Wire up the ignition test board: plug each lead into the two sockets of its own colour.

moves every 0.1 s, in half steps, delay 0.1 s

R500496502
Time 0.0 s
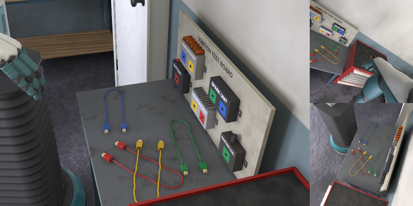C536 R430596390500600500600500500096t515488623i521606624m504606625r487607622l472604602e349598409

B500498502
B499494508
R502498502 B499488515
B498482523
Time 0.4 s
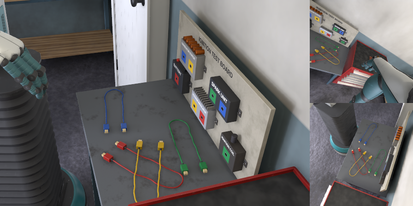C536 R432595390500600500600500502096t515488623i521606624m504606625r487607622l472604602e350598408

B498477530
B498471538
B498466544
B497462549
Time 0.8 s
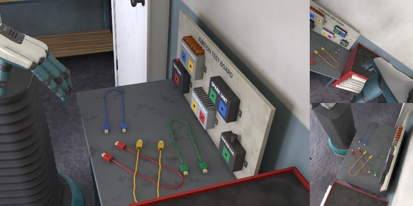C536 R445596387500600500599500511096t515488623i521606624m504606625r487607622l472604602e360598399

B497460553
B498457556
B498455558
B497454559
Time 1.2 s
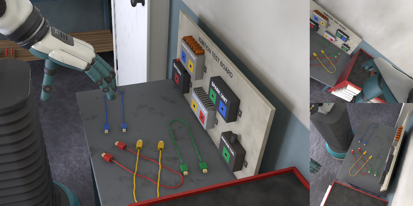C536 R466596387500600500596500527096t515488623i521606624m504606625r487607622l472604602e380598386

B497455560
B498455559
B498456558
B497458554
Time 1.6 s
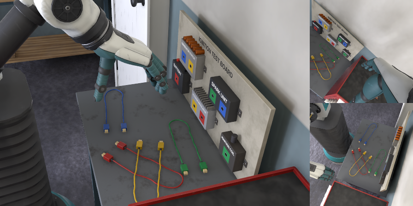C536 R489596390500600500590500543096t515488623i521606624m504606625r487607622l472604602e404598374

B497462550
B498466545
B498470539
B498474533
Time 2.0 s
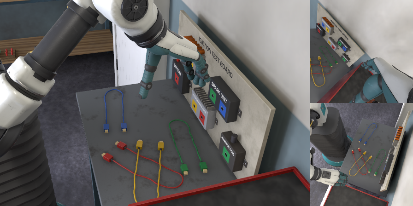C536 R508596395500600500583500555096t515488623i521606624m504606625r487607622l472604602e427598368

B498480526
B499487518
B499493510
hold
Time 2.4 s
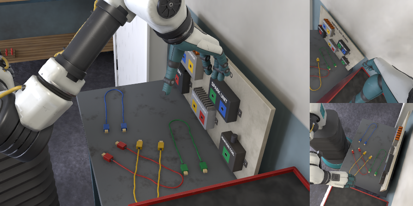C536 R517596399500600500579500561096t515488623i521606624m504606625r487607622l472604602e439598366

hold
hold
hold
hold
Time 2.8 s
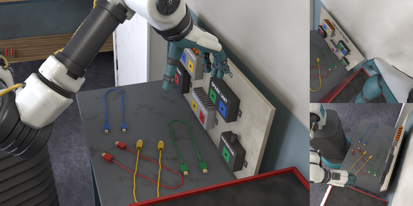C536 R517596400500600500579500561096t515488623i521606624m504606625r487607622l472604602e440598366

Rm500499500
Ri498500500m500488501r500494501l500499500
Ri496500500m500457488r500467498l502482507
Ri495500500m502442464r502439474l505451500
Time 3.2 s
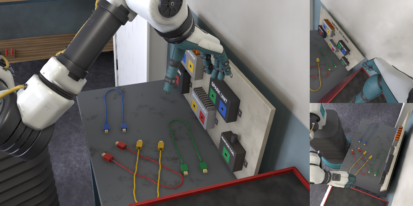C536 R517596400500600500579500561096t515488623i520606624m504598626r487602622l472603603e440598366

Rm502458455r502446453l507438474
Ri498500500m502482466r504471452l505458454
Rr502494474l503487462
Rm500498493r500499492l501500483
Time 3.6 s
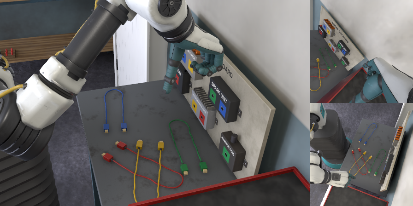C536 R517596400500600500579500561072t515488623i516605624m506545580r490540574l478538571e440598366

Rr500500495l501500494
Rl500500496 B500503499
Rr500500498l500500498 B500512494
Rr500501499l500500499 B499526487
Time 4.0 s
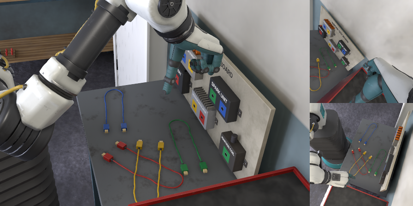C536 R517596399500600500579500561071t515488623i515606624m506543575r490540567l479539560e440598366

B499540481
B499551476
B499559472
B499563470
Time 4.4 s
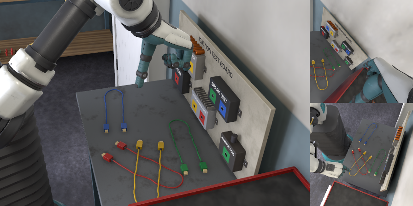C536 R504596404500600500582500557071t515488623i515606624m506543575r490540566l479539560e425598374

B499563470
B500559471
B500550475
B500538481
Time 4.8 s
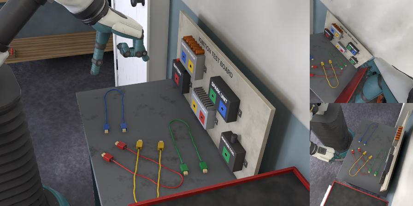C536 R479595414500600500587500549071t515488623i515606624m506543575r490541566l479539560e402598390

B499525488
hold
R503500496
hold
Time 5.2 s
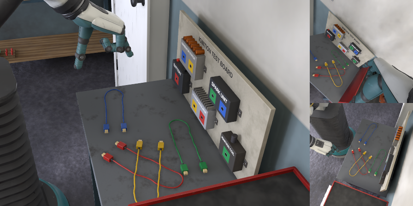C536 R473596418500600500589500546071t515488623i515606624m506543575r490541566l479539560e392599397

hold
hold
hold
hold
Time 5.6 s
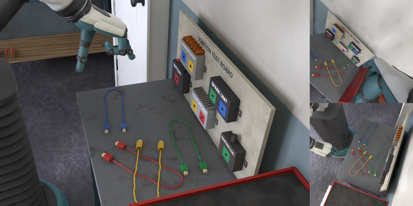C536 R473596417500600500589500546071t515488623i515606624m506543575r490541566l479539560e392598397

hold
hold
hold
hold
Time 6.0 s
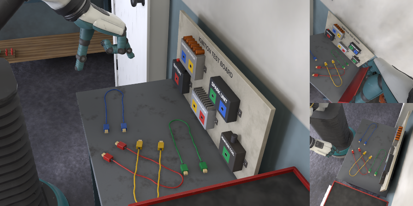C536 R473596417500600500589500546071t515488623i515606624m506543575r490541566l479539560e392598397

hold
R501498504
R507506505500502500500
R517518507
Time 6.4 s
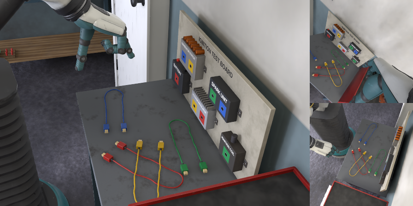C536 R473596417500600500589500546071t515488623i515606624m506543575r490541566l479539560e392598397

R529530511500504502500
R538540515500506502500
R545550520500508502500
R552560527500508502500
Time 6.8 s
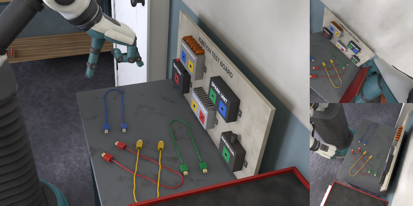C536 R479603419499600500590501543071t515488623i515606624m506543575r490541566l479539560e396603398

R557568532500510502500e544552518
R560576539500512502500e547562522
R561584547502512500500e557576532
R560588553502512500500e552582537
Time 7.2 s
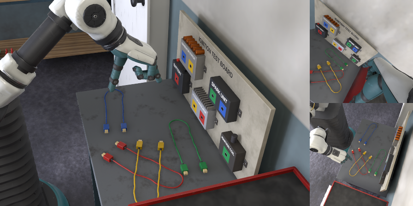C536 R490617425497600501593502537071t515488623i515606624m506543575r490541566l479539560e406614401

R559592561502514500500
R554590566502514498500
R548590573503514496500
R540588576505514497500
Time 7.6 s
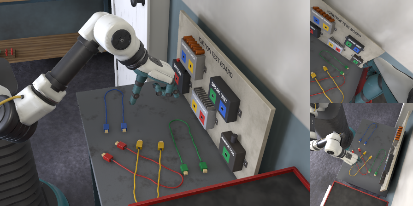C536 R502635437497600503596502529071t515488623i515606624m506543575r490541566l479539560e416631410

R533584579505514497500
R527580580507514497500
R519572578507514497500
R513564575507514495500
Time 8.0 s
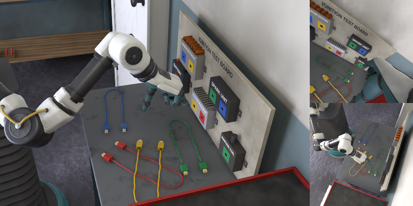C536 R508650450499600507598499520071t515488623i515606624m506543575r490541566l479539560e421648422

R508554570505514495500
R503548565507512495500
R500540559507510497500
R497532550505508497500
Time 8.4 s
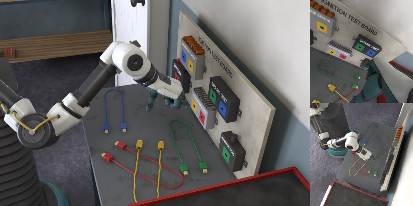C536 R510663465503599512599496511071t515488623i515606624m506543575r490541566l479539560e422661434

R497524540504508499500
R495516530504506499500
R497508520502504498500
R496502510
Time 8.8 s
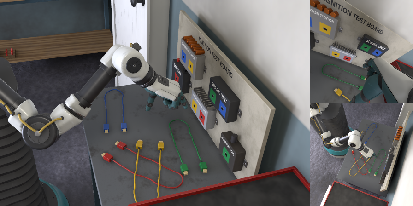C536 R510668472504599514600495506071t515488623i515606624m506543575r490541566l479539560e421668442

hold
hold
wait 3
R496494501
R495492503
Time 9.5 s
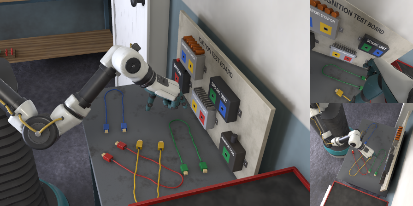C536 R510669473505599514600494505071t515488623i515606624m506543575r490541566l479539560e421669443

hold
hold
hold
R496502501506500501500t500509502i500491502
R494512501514498500500t500512501i500489501
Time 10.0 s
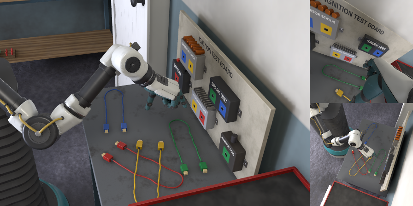C536 R510668473505599514600494505071t515488623i515606624m506543575r490541566l479539560e421669443

R492530501522500502500t500513501i500486501
R492546501530500503500t500511500i500488500
R489566502534504504500t500511500i500488500
R489580502536506504500t500511500i500488500
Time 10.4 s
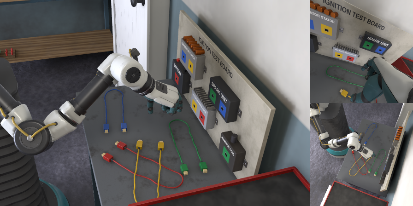C536 R509674474504596527600495505048t515503625i515589626m506543575r490541566l479539560e417668434

R487594504537508506500t500511500i500488500
R489598504535510506500t500510500i500495500
R491592503528510505500t500503500
R493578503520510501500t500512498i501484497m500500498r500500499l500500499
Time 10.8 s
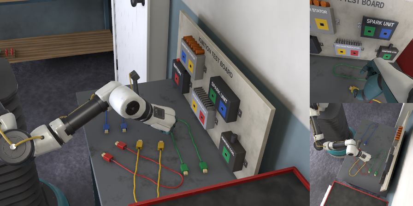C536 R507691475502587549600499499028t515516625i516576626m506543575r490541566l479539560e407670425

R495556503512506500500t500502500i500497500m500500499r500499500l501500500
R496538501t501518496i501483496m500500499r500500499l500500499
R496518501t500497500i499506501m500500501r500500501l500500501
Ri499507501
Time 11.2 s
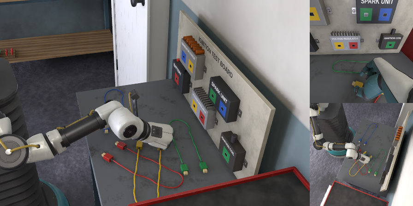C536 R507704476503582557600500495015t515525624i516567624m506543573r490540566l479539559e403674426

Rt499491502
hold
Rr500500499l500500499
R500502502
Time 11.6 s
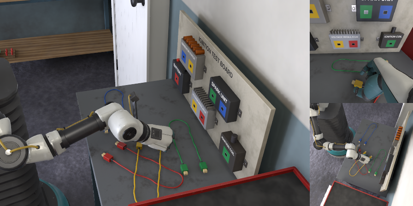C536 R507705476503582557600500495023t515520625i515573625m506543574r490540567l479539560e403675426

R500516502500502500500
R500528502
R498534502
R498528500t500506499i500496499
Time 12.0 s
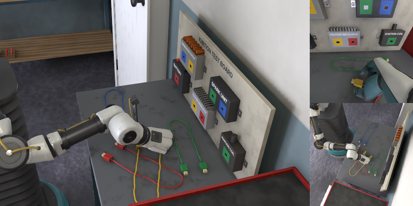C536 R507709476503582557600500494023t515520625i515574625m506543574r490540566l478539559e402676428

R498522502t502519496i502483496m500500498r500500498l501500499
R498514502t501508499i501493499m500501500r499500500l501500500
Rt501518494i502483495m500501498r500500498l500501498
R498500500t499490502i499508502m500500501r500500501l500500501
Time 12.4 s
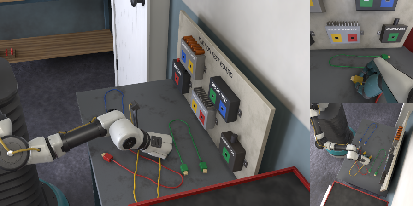C536 R507713476503582557600500494007t516531623i516564624m506543573r490540565l479539559e402678430

Rt499488502i498510502
Rt501507499i501493499m500500501r500500501l500500501
Rt502529490i504473490m500500497r500500497l500500498
Rt503532488i505470488l501500497
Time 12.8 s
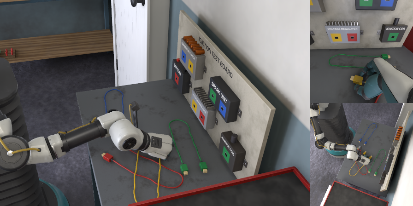C536 R507714476503582557600500494008t516531623i516563624m506543573r490540566l478539559e402678431

Rt502523491i503479491m500500497r500500497l501501497
R498494502t502521493i504481493m500500497r500500497l501501497
R498490502t502521492i504480492m500500497
R498482502t502522492i502479492m500500497r500500497l500500498
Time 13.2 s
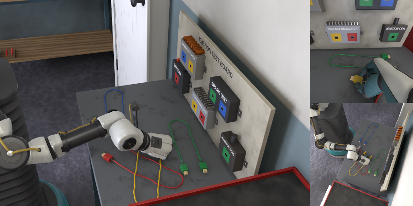C536 R507714476503582557600500494004t516533623i518562624m506543569r490540561l479540555e402678431

R498472502t503524491i502476491m500500497r500501497l500500498
R498464502t503525490i503476490m500500497l500500498
R498458502t503526489i505474489m500500497r500501498l500501498
R498464502m500501498
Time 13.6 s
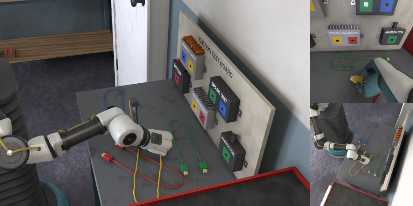C536 R507709476503582557600500494004t515534623i518562625m506544565r490541558l479540553e402677429

R498478502t504527489i502473488m500501498r500501498l500501499
Rt505528488i505472487m500501499l500501499
Rr499501499
Rt505529487i504471486r499502499
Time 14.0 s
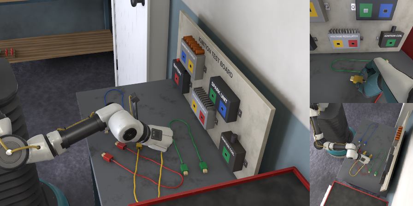C536 R507706476503582557600500494005t515534623i518562625m506545563r490542556l478542551e403675428

R498494500t505530486i504470485
R498484502500504500500t505531485i505469485r500501500
R500474502500510502500t505532485
R504472503501520504500i507468484
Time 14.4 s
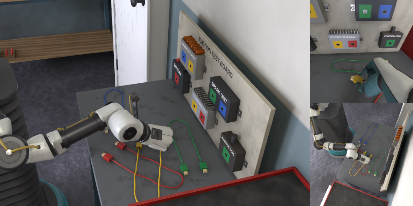C536 R507705476504582557600500492004t516534623i515562624m506545563r490543556l478542551e403675427

R508478503501528506500t505533484
R509486506503534509500t505534483i507467483
R511490508502538511500
R510494512502540511500t505535482i507466482
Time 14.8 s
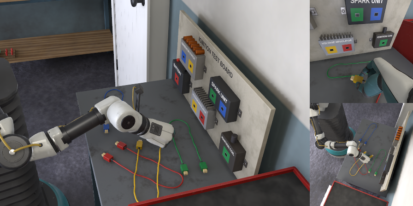C536 R509701476511582557596505474004t516534623i515562624m506545563r490543556l478542551e403677431

R509496516500540510500i507465481
R509496520500540510500
R508496522501540508500
R508498526501540508500
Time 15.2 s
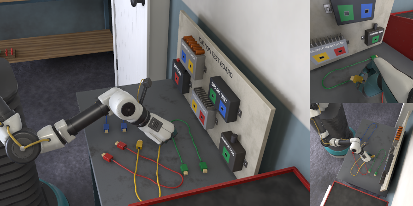C536 R512701478519582554587511452004t516534623i516562624m506545563r490543556l478542551e405683443

R507498530499540506500
R508494536499540504500
R509494540499542504500
R509492544498542502500
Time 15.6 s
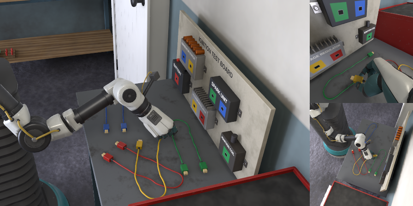C536 R514701485530583547568515428004t516534623i516562624m506545563r490543556l478542551e408686460

R510488548496542499500
R511486553494540497500
R515482557495540493500
R518478562494538489500
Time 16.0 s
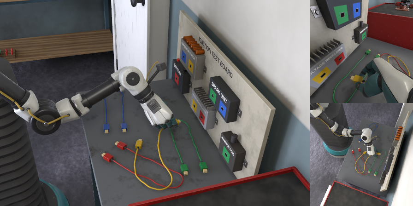C536 R517700492541584537548514414004t516534623i516562624m506545563r490543556l478542551e411685479

R521474565492538486500
R524472559493532485500
R528476551493524485500
R527484533496514489500
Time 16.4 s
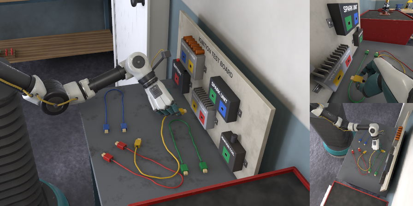C536 R522695505556581520525506403004t516534623i516562624m506545563r490543556l478542551e414678496

R523492518
R513496506
hold
hold
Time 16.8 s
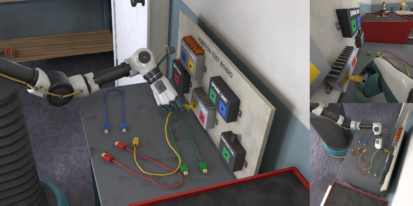C536 R527694508559579516521504402004t516534623i516562624m506545563r490543556l478542551e418672501

hold
hold
hold
hold
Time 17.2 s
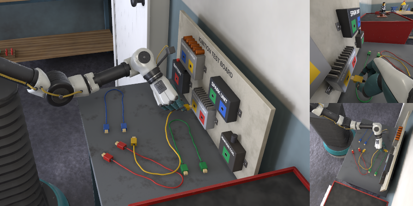C536 R527694508559579516521505402004t516534623i516562624m506545563r490543556l478542551e418672501

hold
hold
hold
hold
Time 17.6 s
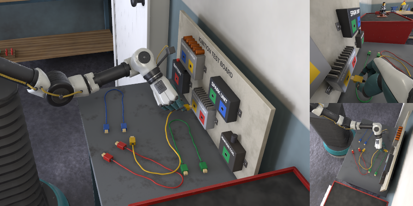C536 R527694508559579516521505402004t516534623i516562624m506545563r490543556l478542551e418672501

hold
hold
hold
hold
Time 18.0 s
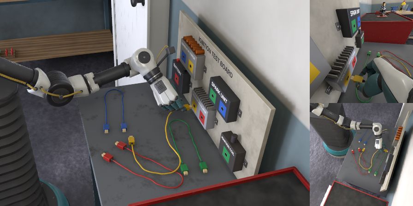C536 R527694508559579516521505402004t516534623i516562624m506545563r490543556l478542551e418672501

hold
hold
hold
hold
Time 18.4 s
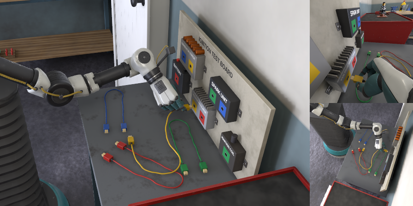C536 R527694508559579516521505402004t516534623i516562624m506545563r490543556l478542551e418672501

R498496502498500500500
R501496504492496499500
R503496507486492498500
R507496507489492496500
R509498506
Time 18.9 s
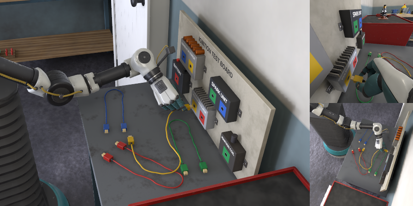C536 R527694508559579515523501403004t516534623i516562624m506545563r490543556l478542551e418672501

R510496504
R508496503
R505496505
R505496505
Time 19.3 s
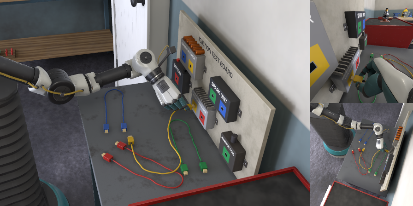C536 R530695509560579513525497403004t516534623i516562624m506545563r490543556l478542551e419670502

hold
hold
R502496502
hold
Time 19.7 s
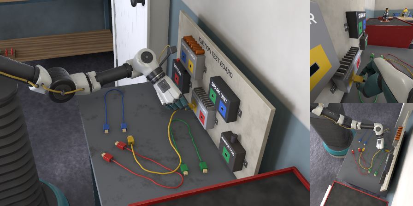C536 R530695509560579513525497403004t515534623i516562624m506545563r490543556l478542551e420669502

hold
hold
R503496505500504500500
R507496507500508500500
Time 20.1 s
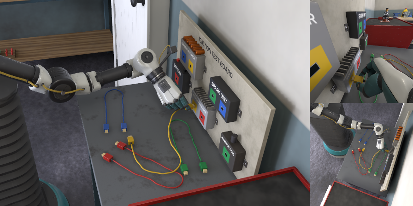C536 R530694509560579513525497403004t514534623i516562624m506545563r490543556l478542551e420669502

R512496512500512500500
R516496515500514498500
R518496515500514498500t509534483
R516496515502512498500
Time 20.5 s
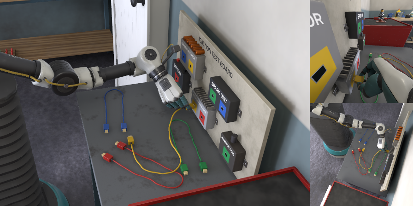C536 R531694510561579508516497401003t512536622i515563625m506545563r490543556l478542551e423664505

R516496513502508498500t508533483
R516498511500502498500
R515498509500496498500
R511498506500492498500
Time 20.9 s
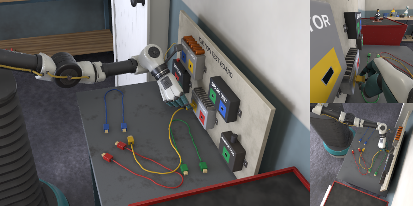C536 R533694511561579505511497401001t508538621i515565625m506545563r490543556l478542551e426657507

R509498506
hold
hold
R501498504
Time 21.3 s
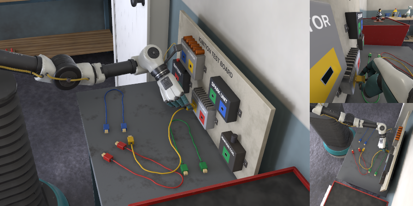C536 R533694511561579506513497401001t508538621i515565625m506545563r490543556l478542551e425659506

R495496503500500500500t509524490i506470488
R495496503t503509497i502489497
Rt499499500i500501500
Rt499497500i500503500
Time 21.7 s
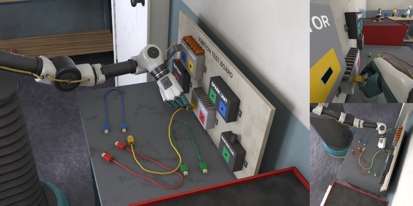C536 R532694511561579506513498401003t508538621i515566625m506545563r490543556l478542551e425660506

Rt499496500i500503500
Rt500497500
hold
hold
R494496499
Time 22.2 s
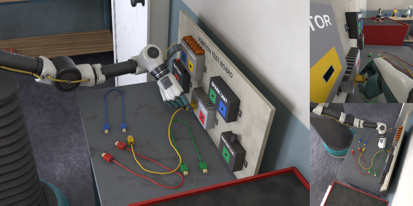C536 R532694511561579506513498401008t507534621i515570625m506545563r490543556l478542551e424661506

R490498496500494500500
R485498491500488502500t502495501i500499500m500499503r500499502l500499501
R480498488501484504500t503494502i500498500m500499505r500500503l500500503
R478498488501484506500t504494502m500500506r500500504l500500503
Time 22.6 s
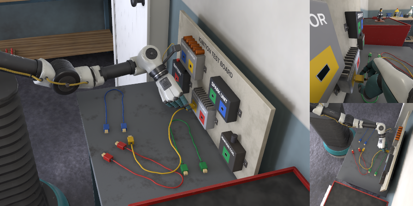C536 R531694511560579508517498401009t508533621i515570625m506544564r490543556l478542551e422664505

R477498490501484506500t504496502m500500506r500500504l500500503
R481498491501484504500t504497501m500500505r500497504l501497504
R487498496t503498501m500499503r500497504
Rm500500502r500498503l501499503
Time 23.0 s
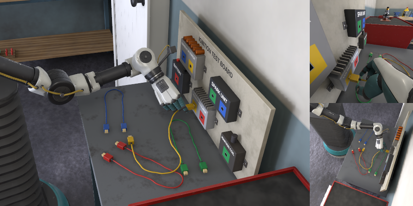C536 R527695509556582515527499404015t513526624i515569625m506543571r490542562l478541556e418671501

R496496501m500500502r500500502
Rr500500502l500500502
hold
R496496499r500500501
R496496497
R495496495t501511500i501489500
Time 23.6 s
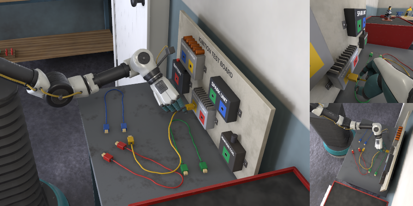C536 R527695508555582516529500404016t514525624i515569625m506543574r490540566l478539559e418673500

Rt501510498i501491498r500500499l501500499
R496496499t500504500i500496500r500500501l501500500
Rt500503500i500497500r500500501
Rt500501501i500499501
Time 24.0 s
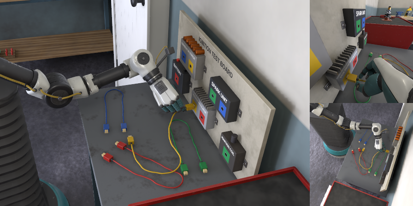C536 R526695508555582517529500404003t515534623i516560624m506543574r490540566l479539559e417673500

Rt500503500i500496500
Rt501513496i502486496m500500499r500500498l500500499
Rt500501500i500499500m500500501r500500499l500501500
R501496504t501514495i502487495m500500499r500500498l500500499
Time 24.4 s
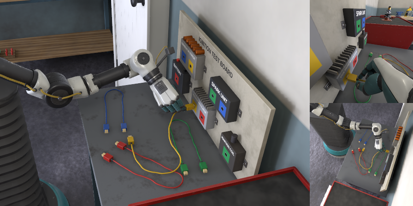C536 R526695508555582516529500404000t515538624i516556625m506543574r490540566l479539559e417673500

R507494509t499498501i499503501m500500501r500500501l500500501
R512492512
R516492515
R518492515t501498501i500501500
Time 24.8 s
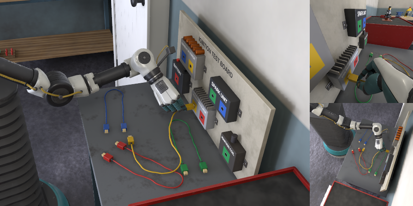C536 R527695508555582516529500404000t514537624i516558626m506543574r490540566l479539560e418671501

R517492517
R518492515t501500500i501495499
R519494509i501493498
R515496505i501491498
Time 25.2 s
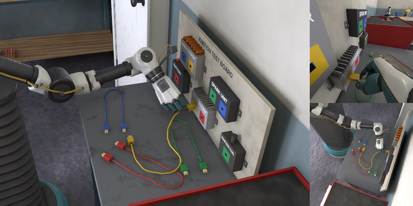C536 R528695509554583515527499404003t515535625i515564627m506543575r490540566l479539560e420669502

R506496503i502490498
R501496504i502490498
R503496505500496498500t500501500i502490498
R503496507i502490497
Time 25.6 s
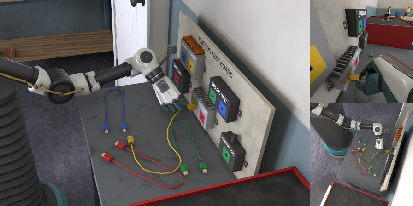C536 R528695508555582515528500404002t515535625i515561626m506543575r490540566l479539560e419670501

Ri502490497
Rt500502499i502490497
Ri502489497
R500494510t500503499
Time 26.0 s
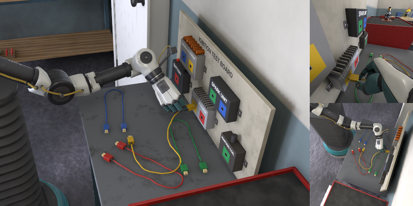C536 R528695508555582515528499404002t515535625i515560626m506543575r490540566l479539560e419670501

R498494512i502489497
R503492517i502488497
R510490522
R514488525t500503499i502490496
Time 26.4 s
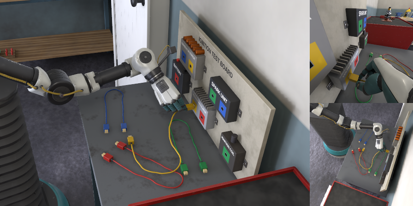C536 R527695509554582515528499404000t515535625i516558626m506543575r490540566l479539560e419671501

R518488525t500503499i502489496
R518496515t500501500
R517498507t500499500
R510498500i502487496
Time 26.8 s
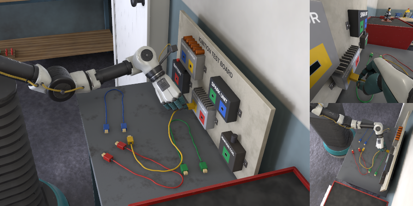C536 R528694510554583515527499404000t514538624i515559626m506543575r490540566l479539560e420668503

R500498498
Rt501500501i502488496
hold
R499496508t502500500i502490496
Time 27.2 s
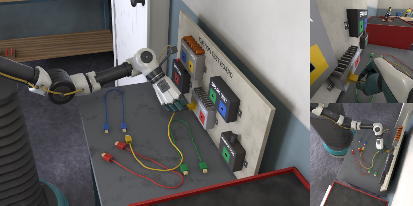C536 R529695509555582515528499404000t514536625i516556625m506543575r490540566l479539560e420670501

hold
Rt502501500i502491497
hold
Ri502492497
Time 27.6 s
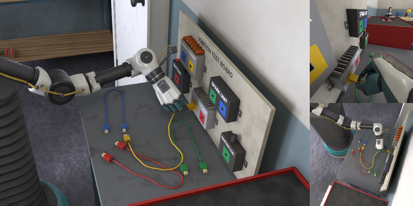C536 R528695508555582515528499404000t515535625i516556625m506543575r490540566l479539560e419670501

Ri501492497
hold
Rt502501499i501492497
Ri501493497
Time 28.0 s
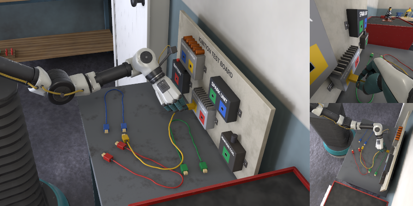C536 R528695509555582516529499404000t515536625i516556625m506543575r490540566l479539560e419670501

hold
Ri501493498
Rt502502500i501495499
Rt502510497i502490497m500500498r500500498l500500498
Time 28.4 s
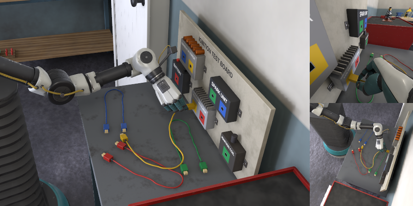C536 R528695509555582516529499404000t515536624i516557625m506543575r490540566l479539560e419670501

Rt502519493i503482492m500500497r500500497l501500497
Rt502520492i503480491m500500497r500500497
Rt502514495i503485494m500500497r500500497l501501497
Rt500510496i499487495m500500497r500500497
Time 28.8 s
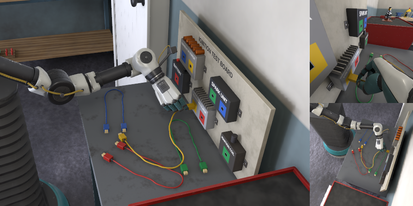C536 R527695508554583515528499404000t518539623i522557626m506543572r490540563l479539557e419670501

Rt498509497i495490496m500500497r500500497l500500498
Rt501506498i499492497m500500497r500500497l500500498
Rt502504499i501494498m500500497l500500498
Rt503502500i501495499m500500497r500501498l500501498
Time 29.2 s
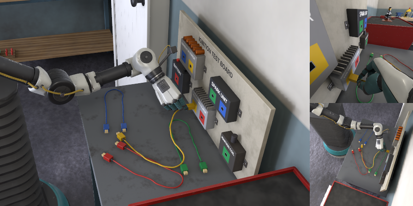C536 R528695509555582515528499404000t513540623i516557625m507544568r490540560l479540554e419670501

Rt502501500i500496499m500501498l500501499
R500496502t502500500i501497499m500500501r499502501l500500501
R496496499500500500500m500500502r500500501
Rt501499500i500498499r500500502
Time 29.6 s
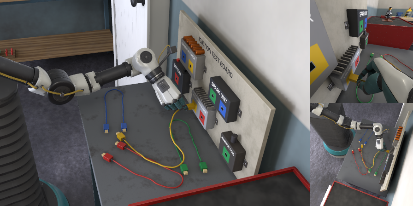C536 R528695509555582516529499404000t514539624i516557625m507544567r490541559l478540553e419670501

Rt501494501i500504500m500500504r500500502l500500503
R498496500t501490501i499508500m500500505r500500502l500500503
Rt500490500i499509500m500500505r500500502l500500503
R498496500498500498500i499508500r500500502
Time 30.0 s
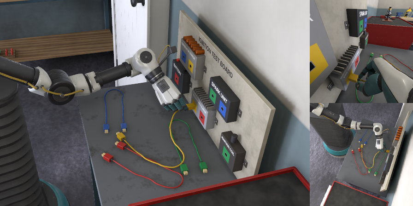C536 R528695509555582516529499404006t515531625i516562625m507544572r490541562l478540556e419671501

Rt500497500i500504500m499500502r500500502l500500502
Ri500501500r500500502
Rt500497500i500502500m500500501r500500502
R494494499t500493500i499506500r500500502l501499501
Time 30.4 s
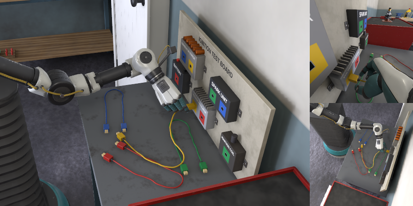C536 R528695509556582515529498404014t515527624i515567625m506544574r490541564l478540559e419671501

R492490499
R486482498i500504500r500499501
R478470496
R469460493
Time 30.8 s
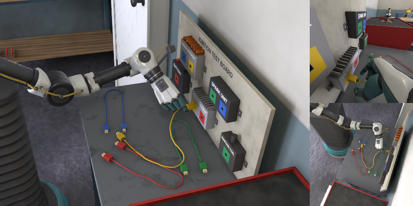C536 R527694508556582515529498404023t515520624i515573625m507544574r490540566l479539560e418672501

R463452492
R463456492
R469462493
R479476494
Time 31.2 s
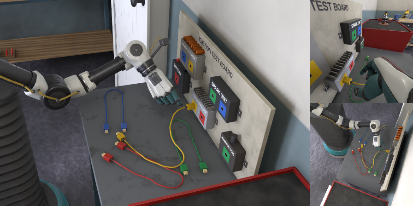C536 R520685506556582515529498404023t515520624i515574625m507544574r490540566l479539560e415675500

hold
R496492499
hold
hold
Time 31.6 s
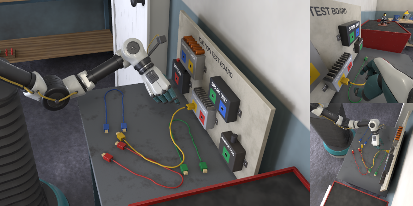C536 R519683506555582515529498404023t515520624i515574625m507544574r490540566l479539560e414676500

hold
R481494495500498502500
R466494486501496504500
R461502477502486511500
R469510470504476515500
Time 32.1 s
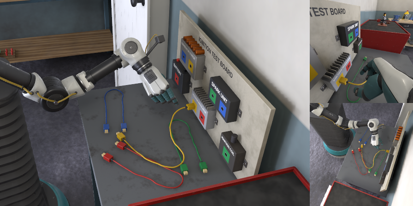C536 R516683505554582516530499405023t515520624i515574625m507544574r490540566l479539560e413678499

R473516469503466517500
R471518467503462517500
R471518469501460516500
R473516471502460514500
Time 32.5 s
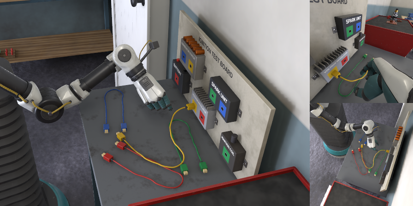C536 R510686499541587527548505412023t515520624i515574625m507544574r490540566l479539560e410683490

R472514475502460513500
R472512475504458511500
R471510477503458507500
R471508477503458505500
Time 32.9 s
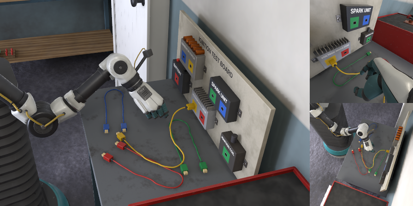C536 R505690494525589538569511428023t515520624i515574625m507544574r490540566l479539560e409687475

R471508481503458505500
R472504483504458503500
R472504485504456501500
R470504487504456501500
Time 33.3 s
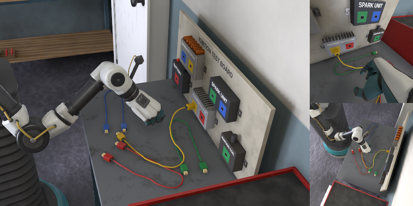C536 R499692490510589544586515451023t515520624i515574625m507544574r490540566l479539560e406687458

R469502489504456499500
R469502491505458497500
R469502493505458497500
R468502495505458497500
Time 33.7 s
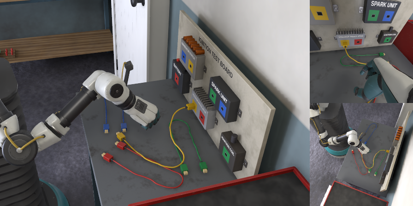C536 R493694488498588547596515478023t515520624i515574625m507544574r490540566l479539560e403682438

R468502497505458495500
R468502497507458495500
R466504498507458495500
R465504500509458495500
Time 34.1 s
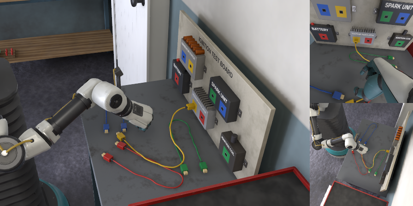C536 R487695487486587548599512506023t515520624i515574625m507544574r490540566l479539560e401672422

R465506504509458493500
R465508504509458493500
R464514506511458494500
R464518506511460494500
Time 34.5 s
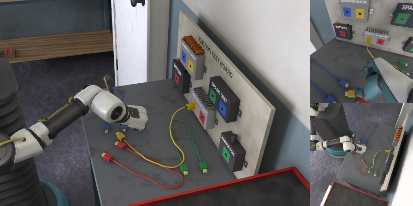C536 R480696487476585547594507534023t515520624i515574625m507544574r490540566l479539560e400662412

R470520509511464496500
R476522508511470496500
R483526507
R489528502502492498500
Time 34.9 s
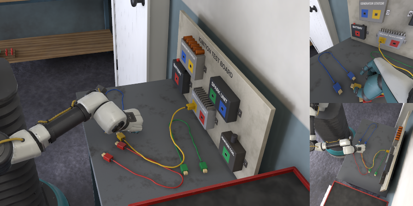C536 R474701488468582547583501556023t515520624i515574625m507544574r490540566l479539560e400660411

R494520501
hold
hold
hold
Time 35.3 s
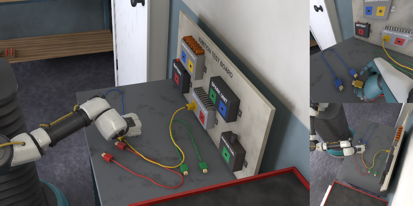C536 R473705488466582546581500559023t515520624i515574625m507544574r490540566l479539560e399663413

R500510502
R502524502500500502500
R502532502
R500532500t500502500
R498526500t501512498i501491498m500500499r500500499l500500499
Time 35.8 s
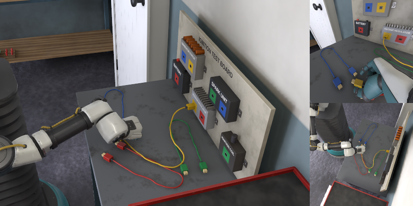C536 R473709488466582546581501559023t515520624i515574625m507544574r490540566l479539560e398667415

R498520502t500502500i500497500m499500500r500501500l501500500
R498510502t501514497i501487498m500500498r500501499l500500499
Rt499496501i499502501m500500501r500500501l500500501
Rm500500501
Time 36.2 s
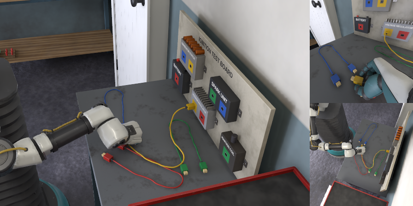C536 R473713488466582546581501559015t515526624i516569625m506544574r490540566l479539559e397671418

Rt500501500i500498500m500500501
Rt502520494i503480494m500500497r500500498l500500498
Rt503535486i505466486r500500497
Rt503532485i505469485m500500497l501500497
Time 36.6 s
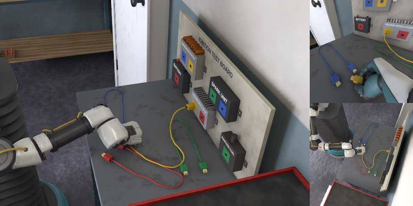C536 R473714488466582546581501559006t516531623i516562624m506544574r490540566l479539559e397670418

Rt502524491i503476490m500500497r500500497l501501497
R498494502t502516495i501484494m500500497r500500497
R498488502t502513496i501486495m500500497r500500497l500500498
R498478502m500500497r500500497l500500498
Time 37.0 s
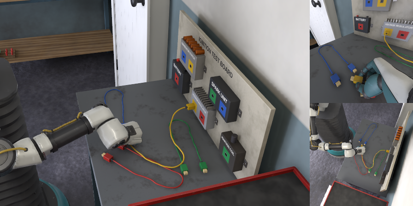C536 R473714488466582546581501559005t515533623i517562624m506544569r490540562l479540556e397670418

R498470502m500500497l500500498
R498462502m500500497r500501497l500501498
R498460502
R500472502m500501497l500501498
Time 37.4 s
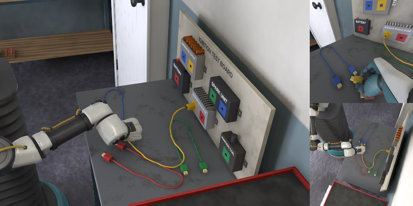C536 R473709488466582546581501559006t515532623i516562624m507544566r491540559l479540553e398667415

R498486502r499501499
hold
hold
Ri502487496r500501499l500501499
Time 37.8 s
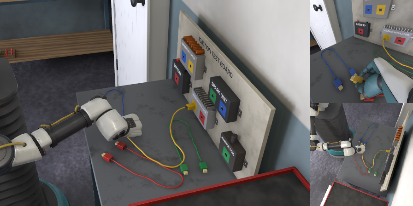C536 R473706488466582546581501559006t515532623i516562624m507545563r490541557l478541551e399665414

hold
Rt502516495i502485495r500501499
R500498500
hold
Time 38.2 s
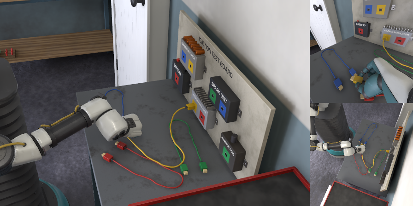C536 R473706488466582546581501559006t515532623i516562624m507545563r490542556l478542551e399665414

R500498502
hold
hold
hold
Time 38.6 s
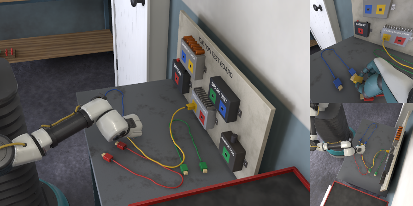C536 R473706488466582546581501559006t515532623i515562624m507545563r490542556l478542551e399665414

R500478502500502500500
R504460503498504500500
R512454500496514499500
R520460499494526501500
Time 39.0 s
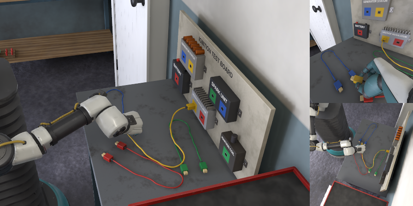C536 R474702488467582546582501557006t515532623i515562624m507545563r490542556l478542551e399663413

R527468498491534505500
R528470501491538505500
R530474505493540505500
R530476505493540505500
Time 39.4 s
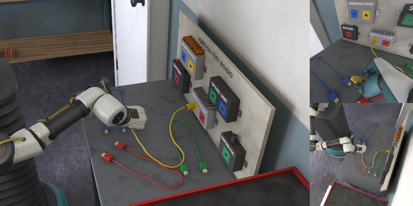C536 R480696488475584548593506537006t515532623i515562624m507545563r490542556l478542551e400661412

R529478507495540507500
R529478509495542507500
R528478513495542507500
R526480515495540505500t503520493i503480493r500501500
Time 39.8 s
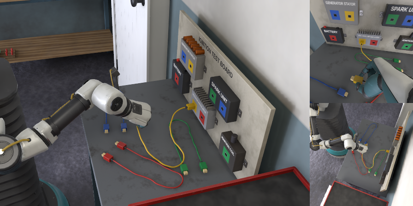C536 R486692489485585551599511510006t515532623i515562624m507545563r490542556l478542551e401669419

R526480517495540505500t503524491i504477491
R526482517497540506500t503522492
R525480519497540506500t502517494i503482493
R525480520497540506500t502516495i503483494
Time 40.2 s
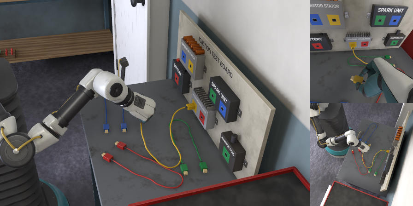C536 R491690491494585552598515487005t515533623i515562624m507545563r490543556l478542550e404680435

R524478524497542506500t503520493i504480492
R522476526495542503500t503524491i504477490
R522476528495540503500t504528488i505473487
R521474530496540501500t504531486i506470485
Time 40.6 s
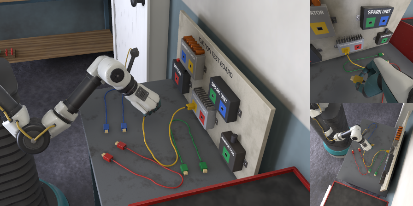C536 R497686496507586550589518457005t516533623i515562624m507545563r490543556l478542550e408685456

R523470534496540499500t505534483i507467482
R522468536496540497500t504531486i506470485
R524466539497542495500t503527489i505473488
R524464541497542495500t504530486i506470485
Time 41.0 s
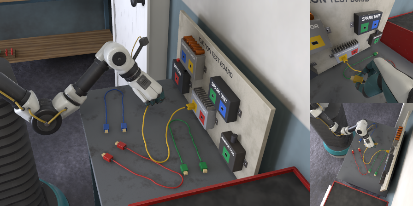C536 R503681502520587545574517435005t516533623i516561624m507545563r490543556l478542550e412684478

R523460543495540491500t504527489i505473488
R525456545494540489500t502520492i503480492m500501499r500500499
R524456547494538487500t502515495i503485495
R526454549495538483500
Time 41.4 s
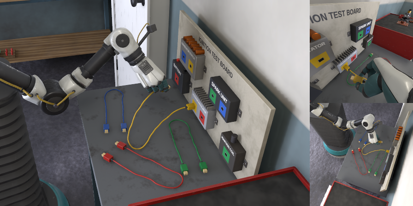C536 R508674510535587535554511417005t516533623i515562624m507545562r490543556l478542550e414678496

R528452549495536481500m500500501
R532450550495534479500
R533456544495528479500
R534468538497520481500
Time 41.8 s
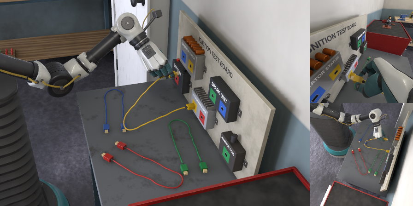C536 R515665519552582522534503406006t516532623i517562625m507546563r490543555l478542550e416668509

R532482526
R530492515501504496500
R517496505
R506496503
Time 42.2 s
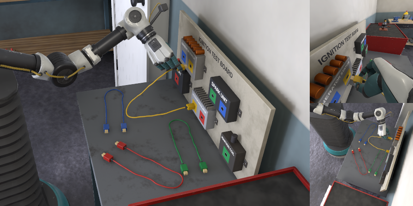C536 R522662524559579517528500404006t516532623i517562625m507546563r490543555l478542550e419661513

R498496502
hold
hold
hold
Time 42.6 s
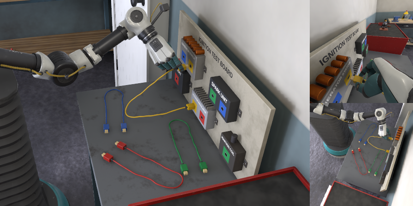C536 R522662524559579517528500404006t516532623i517562625m507546563r490543555l478542550e420660514

hold
hold
hold
hold
hold
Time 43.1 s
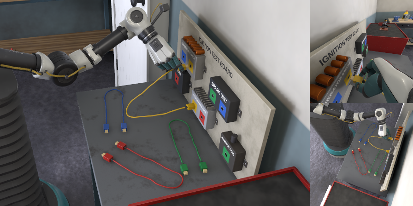C536 R522662524559579517528500404006t516532623i517562625m507546563r490543555l478542550e420660513

hold
hold
R502494502497502506500
R505492505496504511500
R507492505496504510500
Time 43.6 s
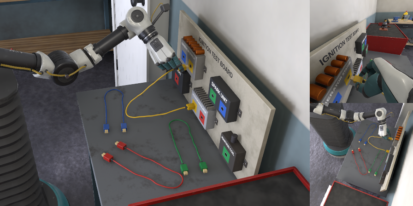C536 R523662524557580516527500404006t516532623i517562625m507546563r490543555l478542550e420660514

R506494503
R506496503
R506494503500500500500
R506496503
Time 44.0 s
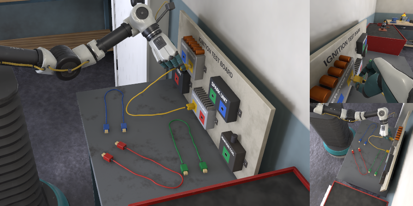C536 R525662524555582515526500403006t516532623i517562625m507546563r490543555l478542550e423655514

R506496503
R503496505
Rt504520493i503480492r499500500
Rt505523491i504476490
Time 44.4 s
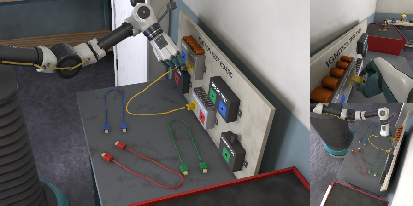C536 R526662525555583514526500403006t515533623i517562625m507546563r490543555l478542550e424653514

Rt505527488i504472487
Rt505530486i500468483
Rt507532484i498465480
Rt509531485i503467482
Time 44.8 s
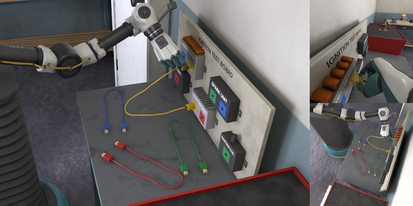C536 R526662525555582514526500403005t513534623i517562625m507546563r489543555l478542550e424653515

Rt510533484i506466482
Rt509535482i507465481
hold
hold
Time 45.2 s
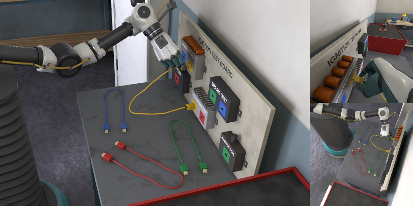C536 R526662525555582515526500403005t515533623i516562624m507546563r489543555l478542550e424653515

hold
hold
hold
hold
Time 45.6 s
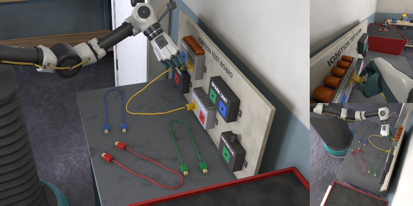C536 R526662525555582515526500403005t516533623i515562624m507546563r489543555l478542550e424653515

hold
hold
hold
hold
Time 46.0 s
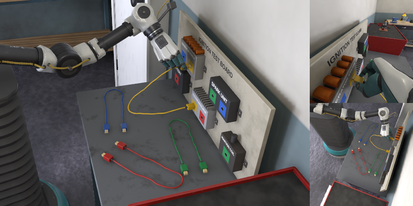C536 R526662525555582515526500403005t516533623i515562624m507546563r489543555l478542550e424653515

hold
hold
R498498498
R501498496
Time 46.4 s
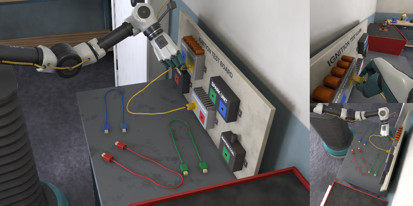C536 R526662525555582515526500403005t516533623i515562624m507546563r489543555l478542550e424653515

R503498494
R505498495
hold
R503498496
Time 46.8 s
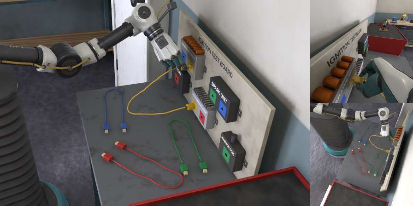C536 R526662525555583515526500404005t514533623i516561624m507546563r489543555l478542550e424653514

hold
hold
hold
R505498497
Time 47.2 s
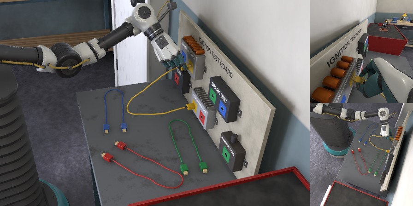C536 R526662525554583515526500404005t514533623i516561624m507546563r489543555l478542550e424653514

R507498497
hold
R505498497t511536481
hold
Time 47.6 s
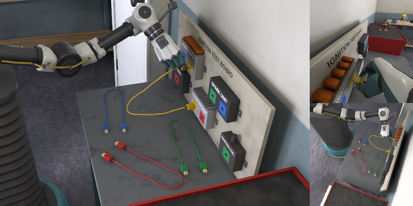C536 R526662525554583515526500403005t513533623i516561624m507546563r489543555l478542550e425652514

hold
hold
R506498503500504500500
R507496509500508500500
R510496512500514500500
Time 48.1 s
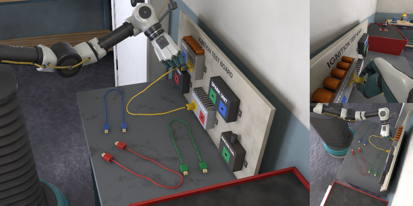C536 R526662525554583515526500403005t513533623i516561624m507546563r489543555l478542550e425652514

R514498513500516500500
R514498511500516498500
R516500511500514498500
R517500509
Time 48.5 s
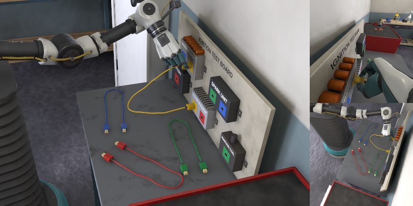C536 R527661526555583509516500401005t512534623i516561624m507546563r489543555l478542550e427644516

R517500509t508535483i507465481
R515502507500496498500
R515502505500494498500
hold
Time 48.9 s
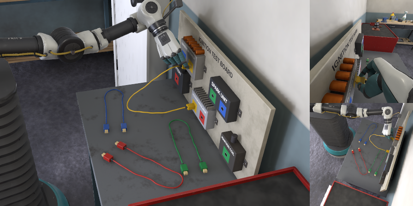C536 R528661526556583507512500401004t509535622i515562625m507546563r489543555l478542550e428640517

R511502506
hold
hold
hold
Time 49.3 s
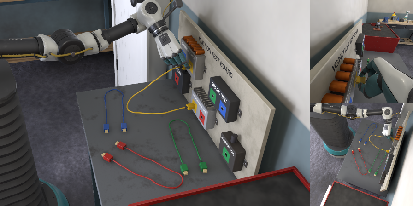C536 R528661526556583508514500401004t508535622i515562625m507546563r489543555l478542550e428641517

R504500503
R498498500498500498500t508526489i505472487
R496498499t503509497i502490497
Rt499499500i499501500
Rt499497500i499503500
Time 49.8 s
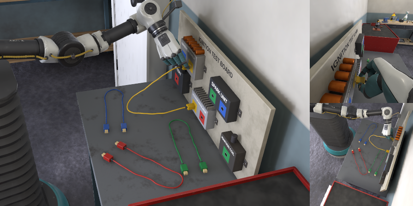C536 R528661526556583507513499401004t508535622i516563625m507546563r489543555l478542550e427643517

R498496500t500495500i500504500
R496496499500500500500i500503500
Rt501495500m500500501r500499501l500500501
Rt504496501m500499505r500498504l500498504
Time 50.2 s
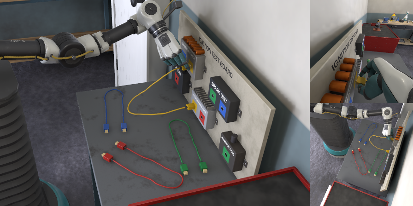C536 R528661526556582507514499401011t508530622i516567625m507546563r489543555l478542550e427644517

R496496501500498500500t505497502m500499506r501497505l501498506
R490498498500494500500t505498502i500501500m500500506r500499506l501499503
R483500495500488498500m500500503l501498503
R477500492500486498500m500500502r500500502l501498503
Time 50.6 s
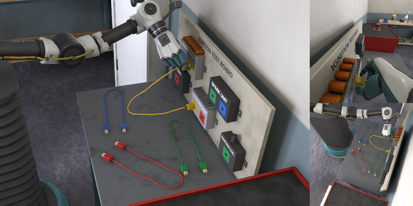C536 R528661526556583508515499401016t513526624i515568625m507545569r490540561l478540555e427645516

R475500492500484498500t501500500m500500502r500500502l500499504
R475500492500484498500r500500502l500500502
R477502494500484498500m499500502r500500502
R484500497r500500502l501501501
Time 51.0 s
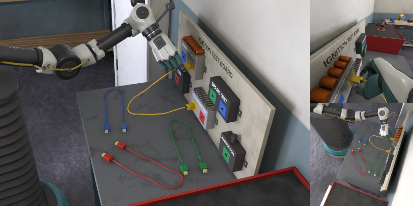C536 R524662524556582514525500403016t514525624i515569625m507545571r490540564l478538559e422655514

R492496499m500500502
hold
Rm500499501
Rm500499501
hold
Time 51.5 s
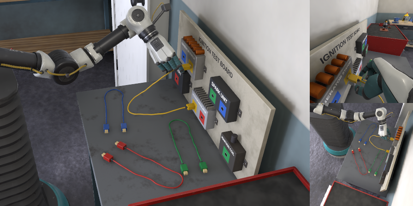C536 R522662524555582516529500404016t514525624i516569625m506543574r490540566l479539560e421659514

R496496501
hold
R496496501
hold
R496496499
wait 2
R494498501
R491498503t501505500i500496500
Rt501511500i500490500
R496496501i500490500
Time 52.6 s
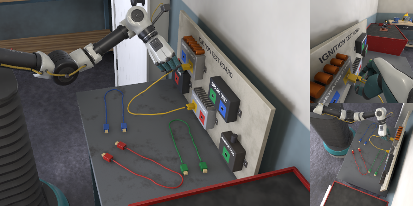C536 R522663524555582516529500404014t514526624i516568625m506543574r490540566l479539560e420659514

Rt500504499i500497499l500500499
Rt502516494i503485494m500500498r500500498l500500498
Rt500504499i501495499m499500500r500500499l500499500
Rt501513495i502486495m500500498r500500498l500500499
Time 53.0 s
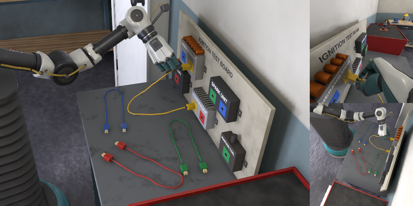C536 R521663524555582516529500404000t516538623i517557623m506543574r490540566l479539559e420660514

Rt501507498i501492498m500500497r500501498l500500498
Rt500502500i500498500
R504494503
R511492506t500503499
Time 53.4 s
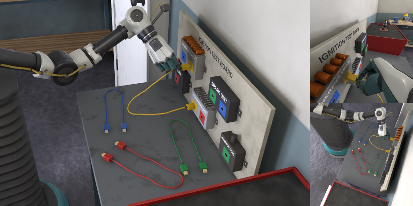C536 R521663524555582516529500404000t516539623i517554624m506544571r490541563l478539557e420660514

R517492509i501497499
R518492513t501504499
R520492516500498498500
R521492518
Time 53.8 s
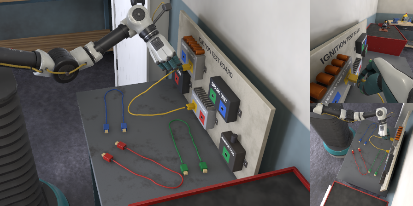C536 R522662524555582515528499404000t515540622i516557625m506544570r490541563l478539557e422657514

R518498511
R517502509
R510502504
R504504501
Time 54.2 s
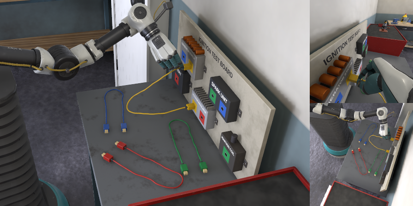C536 R523661524555582515528499404000t515542622i516557625m506544570r490541563l478539557e423655514

R502504500
Ri501495499
hold
hold
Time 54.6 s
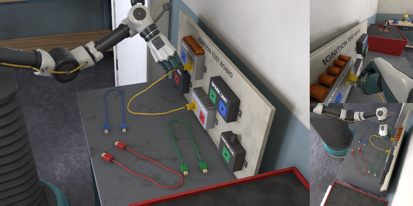C536 R523662524555582516529499404000t516540623i516556624m506543570r490541563l478539557e422657514

hold
R498498502i501496499
R494496501498500500500
R492496499t500499500i500499499m500500501r500499500
Rt499492501i499506500m500500502r500500502l501500502
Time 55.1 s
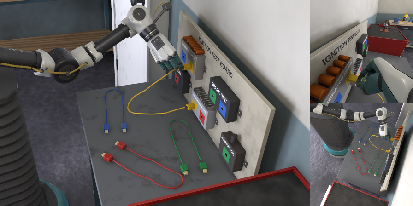C536 R523662524555582516529499404000t516540623i517555625m506543570r490541563l478539557e422657514

R494496499t499487502i498511501m500500502r500500502
R496494501500500498500i499511501m500500502r500500502
Rm500500502l500500501
Rt500498500r500499501
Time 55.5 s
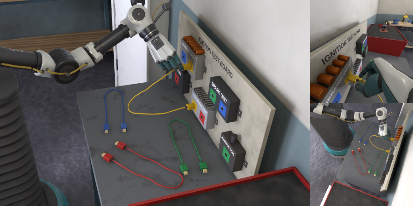C536 R523661524555582515529498404009t515529625i515564625m506544573r490541565l479539559e421658514

hold
Rt500495499i499505500
R494494499t500493500i500507500
R490488498i500506500
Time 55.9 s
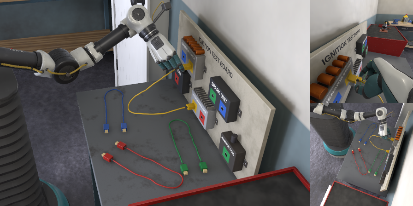C536 R523661524556582515529498404016t515525624i515569625m506544574r490540566l479539559e421658514

R484478497
R476466496
R467458492t500499500
R461454491
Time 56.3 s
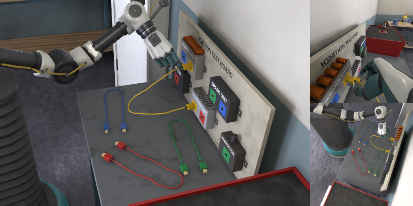C536 R520657523556582515529498404023t515521625i515574625m506544574r490540566l479539559e421658514

R463458492
R471464493
R483478495
hold
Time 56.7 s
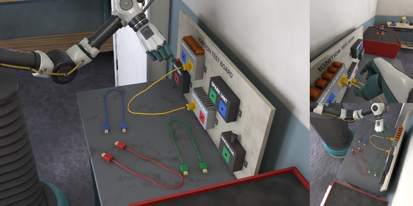C536 R514650521556582515529498404023t515520625i515574625m506544574r490540566l479539559e419659516

hold
hold
B499498501
B498492503
B496484507
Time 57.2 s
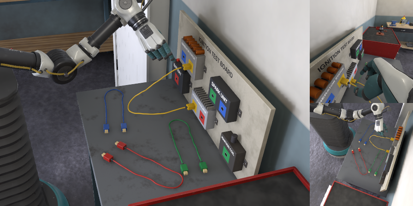C536 R513650521556582515529498404023t515520625i515574625m506544574r490540566l479539559e419659516

B494475511
B491467514
B490460517
B489455519
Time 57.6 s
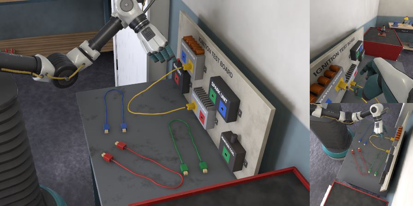C536 R515650517555582517531498405023t515520625i515574625m506544574r490540566l479539559e421659508

B488452521
B487450521
B487449522
B488451521
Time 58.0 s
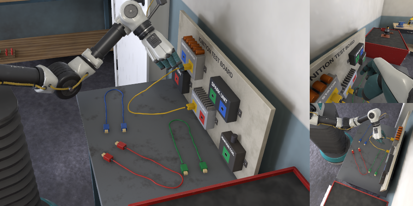C536 R520650506554582520538498407023t515520625i515574625m506544574r490540566l479539559e426659494

B489453520
B490458518
B491464515
B493471512
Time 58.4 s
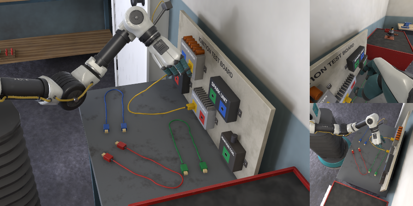C536 R525650497553582524543498410023t515520625i515574625m506544574r490540566l479539559e432659480

B495479509
B497488506
hold
hold
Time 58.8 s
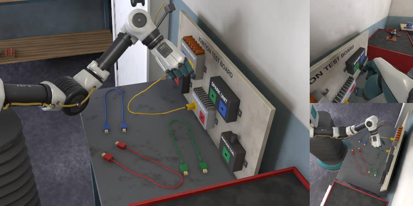C536 R527650494552582525545498411023t515520625i515574625m506544574r490540566l479539559e434659473

hold
hold
hold
hold
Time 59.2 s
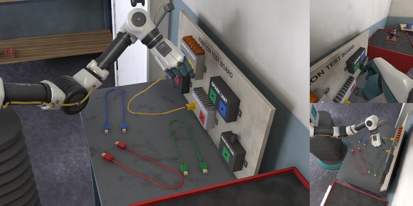C536 R527650495552582525545498411023t515520625i515574625m506544574r490540566l479539559e435659473

hold
hold
hold
R479490492
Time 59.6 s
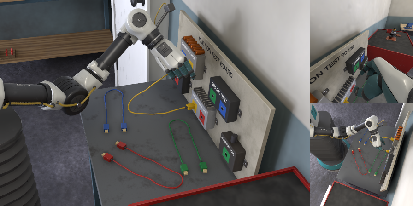C536 R527650494552582525545498411023t515520625i515574625m506544574r490540566l479539559e435659473

R462484485498498500500
R451484479489494502500
R455488480481488507500
R465498480472482511500
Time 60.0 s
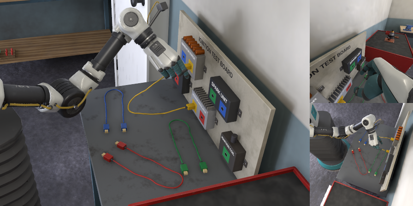C536 R520648491551583523547495412023t515520625i515574625m506544574r490540566l479539559e432662473

R477506482469478513500
R487512480467478513500
R494516479467478513500
R498520477465478512500
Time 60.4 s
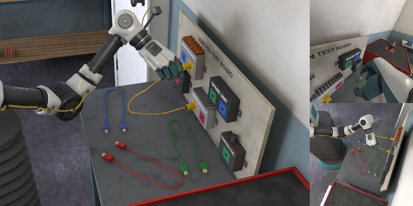C536 R516650487541590511560482422023t515520625i515574625m506544574r490540566l479539559e430665473

R502524478467478513500
R506528477467478513500
R510528477467478513500
R512530476467478515500
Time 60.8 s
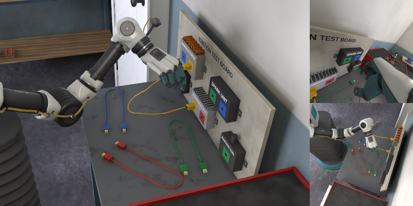C536 R517656482533594496573472437023t515520625i515574625m506544574r490540566l479539559e430668469

R512534476469480515500
R515536474469480515500
R515536474469478515500
R517538472467478517500
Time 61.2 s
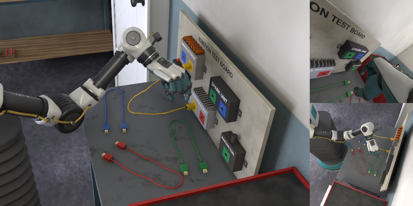C536 R520663477525595480583469454023t515520625i515574625m506544574r490540566l479539559e431671465

R519540473469478517500
R521542473469480517500
R521542471469478515500
R521544471469478517500
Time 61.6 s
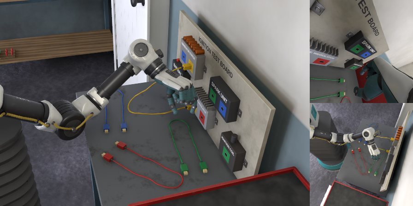C536 R524671471518591463592471474023t515520625i515574625m506544574r490540566l479539559e433673460

R521546471469478517500
R525550472469480517500
R525552474469480517500
R527554474471480517500
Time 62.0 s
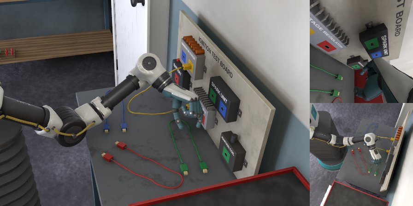C536 R529681464514583447597479493023t515520625i515574625m506544574r490540566l479539559e434675456

R527556474470478519500
R531562475470478519500
R530564477471480517500
R529562485475484514500
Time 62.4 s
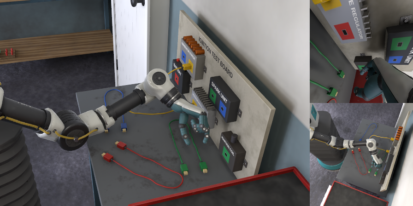C536 R535693459513573432599492510023t515520625i515574625m506544574r490540566l479539559e437676452

R524556490482488511500
R519544497491492507500
R514534500
R508516503
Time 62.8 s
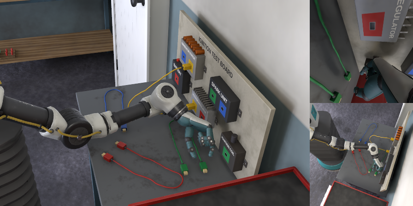C536 R540704457513566426598500517023t515520625i515574625m506544574r490540566l479539559e440673451

hold
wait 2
R496496499
R496498499
R498510500
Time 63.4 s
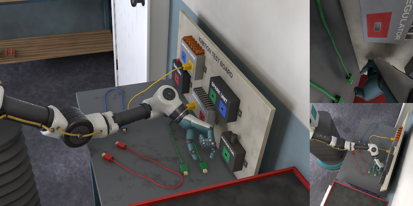C536 R541705457513566426598500518023t515520625i515574625m506544574r490540566l479539559e440672451

R498522500
R498530498
R496530497t501501500
R498524500t501512498i501490499m500500499r500500499l500500499
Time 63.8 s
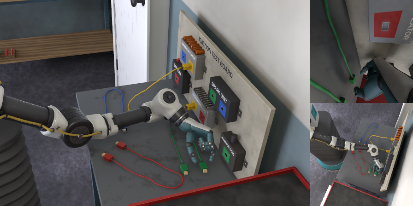C536 R541709457513566426598500518023t515520625i515574625m506544574r490540566l479539559e440672451

R498518502t500503500i500497500m500500501r500501500l500500501
R498508502t501515497i501486497m500500499r500500499l500500499
Rt499496501i499503501m500500501r500500501l500500501
R496498499i499504501
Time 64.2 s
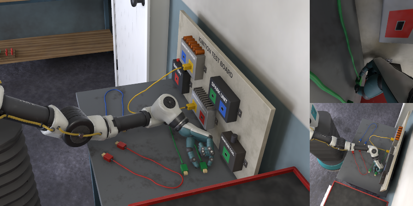C536 R541714457513566426598500518012t515528624i516567624m506543574r490540566l478539559e441672452

Rt499491501i499507501
Rt500504500i500496500
Ri500495500
hold
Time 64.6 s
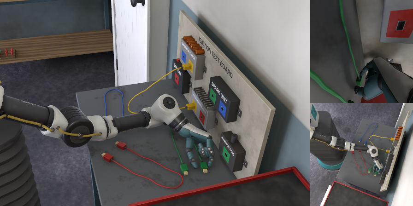C536 R541714457513566426598500518017t514524624i515570625m506543575r490540566l478539560e441672452

Rt500505500i500495500
Rt501504500i501495500
Rt501504500i501494500
Rt501501499i501497499
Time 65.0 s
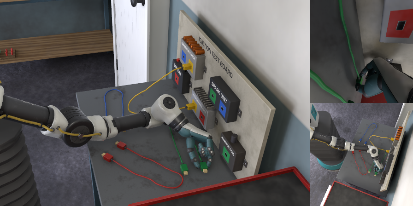C536 R541714457513566426598500518008t514531625i515565626m506543575r490540566l478539560e441672452

Rt502515495i503483494m500500498r500500498l501500498
Rt504530487i506469486m500500497r500500497
Rt505539480i508462479m500500497r500500497l501500497
R498494500t504536483i507465482m500500497r500500497
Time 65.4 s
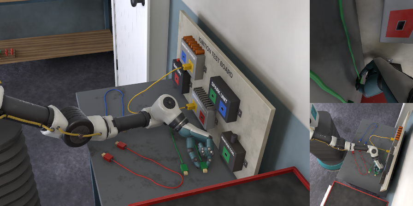C536 R541714457513566426598500518005t515533624i515562625m506544573r490540565l479539558e441672452

R498490502t505537482i508464481m500500497r500500497l501500497
R498482502t505535483i507465482m500500497r500500497
R496472501t504528487i506472487m500500497r500500497l500500498
R496464499t503521492i504480492m500500497r500500497l500500498
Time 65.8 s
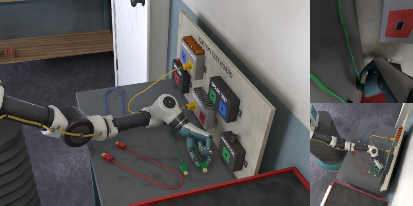C536 R541713457513566426598500518004t515533624i515561625m507544569r490540561l479539555e441672452

R496458499t502517494i503482493m500500497l500500498
R498462500m500500497r500501497l500501498
Rm500500497
hold
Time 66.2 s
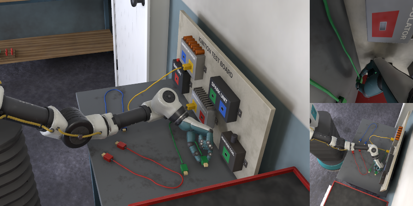C536 R541707457513566426598500518005t515533624i515562625m507544565r491540558l479539553e440672451

Rt502518494m500501498r499501499l500501499
hold
R496492501
R488480510498498498500i503482494r500502499l500501499
R480470525500494498500
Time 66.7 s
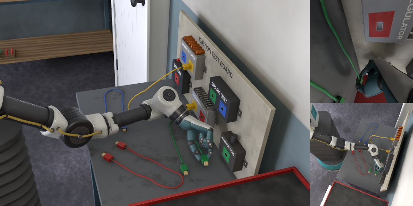C536 R541706457513566426598500518006t515532624i515562625m507545563r490541556l478541551e440672451

R461468548500490498500
R446476568500488498500
R432498580500486498500
R430520575502484498500
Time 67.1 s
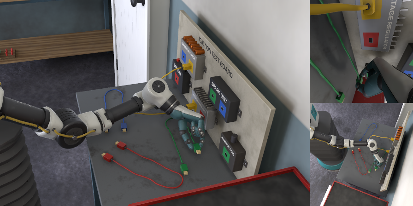C536 R534701467519566427597499524006t515533624i515562625m507545563r490543555l478542550e435676454

R446546545502486498500
R470558509502490498500
R491552484500494500500t503521492i504480492
R501536480t502519494i503482494
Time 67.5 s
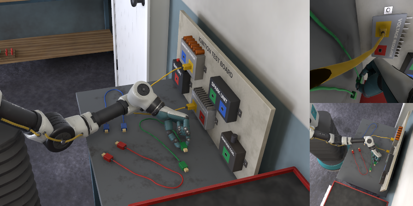C536 R525710474526566430595497532006t515533624i515562625m507545563r490543555l478542550e425682456

R502516486
Rt501514496i501486496
Rt501504499i501495499
Rt500499500i501500500
Rt500497500i501503500
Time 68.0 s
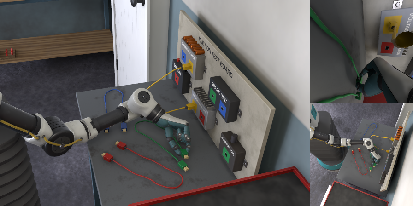C536 R526714472526566430594498533006t514533624i515563626m507545563r490543555l478542550e424684454

Rt500495500i501504500
Rt501488499i500511499m500499505r500498504l500498504
Rt500490500i499512499m500499506r500499503l500499503
Ri499511499m500500506r500498507l501498505
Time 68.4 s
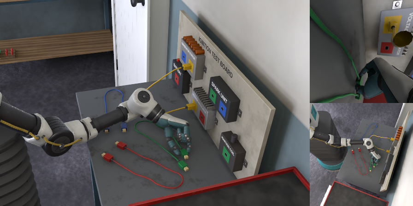C536 R526714472526566430594498533015t515526624i516568626m507545564r490542556l478541551e424684454

Rt500498501i499502500m499500506r500499504l501499503
Ri500498500m499500505
Rt501499500m500499504r500500502l500500502
Ri500498500m500500502r500500502
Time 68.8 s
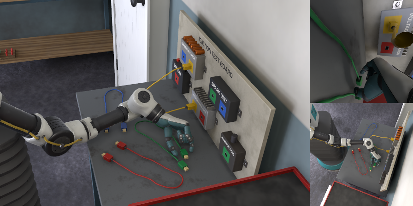C536 R526714472526566430594498533025t514520625i515576625m506544572r490541562l478539556e424684454

Rr500500502l500500502
R498492500t502500500r500500502
R498486502r500500502l501500502
R498472502t501501500
R496460501t499501500
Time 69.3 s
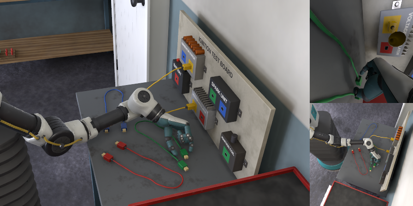C536 R526713472526566430594498533024t516519624i515574625m506544574r490540565l478539559e424683454

R496456499
R498460500
R498472500
hold
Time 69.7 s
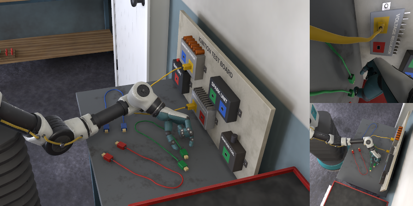C536 R526707472526566430594498533024t515520624i515574625m506544574r490541566l479539560e424683454

hold
hold
R498496502498500502500
R498496502497500504500
R500496502
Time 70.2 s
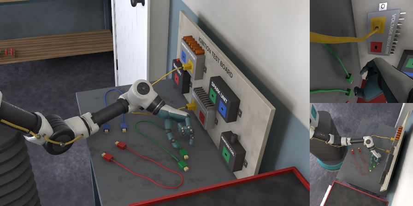C536 R526705472526566430594498533024t515520624i515574625m506544574r490541566l479539560e425683455

hold
hold
hold
R496510499498500500500
R496524499
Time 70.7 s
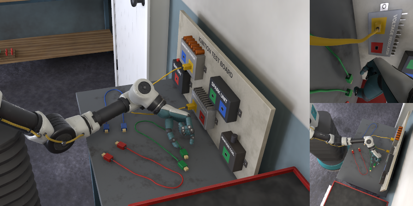C536 R526705472525566429594500533024t515520624i515574625m506544574r490541566l479539560e425682455

R496534499
R498532502t500503500i500497500
R496526501t501510498i501492499m500500499r500500499l500500499
R496518499t500502500i500497500m500500501r500499500l500499500
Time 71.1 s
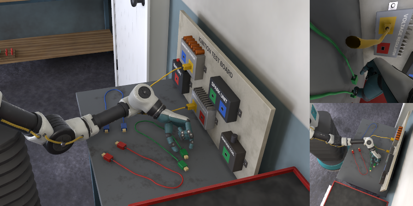C536 R526711472525565429594500533023t515521624i515573625m506544574r490541566l479539560e425683455

R498508500t501512498i501488498m500500499r500500499l500500499
Rt499497501i499502501m500500501r500500501l500500501
hold
hold
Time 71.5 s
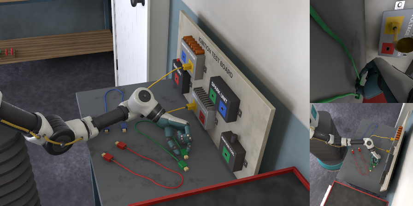C536 R526714472525565429594500533009t516530623i516565624m506544573r490540565l479539559e425683454

Rt500504500i500496500
Rt500505500i500495500
Rt500505500i500495500
Rt500504500i500495500
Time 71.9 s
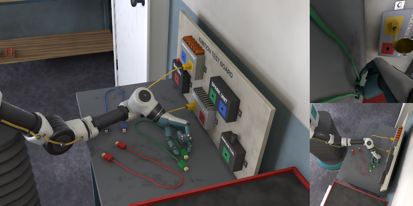C536 R526714472525565429594500533014t515527624i515568625m506544574r490540566l479539560e425683454

Rt500504500i500495500
Rt500504500i500494500
Rt501507498i501492497m500500499r500500499l500500499
Rt502522492i504477491m500500497r500500497l500500497
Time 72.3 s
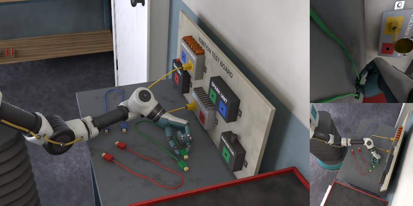C536 R526714472525565429594500533007t515531625i515563626m506544574r490540566l479539560e425683454

Rt504536483i507466482l501500497
Rt505539480i507464479m500500497r500500497l501501497
Rt506539480i508462479m500500497r500500497l501501497
R498492500i508462478m500500497r500500497
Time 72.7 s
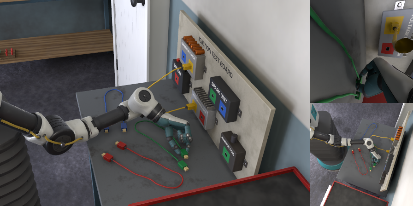C536 R526714472525565429594500533004t515533624i516561625m506544572r490540563l479539557e425683454

R498484500m500500497r500500497l500500498
R498474500m500500497r500500497l500500498
R498464502
R496458501m500500497r500501497l500501498
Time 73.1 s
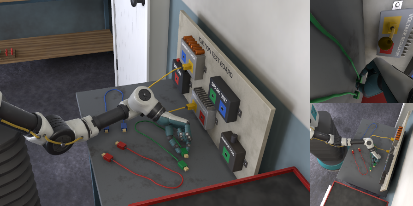C536 R526712472525565429594500533004t515533624i516561625m506544568r490540560l479540554e425683454

R496464501
R496478499m500500497
Rm500501498r499501499l500501499
R498496500
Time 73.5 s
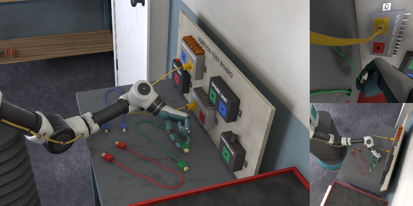C536 R526706472525566429594500533004t515533624i516561625m506544565r490541557l478541552e425682455

hold
R498492502m500500499r500502499
R498474502
R496452501500496500500
R494430501500486500500
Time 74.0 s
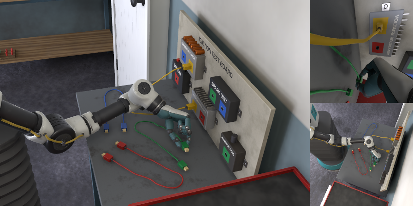C536 R526705472525565429594500533005t515533624i516561625m506545563r490543556l478542551e425682455

R490418500500474500500
R488414498500464500500
R486416498502458500500
R488424498502456500500
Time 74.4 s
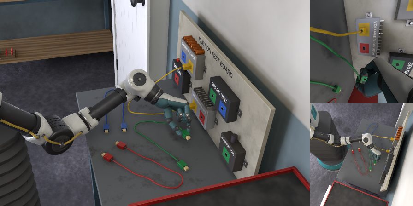C536 R525691472535566433588500547005t515533624i516561625m506545562r490543556l478542551e423684454

R490430500500456500500
R490438500500456500500
R490442500500456500500
R492444499502456500500
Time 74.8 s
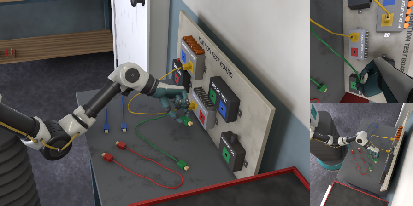C536 R524679472551566445573500568005t515533624i516561625m506545562r490543556l478542551e423686451

R494446499502456500500
R496450499502456500500
R496456499500456500500
R498460500502458500500
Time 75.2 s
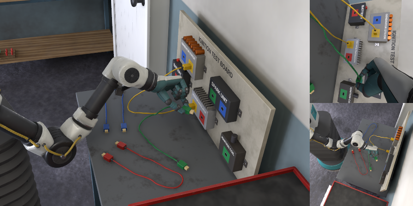C536 R524668473566567465547499588005t515533624i515561625m506545562r490543556l478542551e429685443

R500462500502456500500
R504466501502456500500
R506470501502456500500
R510476504502456502500
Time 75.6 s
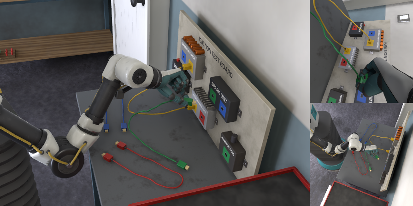C536 R524662474573566486520499598005t515533624i515561625m506545562r490543556l478542551e437683430

R515480505502456502500
R521488506502456500500
R527496507504456501500
R531504509504462501500
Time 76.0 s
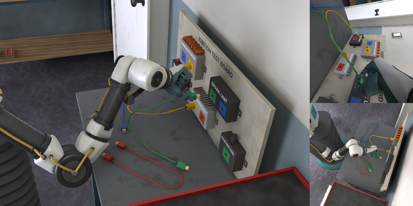C536 R528658475574567508491498600005t515533624i515561625m506545562r490543556l478542551e446676416

R533510510502468500500
R531514511502480500500
R527516509
R515510507
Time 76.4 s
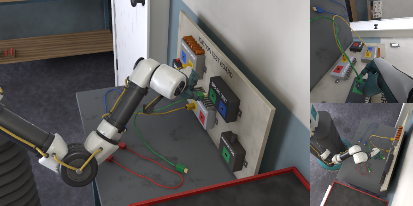C536 R534661477570567524470497595005t515533624i515561625m506545562r490543556l478542551e451670413

hold
R498496502
hold
hold
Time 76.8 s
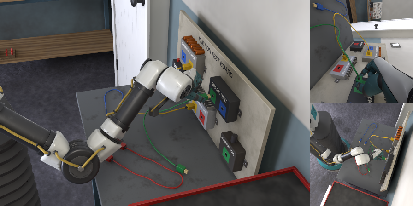C536 R536662478570567525469496595005t515533624i515561625m506545562r490543556l478542551e451669414

hold
hold
hold
hold
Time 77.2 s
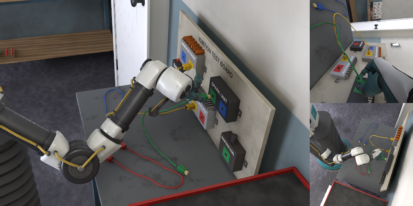C536 R536662478570567525469496595005t515533624i515561625m506545562r490543556l478542551e451669414

hold
hold
hold
hold
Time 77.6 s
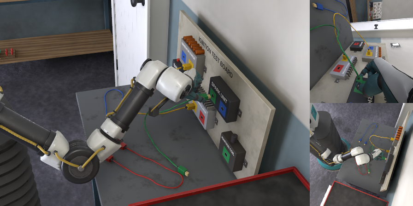C536 R536662478570567525469496595005t515533624i515561625m506545562r490543556l478542551e451669414

hold
hold
R500496500498500500500
R504494499496500497500
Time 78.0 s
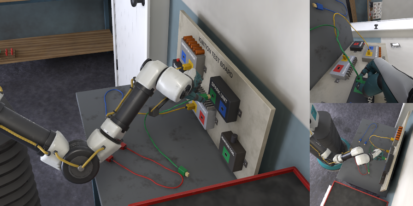C536 R536662478570567525469497595005t515533624i515561625m506545562r490543556l478542551e451669414

R506494501
R506496503
R506496503
R506496503
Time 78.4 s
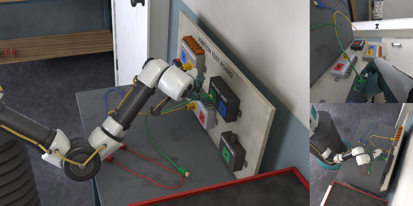C536 R538662479570567524469498595005t515533624i515561625m506545562r490543556l478542551e452669416

R506496501
R506496503
hold
hold
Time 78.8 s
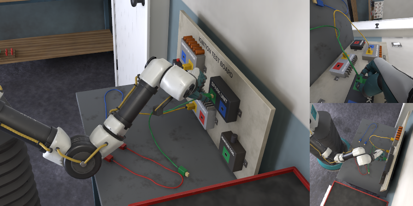C536 R539662479570567524469498595005t516533624i516561625m506545562r490543556l478542551e453668417

hold
hold
hold
hold
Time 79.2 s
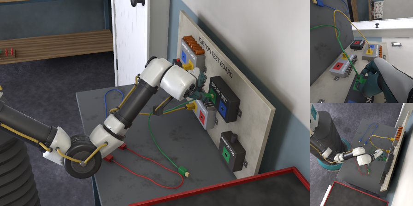C536 R539662479570567524469498595005t516533624i516561625m506545562r490543556l478542551e453668417

hold
R504496501
R508496501500498500500
R514496500500494500500
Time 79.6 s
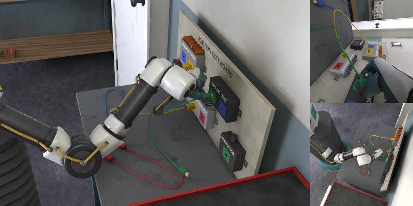C536 R540662479570567524469498595005t516533624i516561625m506545562r490543556l478542551e453667418

R516496501500494498500
R516496501500494498500
R518496501500494498500
R520498501t502537481
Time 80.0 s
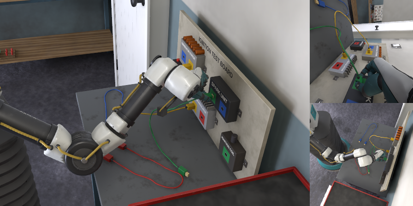C536 R541662479569567528464498593004t518534624i516561625m506545562r490543556l478542551e454666418

R522498502
R518500503
R515500505500504498500
hold
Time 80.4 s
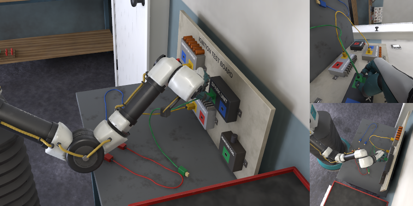C536 R542662479568567529463498593004t518535623i516563625m506545562r490543556l478542551e455664419

hold
hold
hold
hold
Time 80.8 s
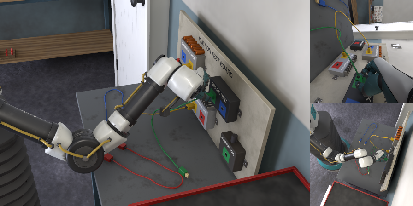C536 R542662479569567528464498593004t518535623i516563625m506545562r490543556l478542551e455664419

hold
hold
hold
hold
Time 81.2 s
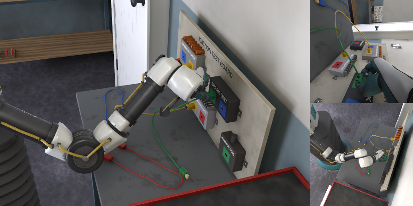C536 R542662479569567528464498593004t518535623i516563625m506545562r490543556l478542551e455664419

R502498500
R494498499498500500500t502528487i506468485
Rt501510497i502489497
Rt500499500i500501500
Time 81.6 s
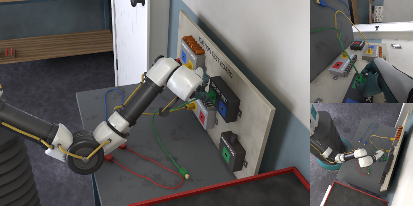C536 R542662479569567528464499593004t517534623i515563625m506545562r490543556l478542551e455665418

Rt500497500i500503500
Rt500496500i500504500
hold
hold
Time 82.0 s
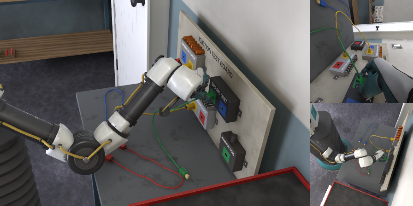C536 R542662479569567527464499593010t517531623i515567626m506545562r490543556l478542551e455665418

Rt499497500i500499499m500499504r500498504l501498502
R496494501t499492501i500504500m500499506r500499503l501497503
R494492499t498491501i499506500m500500507r500498507l500498505
R492488499m500500506r500499504
R484478497m500500505r500500504l500500503
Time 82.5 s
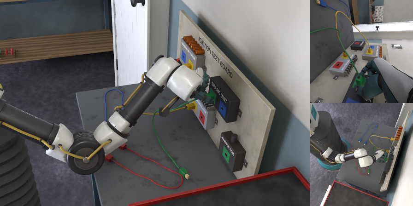C536 R541662479569567527464499593019t516524624i515571626m506544568r490542560l479539554e455665418

R477466494m500499503r500500502
R467456492m500500502r500500502l501500502
R461454489r500500502
R463458492m500500501r500500502l500500502
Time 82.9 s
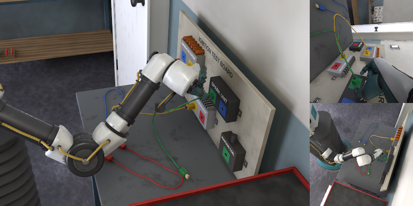C536 R539658478569567527464499593023t516521625i515574626m507543573r490541564l478539557e455665416

R469466493r500499501
R482478497r500499501l500500501
hold
hold
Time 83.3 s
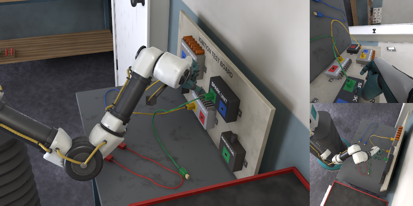C536 R533651476569567527464499593023t516520625i515574626m507543574r490541566l478539559e455664412

hold
hold
R482490497
R467482492
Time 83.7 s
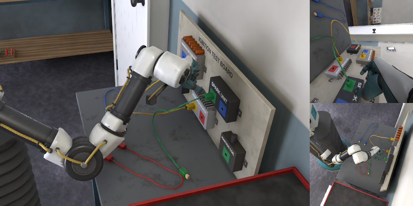C536 R532650476569567527464499593023t515520625i515574626m507543574r490540566l478539560e455664412

R456470486
R456464486
R463466490
R474472496
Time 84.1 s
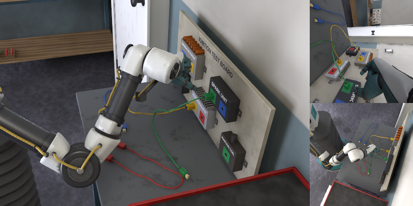C536 R525645474569567527464499593023t516520625i515574626m507543574r490540566l478539560e454664406

R486482500
hold
hold
hold
B503503500
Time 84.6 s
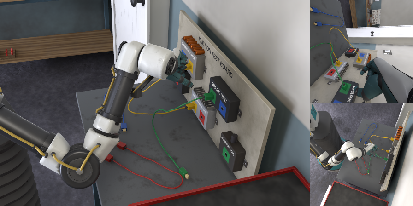C536 R523643473569567527464499593023t515520625i515574626m507543574r490540566l478539560e454663405

B511511499
B522523499
B532533499
B537539499
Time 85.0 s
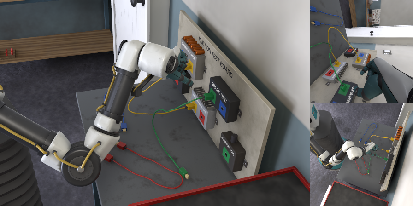C536 R523643477569567528464498593023t515520625i515574626m507543574r490540566l478539560e455663411

B539540498
B536537498
B528528499
B517517500
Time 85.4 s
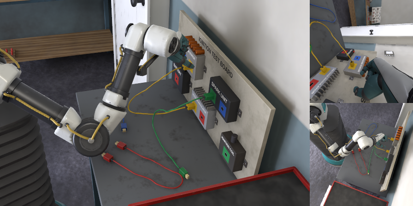C536 R526643502569567527464499593023t515520625i515574626m507543574r490540566l478539560e458663433

hold
hold
hold
hold
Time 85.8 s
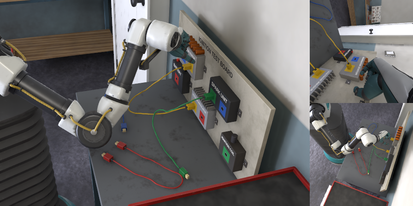C536 R527643507569567527465499594023t515520625i515574626m507543574r490540566l478539560e458662437

hold
hold
hold
hold
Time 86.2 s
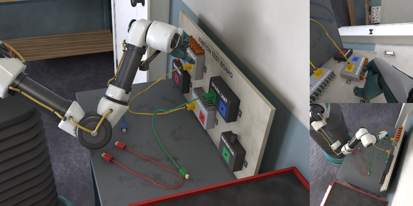C536 R527643507569567527464499593023t515520625i515574626m507543574r490540566l478539560e458663439

hold
hold
hold
R485484495
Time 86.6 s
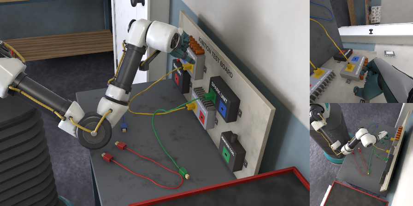C536 R527643506569567527465499593023t515520625i515574626m507543574r490540566l478539560e458663438

R472474485500504502500
R470474475499514506500
R479486470498526510500
R487500467496534513500
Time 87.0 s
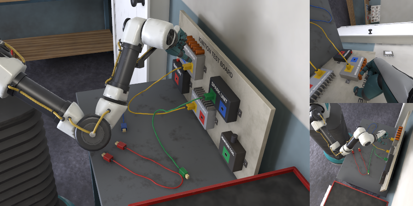C536 R524640504569568524468499595023t515520625i515574626m507543574r490540566l478539560e458661434

R492510464496538513500
R495518459496540513500
R498526453496540511500
R500530451496542510500
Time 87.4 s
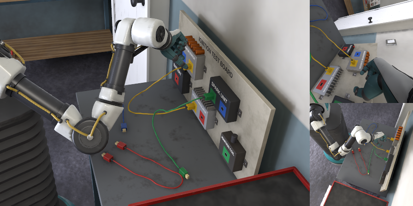C536 R522642497567574509488499599023t515520625i515574626m507543574r490540566l478539560e457662431

R501536449496542510500
R503540450495542507500
R503544446495540505500
R502550443495542503500
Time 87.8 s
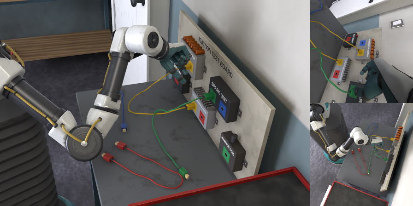C536 R523649487561578490515501599023t515520625i515574626m507543574r490540566l478539560e453665427

R502552441496542501500
R502558441494542499500
R502562440492542497500
R500570439493542495500
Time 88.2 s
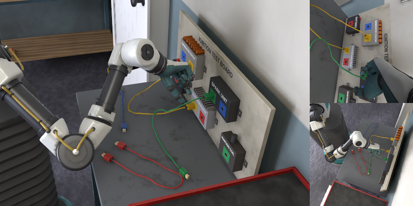C536 R524660473553579469545505589023t515520625i515574626m507543574r490540566l478539560e447668420

R501574437493540491500
R499584437492540488500
R498590439490538486500
R495602444491534484500
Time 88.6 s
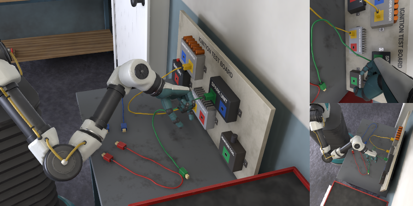C536 R524675460546575452567505574023t515520625i515574626m507543574r490540566l478539560e438674416

R496604455491528482500
R495596469493520485500
R495584481494514489500
R495560491
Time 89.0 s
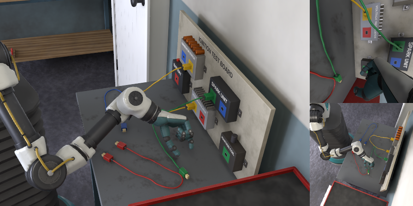C536 R524695451543568440581501559023t515520625i515574626m507543574r490540566l478539560e425684418

R496542497
R498520500
R500506500
hold
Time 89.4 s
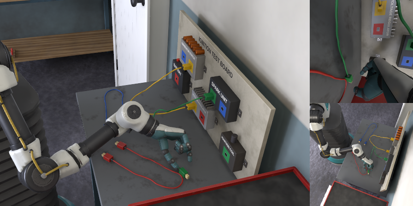C536 R523704449542566437583500556023t515520625i515574626m507543574r490540566l478539560e420688421

hold
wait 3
R500496502
hold
hold
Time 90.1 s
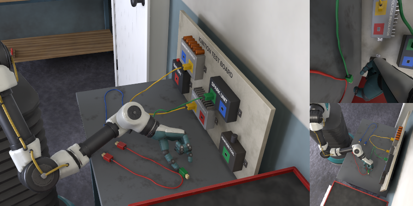C536 R524705449542566438583500556023t515520625i515574626m507543574r490540566l478539560e420688421

hold
R498510502
R496524501
R496534501
R496532501t499505500i500495500
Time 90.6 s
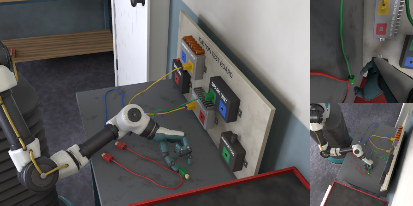C536 R523708449542566438583500556023t515520625i515574626m507543574r490540566l478539560e420689422

R498526500t500511498i501489498m500500499r500500499l500500499
R498520500t500504500i501496500m500500501r499500500l501500500
Rt501513497i502487497m500500499r500500499l501500499
R498502502t500498501i500501501m500500501r500500501l500500501
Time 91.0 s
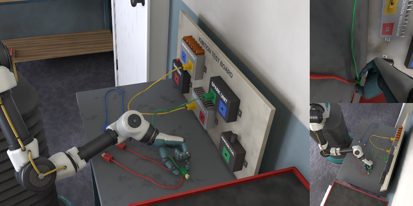C536 R523713449542566438583500556012t515528624i516567625m507543574r490540566l479539559e417690423

Rt500496501i499503501
Rt499500501i499500501
hold
Rt500505500i500495500r500500499
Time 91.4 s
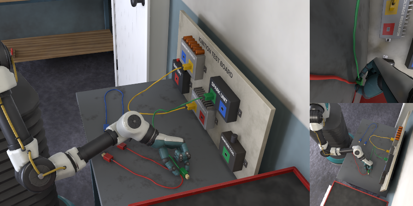C536 R523714449542566438583500556010t515529624i515564625m507543574r490540567l478539560e417690423

Rt500505500i500496500
Rt500504500i500495500
Rt500504500i500497500
Rt502515495i503485495m500500499r500500499l501500498
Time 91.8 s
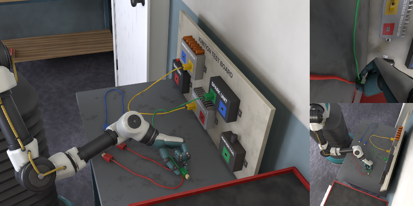C536 R523714449542566438583500556004t515533625i515560626m507543574r490540566l478539560e417690423

Rt504530487i506470486m500500497r500500497l501500497
Rt506541478i509460476
Rm500500497r500500497l501500497
Rm500500497r500500497
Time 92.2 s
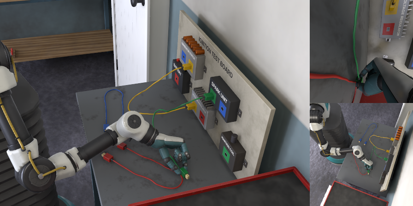C536 R523713449542566438583500556000t515536624i516559626m507543572r490540563l479539557e417690423

R498492502m500500497l501501498
R498484502i509460476m500500497r500500497l500500498
R498474500
R500466500m500500497r500501497l500500498
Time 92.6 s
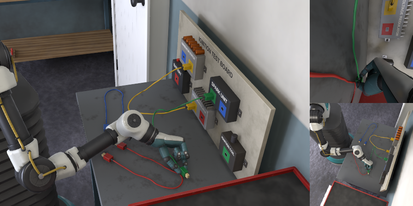C536 R523713449542566438583500556000t515536624i516559626m507543569r490540560l479540555e417690423

R500458502
R498464502m500500497l500501498
R498476502
Rm500501498r499501499l500501499
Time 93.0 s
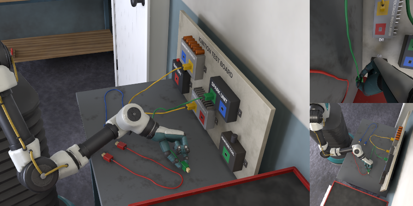C536 R523706449543566438583500556000t515536624i516559626m507544565r490541558l479540552e420689421

hold
hold
R500488502496498501500m500501499r500501499l500501499
R500478500491494503500
R502474500483488505500
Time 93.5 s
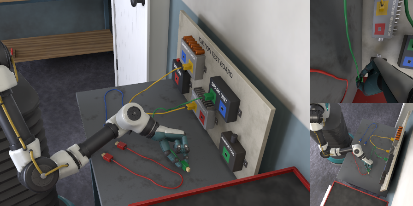C536 R523705449542565437582501557001t515536624i516559626m507545563r490542557l478541551e420688421

R502480498476484508500
R504484499472482511500
R504484499469480513500
R506486499467478513500
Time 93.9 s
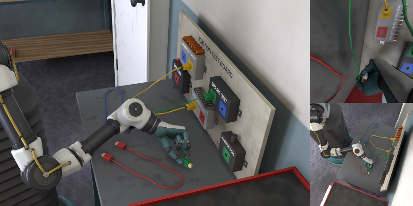C536 R524701448546558433576513563001t515536624i516559626m507545563r490542556l478542551e422688422

R506486499467478513500
R506490499468478511500
R507488497468478511500
R507490497467478513500
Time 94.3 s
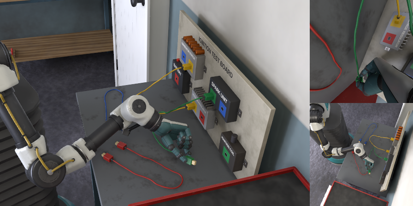C536 R526699448551547428565533569001t515536624i516559626m507545563r490542556l478542551e425687424

R507490497467480513500
R509492497467478513500
R507494497467478513500
R509492497467478513500
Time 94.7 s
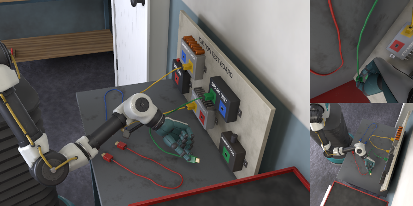C536 R528697447559536427551553567001t515536624i516559626m507545563r490542556l478542551e426688427

R509492497468478511500
R509492497468478511500
R509494495467478513500
R511494496467480513500
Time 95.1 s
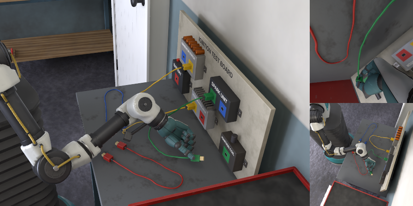C536 R531696447567525430537571560001t515536624i516559626m507545563r490542556l478542551e428688429

R513494496467480513500
R511494498467478513500
R511494498465478512500
R513494498468478511500
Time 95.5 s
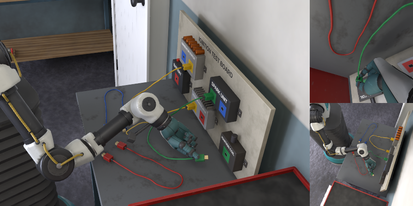C536 R534696446575516436522585547001t515536624i516559626m507545563r490542556l478542551e429688431

R515496496468478511500
R517496497468478511500
R516496499467480513500
R518496499467480513500
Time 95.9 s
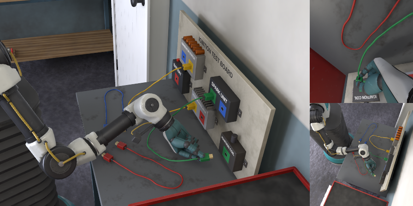C536 R537695446583509445510595530001t515536624i516559626m507545563r490542556l478542551e431688434

R520498499467478513500
R520498501472480509500
R518498503476484508500
R518498503485490506500
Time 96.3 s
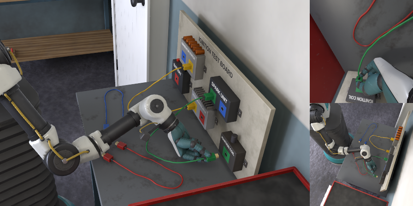C536 R542695446589505455499600510001t515536624i516559626m507545563r490542556l478542551e433687437

R517498505491494503500
R511498504
hold
R498496500500500500500
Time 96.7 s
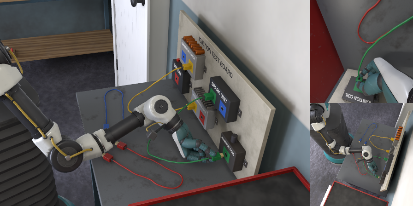C536 R545696447591504459496600502001t515536624i516559626m507545563r490542556l478542551e434687439

hold
hold
hold
hold
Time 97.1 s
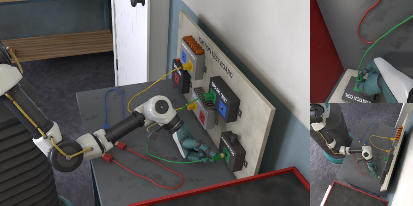C536 R545696447591504459496600502001t515536624i516559626m507545563r490542556l478542551e434687439

R502494502
R504494503500500502500
R505494505
R506496503
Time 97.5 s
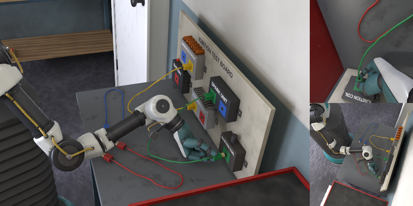C536 R546695447591505459496600502001t515536624i516559626m507545563r490542556l478542551e435686440

R508496503
R508496503
R506496503
R506496503
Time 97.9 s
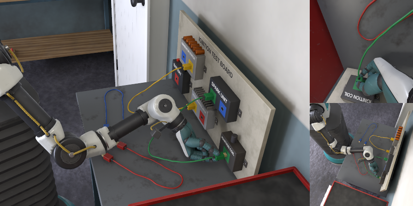C536 R548696448591505459495600502001t515536624i516559626m507545563r490542556l478542551e437686442

hold
hold
R502494502
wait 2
R506494503500500500500
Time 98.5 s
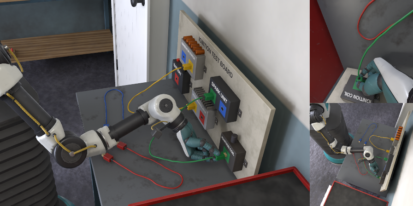C536 R548696448591505459495600502001t515536624i516559626m507545563r490542556l478542551e437686443

R509494506500500502500
R513492508499500504500
R517490509499498506500
R519490507499498506500
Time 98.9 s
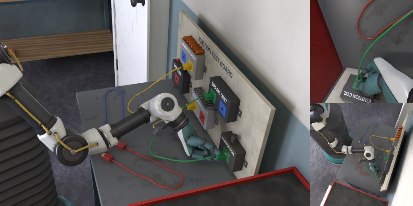C536 R549696448591507459493600501001t516536624i516559626m507545563r490542556l478542551e438685444

R519490507499498506500
R521490506
R521492506
R519494505501498496500
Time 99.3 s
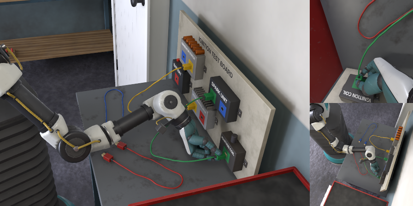C536 R550695449590511459488599500000t518539623i516561626m507545563r490542556l478542551e440684446

hold
hold
hold
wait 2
R514494502503498494500
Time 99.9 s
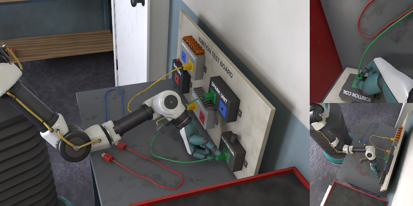C536 R550695449591510459489599500000t519540623i516563626m507545563r490542556l478542551e440684447

R512494502
R518492503500498498500
R523490506500500502500
R525490506
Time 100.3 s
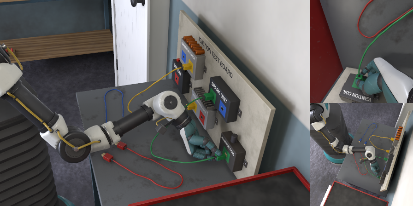C536 R550695449591510459489599500000t520541622i515563626m507545563r490542556l478542551e440684446

R525492506
R522494504501498496500t500531482r500501500
R514496502501498496500
hold
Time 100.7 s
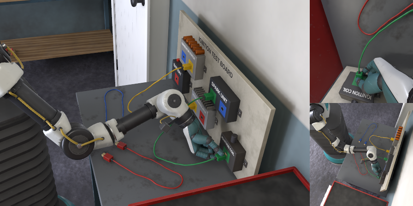C536 R552694449590510458489599500000t521544621i515565627m507545563r490543556l478542551e442682448

hold
hold
hold
hold
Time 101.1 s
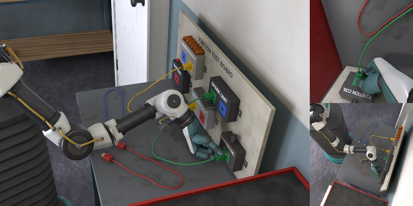C536 R552695449591510459489599500000t521544621i515565627m507545563r490543556l478542551e442683448

hold
hold
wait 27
R502494502500500498500
R496490501500500500500t499524488i507463484
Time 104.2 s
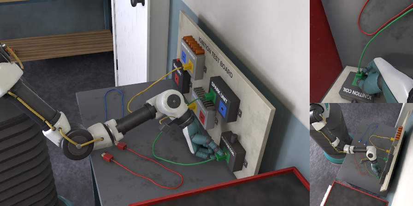C536 R552695449591510459489599500000t521544621i515565627m507545563r490543556l478542551e442683448

Rt500508497i502486497
Rt501499500i500501500
Rt501497500i500503500
Rt500496500i500504499
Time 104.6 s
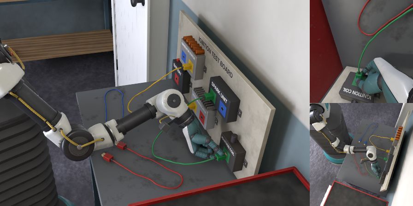C536 R552694449590510459488599500000t521543622i515567627m507545563r490543556l478542551e442683448

Rt496488501m500498503r500498503l500499504
Rt495489502i500500498m500499506r500497504l500499503
Rt495491502i500497499r500498506l501498505
R494496499m499500506l500500503
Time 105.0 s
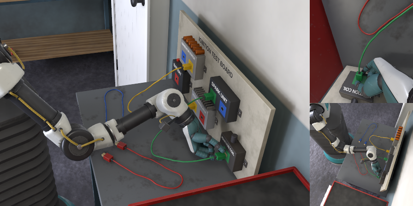C536 R552694449591510459489599500007t520535622i515570626m507544565r490542558l478541553e442683448

R489498496499500496500t498497501i500496500m499500506l500500503
R481502495499500492500r500500502l500500502
R475506492500500490500i500496500r500500502
R473504493500500488500m500500501r500500502l501500501
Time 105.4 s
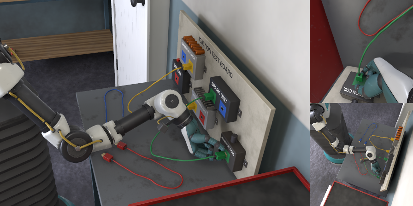C536 R551694449591508459491600500013t515527624i515567625m506544573r490540563l478540557e440684446

R473504491500500488500i500499500r500500502l501500501
R475504494500498490500i500501500
Ri500501500l500499501
R492498499
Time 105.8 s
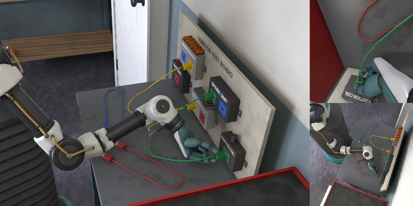C536 R546695447591501459499600500012t515527625i515566626m506544574r490540565l479540559e434687441

hold
hold
hold
hold
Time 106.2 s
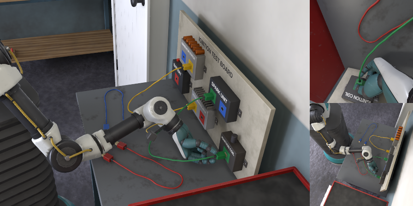C536 R546696447592500460500600500013t515527625i515566626m506544574r490540566l478539559e434687440

R496498499
hold
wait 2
R494494499
R492492501t500506500i501494500
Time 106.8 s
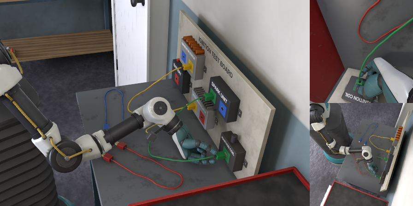C536 R545696447592501460499600500013t515527625i515566626m506544574r490540566l478539559e433687440

R492494501
Rt500505500i501494500
Rt500505500i500495500
Rt500510497i501490497m500500499r500500499
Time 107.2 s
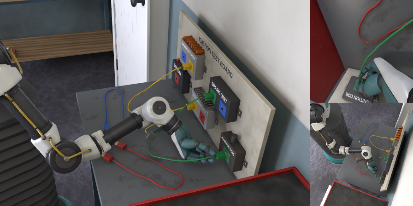C536 R545696447592501460499600500004t515532625i516561626m506544574r490540566l478539559e433688439

Rt500503500i500498500m500500501r500500501
Rm500500501
R504496501i500499500
R514496502t500509497i501490497m500500498r500500498l501500499
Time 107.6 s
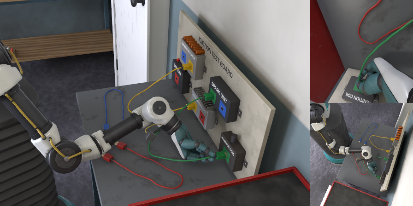C536 R545696447592501460499600500000t515537624i516556625m506544574r490540566l478539559e433688439

R519496505t500499500i500501500m500500499r500500499l501500500
R521494508500500498500m500500501
R525490510t499499500i499504501m500500501r500500501l500500501
R529490511
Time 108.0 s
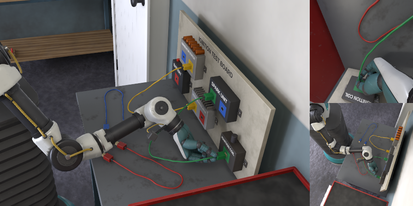C536 R546696447591501459499600500000t517536624i517555625m506544574r490540565l479539559e435687441

Rt497499500i498505501
R521492508
R508492503t497500500
R500494502i498506502
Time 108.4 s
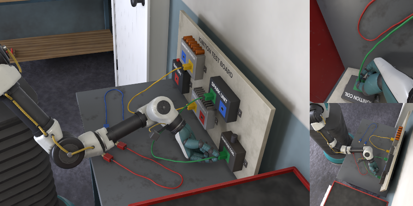C536 R548696447591501458499600500000t516536624i517555624m506544574r490540566l479539560e436687443

R500494502t497500500
Ri498505502
Rt498501500
R498496502t498502500i499499500
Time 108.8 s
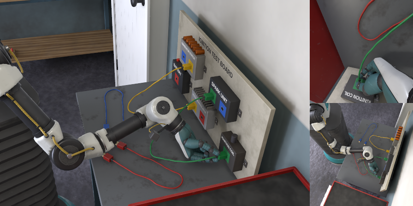C536 R548696448591500460500600500003t515534625i515562627m506544574r490540566l479539560e435687442

Rt499503499i499497499
Rt500503499i500497498
Rt501504499i500496498
R496496499i500496498
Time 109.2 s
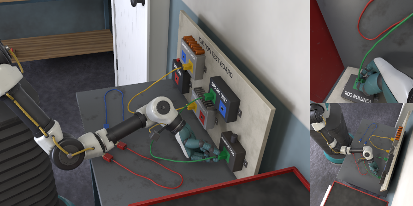C536 R548696448591500460500600500003t513534625i515561627m506544574r490540566l479539560e435687442

Ri500495499
Rt502505499
R496496499i500495499
Ri500494499
Rt502506498
R496496499i500494498
R494496499t502506498i501494498
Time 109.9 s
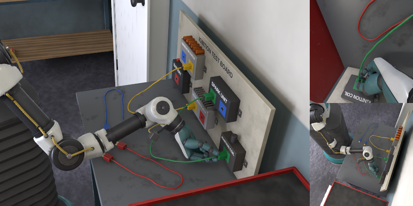C536 R547696447591500460500600500001t514535625i515560626m506544574r490540566l479539560e435687441

R494496499t501497499i499502498
Rt501494500i499505499
Rt500493500i498506499
Rt499495501i499505501
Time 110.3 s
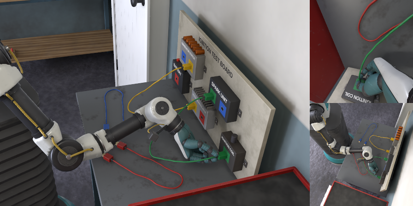C536 R547696447591500460500600500000t516536623i516558624m506544574r490540566l479539560e434687441

R496496501t499488501i500512501
R493496503i500511501
R486496510
R475496518
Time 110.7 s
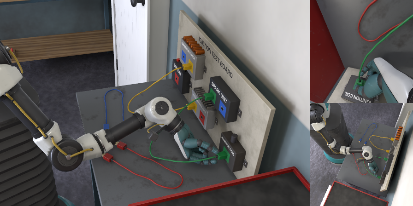C536 R547696447591500460500600500019t515523625i516571625m506544574r490540566l479539560e434687441

R463492524
R459486525
R460466520
R466438510
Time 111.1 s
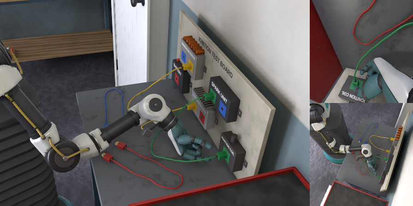C536 R541695451592500460500600500023t515520625i515573625m506544574r490540566l479539560e431690442

R470416499
R470416495
R477434494
R486464498
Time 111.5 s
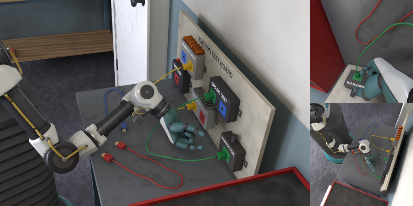C536 R535682452592500460500600500023t515520625i515573625m506544574r490540566l479539560e431689440

hold
hold
hold
hold
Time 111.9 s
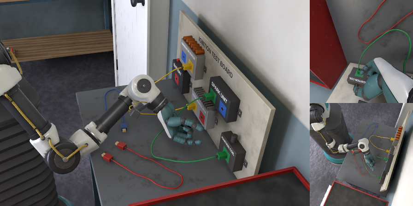C536 R534678451591500460500600500023t515520625i515573625m506544574r490540566l479539560e432688439

R498496502
hold
R500494502
hold
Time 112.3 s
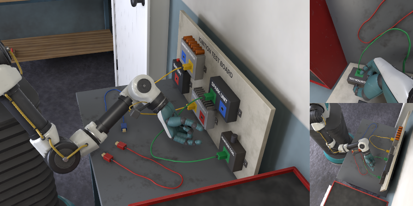C536 R534678451591500460500600500023t515520625i515573625m506544574r490540566l479539560e432688439

R498496502
hold
hold
hold
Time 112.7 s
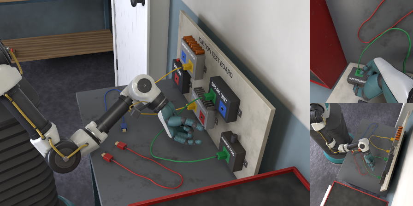C536 R534678452591500460500600500023t515520625i515573625m506544574r490540566l479539560e432688440

hold
R488484498
R481468495
R483444495
R494428499
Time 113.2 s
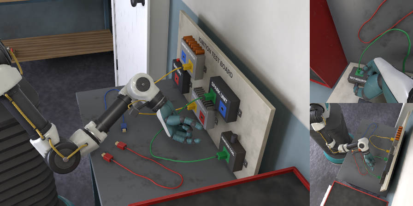C536 R532676451591500460500600500023t515520625i515573625m506544574r490540566l479539560e432688439

R505422505
R509428506
R509446506
R506460503
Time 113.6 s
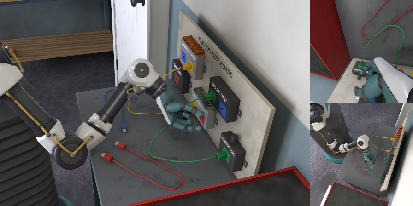C536 R533663451592500460500600500023t515520625i515573625m506544574r490540566l479539560e439684441

R502478500
R498488500
hold
hold
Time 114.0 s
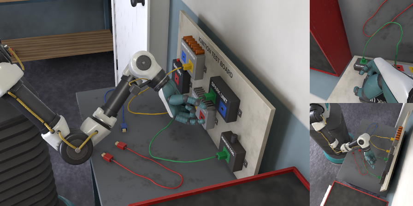C536 R534658451591500460500600500023t515520625i515573625m506544574r490540566l479539560e442682442

hold
hold
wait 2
B501503497
B502512490
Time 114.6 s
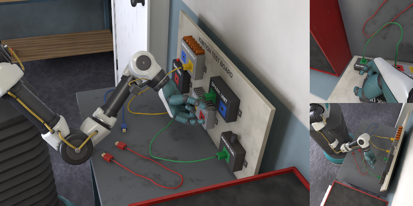C536 R534658451591500460500600500023t515520625i515573625m506544574r490540566l479539560e442682442

B505526479
B508539468
B511550458
B513557452
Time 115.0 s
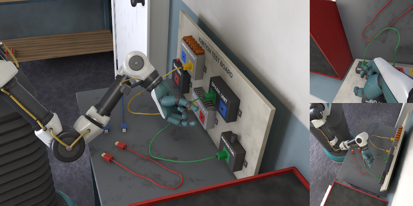C536 R526658450588500453500600500023t515520625i515573625m506544574r490540566l479539560e435683448

B515563447
B515562447
B514561448
B512556453
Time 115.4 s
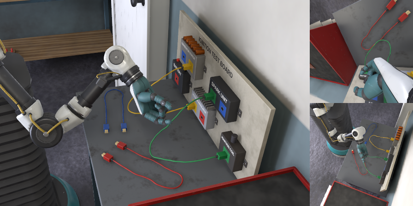C536 R508658450580500440500600500023t515520625i515573625m506544574r490540566l479539560e419682460

B510548460
B508537469
B505524479
B502511490
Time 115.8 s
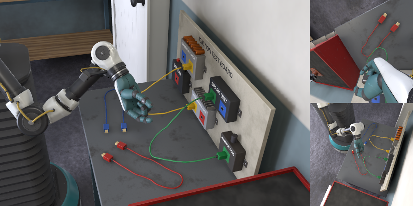C536 R496658452573500432500600500023t515520625i515573625m506544574r490540566l479539560e406682471

hold
hold
hold
hold
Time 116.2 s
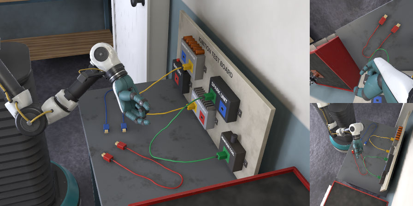C536 R495659450573500431500600500023t515520625i515573625m506544574r490540566l479539560e405682472

hold
hold
hold
hold
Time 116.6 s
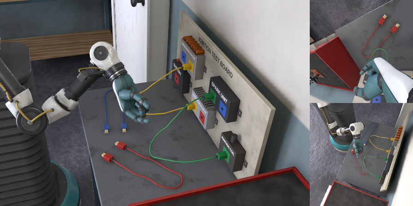C536 R495658451573500431500600500023t515520625i515573625m506544574r490540566l479539560e405682473

hold
hold
R500500502506502501500
R504504501514502502500
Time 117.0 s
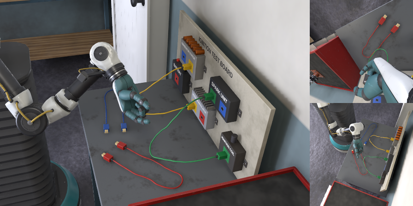C536 R495658451573500431500600500023t515520625i515573625m506544574r490540566l479539560e405682473

R506510499524506504500
R506516501532508505500
R503520505535510506500
R503524507537512506500
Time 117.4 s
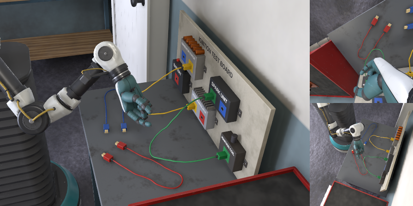C536 R496662451569514429497599517023t515520625i515573625m506544574r490540566l479539560e407680471

R499526508539514509500
R496528511539516511500
R494526513537516510500
R491526515537516510500
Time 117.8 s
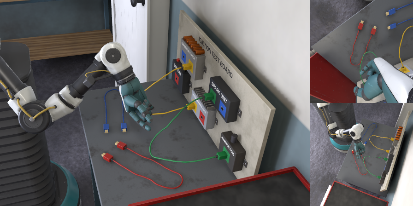C536 R496669452561536429494591542023t515520625i515573625m506544574r490540566l479539560e410675468

R489526514536518512500
R489524514534520512500
R489524516534522512500
R487524518534522512500
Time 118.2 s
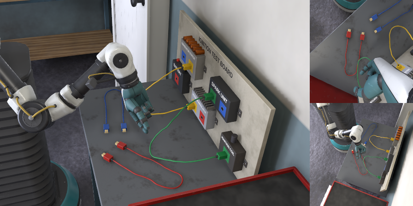C536 R494675455548557433494578562023t515520625i515573625m506544574r490540566l479539560e412672464

R485524518534522514500
R485524518532522516500
R485522518532522516500
R482520519530524515500
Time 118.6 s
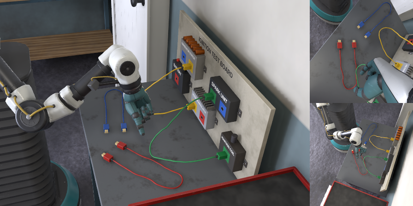C536 R491682458532575442498562578023t515520625i515573625m506544574r490540566l479539560e412669461

R481520519530524517500
R481520519529524519500
R481518519529524519500
R482516519529526519500
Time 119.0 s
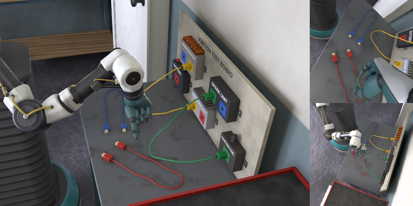C536 R487687462514588454505546589023t515520625i515573625m506544574r490540566l479539560e412666457

R482516519529526519500
R482516519527526519500
R482516519527524519500
R482516519527524521500
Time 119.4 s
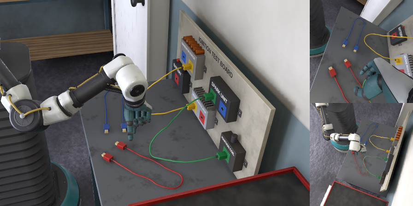C536 R483691466495595470516530594023t515520625i515573625m506544574r490540566l479539560e411664454

R483514517527524521500
R483514517527526521500
R483514517525526522500
R485514518525524522500
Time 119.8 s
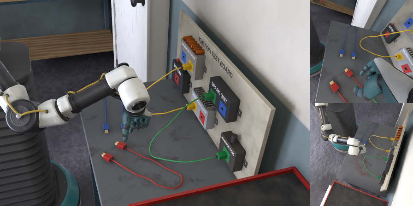C536 R480694470478597490529516594023t515520625i515573625m506544574r490540566l479539560e409663451

R487514516525524522500
R487514514527524523500
R487516514526524525500
R490516512524522524500
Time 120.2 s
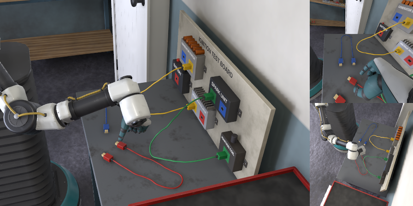C536 R477698474463592511542506591023t515520625i515573625m506544574r490540566l479539560e408663450

R492518511521520522500
R492518509517516517500
R493524507512512510500
R495526505507506505500
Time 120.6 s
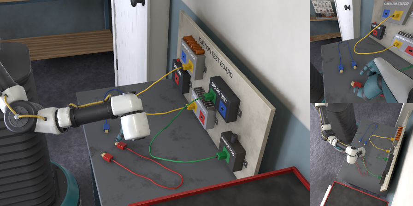C536 R475702477453584528552501585023t515520625i515573625m506544574r490540566l479539560e408663451

R495518503504502503500
R498504502
hold
hold
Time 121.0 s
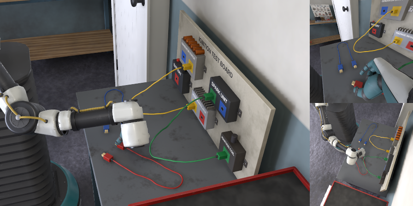C536 R475705477452582531554500584023t515520625i515573625m506544574r490540566l479539560e408664452

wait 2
R498510502
R496522501
R495532503
R496532501t500502500
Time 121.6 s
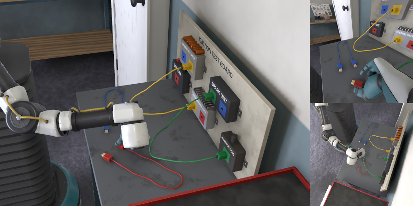C536 R475707477452582531554500584023t515520625i515573625m506544574r490540566l479539560e409665453

R498526502t501512498i501491498m500500499r500500499l500500499
R498518502t500502500i500497500m499500500r500500499l500501500
R498508502498502500500t501513497i501488498m500500499l500500499
Rt499496501i499503501m500500501r500500501l500500501
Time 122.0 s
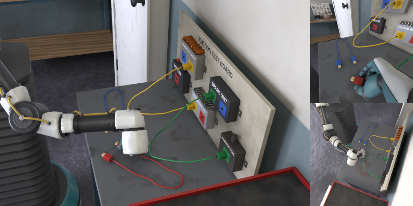C536 R475713477452582531554500584013t516527624i516568624m506544574r490540566l479539559e409667455

R498498502r500500501
Rt499492501
Rt499503500i499496500
R496498501
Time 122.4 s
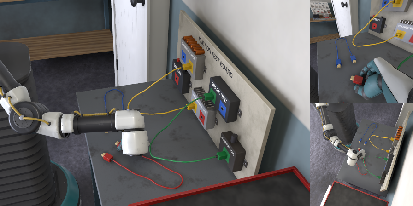C536 R475714477452582531555500584016t516525624i515570625m506544575r490540566l478539560e409667455

Ri500495500
Rt499504500i500495500
Ri500495500
Rt499504500i500494500
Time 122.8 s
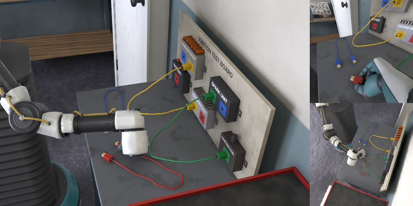C536 R475714477452582531555500584009t515530624i515565626m506544575r490540566l478539560e409667455

Rt500502500i500498500
Rt501514496i502485495m500500498r500500498l501500499
Rt503529488i506471487m500500497r500500497l501500497
Rt505539479i508462478m500500497r500500497
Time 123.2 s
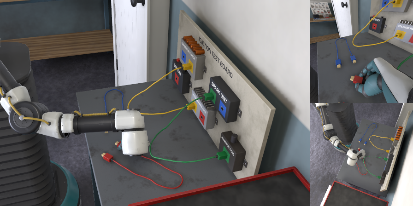C536 R475714477452582531555500584006t516532624i515562625m506544574r490540565l479539559e409667455

Rm500500497r500500497l501500497
R496494501t504538480i508462478m500500497r500500497l501500497
R496488501m500500497r500500497
R496478501t503535483i507464481m500500497r500500497l500500498
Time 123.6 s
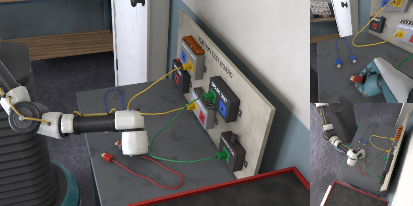C536 R475714477452582531554500584004t516533624i516561625m506544570r490540561l479539555e409667455

R498470502t503528488i506470486m500500497r500500497l500500498
R498462502t502520492i504478491m500500497l500500498
R498458502t502518494i504481493m500500497r500501497l500501498
R498470502m500500497
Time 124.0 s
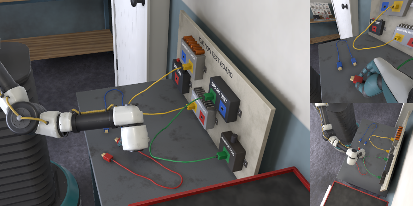C536 R475708477452582531554501584005t515533624i517562626m506544566r491540558l479539553e408666453

R498484502m500500497l500501499
Rm500501498r499501499l500501499
hold
hold
R494476501t503519494r500502500l500501500
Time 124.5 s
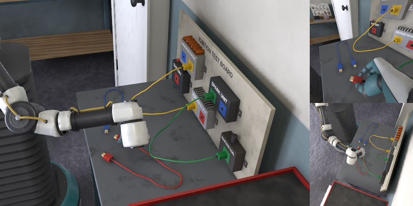C536 R475706477452582531554501584005t515532624i518561626m506545563r490541556l478541551e408665452

R490452498
R489428496493508505500
R489422496488518512500
R492424499485526518500
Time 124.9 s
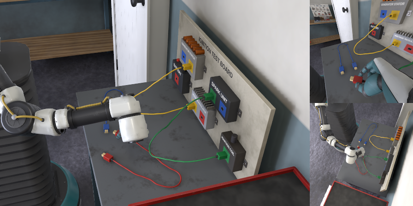C536 R474699476452582530556502583006t515532624i518562626m506545563r490543556l478542551e406662448

R498434502482530519500t504521492i501479491
R502446502481532519500t505525490i502475489
R506452503481534519500t504519493i501481493r500500499
R508458501481536517500
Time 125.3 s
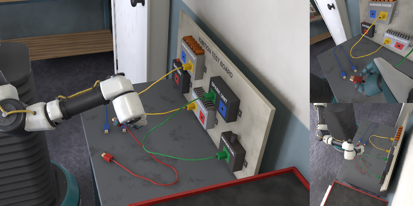C536 R474686476448580530569518570005t517532624i515561625m506545563r490543556l478542551e404657442

R508462503481536517500t501519493
R510468504481536515500
R511470504482536513500
R511474504482538513500
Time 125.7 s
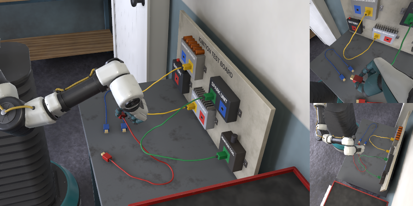C536 R476679476446578533580535549005t518533624i516562626m506545563r490543556l478542551e405655441

R513476504482538511500
R513478504482540511500
R515480505482540509500
R515482505483540507500
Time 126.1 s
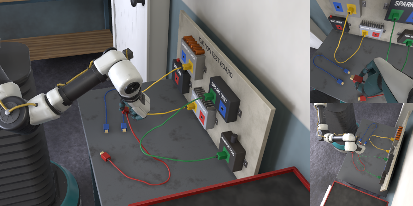C536 R479675477449578537586546522005t518533624i516562626m506545563r490543556l478542551e407656444

R519484507483540505500
R521486508484540501500t500518494
R525488508486540500500t500520493i504478492
R529486511487540496500t500518494i503480493
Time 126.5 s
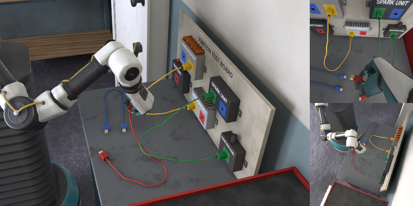C536 R483673478457580541586550493005t518533624i516562626m506545563r490543556l478542551e411659449

R534486514489540492500
R538486515490540488500t502522492i503476490
R538490515490540486500t502521492i504478491
R536492512490540486500
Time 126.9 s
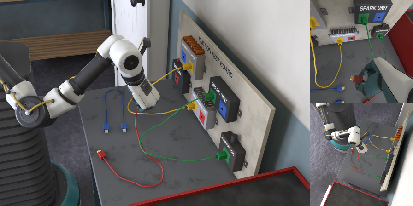C536 R491671480473585545583544466005t516533624i521561626m506545563r490543556l478542551e415663458

R534496512490540488500t508520493i492479491
R531500509490540490500t510518494i498481492
R527506509487540492500t509521493i501479492
R521510508487542492500t505521493i502481493
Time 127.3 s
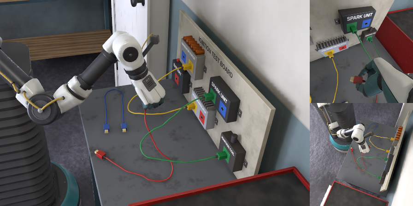C536 R498671482489589545575536445006t514532624i517561626m506545563r490543556l478542551e419667470

R517514507487542494500t502522492i503480492
R517520509487540492500t501525490i504476490
R520522512488540490500t500519493i503481493
R528524513489540484500t500521492i502479491
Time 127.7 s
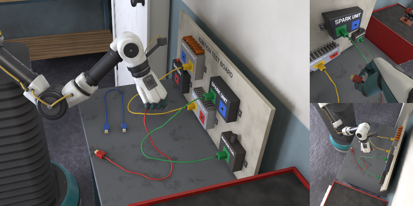C536 R503674483505592538559528424005t519533624i517561626m506545563r490543556l478542551e421671482

R536524514489538480500
R544528518490534476500t501519493i502481492
R549532521491532472500t501523491i503477490
R557538522493532468500t502527489i504473488
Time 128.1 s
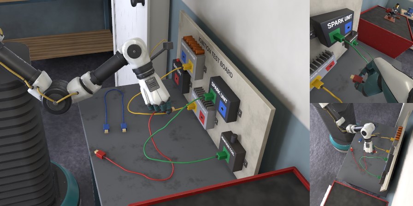C536 R511680485526593527537516409005t518533624i516562625m506545563r490543556l478542551e420675494

R561544523493530468500t502530487i506470486
R563546525494522475500t502534484i507467483
R559544522497514481500t503537481i508463480
R546534518498508487500t503538480i508462479
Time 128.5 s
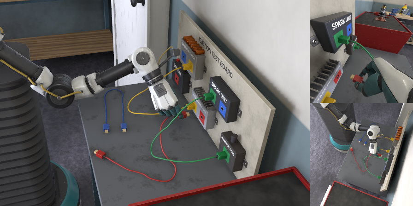C536 R524689489547587515521506402005t518533624i515561625m506545563r490543556l478542551e420675504

R531522511
R515510507i508461478
Rt501531485i507467483l500500499
Rt500523491i505474489m500501499r499501499
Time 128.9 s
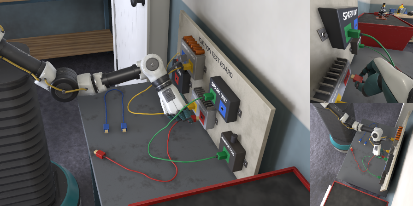C536 R532694492552584513518504402004t519534624i515562625m506545563r490543556l478542551e423672508

Rt498517494i503480493
hold
Rm500499500
hold
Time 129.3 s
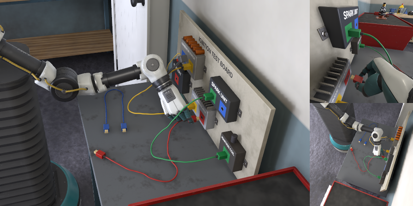C536 R532694492553584513518504402006t516533624i515562626m506546562r489543555l478542550e423672508

hold
hold
R500496500496494499500
R502494498494488501500
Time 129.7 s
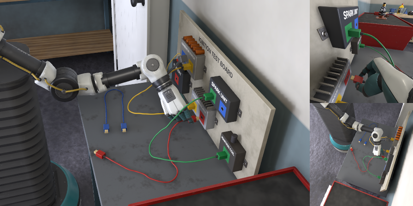C536 R532694492552584513518504402005t515533624i515562626m506545562r489543555l478542550e423672508

R502494498490486500500
R502494500490486500500
R506496503
R510496504
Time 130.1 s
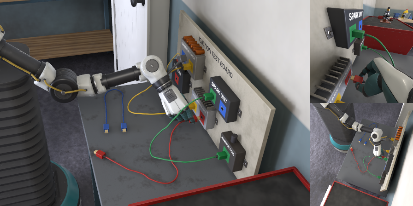C536 R533694491551585513526499403005t515533624i515562626m506545562r489543555l478542550e422673507

R511494504500498500500
R509496506
R507494505
R505496505
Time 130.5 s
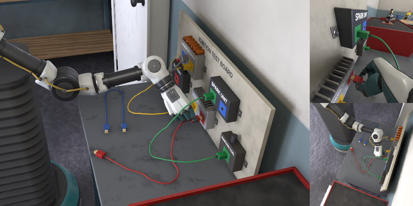C536 R535694492551585513528498404005t515533624i515562626m506545562r489543555l478542550e424671507

hold
Rt504522492i505476490m500500501r500500501l501500501
Rt505526490i506472488
Rt505529487i502468484
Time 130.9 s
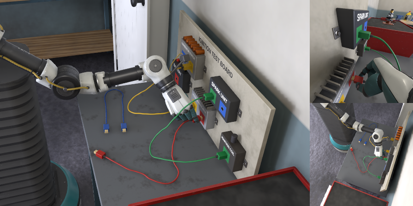C536 R536694492550585513528498404005t514533624i519562626m506545562r489543555l478542550e425670508

Rt506531485i498464480
Rt509530486i505467483
Rt509525490i505472488r500500499
Rt509529487i506469485
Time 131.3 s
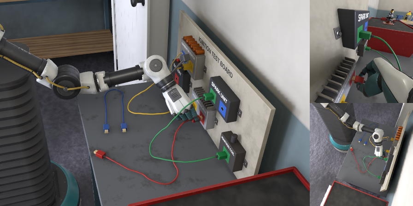C536 R536694493551585513528498404004t513534624i516562626m506545563r489543556l478542551e425670508

Rt508526490i505473488
Rt508529487i506470486
R500496500t508534484i507466482
R502496500t508537481i507463479
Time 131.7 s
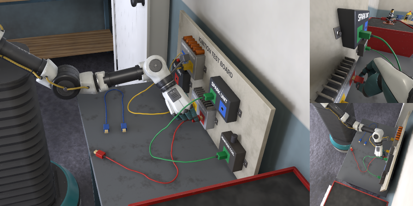C536 R536694493551585513529498404005t514533624i516562626m507545563r490543556l478542551e425670508

R504494501t508538480i508462478
Rt509538480
hold
hold
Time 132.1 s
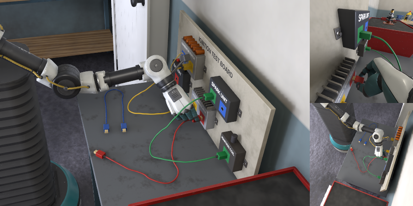C536 R536694493550585513528498404004t513533624i516561625m507545563r490543556l478542551e425669508

R503496505500504500500
R507496507500508500500
R510496510500514498500
R514498513500516498500
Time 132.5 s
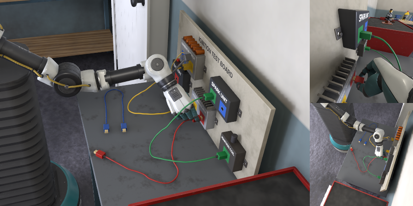C536 R537694493551586511525498403004t513534624i515561625m507545563r490543556l478542551e426668509

R514498513500516498500t512538480
R514496513500514498500
R516496511
R516498511
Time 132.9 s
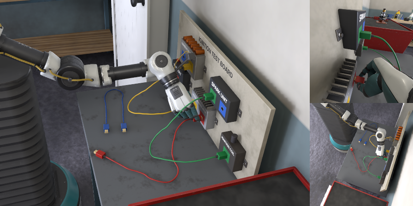C536 R538694494552585506516498401004t511534623i515562625m507545563r490543556l478542551e429663512

R515498509500498498500t509537481i508461478
R509498506500494498500
hold
hold
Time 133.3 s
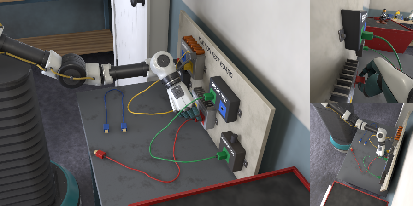C536 R539694494552585506516498401003t509535623i515563626m507545563r490543556l478542551e430661512

hold
R500496502500500500500
R494496499t509528488i506468485
Rt503510497i502488497
Rt499499500i500501500
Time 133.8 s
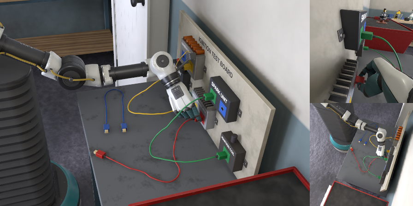C536 R539694494552585507516498401004t510535623i516562626m507545563r490543556l478542551e429662512

Rt499497500i499503500
Rt499496500i499505500
Rt503494500i500504499m500499505r500498504l501498503
Rt504495501i500502500m500499504l500499503
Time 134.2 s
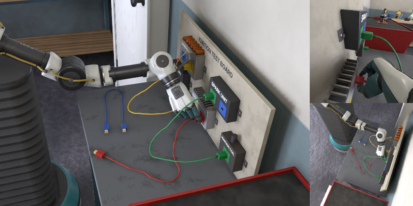C536 R539694494552585507517498401009t509532623i515566626m507545563r490543556l478542551e429663512

Rt505497501i500499500m500498508r500498507l501498505
Rt503492501i500505500m500500507r500500504l500499503
R494492499r500500504
R492488499m500500502l500500502
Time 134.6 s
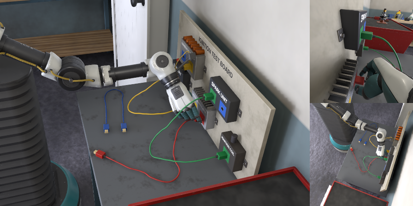C536 R538694494552585507517498401018t514523624i515571626m507543572r490541562l478540556e429663512

R484476497m500500502r500500502
R476466496r500500502
R467456492l501500502
R461454489r500499501
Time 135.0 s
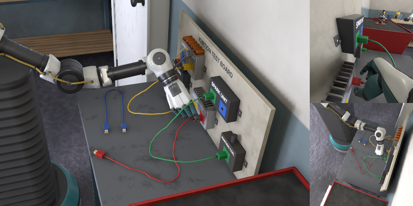C536 R535690493552585507517498401023t514520624i515573625m507543574r490541565l478539558e427666511

R463456490
R471464493
R482478497
hold
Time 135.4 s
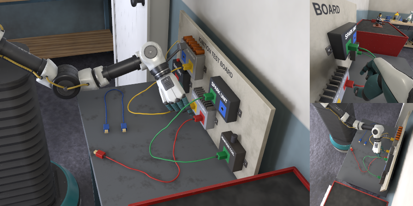C536 R529683491552585507517498401023t514520624i515573625m507543574r490540566l479539559e424670509

hold
hold
R483482495500500502500
R465468490501496506500
R454462484502488513500
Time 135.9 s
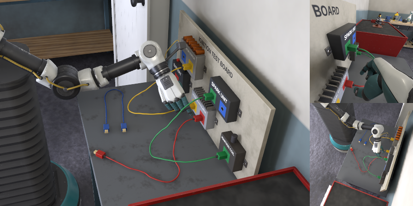C536 R529682491552585507517498401023t515520624i515573625m507543574r490540566l479539559e424670508

R454466484505482521500
R454470482505474527500
R456474484507470530500
R456478484507468530500
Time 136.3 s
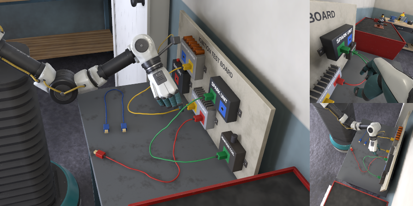C536 R520676488540591514527503404023t515520624i515573625m507543574r490540566l479539559e423672503

R458480485507468530500
R460482485508466526500
R462484485508464524500
R464486486509462520500
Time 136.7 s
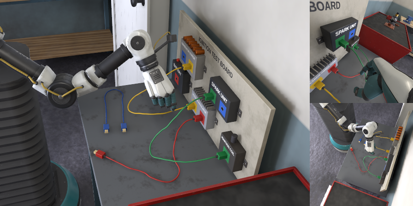C536 R511673485518595525546514412023t515520624i515573625m507543574r490540566l479539559e425670494

R470486487510460514500
R474488487510458510500
R475490490511458508500
R473492489511460508500
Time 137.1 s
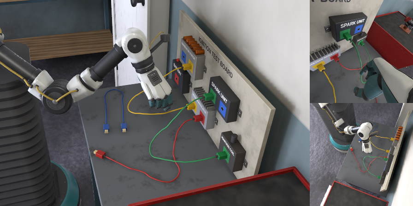C536 R505671482500595533565525428023t515520624i515573625m507543574r490540566l479539559e424668483

R469494491511458508500
R463500490512460510500
R457502489512460512500
R452508486512460514500
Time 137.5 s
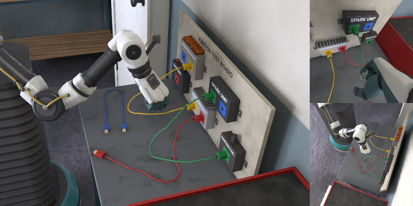C536 R499671480485592537580534451023t515520624i515573625m507543574r490540566l479539559e421666471

R448508485510460514500
R446510485510460514500
R446510485510460512500
R450512483513460508500
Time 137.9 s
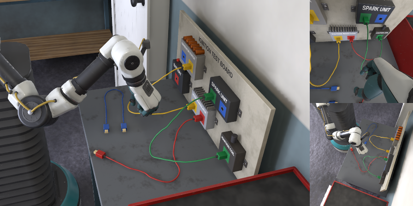C536 R489673477466587536586544476023t515520624i515573625m507543574r490540566l479539559e415663457

R456512486513460504500
R459512489516458501500
R463512492516460499500
R463512490519460497500
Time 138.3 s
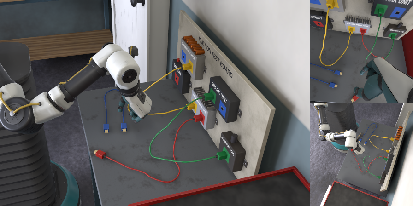C536 R480676474453582532588548503023t515520624i515573625m507543574r490540566l479539559e407657445

R463514490519462495500
R465516490519462493500
R465518490520462491500
R465520490520462491500
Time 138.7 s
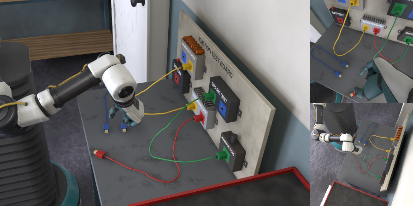C536 R474679472448580530585545529023t515520624i515573625m507543574r490540566l479539559e401650436

R465522490520464489500
R467524492520464489500
R469526493522464488500
R471530493523464486500
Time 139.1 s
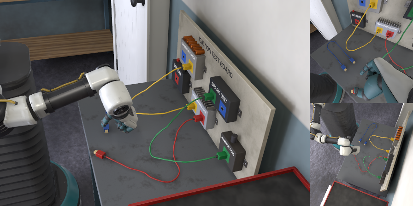C536 R467684469445580527575533557023t515520624i515573625m507543574r490540566l479539559e396645431

R471536491523466484500
R471540491523468484500
R473546493523468484500
R477552494521472485500
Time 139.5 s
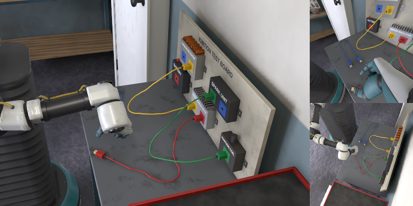C536 R461691467447581527562515577023t515520624i515573625m507543574r490540566l479539559e394645430

R482552497516478487500
R488546498510486491500
R492536501505494497500
R496520501
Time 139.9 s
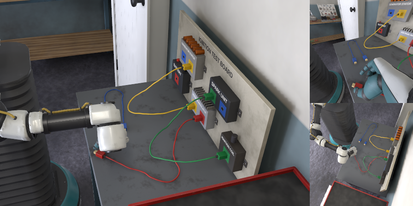C536 R458702466450582528550501586023t515520624i515573625m507543574r490540566l479539559e393652433

hold
hold
hold
R500510502
R500524502
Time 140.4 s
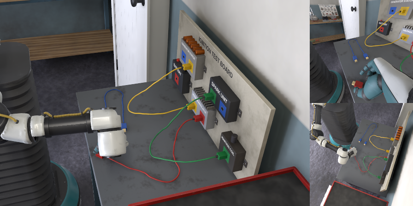C536 R458705466450582529550500587023t515520624i515573625m507543574r490540566l479539559e394654434

R498534502
R498532500498500498500t501501500
R498526502t501511498i501490498m500500499r500500499l500500499
R498518502t501503500i500497500m499500500r500500501l500499500
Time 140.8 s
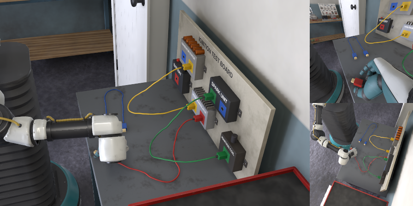C536 R458711466450582529550500587023t515520624i515573625m507543574r490540566l479539559e394658437

R498508502t501515497i501486497m500500498r500500499l500500499
R498502502t499497501i499503501m500500501r500500501l500500501
Rt499495501m500500501
Rt499492501i499507501
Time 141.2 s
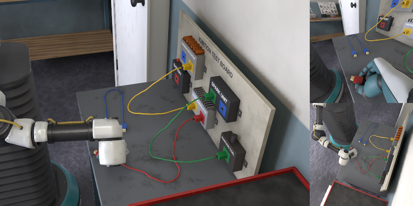C536 R458714466451582528550500587008t516530623i516564624m506543573r490540566l478539559e394660438

Rt499503500i499496500
Ri500496500
Ri500495500
Rt500504500i501495500
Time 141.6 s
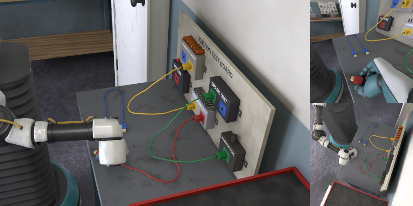C536 R458714466451582528550500587012t515528624i515567625m506543574r490540567l478539560e394660438

Ri500495500
Rt499503500i500495500
R498498502t500505499i501493498r500500499
Rt502521493i504479492m500500497r500500497l501500498
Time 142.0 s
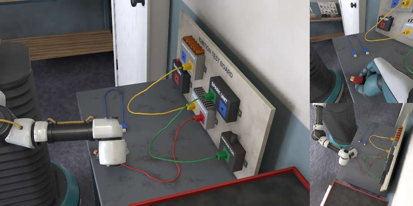C536 R458714466451582528550500587007t515530624i515563626m506543575r490540567l478539560e394660438

Rt504534484i507467483
Rt504539480i506464479m500500497r500500497l501500497
R498496502t503532485i505469484m500500497r500500497
R498492502t502524491i504476490m500500497r500500497l501500497
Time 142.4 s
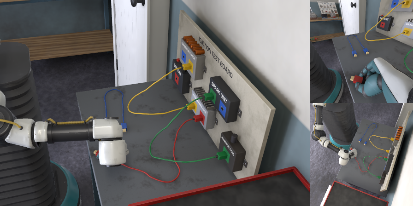C536 R458714466451582528550500587004t516533624i516561625m506543571r490540563l479539557e394660438

R498484502t501517494i503482493m500500497r500500497
R498472502m500500497r500500497l500500498
R498464502t503517494m500500497r500501497l500500498
R498458502
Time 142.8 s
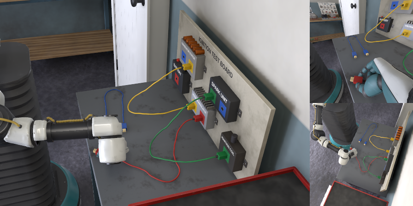C536 R458711466451582528550500587005t514532624i518561625m506544567r490540560l479539554e394659437

R498464502t504518494i501482493m500500497r500501498l500501498
hold
R498492502
Rm500501498r500501499l500501499
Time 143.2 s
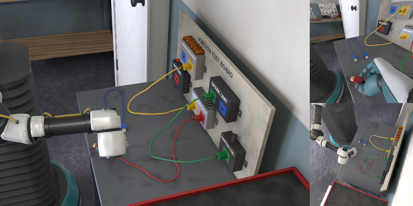C536 R458706466451582528550500587005t516532624i515561625m506544564r490541557l478540552e393654434

hold
R499494504
R502482511497502504500r499501499l500501499
R509468520493504507500
R517464531484510511500
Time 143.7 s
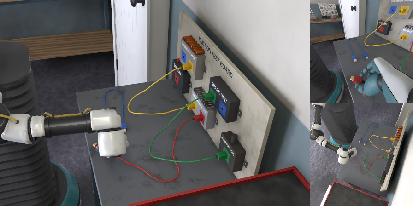C536 R458706466451582528550500587006t516532624i515561625m506545562r490542556l478541551e394654434

R525466545477514514500
R531472554473520518500
R536474561471524517500
R538478563469528515500
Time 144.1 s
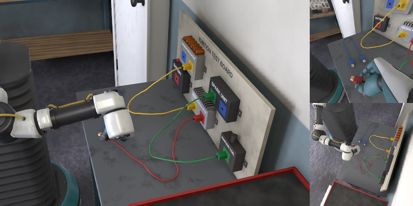C536 R463699474445581522557517581006t516532624i515561625m506545562r490542556l478542551e398658439

R540480566470530511500
R540482566470532509500
R538484565472532507500t501521493i503481493r500501500
R540484564475534504500
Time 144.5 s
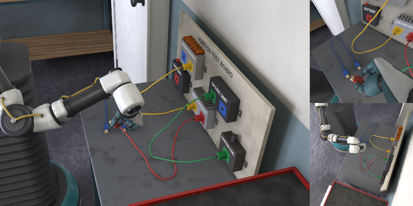C536 R471696486442579517569537563006t516532624i515561625m506545562r490542556l478542551e406667452

R540486564478536500500t502525490i504477490
R544486564481540495500t502523491i504477491
R546486563483540491500t502524490i504476490
R546486561485540491500t501518494i503482494m500501500
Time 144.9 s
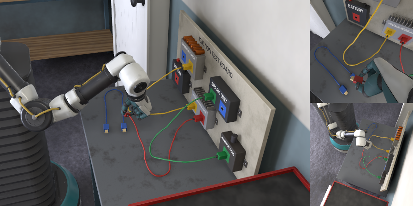C536 R479694498445581519580546538005t516532624i515561625m506545562r490543556l478542551e413674470

R541486556485540491500t502521492i500477491
R534490550485540493500t507519493
R528490547485542493500t507517495i503481493
R521492544487542496500t505521492i504477490
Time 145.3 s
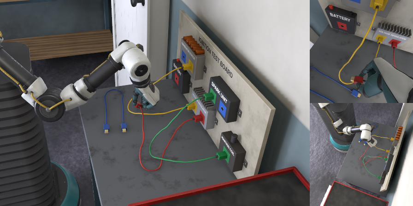C536 R488692509455586524589543511005t515533624i515562626m506545562r490543556l478542551e417677487

R517492542487542496500t502520493i504478492
R510496536489542496500t500517494i503482493
R506498534489542496500
R501498529490542496500
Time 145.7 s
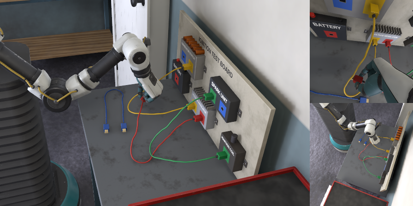C536 R492691517465589529589541482006t517533624i515562625m506545562r490543556l478542551e418678502

R500496526490540496500i503481493
R501496518493536495500
R500496514495530493500
R499498508497524493500
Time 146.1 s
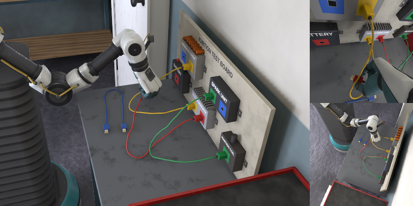C536 R493691522476592531582537456006t517533624i515562625m506545562r490543556l478542551e416679512

R497498506499516494500
hold
hold
hold
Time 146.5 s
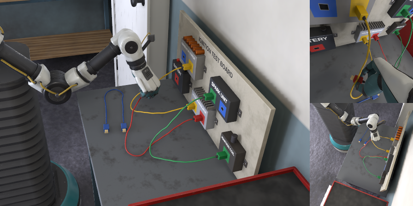C536 R494692523483593533577533446006t517533624i515562625m506545562r490543556l478542551e414680514

R498496498
R499496494 B500502501
R498496486500502500500 B500504503
R499496482 B501506504
R498496475500504500500 B501507506
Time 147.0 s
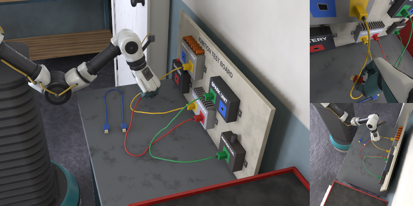C536 R494692523483593533578533446006t517533624i515562625m506545562r490543556l478542551e414680514

R499496467 B501509507
R499496459500504500500 B501510508
R498496453500504500500 B501512509
R499496449500504500500 B501513510
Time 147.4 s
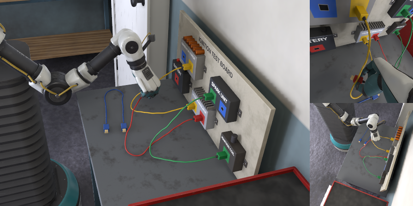C536 R494692523483593533577534446006t517533624i515562625m506545562r490543556l478542551e415680513

R499496445498504500500 B501515511
R500496443498506500500 B501515512
R500496439500506500500 B502516513
R501496437500506500500 B502517513
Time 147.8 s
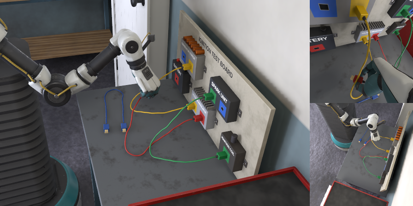C536 R494692523483593533577533446006t517533624i515562625m506545562r490543556l478542551e414681512

R501496433500506500500 B502517513
R499496435500506500500 B501517513
R499494435500506498500 B501517513
R498494439500506498500 B501516512
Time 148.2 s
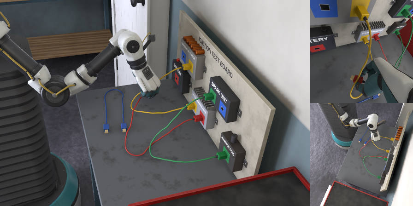C536 R494692524483593533577534446006t517533624i515562625m506545562r490543556l478542551e414679508

R498496441 B502515512
R500496441500504500500 B502515511
R501498447500504500500 B501514510
R500496453500506500500 B501512509
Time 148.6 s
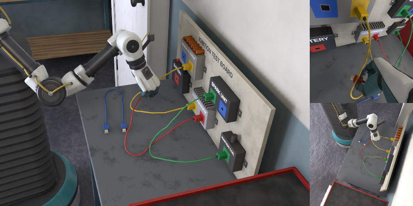C536 R494692524483593533578533446006t517533624i515562625m506545562r490543556l478542551e413677504

R497496457 B501511509
R499496461500504500500 B501510508
R499496469 B501508506
R498496477498502500500 B501506505
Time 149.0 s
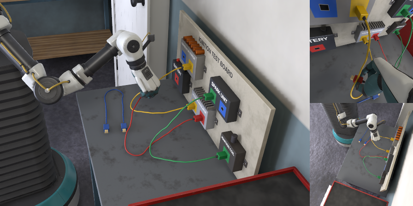C536 R494692523483593533577533446006t517533624i515562625m506545562r490543556l478542551e412674502

R499496484 B500504503
R497496491500502500500 B500503502
hold
R498496500
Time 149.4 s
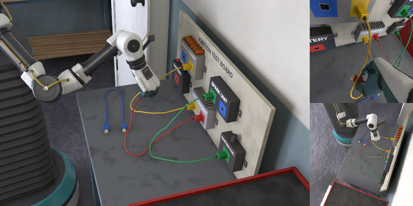C536 R494692523483593533577533446006t517533624i515562625m506545562r490543556l478542551e411672501

hold
hold
hold
R497490483500506498500
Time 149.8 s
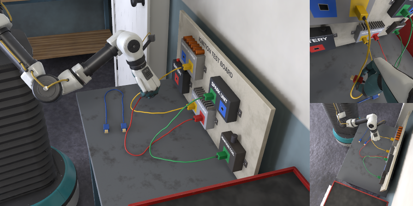C536 R494692523483593533577533446006t517533624i515562625m506545562r490543556l478542551e411672501

R492486466499512494500
R474476463500520490500
R450472481500526488500
R429468514500530486500
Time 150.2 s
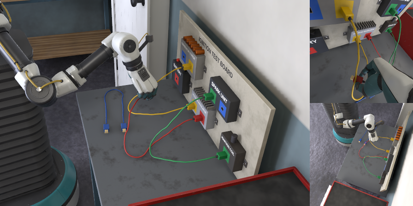C536 R492689518490593534573530439006t517533624i515562625m506545562r490543556l478542551e408670493

R422472541499532484500t500522492i504476491
R437478562499532480500t501526490i505473488
R459484572502530478500t502530487i506469485
R486490573504526476500t503533484i507466482
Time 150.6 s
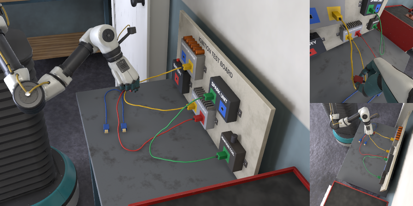C536 R480685523506594534563522426005t516533624i515562625m506545562r490543556l478542551e400671486

R505496568502524478500t504537481i508462479
R519510558496528485500t504538480i508461478
R527520555491532490500
R549528559490532488500t504538480
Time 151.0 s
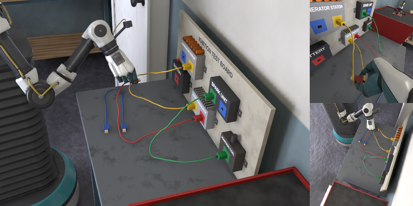C536 R481685537527591531549515414005t516534624i515562625m506545562r490543556l478542551e398688516

R575528561491528482500
R593526559492522478500
R599524551492518476500
R588520541494514479500
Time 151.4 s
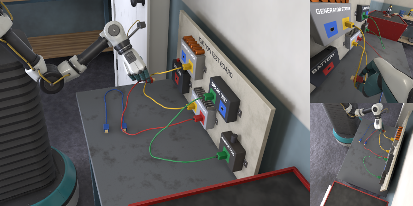C536 R497691548541589520535505406005t516534624i515562625m506545562r490543556l478542551e400689542

R576514531495512479500
R557508522496508485500
R540506515498504489500
R521500508t504536483i508462480
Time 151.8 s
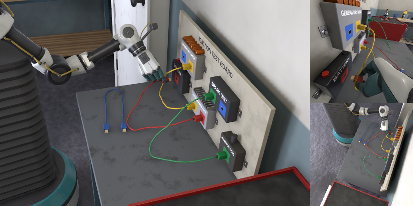C536 R511694554552584513528498404005t516534624i515562625m506545562r490543556l478542551e406684551

Rt503529488i506469486m500500499r500501499
Rt501521493i504476491l500501499
Rt501519494i504478492
hold
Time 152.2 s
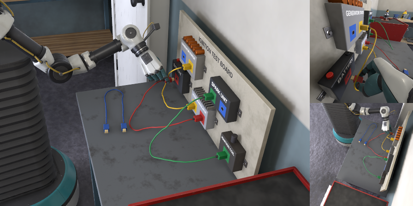C536 R513694554553584513528497404005t516533624i515562626m506545561r490544555l478543550e407683552

Rm500500501l501499501
R500496500
R502496498501498496500
R506496499
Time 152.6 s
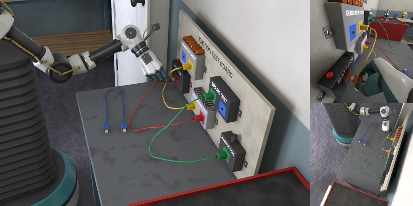C536 R513694554553583513528497404006t515533625i516562626m506545562r490544555l478542550e407683552

R510496502
R511496506
R509496506
R505496505
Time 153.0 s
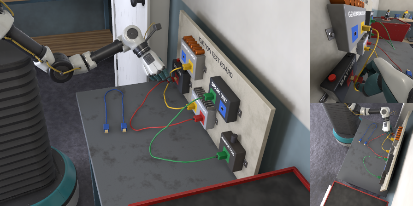C536 R516694554555583514529497404006t515533625i516562626m506545562r490544555l478542551e408682552

R505494505
R505496505
Rt503524491i504474490r500499501
Rt504528489i505470487
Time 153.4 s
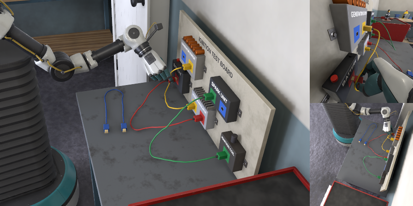C536 R517694554555583514529497404005t514533624i516562626m506545562r490544555l478542551e409681552

Rt505532486i507467484
Rt506535483i508463481
Rt507540479i509459476
R503494507500504500500
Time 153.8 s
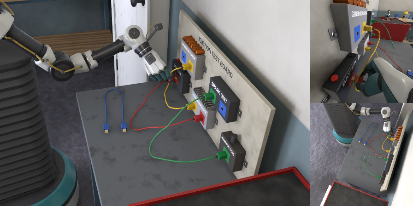C536 R517694554555583514529497404005t513534624i515562626m507545562r490543556l478542551e409681552

R507494509500508498500
R510494512500512498500i509458476
R514496515500514498500
R515494517500516500500
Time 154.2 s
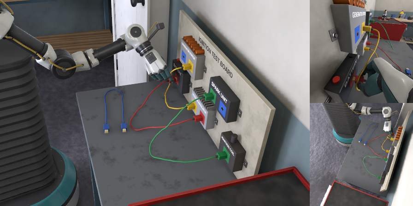C536 R518694555556582510523497403003t511537623i515564626m507545562r490543556l478542551e410679554

R514496515500514500500
R514496515502508498500
R514498513
R511498508500496498500
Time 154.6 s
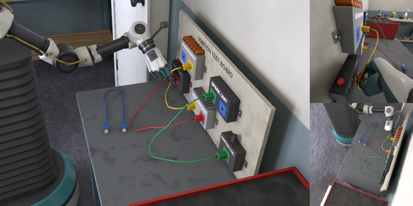C536 R519694556556583506514497401001t508541621i514567627m507545562r490543556l478542551e414675558

R509498506500492498500t512532483i510452475
hold
hold
hold
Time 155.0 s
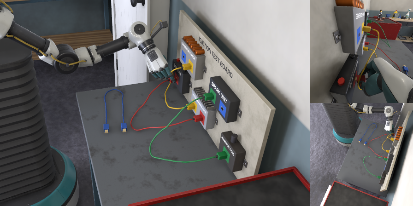C536 R519694556556583507517497401000t507541621i514568627m507545562r490543556l478542551e413675557

R501500506
R495500505500500500500t512531483i510453475
R495500505t510521490i507462483m500499503r500499502l500499501
Rt508501500i503483495m500499504r500498506l501498505
Rt506486503i500500499m500497508l500499505
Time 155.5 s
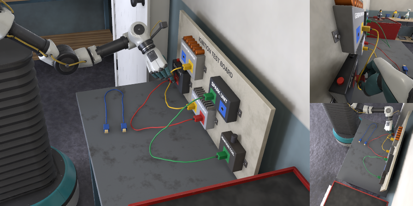C536 R518694556556583507516497401001t508540621i515567627m507545563r490543557l478542551e413676557

Rt506485503i499502499m500499509r500499507l501499507
Rt504486502i499504499
Rt502494500r500499503l501499503
R496494501t500499499r500500501
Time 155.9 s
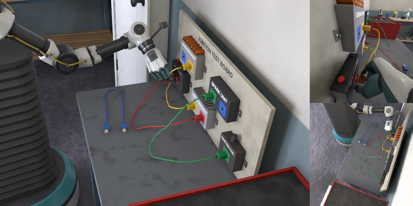C536 R519694557556583507517497401016t515525625i515570626m507543573r490540565l479540559e413676557

R494494499t499502500
R489496496502496500500i500499500m500500501
R483500491502490498500
R480500488502486498500i500498500
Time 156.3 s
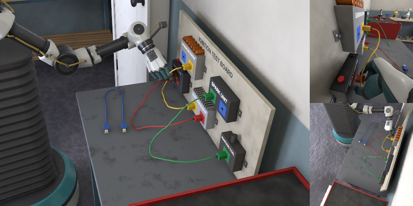C536 R518694557556583507517497401017t515524624i515570625m507543574r490540566l479539560e412677557

R478500488502486498500i500499500
R478498488502488498500
R480500488502488500500
R487498494502492500500
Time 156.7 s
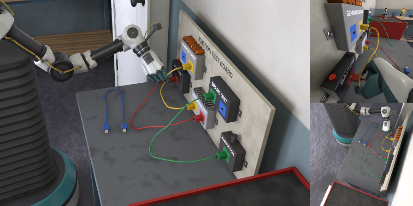C536 R514695554555582514526499403016t515525625i515569625m507543574r490540566l479539560e407682552

hold
hold
hold
R496496497
R495498493t500507499i500495500
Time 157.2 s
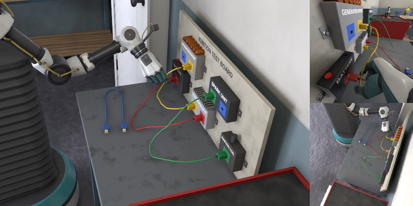C536 R513695554555582517529500404016t515525625i515569625m507543574r490540566l479539560e406684550

Rt500511499i501489500
Rt501504499i501495500
Rt502516495i503485495m500500498r500500498l500500498
Rt500502500i500496500m499500500r500500501l499500500
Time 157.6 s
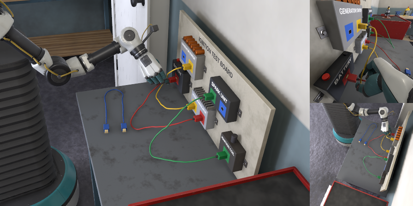C536 R513695553555582517529500404004t515533624i516561625m507543574r490540566l479539560e406684549

Rt499499501i499499501r500500501l500500501
Rt499498502i498506501m500500501
Rt501508498i502491497m500500499r500500499l501500500
Rt503524490i505476489m500500497r500500497l501500497
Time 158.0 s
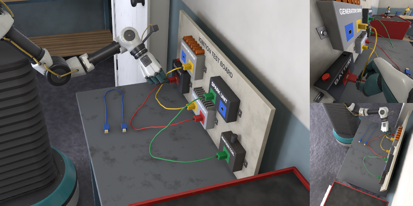C536 R513695553555582517529500404001t515535624i516559625m506543574r490540566l479539560e406684549

Rt505535481i508465480
Rt505534480i508466479m500500497r500500497
R497494506m500500497r500500497l501500497
R499494508t504533482i507467480m500500497r500500497
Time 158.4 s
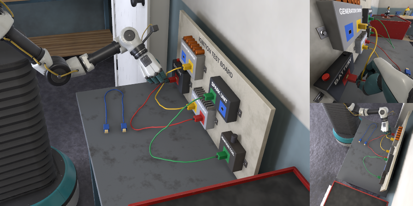C536 R513695553555582517529500404000t516539623i516555624m506544571r490540563l479539557e406684549

R504494511t504530484i507469483m500500497r500500497
R510494510t503526488i505473487m500500497r500500497l500500498
R516494513t502521491i504478490m500500497l500500498
R520492516t501515494i503483493m500500497r500501497l500501498
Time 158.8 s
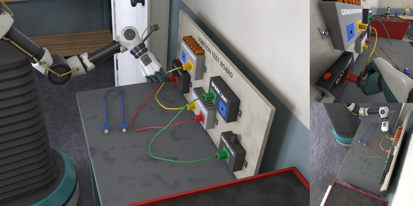C536 R513695553555582516529500404000t516539623i516555624m506544568r490540560l480539555e406683550

R521494518t501511497i502488496m500500497
R520494516t501508498i502491497l500501499
R520494514t501505499i501493498m500501498r499501499l500501499
R519498509t501503499i501494498m500501500r499502500
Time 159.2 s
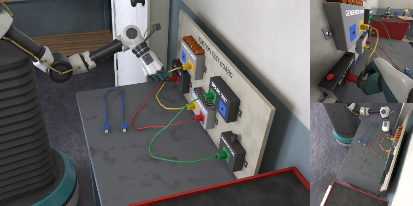C536 R514694554554583515528500404000t514539623i516556625m506544564r491541557l479540552e408682552

R513498506t501502500i501495499m500500501l500501501
R506500503t501501500i500496500m500499503r500500502l500500502
Rt501501500i500497500m500499504r500499503l500499503
R505500505m500500504r500499503
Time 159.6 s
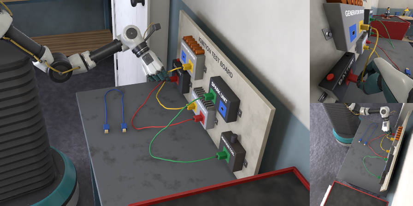C536 R514694554554582516528500404000t514539624i516556626m506544565r490542558l478541552e408682551

Ri501496499m500500503r500499503l501499502
Rm500500503l501500502
Rr500500502
R501500504t501501500m500500502r500500502l500500502
R498498502
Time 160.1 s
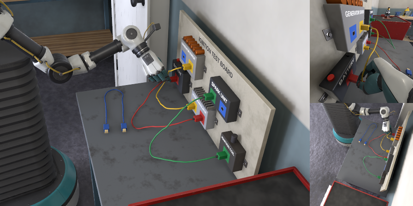C536 R514694554555582516529500404000t514538624i516556626m506544570r490541562l479540556e408682551

R496498499500500500500t501500500i500498499m500500501
Rt501496500i500503499m500500502r500500502l500500501
Rt500491500i499509499m500500502l500500502
Rt500490500i499510500m500500502r500500502
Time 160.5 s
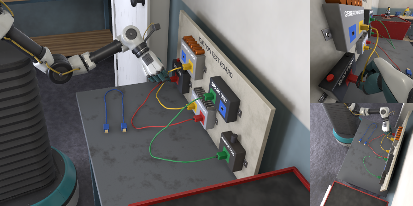C536 R514694554555582516529500404000t515537624i516556625m506544572r490541564l478540558e407683551

Rt500492500i499510500
Ri499505500m500500501l501499501
Rt500499500i500501500
hold
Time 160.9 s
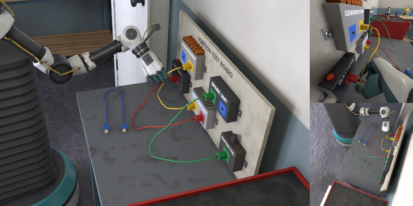C536 R514694554555582516529500404013t515527624i515567625m506544574r490541566l478539559e407683551

R496494501t500493500i500506500
R494490501
R488482498
R481472495t500498500
R473462493
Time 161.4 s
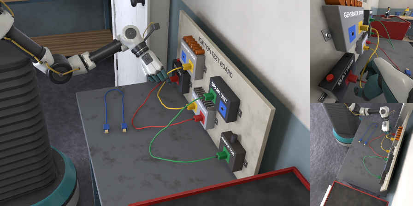C536 R513693554555582516529500404023t515520624i515573625m506544574r490541566l479539560e407683551

R465456492
R463454492
R465458492
R475470494
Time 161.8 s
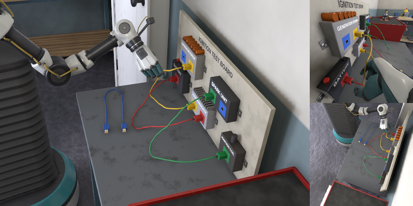C536 R508686552555582516529500404023t515520624i515573625m506544574r490541566l479539560e405685550

hold
hold
hold
hold
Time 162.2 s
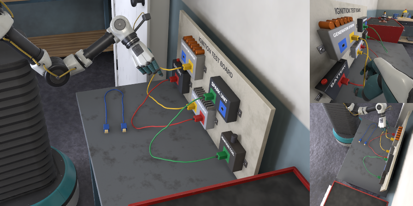C536 R505683551555582516529500404024t515520624i515573625m506544574r490541566l479539560e405685549

R486476485t500494500i500506500
R475456469
R463438455i500506500
R455434452t501500500i500500501
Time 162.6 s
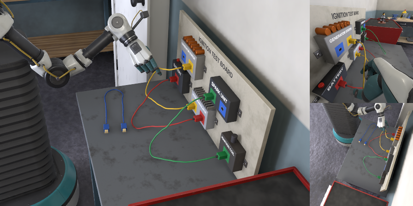C536 R502678547555582516529500404031t515515624i515578625m506544574r490541566l479539560e405685547

R453438455t500501500i500499500
R456450462i500498500
R471470477
hold
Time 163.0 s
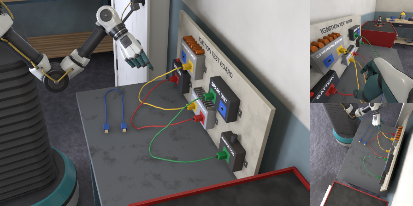C536 R495669540555582517529500404030t515515624i515578625m506544574r490541566l479539560e406685540

hold
R498496502
hold
hold
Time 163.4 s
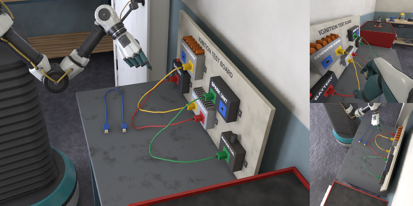C536 R494667538555582516529500404030t515515624i515578625m506544574r490541566l479539560e406685538

hold
R498496502
hold
R490494498t500504500i500496500
R475492492498498502500t502517497i502483497m500500498r500500498l500501498
R464494486491494505500t501506499i501494499m500500499r500499500l500500499
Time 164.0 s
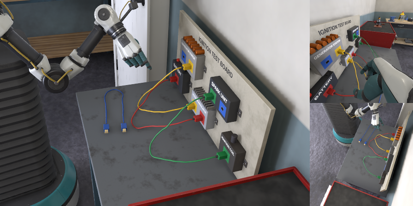C536 R493667538555582516529500404026t515518624i515575625m506544574r490541566l479539560e406685538

R464500484484486509500t501520495i502481495m500500498r500500498l500500498
R470506483478480512500t499494502i499507502m500500501r500500501l500500501
R475510481473478516500t499492502
R477514482471476517500
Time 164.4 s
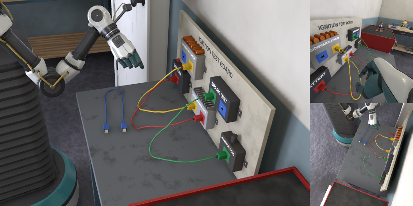C536 R487668534548587512538491408011t515528623i516566624m506544573r490540565l479539559e403687534

R479516480471476517500r500500501
R479518480469476517500
R481518479471476517500
R483518479471476517500
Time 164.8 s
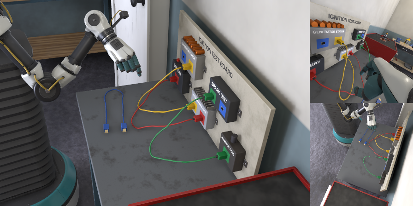C536 R483672530536593500554479418023t515520624i515573626m506544574r490540566l479539560e400689529

R485520479470476519500
R485520479470476519500
R485522479470476519500
R488520478473476518500
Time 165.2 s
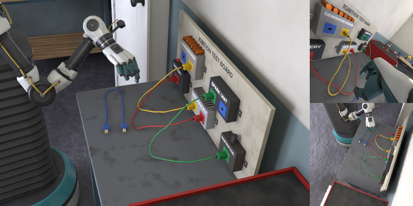C536 R480677525525596486569472433023t515520624i515573626m506544574r490540566l479539560e397691524

R487522480471476517500
R488522478470476519500
R487522480470478519500
R488522478472478520500
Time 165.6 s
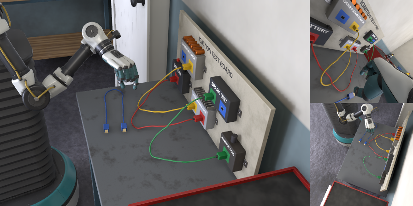C536 R477682520517594471582471452023t515520624i515573626m506544574r490540566l479539560e393692518

R490522478473476518500
R490524478472476520500
R489526480472476520500
R491526480472476520500
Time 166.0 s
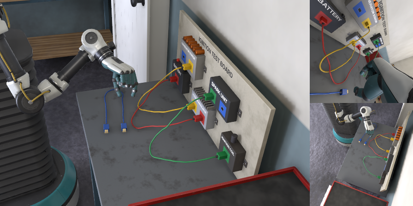C536 R475687515511589456592474470023t515520624i515573626m506544574r490540566l479539560e389692512

R491526480472476520500
R491526480470478519500
R493528483470478519500
R493532483472476520500
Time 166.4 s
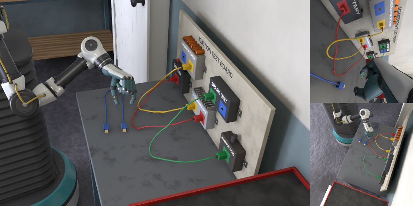C536 R474692510507580441598483489023t515520624i515573626m506544574r490540566l479539560e385692508

R494534485472476520500
R494536487475478518500
R495534491477482516500
R497532495484486511500
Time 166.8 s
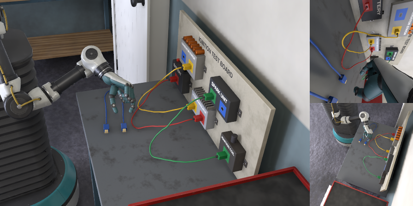C536 R473699506508569428600496506023t515520624i515573626m506544574r490540566l479539560e380693506

R498532498
R498526500
R498512500500500500500
hold
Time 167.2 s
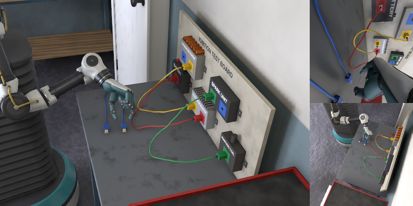C536 R473705505508566425599500511023t515520624i515573626m506544574r490540566l479539560e377694506

hold
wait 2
R500512502
R500526502
R498536502
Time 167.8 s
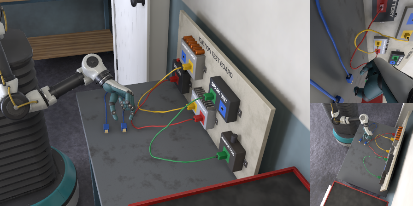C536 R473706505508566425599500511023t515520624i515573626m506544574r490540566l479539560e377694506

R498532502t500502500i500498500
R498526502t501509499i501491498m500500499r500500499l500500499
R498520500t500502500i500498500m500500501r499500500l501500500
R498510500m500500501r500500501
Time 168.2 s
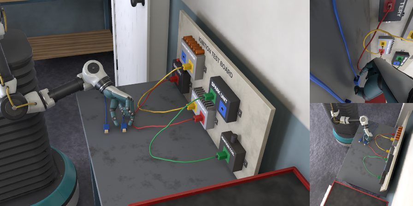C536 R473713505508566425599500511016t515525624i516568625m506544573r490540566l478539559e375695508

R498504500r500500501
R500498502
hold
Rt500505500i500494500
hold
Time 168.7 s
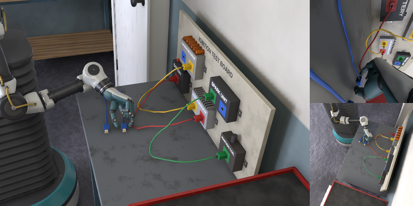C536 R473714505508566425599500511019t515523624i515571626m506544574r490540567l479539560e374695508

Rt500505500i500493500
Rt500504500i500493500
Rt500504500i500493500
Rt500504500i501493499
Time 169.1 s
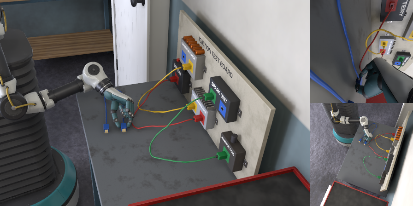C536 R473714505508566425599500511009t515529624i515562626m507544574r490540567l479539560e374695508

Rt501507498i502491497m500500499r500500499
Rt502522492i504476490m500500497r500500497l500500498
Rt504536483i507465481
Rt505537482i508465480m500500497r500500497l500500497
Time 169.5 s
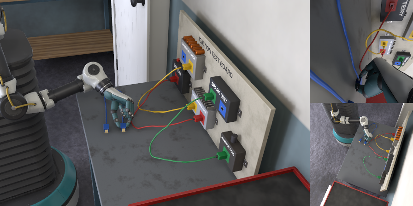C536 R473714505508566425599500511006t515530624i516559625m507544573r490540565l479539558e374695508

Rt503528488i505471486m500500497r500500497
R498494502t502520493i504478491m500500497r500500497l501501498
R498488502t502517495i503481493m500500497r500500497l501501498
R498480502m500500497r500500497l500501498
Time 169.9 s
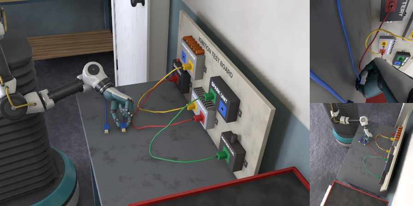C536 R473714505508566425599500511006t515531624i516560626m507544569r490540561l479540556e374695508

R500470502t502518494m500500497l500500498
R500462502i503482493m500500497r500501497l500500498
R500460502m500500497l500501498
R498470502
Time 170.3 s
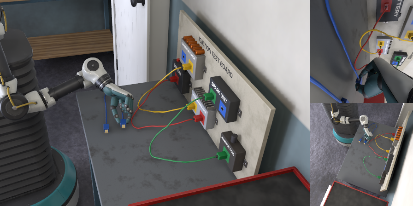C536 R473708505508566425599500511006t515530624i516559626m507544565r490541558l479540553e375694507

Rm500501498r500501499l500501499
hold
hold
R500478502500498500500r499501499l500500499
R503460505499496504500
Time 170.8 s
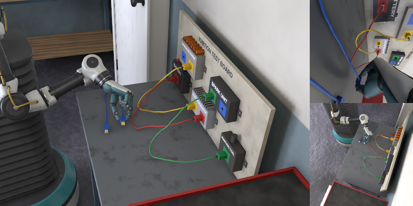C536 R473706505508566425599500511007t515530624i516559626m507545563r490542557l478542552e377694506

R507452507500488510500
R510460510503480521500
R512464512504472525500
R516466515504468527500
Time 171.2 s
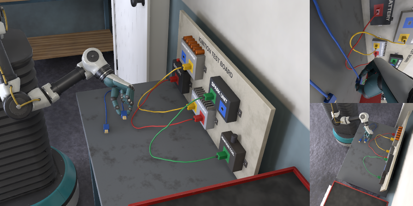C536 R475699506509567426598506518007t515530624i516559626m507545563r490542556l478542551e381692504

R517470517504466525500
R519470518504464523500
R519470519506462521500t503520493i504480492r500501500
R519470521507462519500
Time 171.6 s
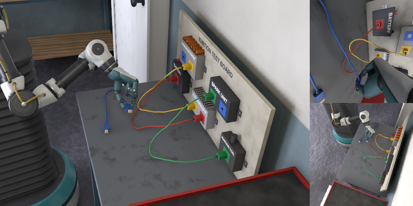C536 R478695509513570430591520537007t515530624i516559626m507545563r490542556l478542551e389686497

R518472523507462517500t503524491i504476489
R520472524507460515500t504528489i503472486
R522470524508460514500t505532486i504468483
R522470526510460510500t505535484i506466481
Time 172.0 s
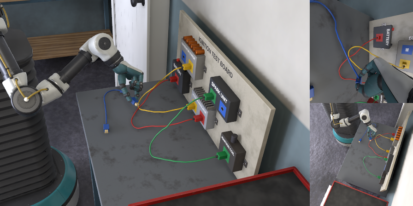C536 R483689514522575438572530562006t515531624i517559626m507545563r490543556l478542551e396677490

R522470526511458508500t506539480i508463478
R522470526511458506500
R524468528512458502500
R524466528512458500500t506538481
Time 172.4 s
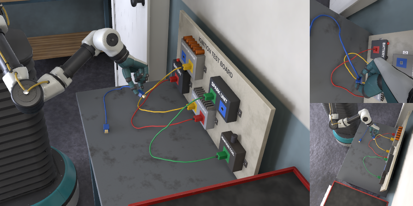C536 R488684519533580450551530581006t515531624i516559625m507545563r490543556l478542551e400667482

R526466529513458498500
R526464529513458496500
R527464531515460493500
R527462529516460489500
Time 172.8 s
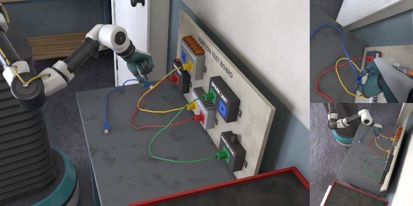C536 R493679525545583467526523594006t516531624i516559625m507545563r490543556l478542551e404659479

R529464529516462487500
R530462527515462484500
R531462530517462485500t505535483i508465480
R533462530517464483500t504529488i506471486m500500499r500500499
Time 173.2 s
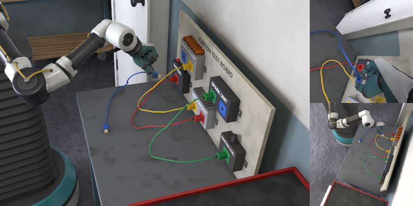C536 R499672531557581489502512599006t516531624i516559625m507545563r490543556l478542551e407654478

R540462529518466479500t504533485i507467483
R542464527518468477500t503526490i505474488
R543468524516472478500t502518494i503481493r500501499l500501499
R543476522511480484500t502517494i503482493l500501500
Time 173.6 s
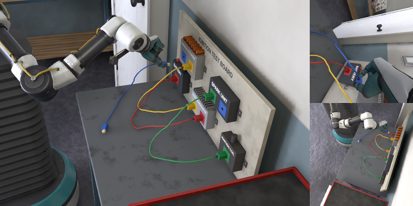C536 R508665537567573513480501598006t516531624i516559626m507545562r490543555l478542551e412655483

R540486517506488489500t502518494
R532492516r500500501
R519496509
hold
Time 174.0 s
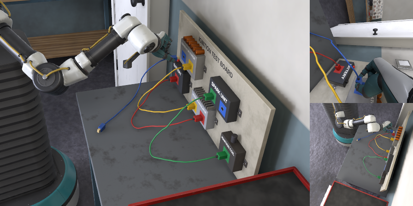C536 R516662541571566524470497595007t516530624i516560626m507545562r490544555l478543550e418657493

hold
hold
hold
R502494498498498502500
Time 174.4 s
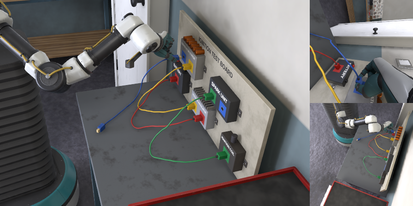C536 R517662541571566524471498596007t516530624i516560626m507545562r490544556l478543551e419657495

R506492499495494503500
R506492499
R504494503498496502500
R504496503
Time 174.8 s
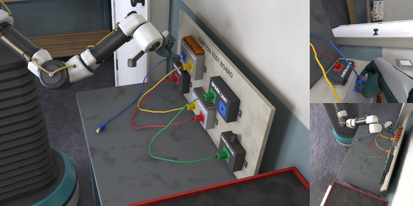C536 R518662541569568524468499595007t516530624i516560626m507545562r490544556l478543551e422656498

R506496503
R506496503
R506496503
hold
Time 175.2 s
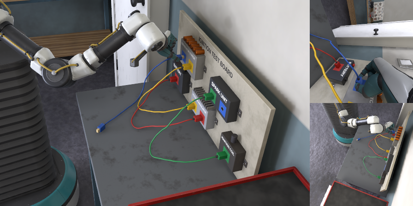C536 R520662541569568525467499595007t516530624i516559626m507545562r490544556l478543551e423656500

Rt501522492i504478490m500500501l501499500
Rt501526490i505474488
Rt502530487i506471485
Rt502534485i506467483
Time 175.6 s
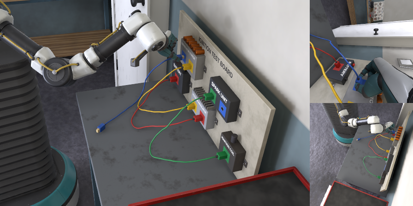C536 R520662541569568524467499595006t516530624i516559625m507545563r490544556l478542551e424655501

R502496502t504538481i508463478
R506496503500498498500
R510496504500496498500
R515496505500494498500t503537481
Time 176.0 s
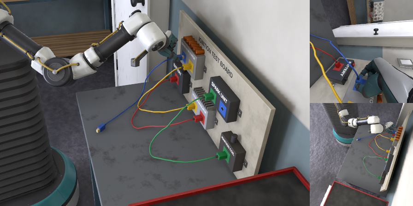C536 R520662541569568525467499594006t517531624i516559625m507545563r490544556l478542551e424655501

R520496503500494500500
R518496503500494500500
R517496505500496498500
R519498505500498498500
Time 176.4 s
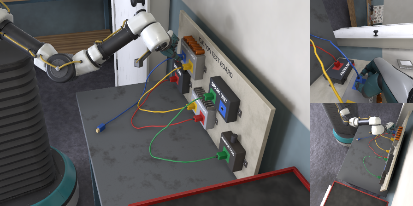C536 R521662541567569528463499593005t518533623i516561626m507545563r490544556l478542551e427653505

hold
R515500507500502498500
R513500508500504498500t501534483i508460477
hold
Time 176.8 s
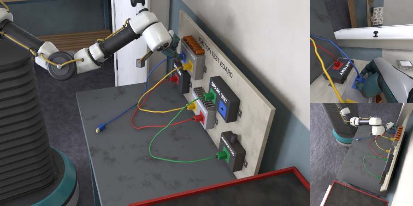C536 R522661541567569529461499592004t520534622i516562626m507545563r490544556l478542551e428652506

hold
hold
R511502506502504498500
hold
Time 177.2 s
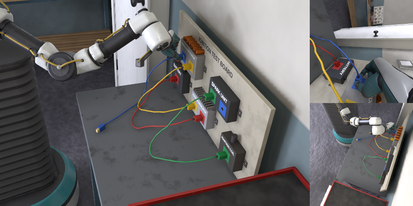C536 R522661542567569528462499593004t520534622i516562626m507545563r490544556l478542551e428653506

R515502507500502498500
R521502506500498498500
R523502506
R523502506
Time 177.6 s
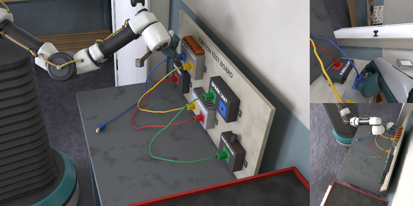C536 R522662542567569528462499593004t521535622i516562626m507545563r490544556l478542551e428653506

hold
R517502509
hold
hold
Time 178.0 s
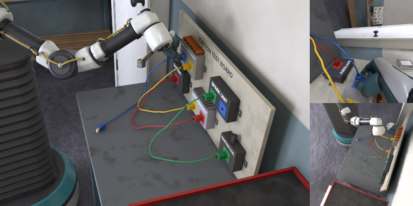C536 R523662542567569529462499592003t522536622i516563626m507545563r490544556l478542551e429652507

R506498503500502500500
R496496499t498524489i506466484
R496496497500500500500t499509497i501488496
Rt500499500i500501500
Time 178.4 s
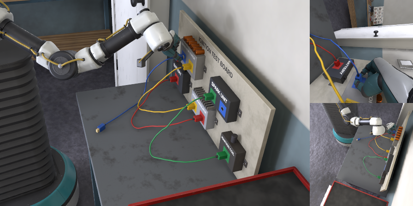C536 R523662542567569528462499592003t522536622i515563626m507545563r490544556l478542551e428652506

Rt501497500i501503500
Rt501495500i501504500
Rt496491501i500504499m500499505r500498503l500499504
R496494501t494493502m500499506r500499503l500499503
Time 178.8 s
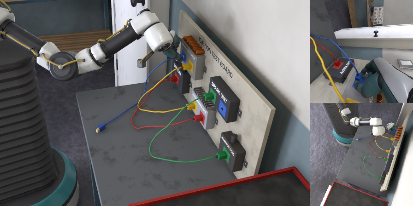C536 R523662541567569528462499592008t523533622i516567626m507545563r490544556l478542551e428652506

Rt494495502i499501500m499500506r500499505l501498505
R494496501m499500506r500499503l500500503
R488498500500504498500i500499500m500499504r500497504l500500503
R482498499501508496500t499499500m500499504r500499504l500500503
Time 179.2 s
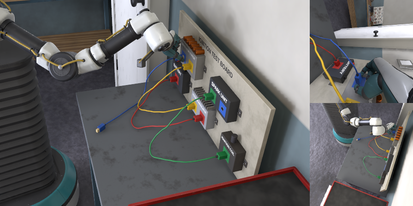C536 R523662541567569528462499592017t516525624i515570626m506544570r490542561l478540556e428652505

R476498498501510496500m500500502r500499503l500500502
R474498500501510496500r500500502
R474500500501510496500r500500502l501500501
R475500502501508496500l501499501
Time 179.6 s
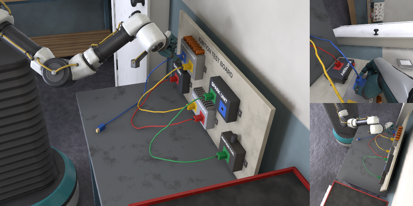C536 R519662541570567525467499595017t516525624i515569625m506543574r490540565l478540558e423656499

hold
hold
R498496502
hold
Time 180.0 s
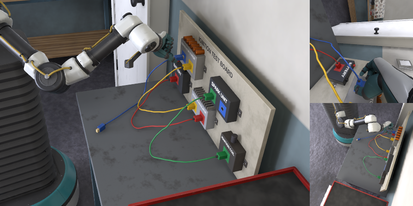C536 R517662540572566522471500596017t516524624i515569625m506543574r490540566l479539559e419657494

hold
R494498501
R489498502t500505500i500494500
Rt499511500i500488500
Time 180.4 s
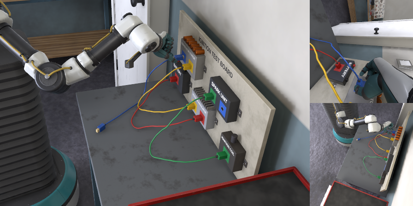C536 R517663541572566522471500596017t516524624i515569625m506543574r490540566l479539559e419657494

Rt499504500i500495500
Rt501511497i502489496m500500499r500500498l500500499
Rt500503500i500497500m500500501r500500499l500500501
Rr500501500l500500501
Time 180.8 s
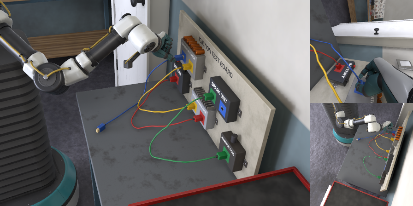C536 R516663541572566522471500596003t515533624i516559625m506544574r490540566l479539559e418657493

Rt499499502m500500501r500500501
Rt501510497i502489496m500500499r500500499l500500499
Rt500501500i500499500r500500501l500500499
R498496500r500500501
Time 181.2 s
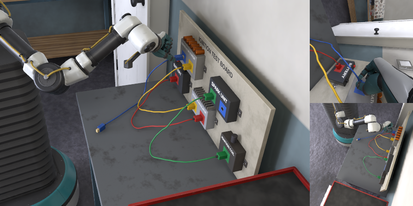C536 R516663541572566522471500596000t515537624i516555625m506544575r490540566l478539560e418657493

R502494500i500503501r500500501
R506492501m500500501
R512494502
R518496503
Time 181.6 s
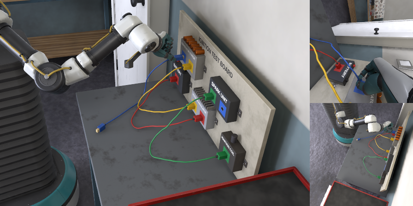C536 R516662541572566522471500596000t515536624i516557626m506544574r490540566l478539559e419657494

R521496506
R527496507
R529498507t497499501i499499500
R527502507t495498501
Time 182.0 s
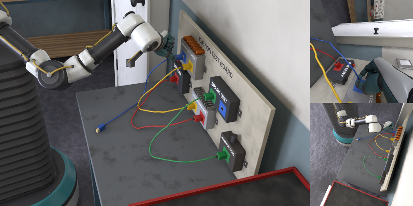C536 R518662541571567523470499595000t518538624i517559626m506543575r490540566l478539559e421657498

R519502507
R510502504t495499500i498500500
R502502502
R501502504t495499500
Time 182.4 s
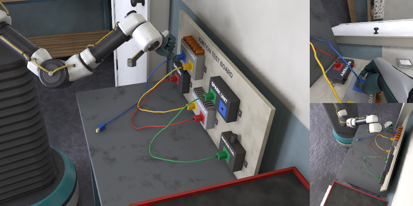C536 R519662541571567523470500595000t517536625i517557626m506543575r490540566l478539559e422657499

R503500505500502498500i498501500
R503500505
Rt495499499
hold
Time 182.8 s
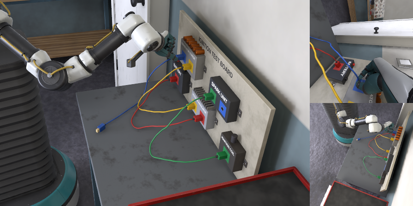C536 R518662541572566522471500596000t515536625i516557626m506544575r490540566l478539559e421657497

hold
hold
R507498505i498502500
R513498506
R519498507
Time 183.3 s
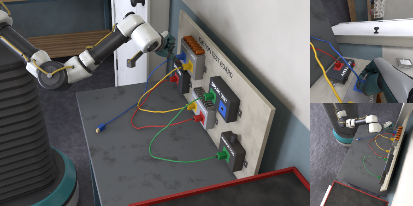C536 R518662541572566522471500596000t515536624i516557625m506544575r490540566l478539559e421657497

R525498508t498500500i499499500
R527498509t501510497i502490496m500500498r500500498l501500499
R527498509t502520492i504480491m500500497r500500497l501500497
R519500507t502526488i505474487m500500497r500500497
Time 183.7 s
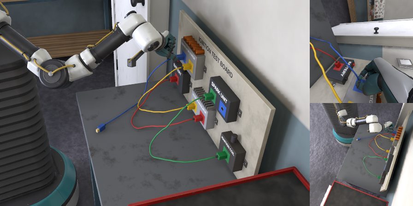C536 R519662541571567522470500595000t517537624i517556625m506544574r490540565l479539559e422657499

R508500503t502529486i505472485m500500497r500500497l501500497
R502500502m500500497r500500497
R502500502t502527488i505474487m500500497r500500497l500500498
Rt501523490i504477489m500500497r500500497l500500498
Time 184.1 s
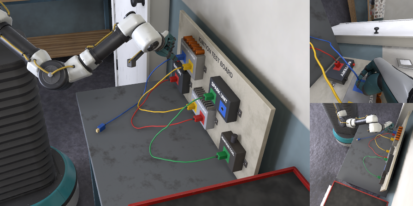C536 R519662541572566522470500596000t517537624i517555625m506544570r490540561l479539555e421657498

Rt500520493i503481492m500500497r500500497l500500498
Rt500515495i502485494m500500497r500501497l500501498
R503500505t499509497i501491497m500500497l500501498
R498498502t498507498i500492498m500500497
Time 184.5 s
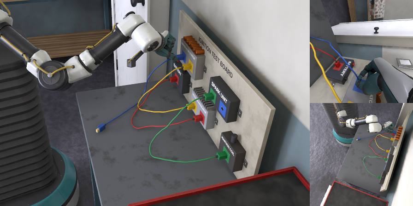C536 R519662541572566522471500596000t517538624i517555625m506544566r491540558l479540553e421657497

R496494501500500500500t499506498i501494498r499501499
Rt499502499i500498499m500500501r499500501l500500501
Rt499495500i499506500m500500504r500499504l500499505
Rt499490500i499511500m500499509r500499508
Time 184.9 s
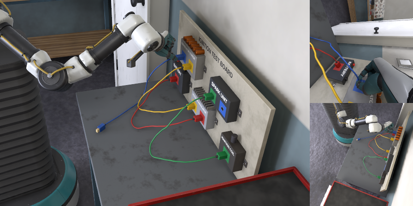C536 R518662541571566522471500596000t516537624i516555625m507544565r490541558l478540552e420657496

Rt499490501i499512501
Rt499492500m500500505l500500502
Rt500497500i500502500r500500502l500500502
Rm500500501
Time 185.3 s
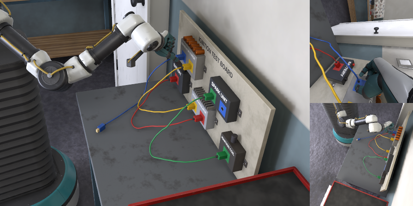C536 R518662541572566522471500596014t515526624i515567626m507543573r490540565l478539557e420657496

Rt500496500i499504499l501500502
R494494501t500494500i499507500
R490488498i500506500
R482478497
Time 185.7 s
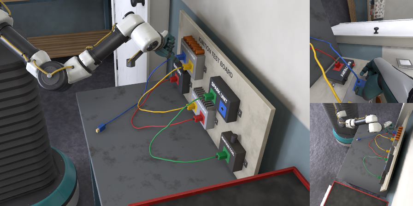C536 R518662541572566522471500596020t515522624i515572625m507543574r490540566l479539559e420657496

R477466494
R467458492
R463452490
R463456492
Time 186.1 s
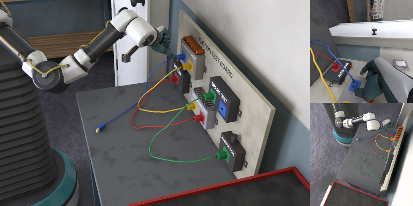C536 R513656539572566522471500596023t515520624i515573625m507543574r490540566l479539559e418654491

R468464495
hold
R492490501
hold
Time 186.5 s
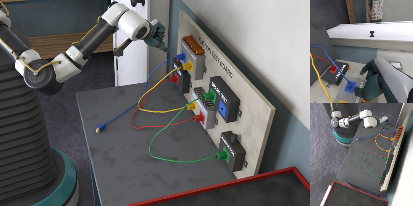C536 R509650538572566522471500596023t515520624i515573625m507543574r490540566l479539559e415650484

hold
B499501499
B495507491
B489519478
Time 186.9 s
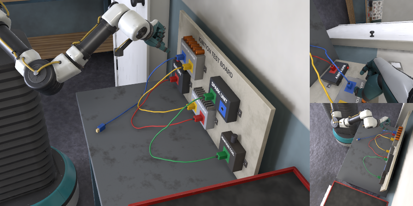C536 R509651538572566522471500596023t515520624i515573625m507543574r490540566l479539559e415650483

B482532463
B477539455
B476540454
B480534462
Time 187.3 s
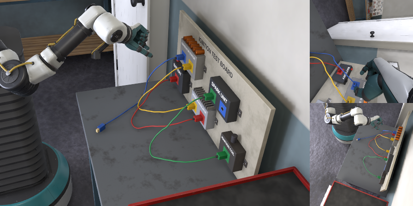C536 R490650528574566514481500598023t515520624i515573625m507543574r490540566l479539559e395649483

B487522475
hold
hold
hold
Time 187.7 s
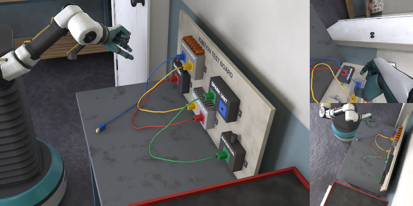C536 R479650523575566510487500599023t515520624i515573625m507543574r490540566l479539559e379650485

hold
hold
hold
hold
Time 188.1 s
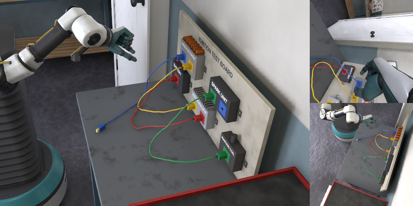C536 R481650523574566510487500599023t515520624i515573625m507543574r490540566l479539559e379650484

hold
hold
hold
hold
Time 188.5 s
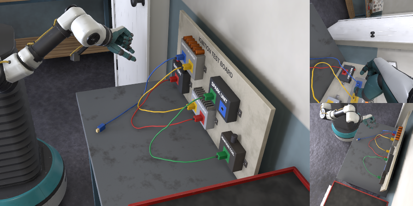C536 R481651523574566510487500599023t515520624i515573625m507543574r490540566l479539559e379650485

R495496503499506504500
R495496503499512508500
R495498503498520512500
R496500501497528516500
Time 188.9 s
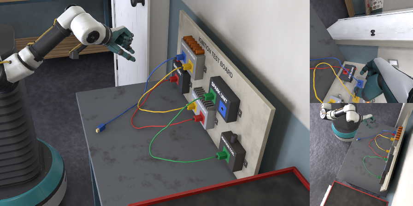C536 R480651523572569506492500600023t515520624i515573625m507543574r490540566l479539559e380650485

R492504501495532519500
R490506498495536519500
R488506498497536520500
R489508496497538518500
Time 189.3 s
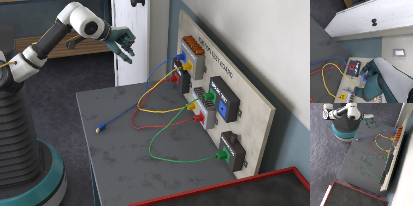C536 R479653522563577489514503599023t515520624i515573625m507543574r490540566l479539559e382654489

R489510496497538518500
R487514496495538517500
R485514495495538517500
R485516493495538515500
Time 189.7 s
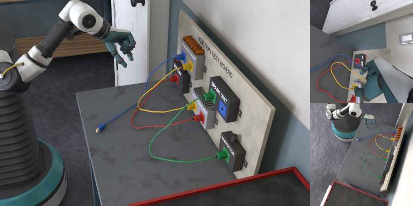C536 R477656520548583473537508592023t515520624i515573625m507543574r490540566l479539559e385659496

R485516491495538515500
R485518491496538513500
R485518493496540513500
R485520493494540513500
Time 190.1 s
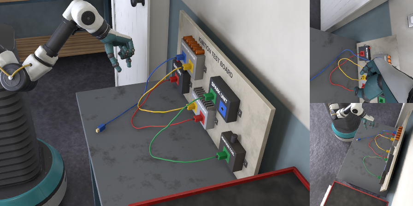C536 R474660517531587461558515580023t515520624i515573625m507543574r490540566l479539559e388663504

R485520491494540511500
R485522491492540511500
R484522489492540509500
R483524491493540507500
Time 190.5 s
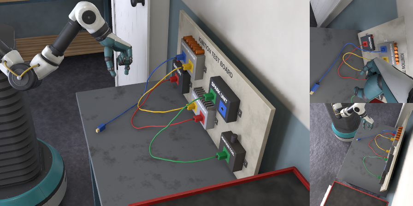C536 R470665515513587452576523561023t515520624i515573625m507543574r490540566l479539559e390668513

R484524489491540507500
R484526489491540505500
R484526489489540504500
R482528489489540502500
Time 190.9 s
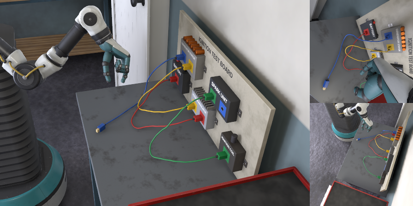C536 R467670512495584446588528537023t515520624i515573625m507543574r490540566l479539559e390672522

R482528489487540502500
R482530489486540500500
R482532489486538498500
R482532489484538497500
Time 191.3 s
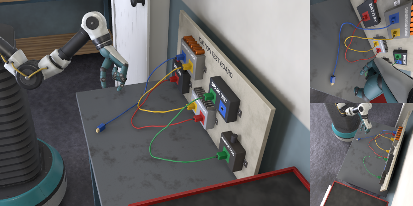C536 R463676510480580443595531510023t515520624i515573625m507543574r490540566l479539559e389675528

R482532489485538495500
R484534489483538493500
R482538487481536491500
R482540489481534491500
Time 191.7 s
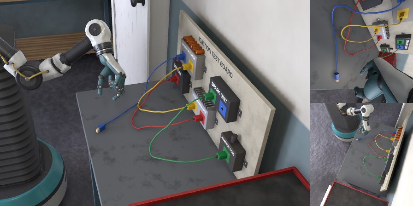C536 R460683507468575442595527482023t515520624i515573625m507543574r490540566l479539559e387679533

R482542489480534488500
R484542489478534488500
R483546491476532486500
R483548491476530484500
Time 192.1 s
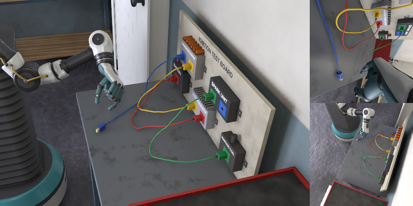C536 R457692505460570441589516458023t515520624i515573625m507543574r490540566l479539559e383683536

R485546493480524484500
R491540494484518487500
R492536497489512492500
R496532499
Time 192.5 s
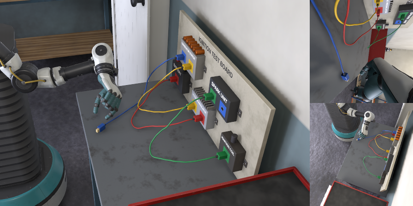C536 R455701503457566439583502444023t515520624i515573625m507543574r490540566l479539559e379686538

R496518499
hold
R498498502
R498496502
hold
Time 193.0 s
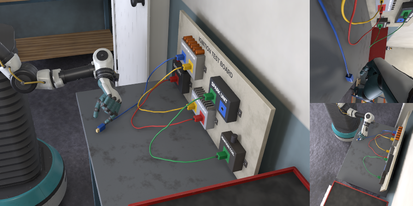C536 R454705503456565438582500442023t515520624i515573625m507543574r490540566l479539559e378687539

R498504502
R498516500
R498528500
R498532500
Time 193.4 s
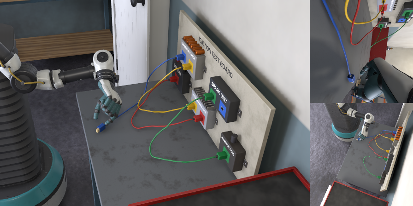C536 R454707503456565438582500442023t515520624i515573625m507543574r490540566l479539559e378687539

R500530502t501505500i500496500
R500522502
R498512502t500504500i500496500
R498504502t501509498i501491498m500500499r500501499l500500499
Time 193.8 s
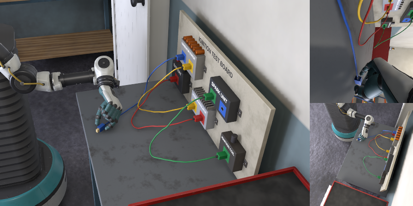C536 R454713503456565438582500442017t515524624i515570625m507543574r490540566l479539559e377687540

R498500502t500501500i500498500m499500500r500501500l500500501
R498498502t501512497i502487497m500500499r500500499l500500499
Rt499496501i499503501m500500501r500500501l500500501
Rt500507498i500492498m500500499r500500499l500500499
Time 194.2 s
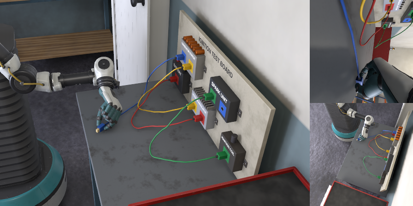C536 R454714503456566438582500442005t516532623i517561624m506543573r490540566l479539559e377687540

Rt502520493i503481492m500500497r500500497l500500498
Rt504535484i506467483l501500497
Rt504533484i506469483m500500497r500500497
R498494502m500500497r500500497l501501498
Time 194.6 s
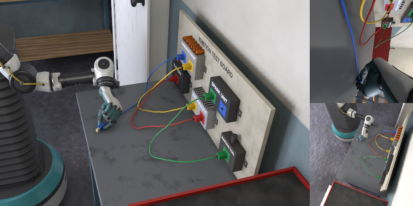C536 R454714503456566438582500442001t515535622i517559623m506543571r490540563l479539557e377687540

R498490502t505532484i506468483m500500497l501501498
R498482502m500500497r500500497l500500498
R498474502m500500497l500500498
R498466500t505533483m500500497r500501497l500500498
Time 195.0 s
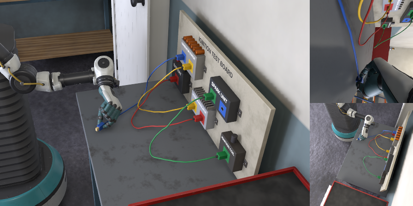C536 R454712503456566438582500442001t515535622i516558624m507543567r490540560l479540554e377687540

R498460500
R498464502m500501498l500501498
R498476502r499501498
hold
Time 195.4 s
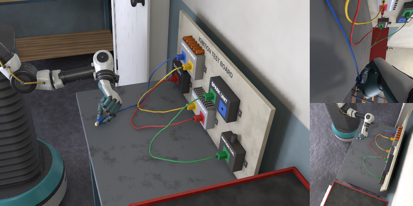C536 R454706503457566438582500443001t515535622i516558624m507544564r490541557l479541552e378687539

hold
Rm500501499r500502499l500501499
R500494500
R504482499500498502500
R509468497497494504500
R517460493496486511500
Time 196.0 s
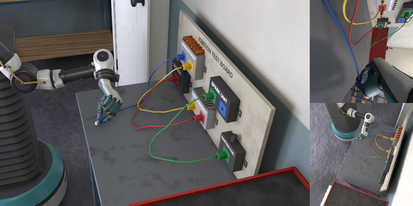C536 R455705503456565438582500443001t515535622i516558624m507545563r490543556l478542551e378686539

R526462490495478517500
R537464486494472523500
R542468483494470525500
R544470481494470525500
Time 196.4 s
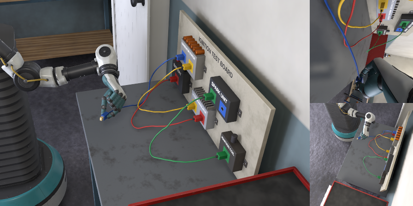C536 R460698500458559431588508454001t515535622i516558624m507545563r490543555l478542550e382683539

R546472479494468525500
R546474479494468525500
R548476480492468525500
R546478479492468525500
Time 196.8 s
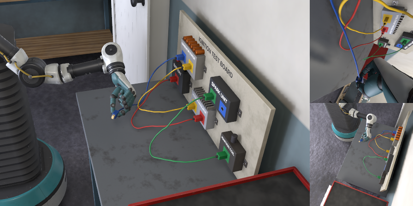C536 R470693496464549420593522472001t515535622i516558624m507545563r490543555l478542550e388678538

R546480478494468525500
R546480478494468525500
R546480479494468525500
R544482481494468525500
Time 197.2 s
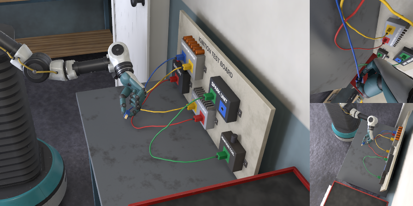C536 R480689491474539412592538490001t515535622i516558624m507545563r490543555l478542550e393672537

R542482481494468525500
R540486480494470525500
R538486480494468525500
R535486484494468525500
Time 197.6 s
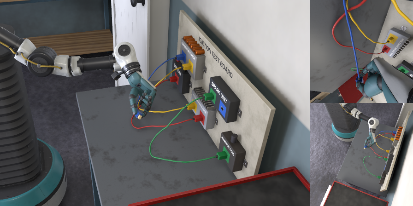C536 R489687487487531406584554506001t515535622i516558624m507545563r490543555l478542550e399665537

R531486485494468523500
R522488488494474521500
R514492492495478517500
R505494497496482513500
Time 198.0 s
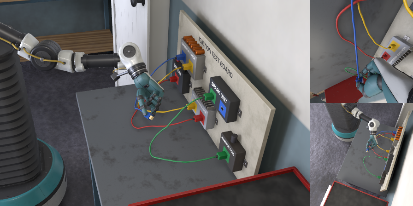C536 R496685484502526403572567519001t515535622i516558624m507545563r490543555l478542550e403659536

R500494498496488510500
hold
R498494502500498502500
hold
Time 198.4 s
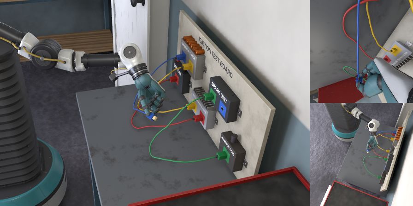C536 R498685483508524403565572524001t515535622i516558624m507545563r490543555l478542550e403658536

hold
R496496501
hold
hold
R494496501
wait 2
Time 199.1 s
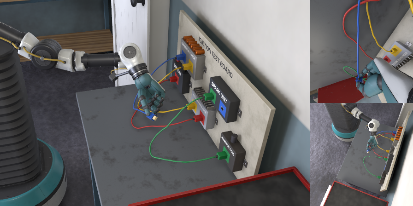C536 R498685483509524403565573524001t515535622i516558624m507545563r490543555l478542550e403658536

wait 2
R494494501
R493494503 B500498501
R491496503 B501497502
R489496502t506533483 B501496502
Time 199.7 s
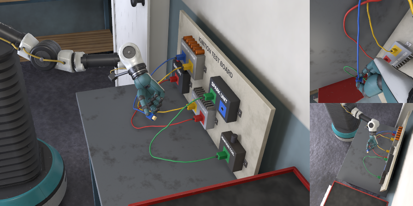C536 R497684483509524403565573524001t515535622i516558624m507545563r490543555l478542550e403659535

R487498504500502500500 B501495502
R485494507 B501493503
R483494507 B502492504
R481496507500502500500 B502491505
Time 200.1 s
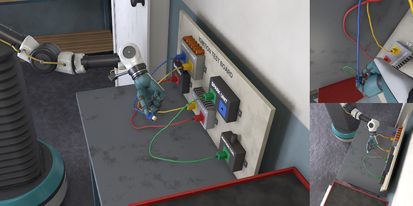C536 R497684483508524403565572524001t516535622i516558624m507545563r490543555l478542550e403661534

R479498506 B502490505
R476496508500504500500 B502489505
R474496508 B502488506
R474494510 B503487507
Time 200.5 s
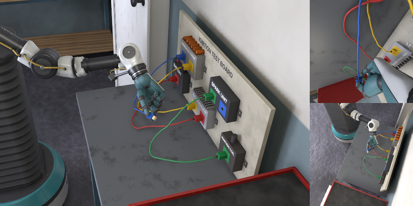C536 R497685483509524403564573524001t516535622i516558624m507545563r490543555l478542550e403665530

R472496509500504500500 B503486507
R472496509 B503486507
R472496509500504500500 B503485507
R470496511500504500500 B503484507
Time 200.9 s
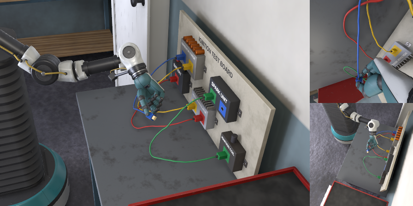C536 R497685483509525403565572524001t516535622i516558624m507545563r490543555l478542550e404669526

R468494511 B503484508
R466496510500504500500 B503484508
R466494510498504500500 B504483509
R467496513498504500500 B504483509
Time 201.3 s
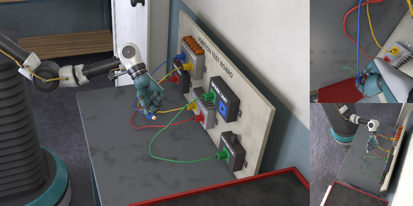C536 R497684483509525404565572525001t516535622i516558624m507545563r490543555l478542550e405674521

R467498513500504500500 B504482509
R468496511500504500500 B503483508
R466494510500504500500 B503483508
R465494512500506500500 B504483508
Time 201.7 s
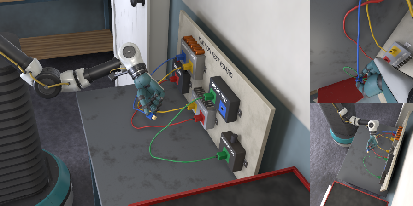C536 R497685483509525403565572525001t516535622i516558624m507545563r490543555l478542550e406677517

R467496513 B504483508
R469498513500504500500 B503483508
R468498511500504500500 B503484509
R466496508500504500500 B503484508
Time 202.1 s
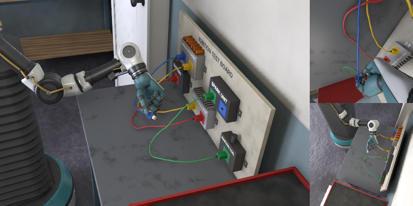C536 R497685483509525403565572524001t516535622i516558624m507545563r490543555l478542550e408680513

R470494509498504500500 B503485508
R472496509 B503485507
R472496511500504500500 B503486507
R474496510 B503487506
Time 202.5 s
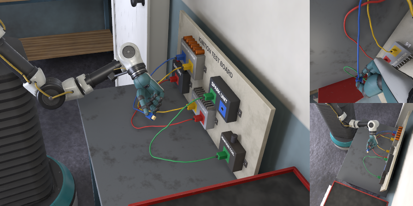C536 R497684483509524403565572524001t516535622i516558624m507545563r490543555l478542550e410683509

R476496508500504500500 B503488506
R476496508 B503489506
R478496508 B502490505
R481496507500502500500 B502491504
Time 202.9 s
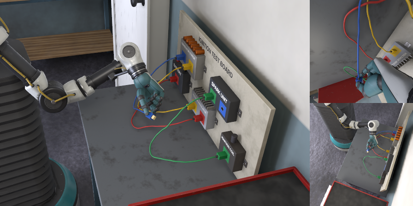C536 R497684484509524403565572524001t516535622i516558624m507545563r490543555l478542550e412685507

R483496505 B501492504
R485496504500502500500 B501493504
R487496504500502500500 B501494503
R489494504 B501495502
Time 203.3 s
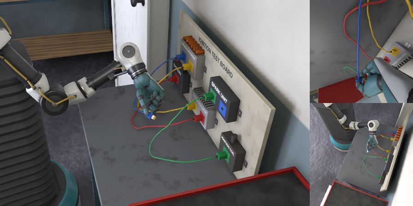C536 R497685484509524403564572524001t516535622i516558624m507545563r490543555l478542550e412686505

R493496505 B501497501
R493496503 B501498501
hold
hold
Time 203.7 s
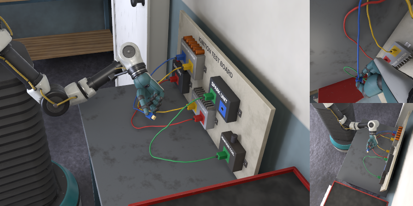C536 R497684484509524403565572524001t516535622i516558624m507545563r490543555l478542550e413687505

hold
R499490496497494504500
R502484490495488507500
R508474479492480511500
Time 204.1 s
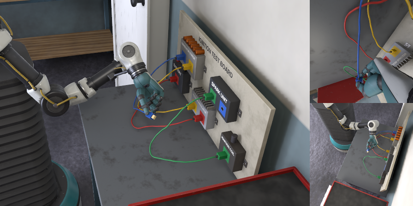C536 R497684483511524403563574525001t516535622i516558624m507545563r490543555l478542550e413687505

R514466468492476513500
R522458457489472514500
R524456453487468518500
R528456452485466518500
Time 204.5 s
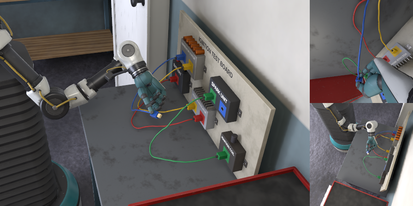C536 R501678477525519405551581529001t516535622i516558624m507545563r490543555l478542550e415685498

R530458454485466518500
R532460455485466516500
R531462459485466516500
R531468463485468514500
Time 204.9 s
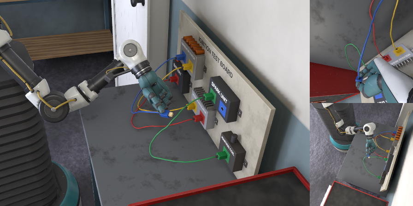C536 R508670468544514411535589531001t516535622i516558624m507545563r490543555l478542550e418680487

R532470465484468513500
R534474469484466513500
R535478474484466513500
R536482480482466513500
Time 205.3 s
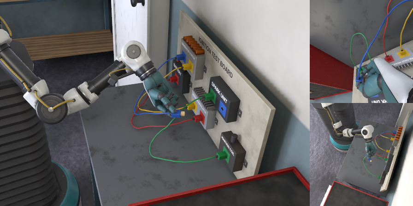C536 R516665462561509422519594527001t516535622i516558624m507545563r490543555l478542550e420675478

R539484484482466511500
R540486489482466511500
R542490493480466509500
R545494500480466509500
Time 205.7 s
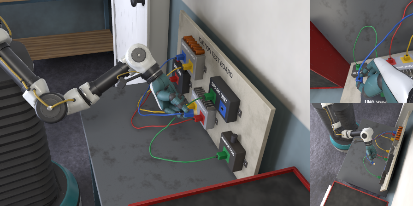C536 R525663459577506436507598518001t516535622i516558624m507545563r490543555l478542550e421671474

R548496506480466509500
R549496510483470507500
R547498512485476504500
R541500511489484502500t504536482i507466481
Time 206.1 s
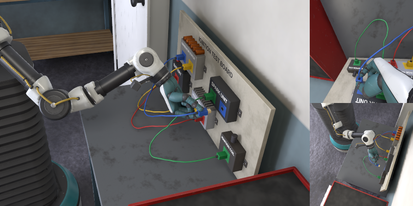C536 R535663460588504453499600506001t516535622i516558624m507545563r490543555l478542550e424669476

R531500511
R519496509
R507494505i507464480
hold
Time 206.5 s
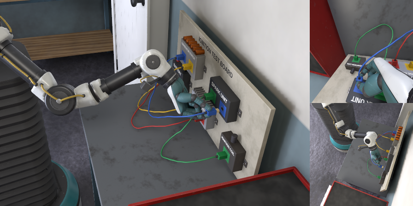C536 R540664462591503458497600502001t515537622i516560624m507545563r490543555l478542550e427668481

hold
Rt506535482i508462479
hold
R502490502506504499500
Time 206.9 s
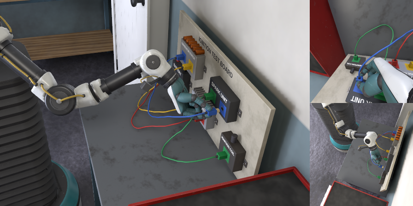C536 R541664462591503459498600501000t514538622i516561625m507545563r490543555l478542550e427668481

R506486501514504502500
R508482501515504505500
R511482504512504502500
R511486506
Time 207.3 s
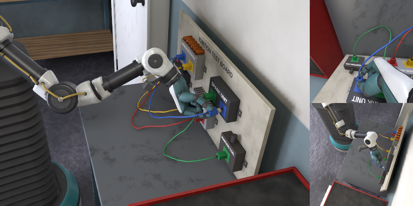C536 R541664462591507458495600507000t514538623i515561625m507545563r490543556l478542551e429666481

R513488508
R513488506
R513488506
R511488506
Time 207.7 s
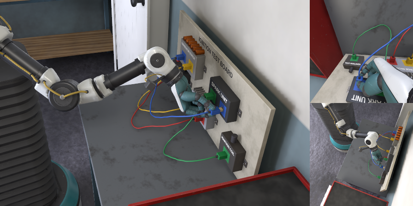C536 R543663463591508459495600508000t514538623i515561625m507545563r490543556l478542550e430665483

R511488506
hold
hold
hold
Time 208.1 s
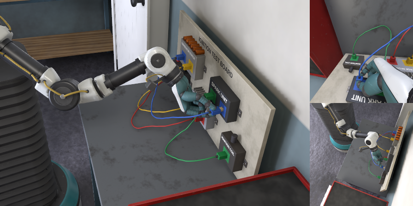C536 R543663463591508460495600508000t516538623i515561625m507545563r490543556l479542550e431665483

hold
Rt505535481i509460478
hold
hold
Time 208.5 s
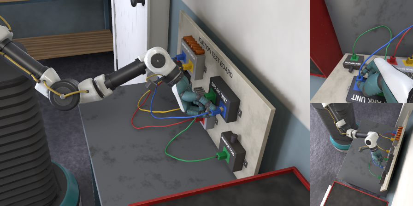C536 R544663463591508460495600508000t516538623i515561625m507545563r490543556l479542550e431665483

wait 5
R507488505
hold
hold
hold
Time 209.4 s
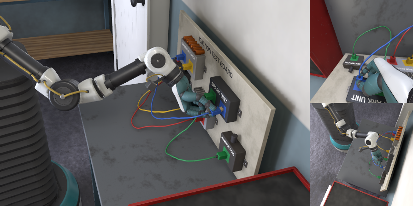C536 R544663463591508460495600508000t516539622i515562626m507545563r490543556l479542550e431665483

hold
hold
hold
hold
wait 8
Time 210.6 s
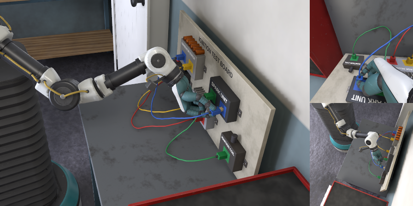C536 R544663463591508460495600508000t515539622i515562626m507545563r490543556l479542550e431665483

hold
hold
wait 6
R509484508
R511480508
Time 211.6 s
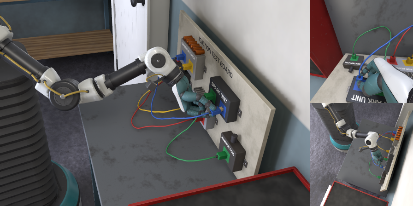C536 R544663463591508460495600508000t514539622i515562626m507545563r490543556l479542550e431665483

hold
hold
R509482508
hold
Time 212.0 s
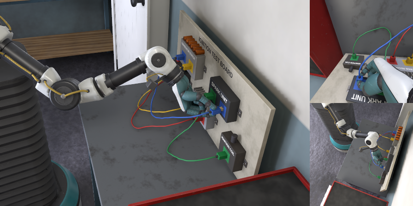C536 R544663463591508460494600508000t513539622i515562626m507545563r490543556l479542550e431664484

hold
hold
hold
hold
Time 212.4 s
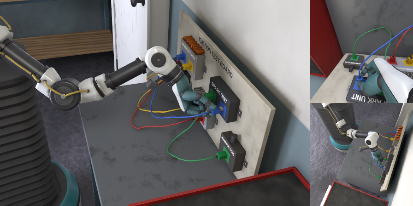C536 R544663463591508460494600507000t513539622i515562626m507545563r490543556l479542550e431664484

hold
hold
hold
hold
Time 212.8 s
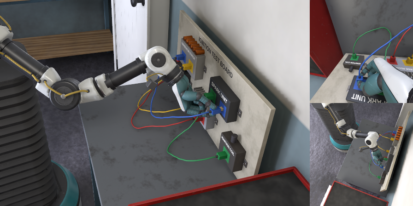C536 R544663463591508460494600507000t513539622i515562626m507545563r490543556l479542550e431664484

hold
hold
hold
hold
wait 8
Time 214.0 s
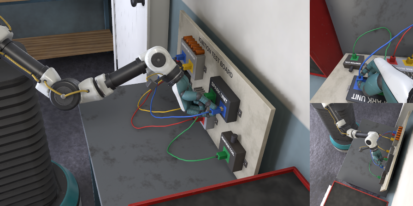C536 R544663463591508460494600507000t512539622i515562626m507545563r490543556l479542550e431664484

hold
hold
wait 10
R511486508504506499500
R513488508504506501500
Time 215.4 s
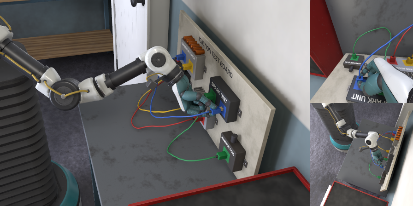C536 R544663463591508460494600507000t512539622i515562626m507545563r490543556l479542550e431664484

R515488509
R515488509504508501500
hold
hold
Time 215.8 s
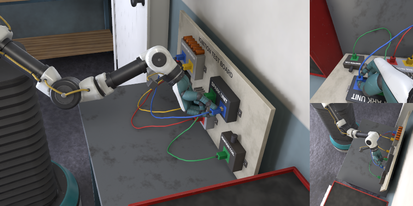C536 R544663463591509460493600506000t512539622i515562626m507545563r490543556l479542550e432664485

hold
hold
hold
hold
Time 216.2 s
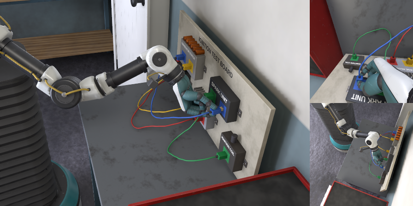C536 R544663463591510460492599506000t513539622i515562626m507545563r490543556l479542550e432664485

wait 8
R512486510505508497500
R514484511
hold
R516482513
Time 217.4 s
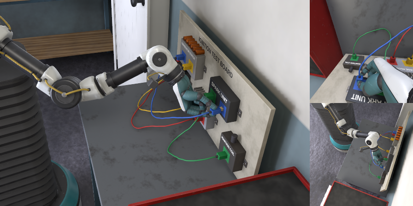C536 R544663463591510460492599507000t513539622i515562626m507545563r490543556l479542550e432663485

hold
hold
hold
hold
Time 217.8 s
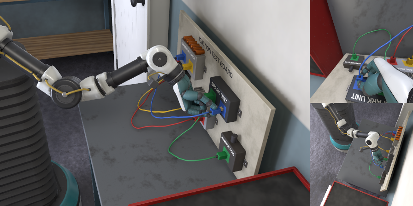C536 R544663463591510461492600506000t513539622i515562626m507545563r490543556l479542550e432663485

hold
hold
hold
hold
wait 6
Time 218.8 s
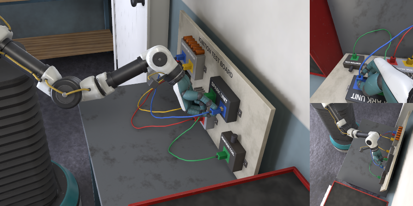C536 R544663463592509461492600506000t514539622i515562626m507545563r490543556l479542550e432663485

hold
hold
hold
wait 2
R514482511
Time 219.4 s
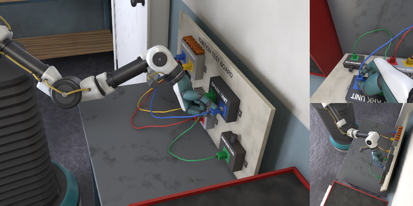C536 R544663463592509461492600506000t514539622i515562626m507545563r490543556l479542550e432663485

R516482511
R518480513
R518478513
hold
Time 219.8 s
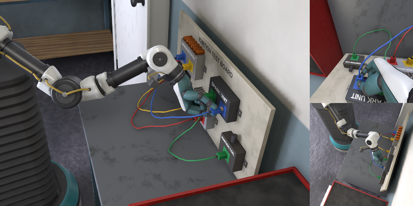C536 R545663463592510461492600505000t514539622i515562626m507545563r490543556l479542550e433663485

hold
hold
hold
hold
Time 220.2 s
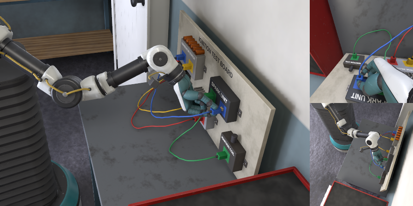C536 R545663463592510461492600505000t514539622i515562626m507545563r490543556l479542550e433663486

hold
hold
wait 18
R511484508503500496500
R506488503499488496500
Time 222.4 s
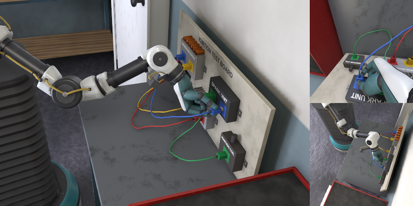C536 R545663463592509461492600505000t514539622i515562626m507545563r490543556l479542550e433663486

R506488501497484495500
R506490503497484495500
R507488505497488495500
R511488506497492495500
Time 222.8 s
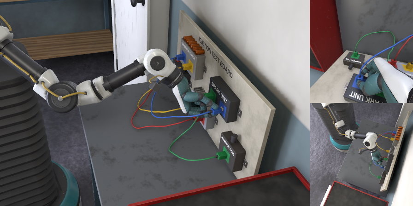C536 R545663463596507473493600500000t515540622i515562626m507545563r490543556l478542550e430664480

R515488509
R516488511
hold
Ri509458476
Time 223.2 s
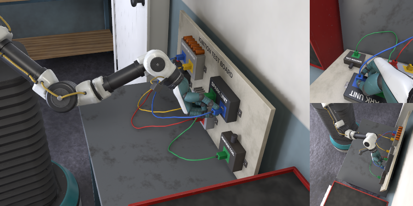C536 R546662463597506475493600498000t516540622i515563626m507545563r490543556l478542550e430664480

R513490508
hold
hold
R505490507
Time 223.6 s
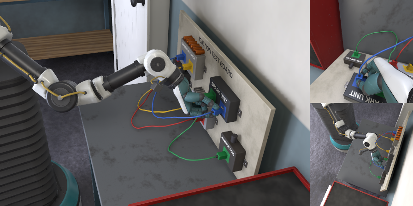C536 R546662463597506475493600498000t517540622i516563626m507545563r490543556l478542550e430664480

R497490506502502498500i508458477
Rt502523489i506467485m500500502r500499502l501499502
R499490506t500504498i502486495m500499506r500497506l501499503
R499490506t498489501i499502499m500497508r500498508l501498507
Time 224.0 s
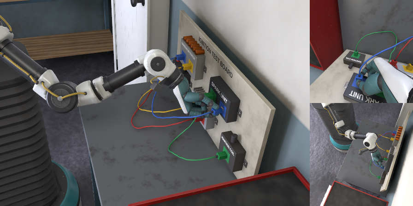C536 R546662463596506474493600498000t517540622i516563626m507545563r490543556l478542551e430664479

Rt498487502i499504500m500499508r500499507l500498505
Rt498488502l500499504
Rt500495501i500502500m500500502r500500502l500499504
Rm499500502l500500504
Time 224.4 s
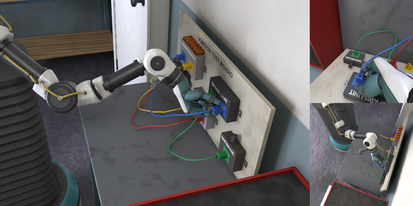C536 R546662464597506475494600498014t514526625i515567626m507543573r490541565l479539557e430664479

R498496502500504498500i500499500l500500504
R488500498495504493500t500501500i500499500l499500503
R478504496490506488500
R472506495486506485500
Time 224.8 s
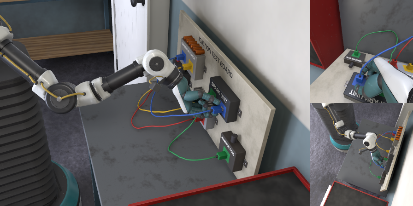C536 R545662463597503474496600497013t515527624i515567626m506543574r490541566l479539562e429665479

R472502495486504485500l500500499
R478500496491502490500
Rl501500498
hold
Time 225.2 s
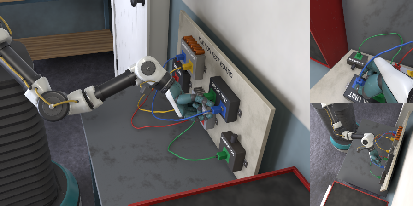C536 R541663462596494472503599489013t515527624i515567626m506543574r490541566l478539561e423670474

hold
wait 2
R498494502
R500494500
hold
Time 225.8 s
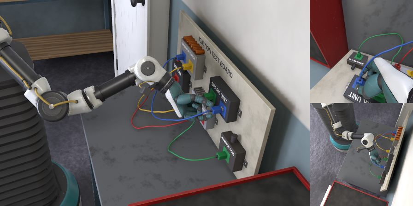C536 R541663462596494472503599490013t515527624i515567626m506543574r490541566l479539560e423670474

hold
hold
R494496501
R492498501t500505500i500494500
R492496501
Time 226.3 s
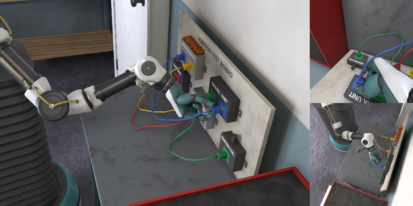C536 R541663462596494472503599490012t515527624i515567626m506543574r490541566l479539560e423670474

R494496501t500505500i500494500
Rt500505500i501495500
Rt500501500i500498500
Rt501510497i502488496m500500499r500500499l500500498
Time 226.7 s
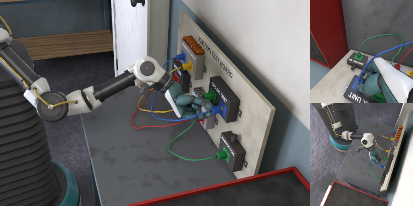C536 R540663462596494472503599490002t515534625i516559626m506543574r490541566l479539560e422670474

Rt502523491i504476490m500500497r500500497l500500497
R504494503t503531486i506469484l501500497
R511492504t504530485i506471483m500500497r500500497l501500497
R519490507498500498500t503527487i505473485m501500497r500500497
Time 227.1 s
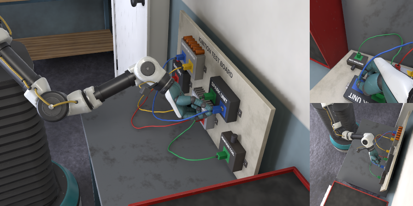C536 R541664462596494472503599490000t516539623i517554625m506543571r490541563l479539557e422670474

R527488511t502522491i504477489m501500497l500500497
R530486513t501517493i503481492m500500497r500500497
R530486515t500512496i502485495m500500497l500501498
R526488513t500508497i501489496m500500497r500501497l500501498
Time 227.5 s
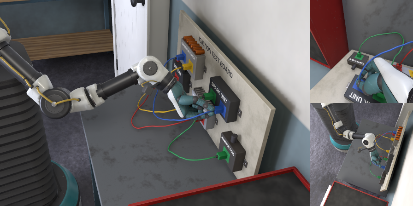C536 R542663462595494471502599489000t517540623i518555625m506543568r490540559l479539554e425669478

R523490508t499505498i500491497m500500497
R515492505t499503499i500494498l500501499
R508492503t499503500i500495499m500501499r499501500
R506490503t499507498i500492497l500501500
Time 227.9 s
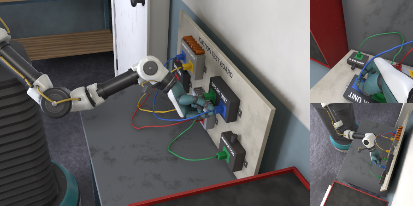C536 R542664462595494471503599489000t517538623i517555625m506544564r490541557l479540552e425669479

Rt500509498i501491497m500501499r499501499
Rt499506498i500493498r500501499l500501499
Rt499504499i500495499
Rt499502499i500496499m500500502r500500501l501500501
R507492505t499501500i500497499m500499503r500499503l501499502
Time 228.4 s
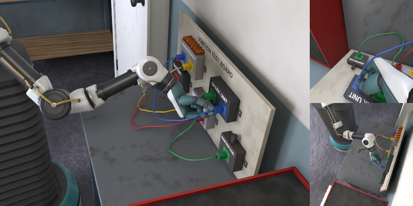C536 R542663462596494471503599489000t516538624i517555625m507545563r490543557l478542551e424670477

R502492502502502498500m500499504r500499503l501499503
R500492502t499500500i500499500l501499502
Rt499497500i499503500m500500504r500500502l501499503
R502492502t500493500i499507500m500500505r500501504l500499504
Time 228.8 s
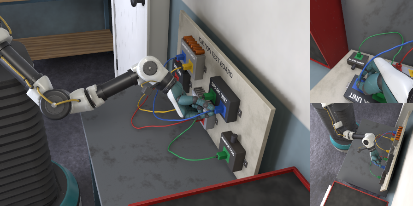C536 R542663462595494470503599490000t516537624i516556626m507544568r490542560l479540554e424670477

Rt500492500i499508500m500500505l500499504
Ri499508500m500499503r500500502l500499503
Ri499507500m500500502r500499501l500500502
Rr500499501
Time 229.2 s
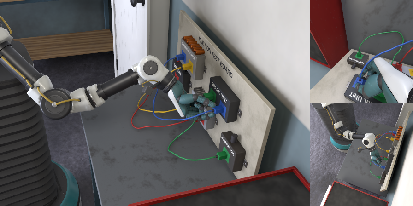C536 R543663462595494470504599490008t515530624i516563625m507543573r490542564l479539559e424669477

Ri499500500r500499501
R494494501t500491500i500508500r500499501
R491496505i500507500r500499501
R484498509
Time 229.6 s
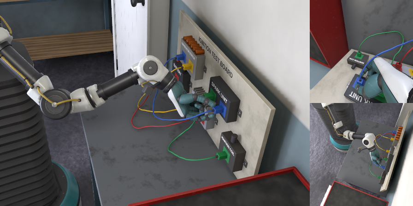C536 R542663462595494470504599490017t515525624i515570625m507544574r490541565l478539560e424669477

R475500518r500500501
R465496525
R459490527
R460468520
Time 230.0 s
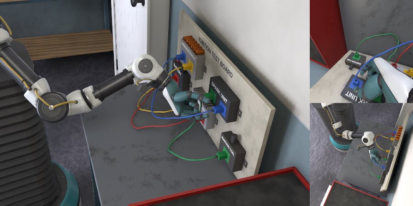C536 R539663465595494470503599490023t515521624i515573625m507544574r490540566l479539560e422672475

R466438510
R470418499
R470416495
R459418489
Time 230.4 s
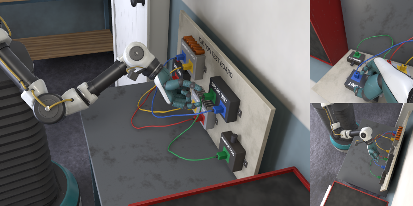C536 R531652467595494470504599490023t515520624i515573625m507544574r490540566l479539560e420670471

R444420484
R444424484
R465432492
R488452498
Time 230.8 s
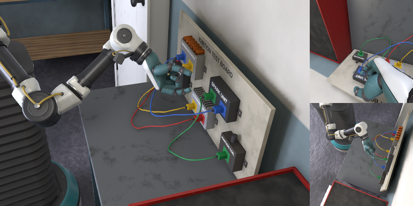C536 R523640464595493470504599490023t515520624i515573625m507544574r490540566l479539560e418661458

R499472504
hold
hold
hold
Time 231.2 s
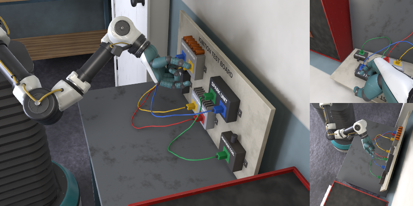C536 R522634464595494470503599490023t515520624i515573625m507544574r490540566l479539560e420658457

hold
hold
hold
hold
hold
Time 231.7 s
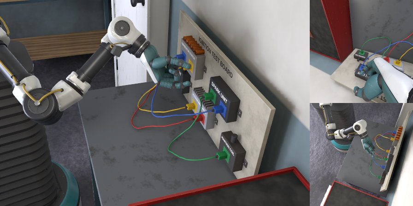C536 R522634464595494470504599490023t515520624i515573625m507544574r490540566l479539560e420658457

hold
R498496502
hold
hold
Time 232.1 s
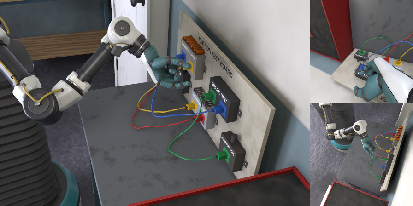C536 R522634464595494470504599490023t515520624i515573625m507544574r490540566l479539560e420658457

done
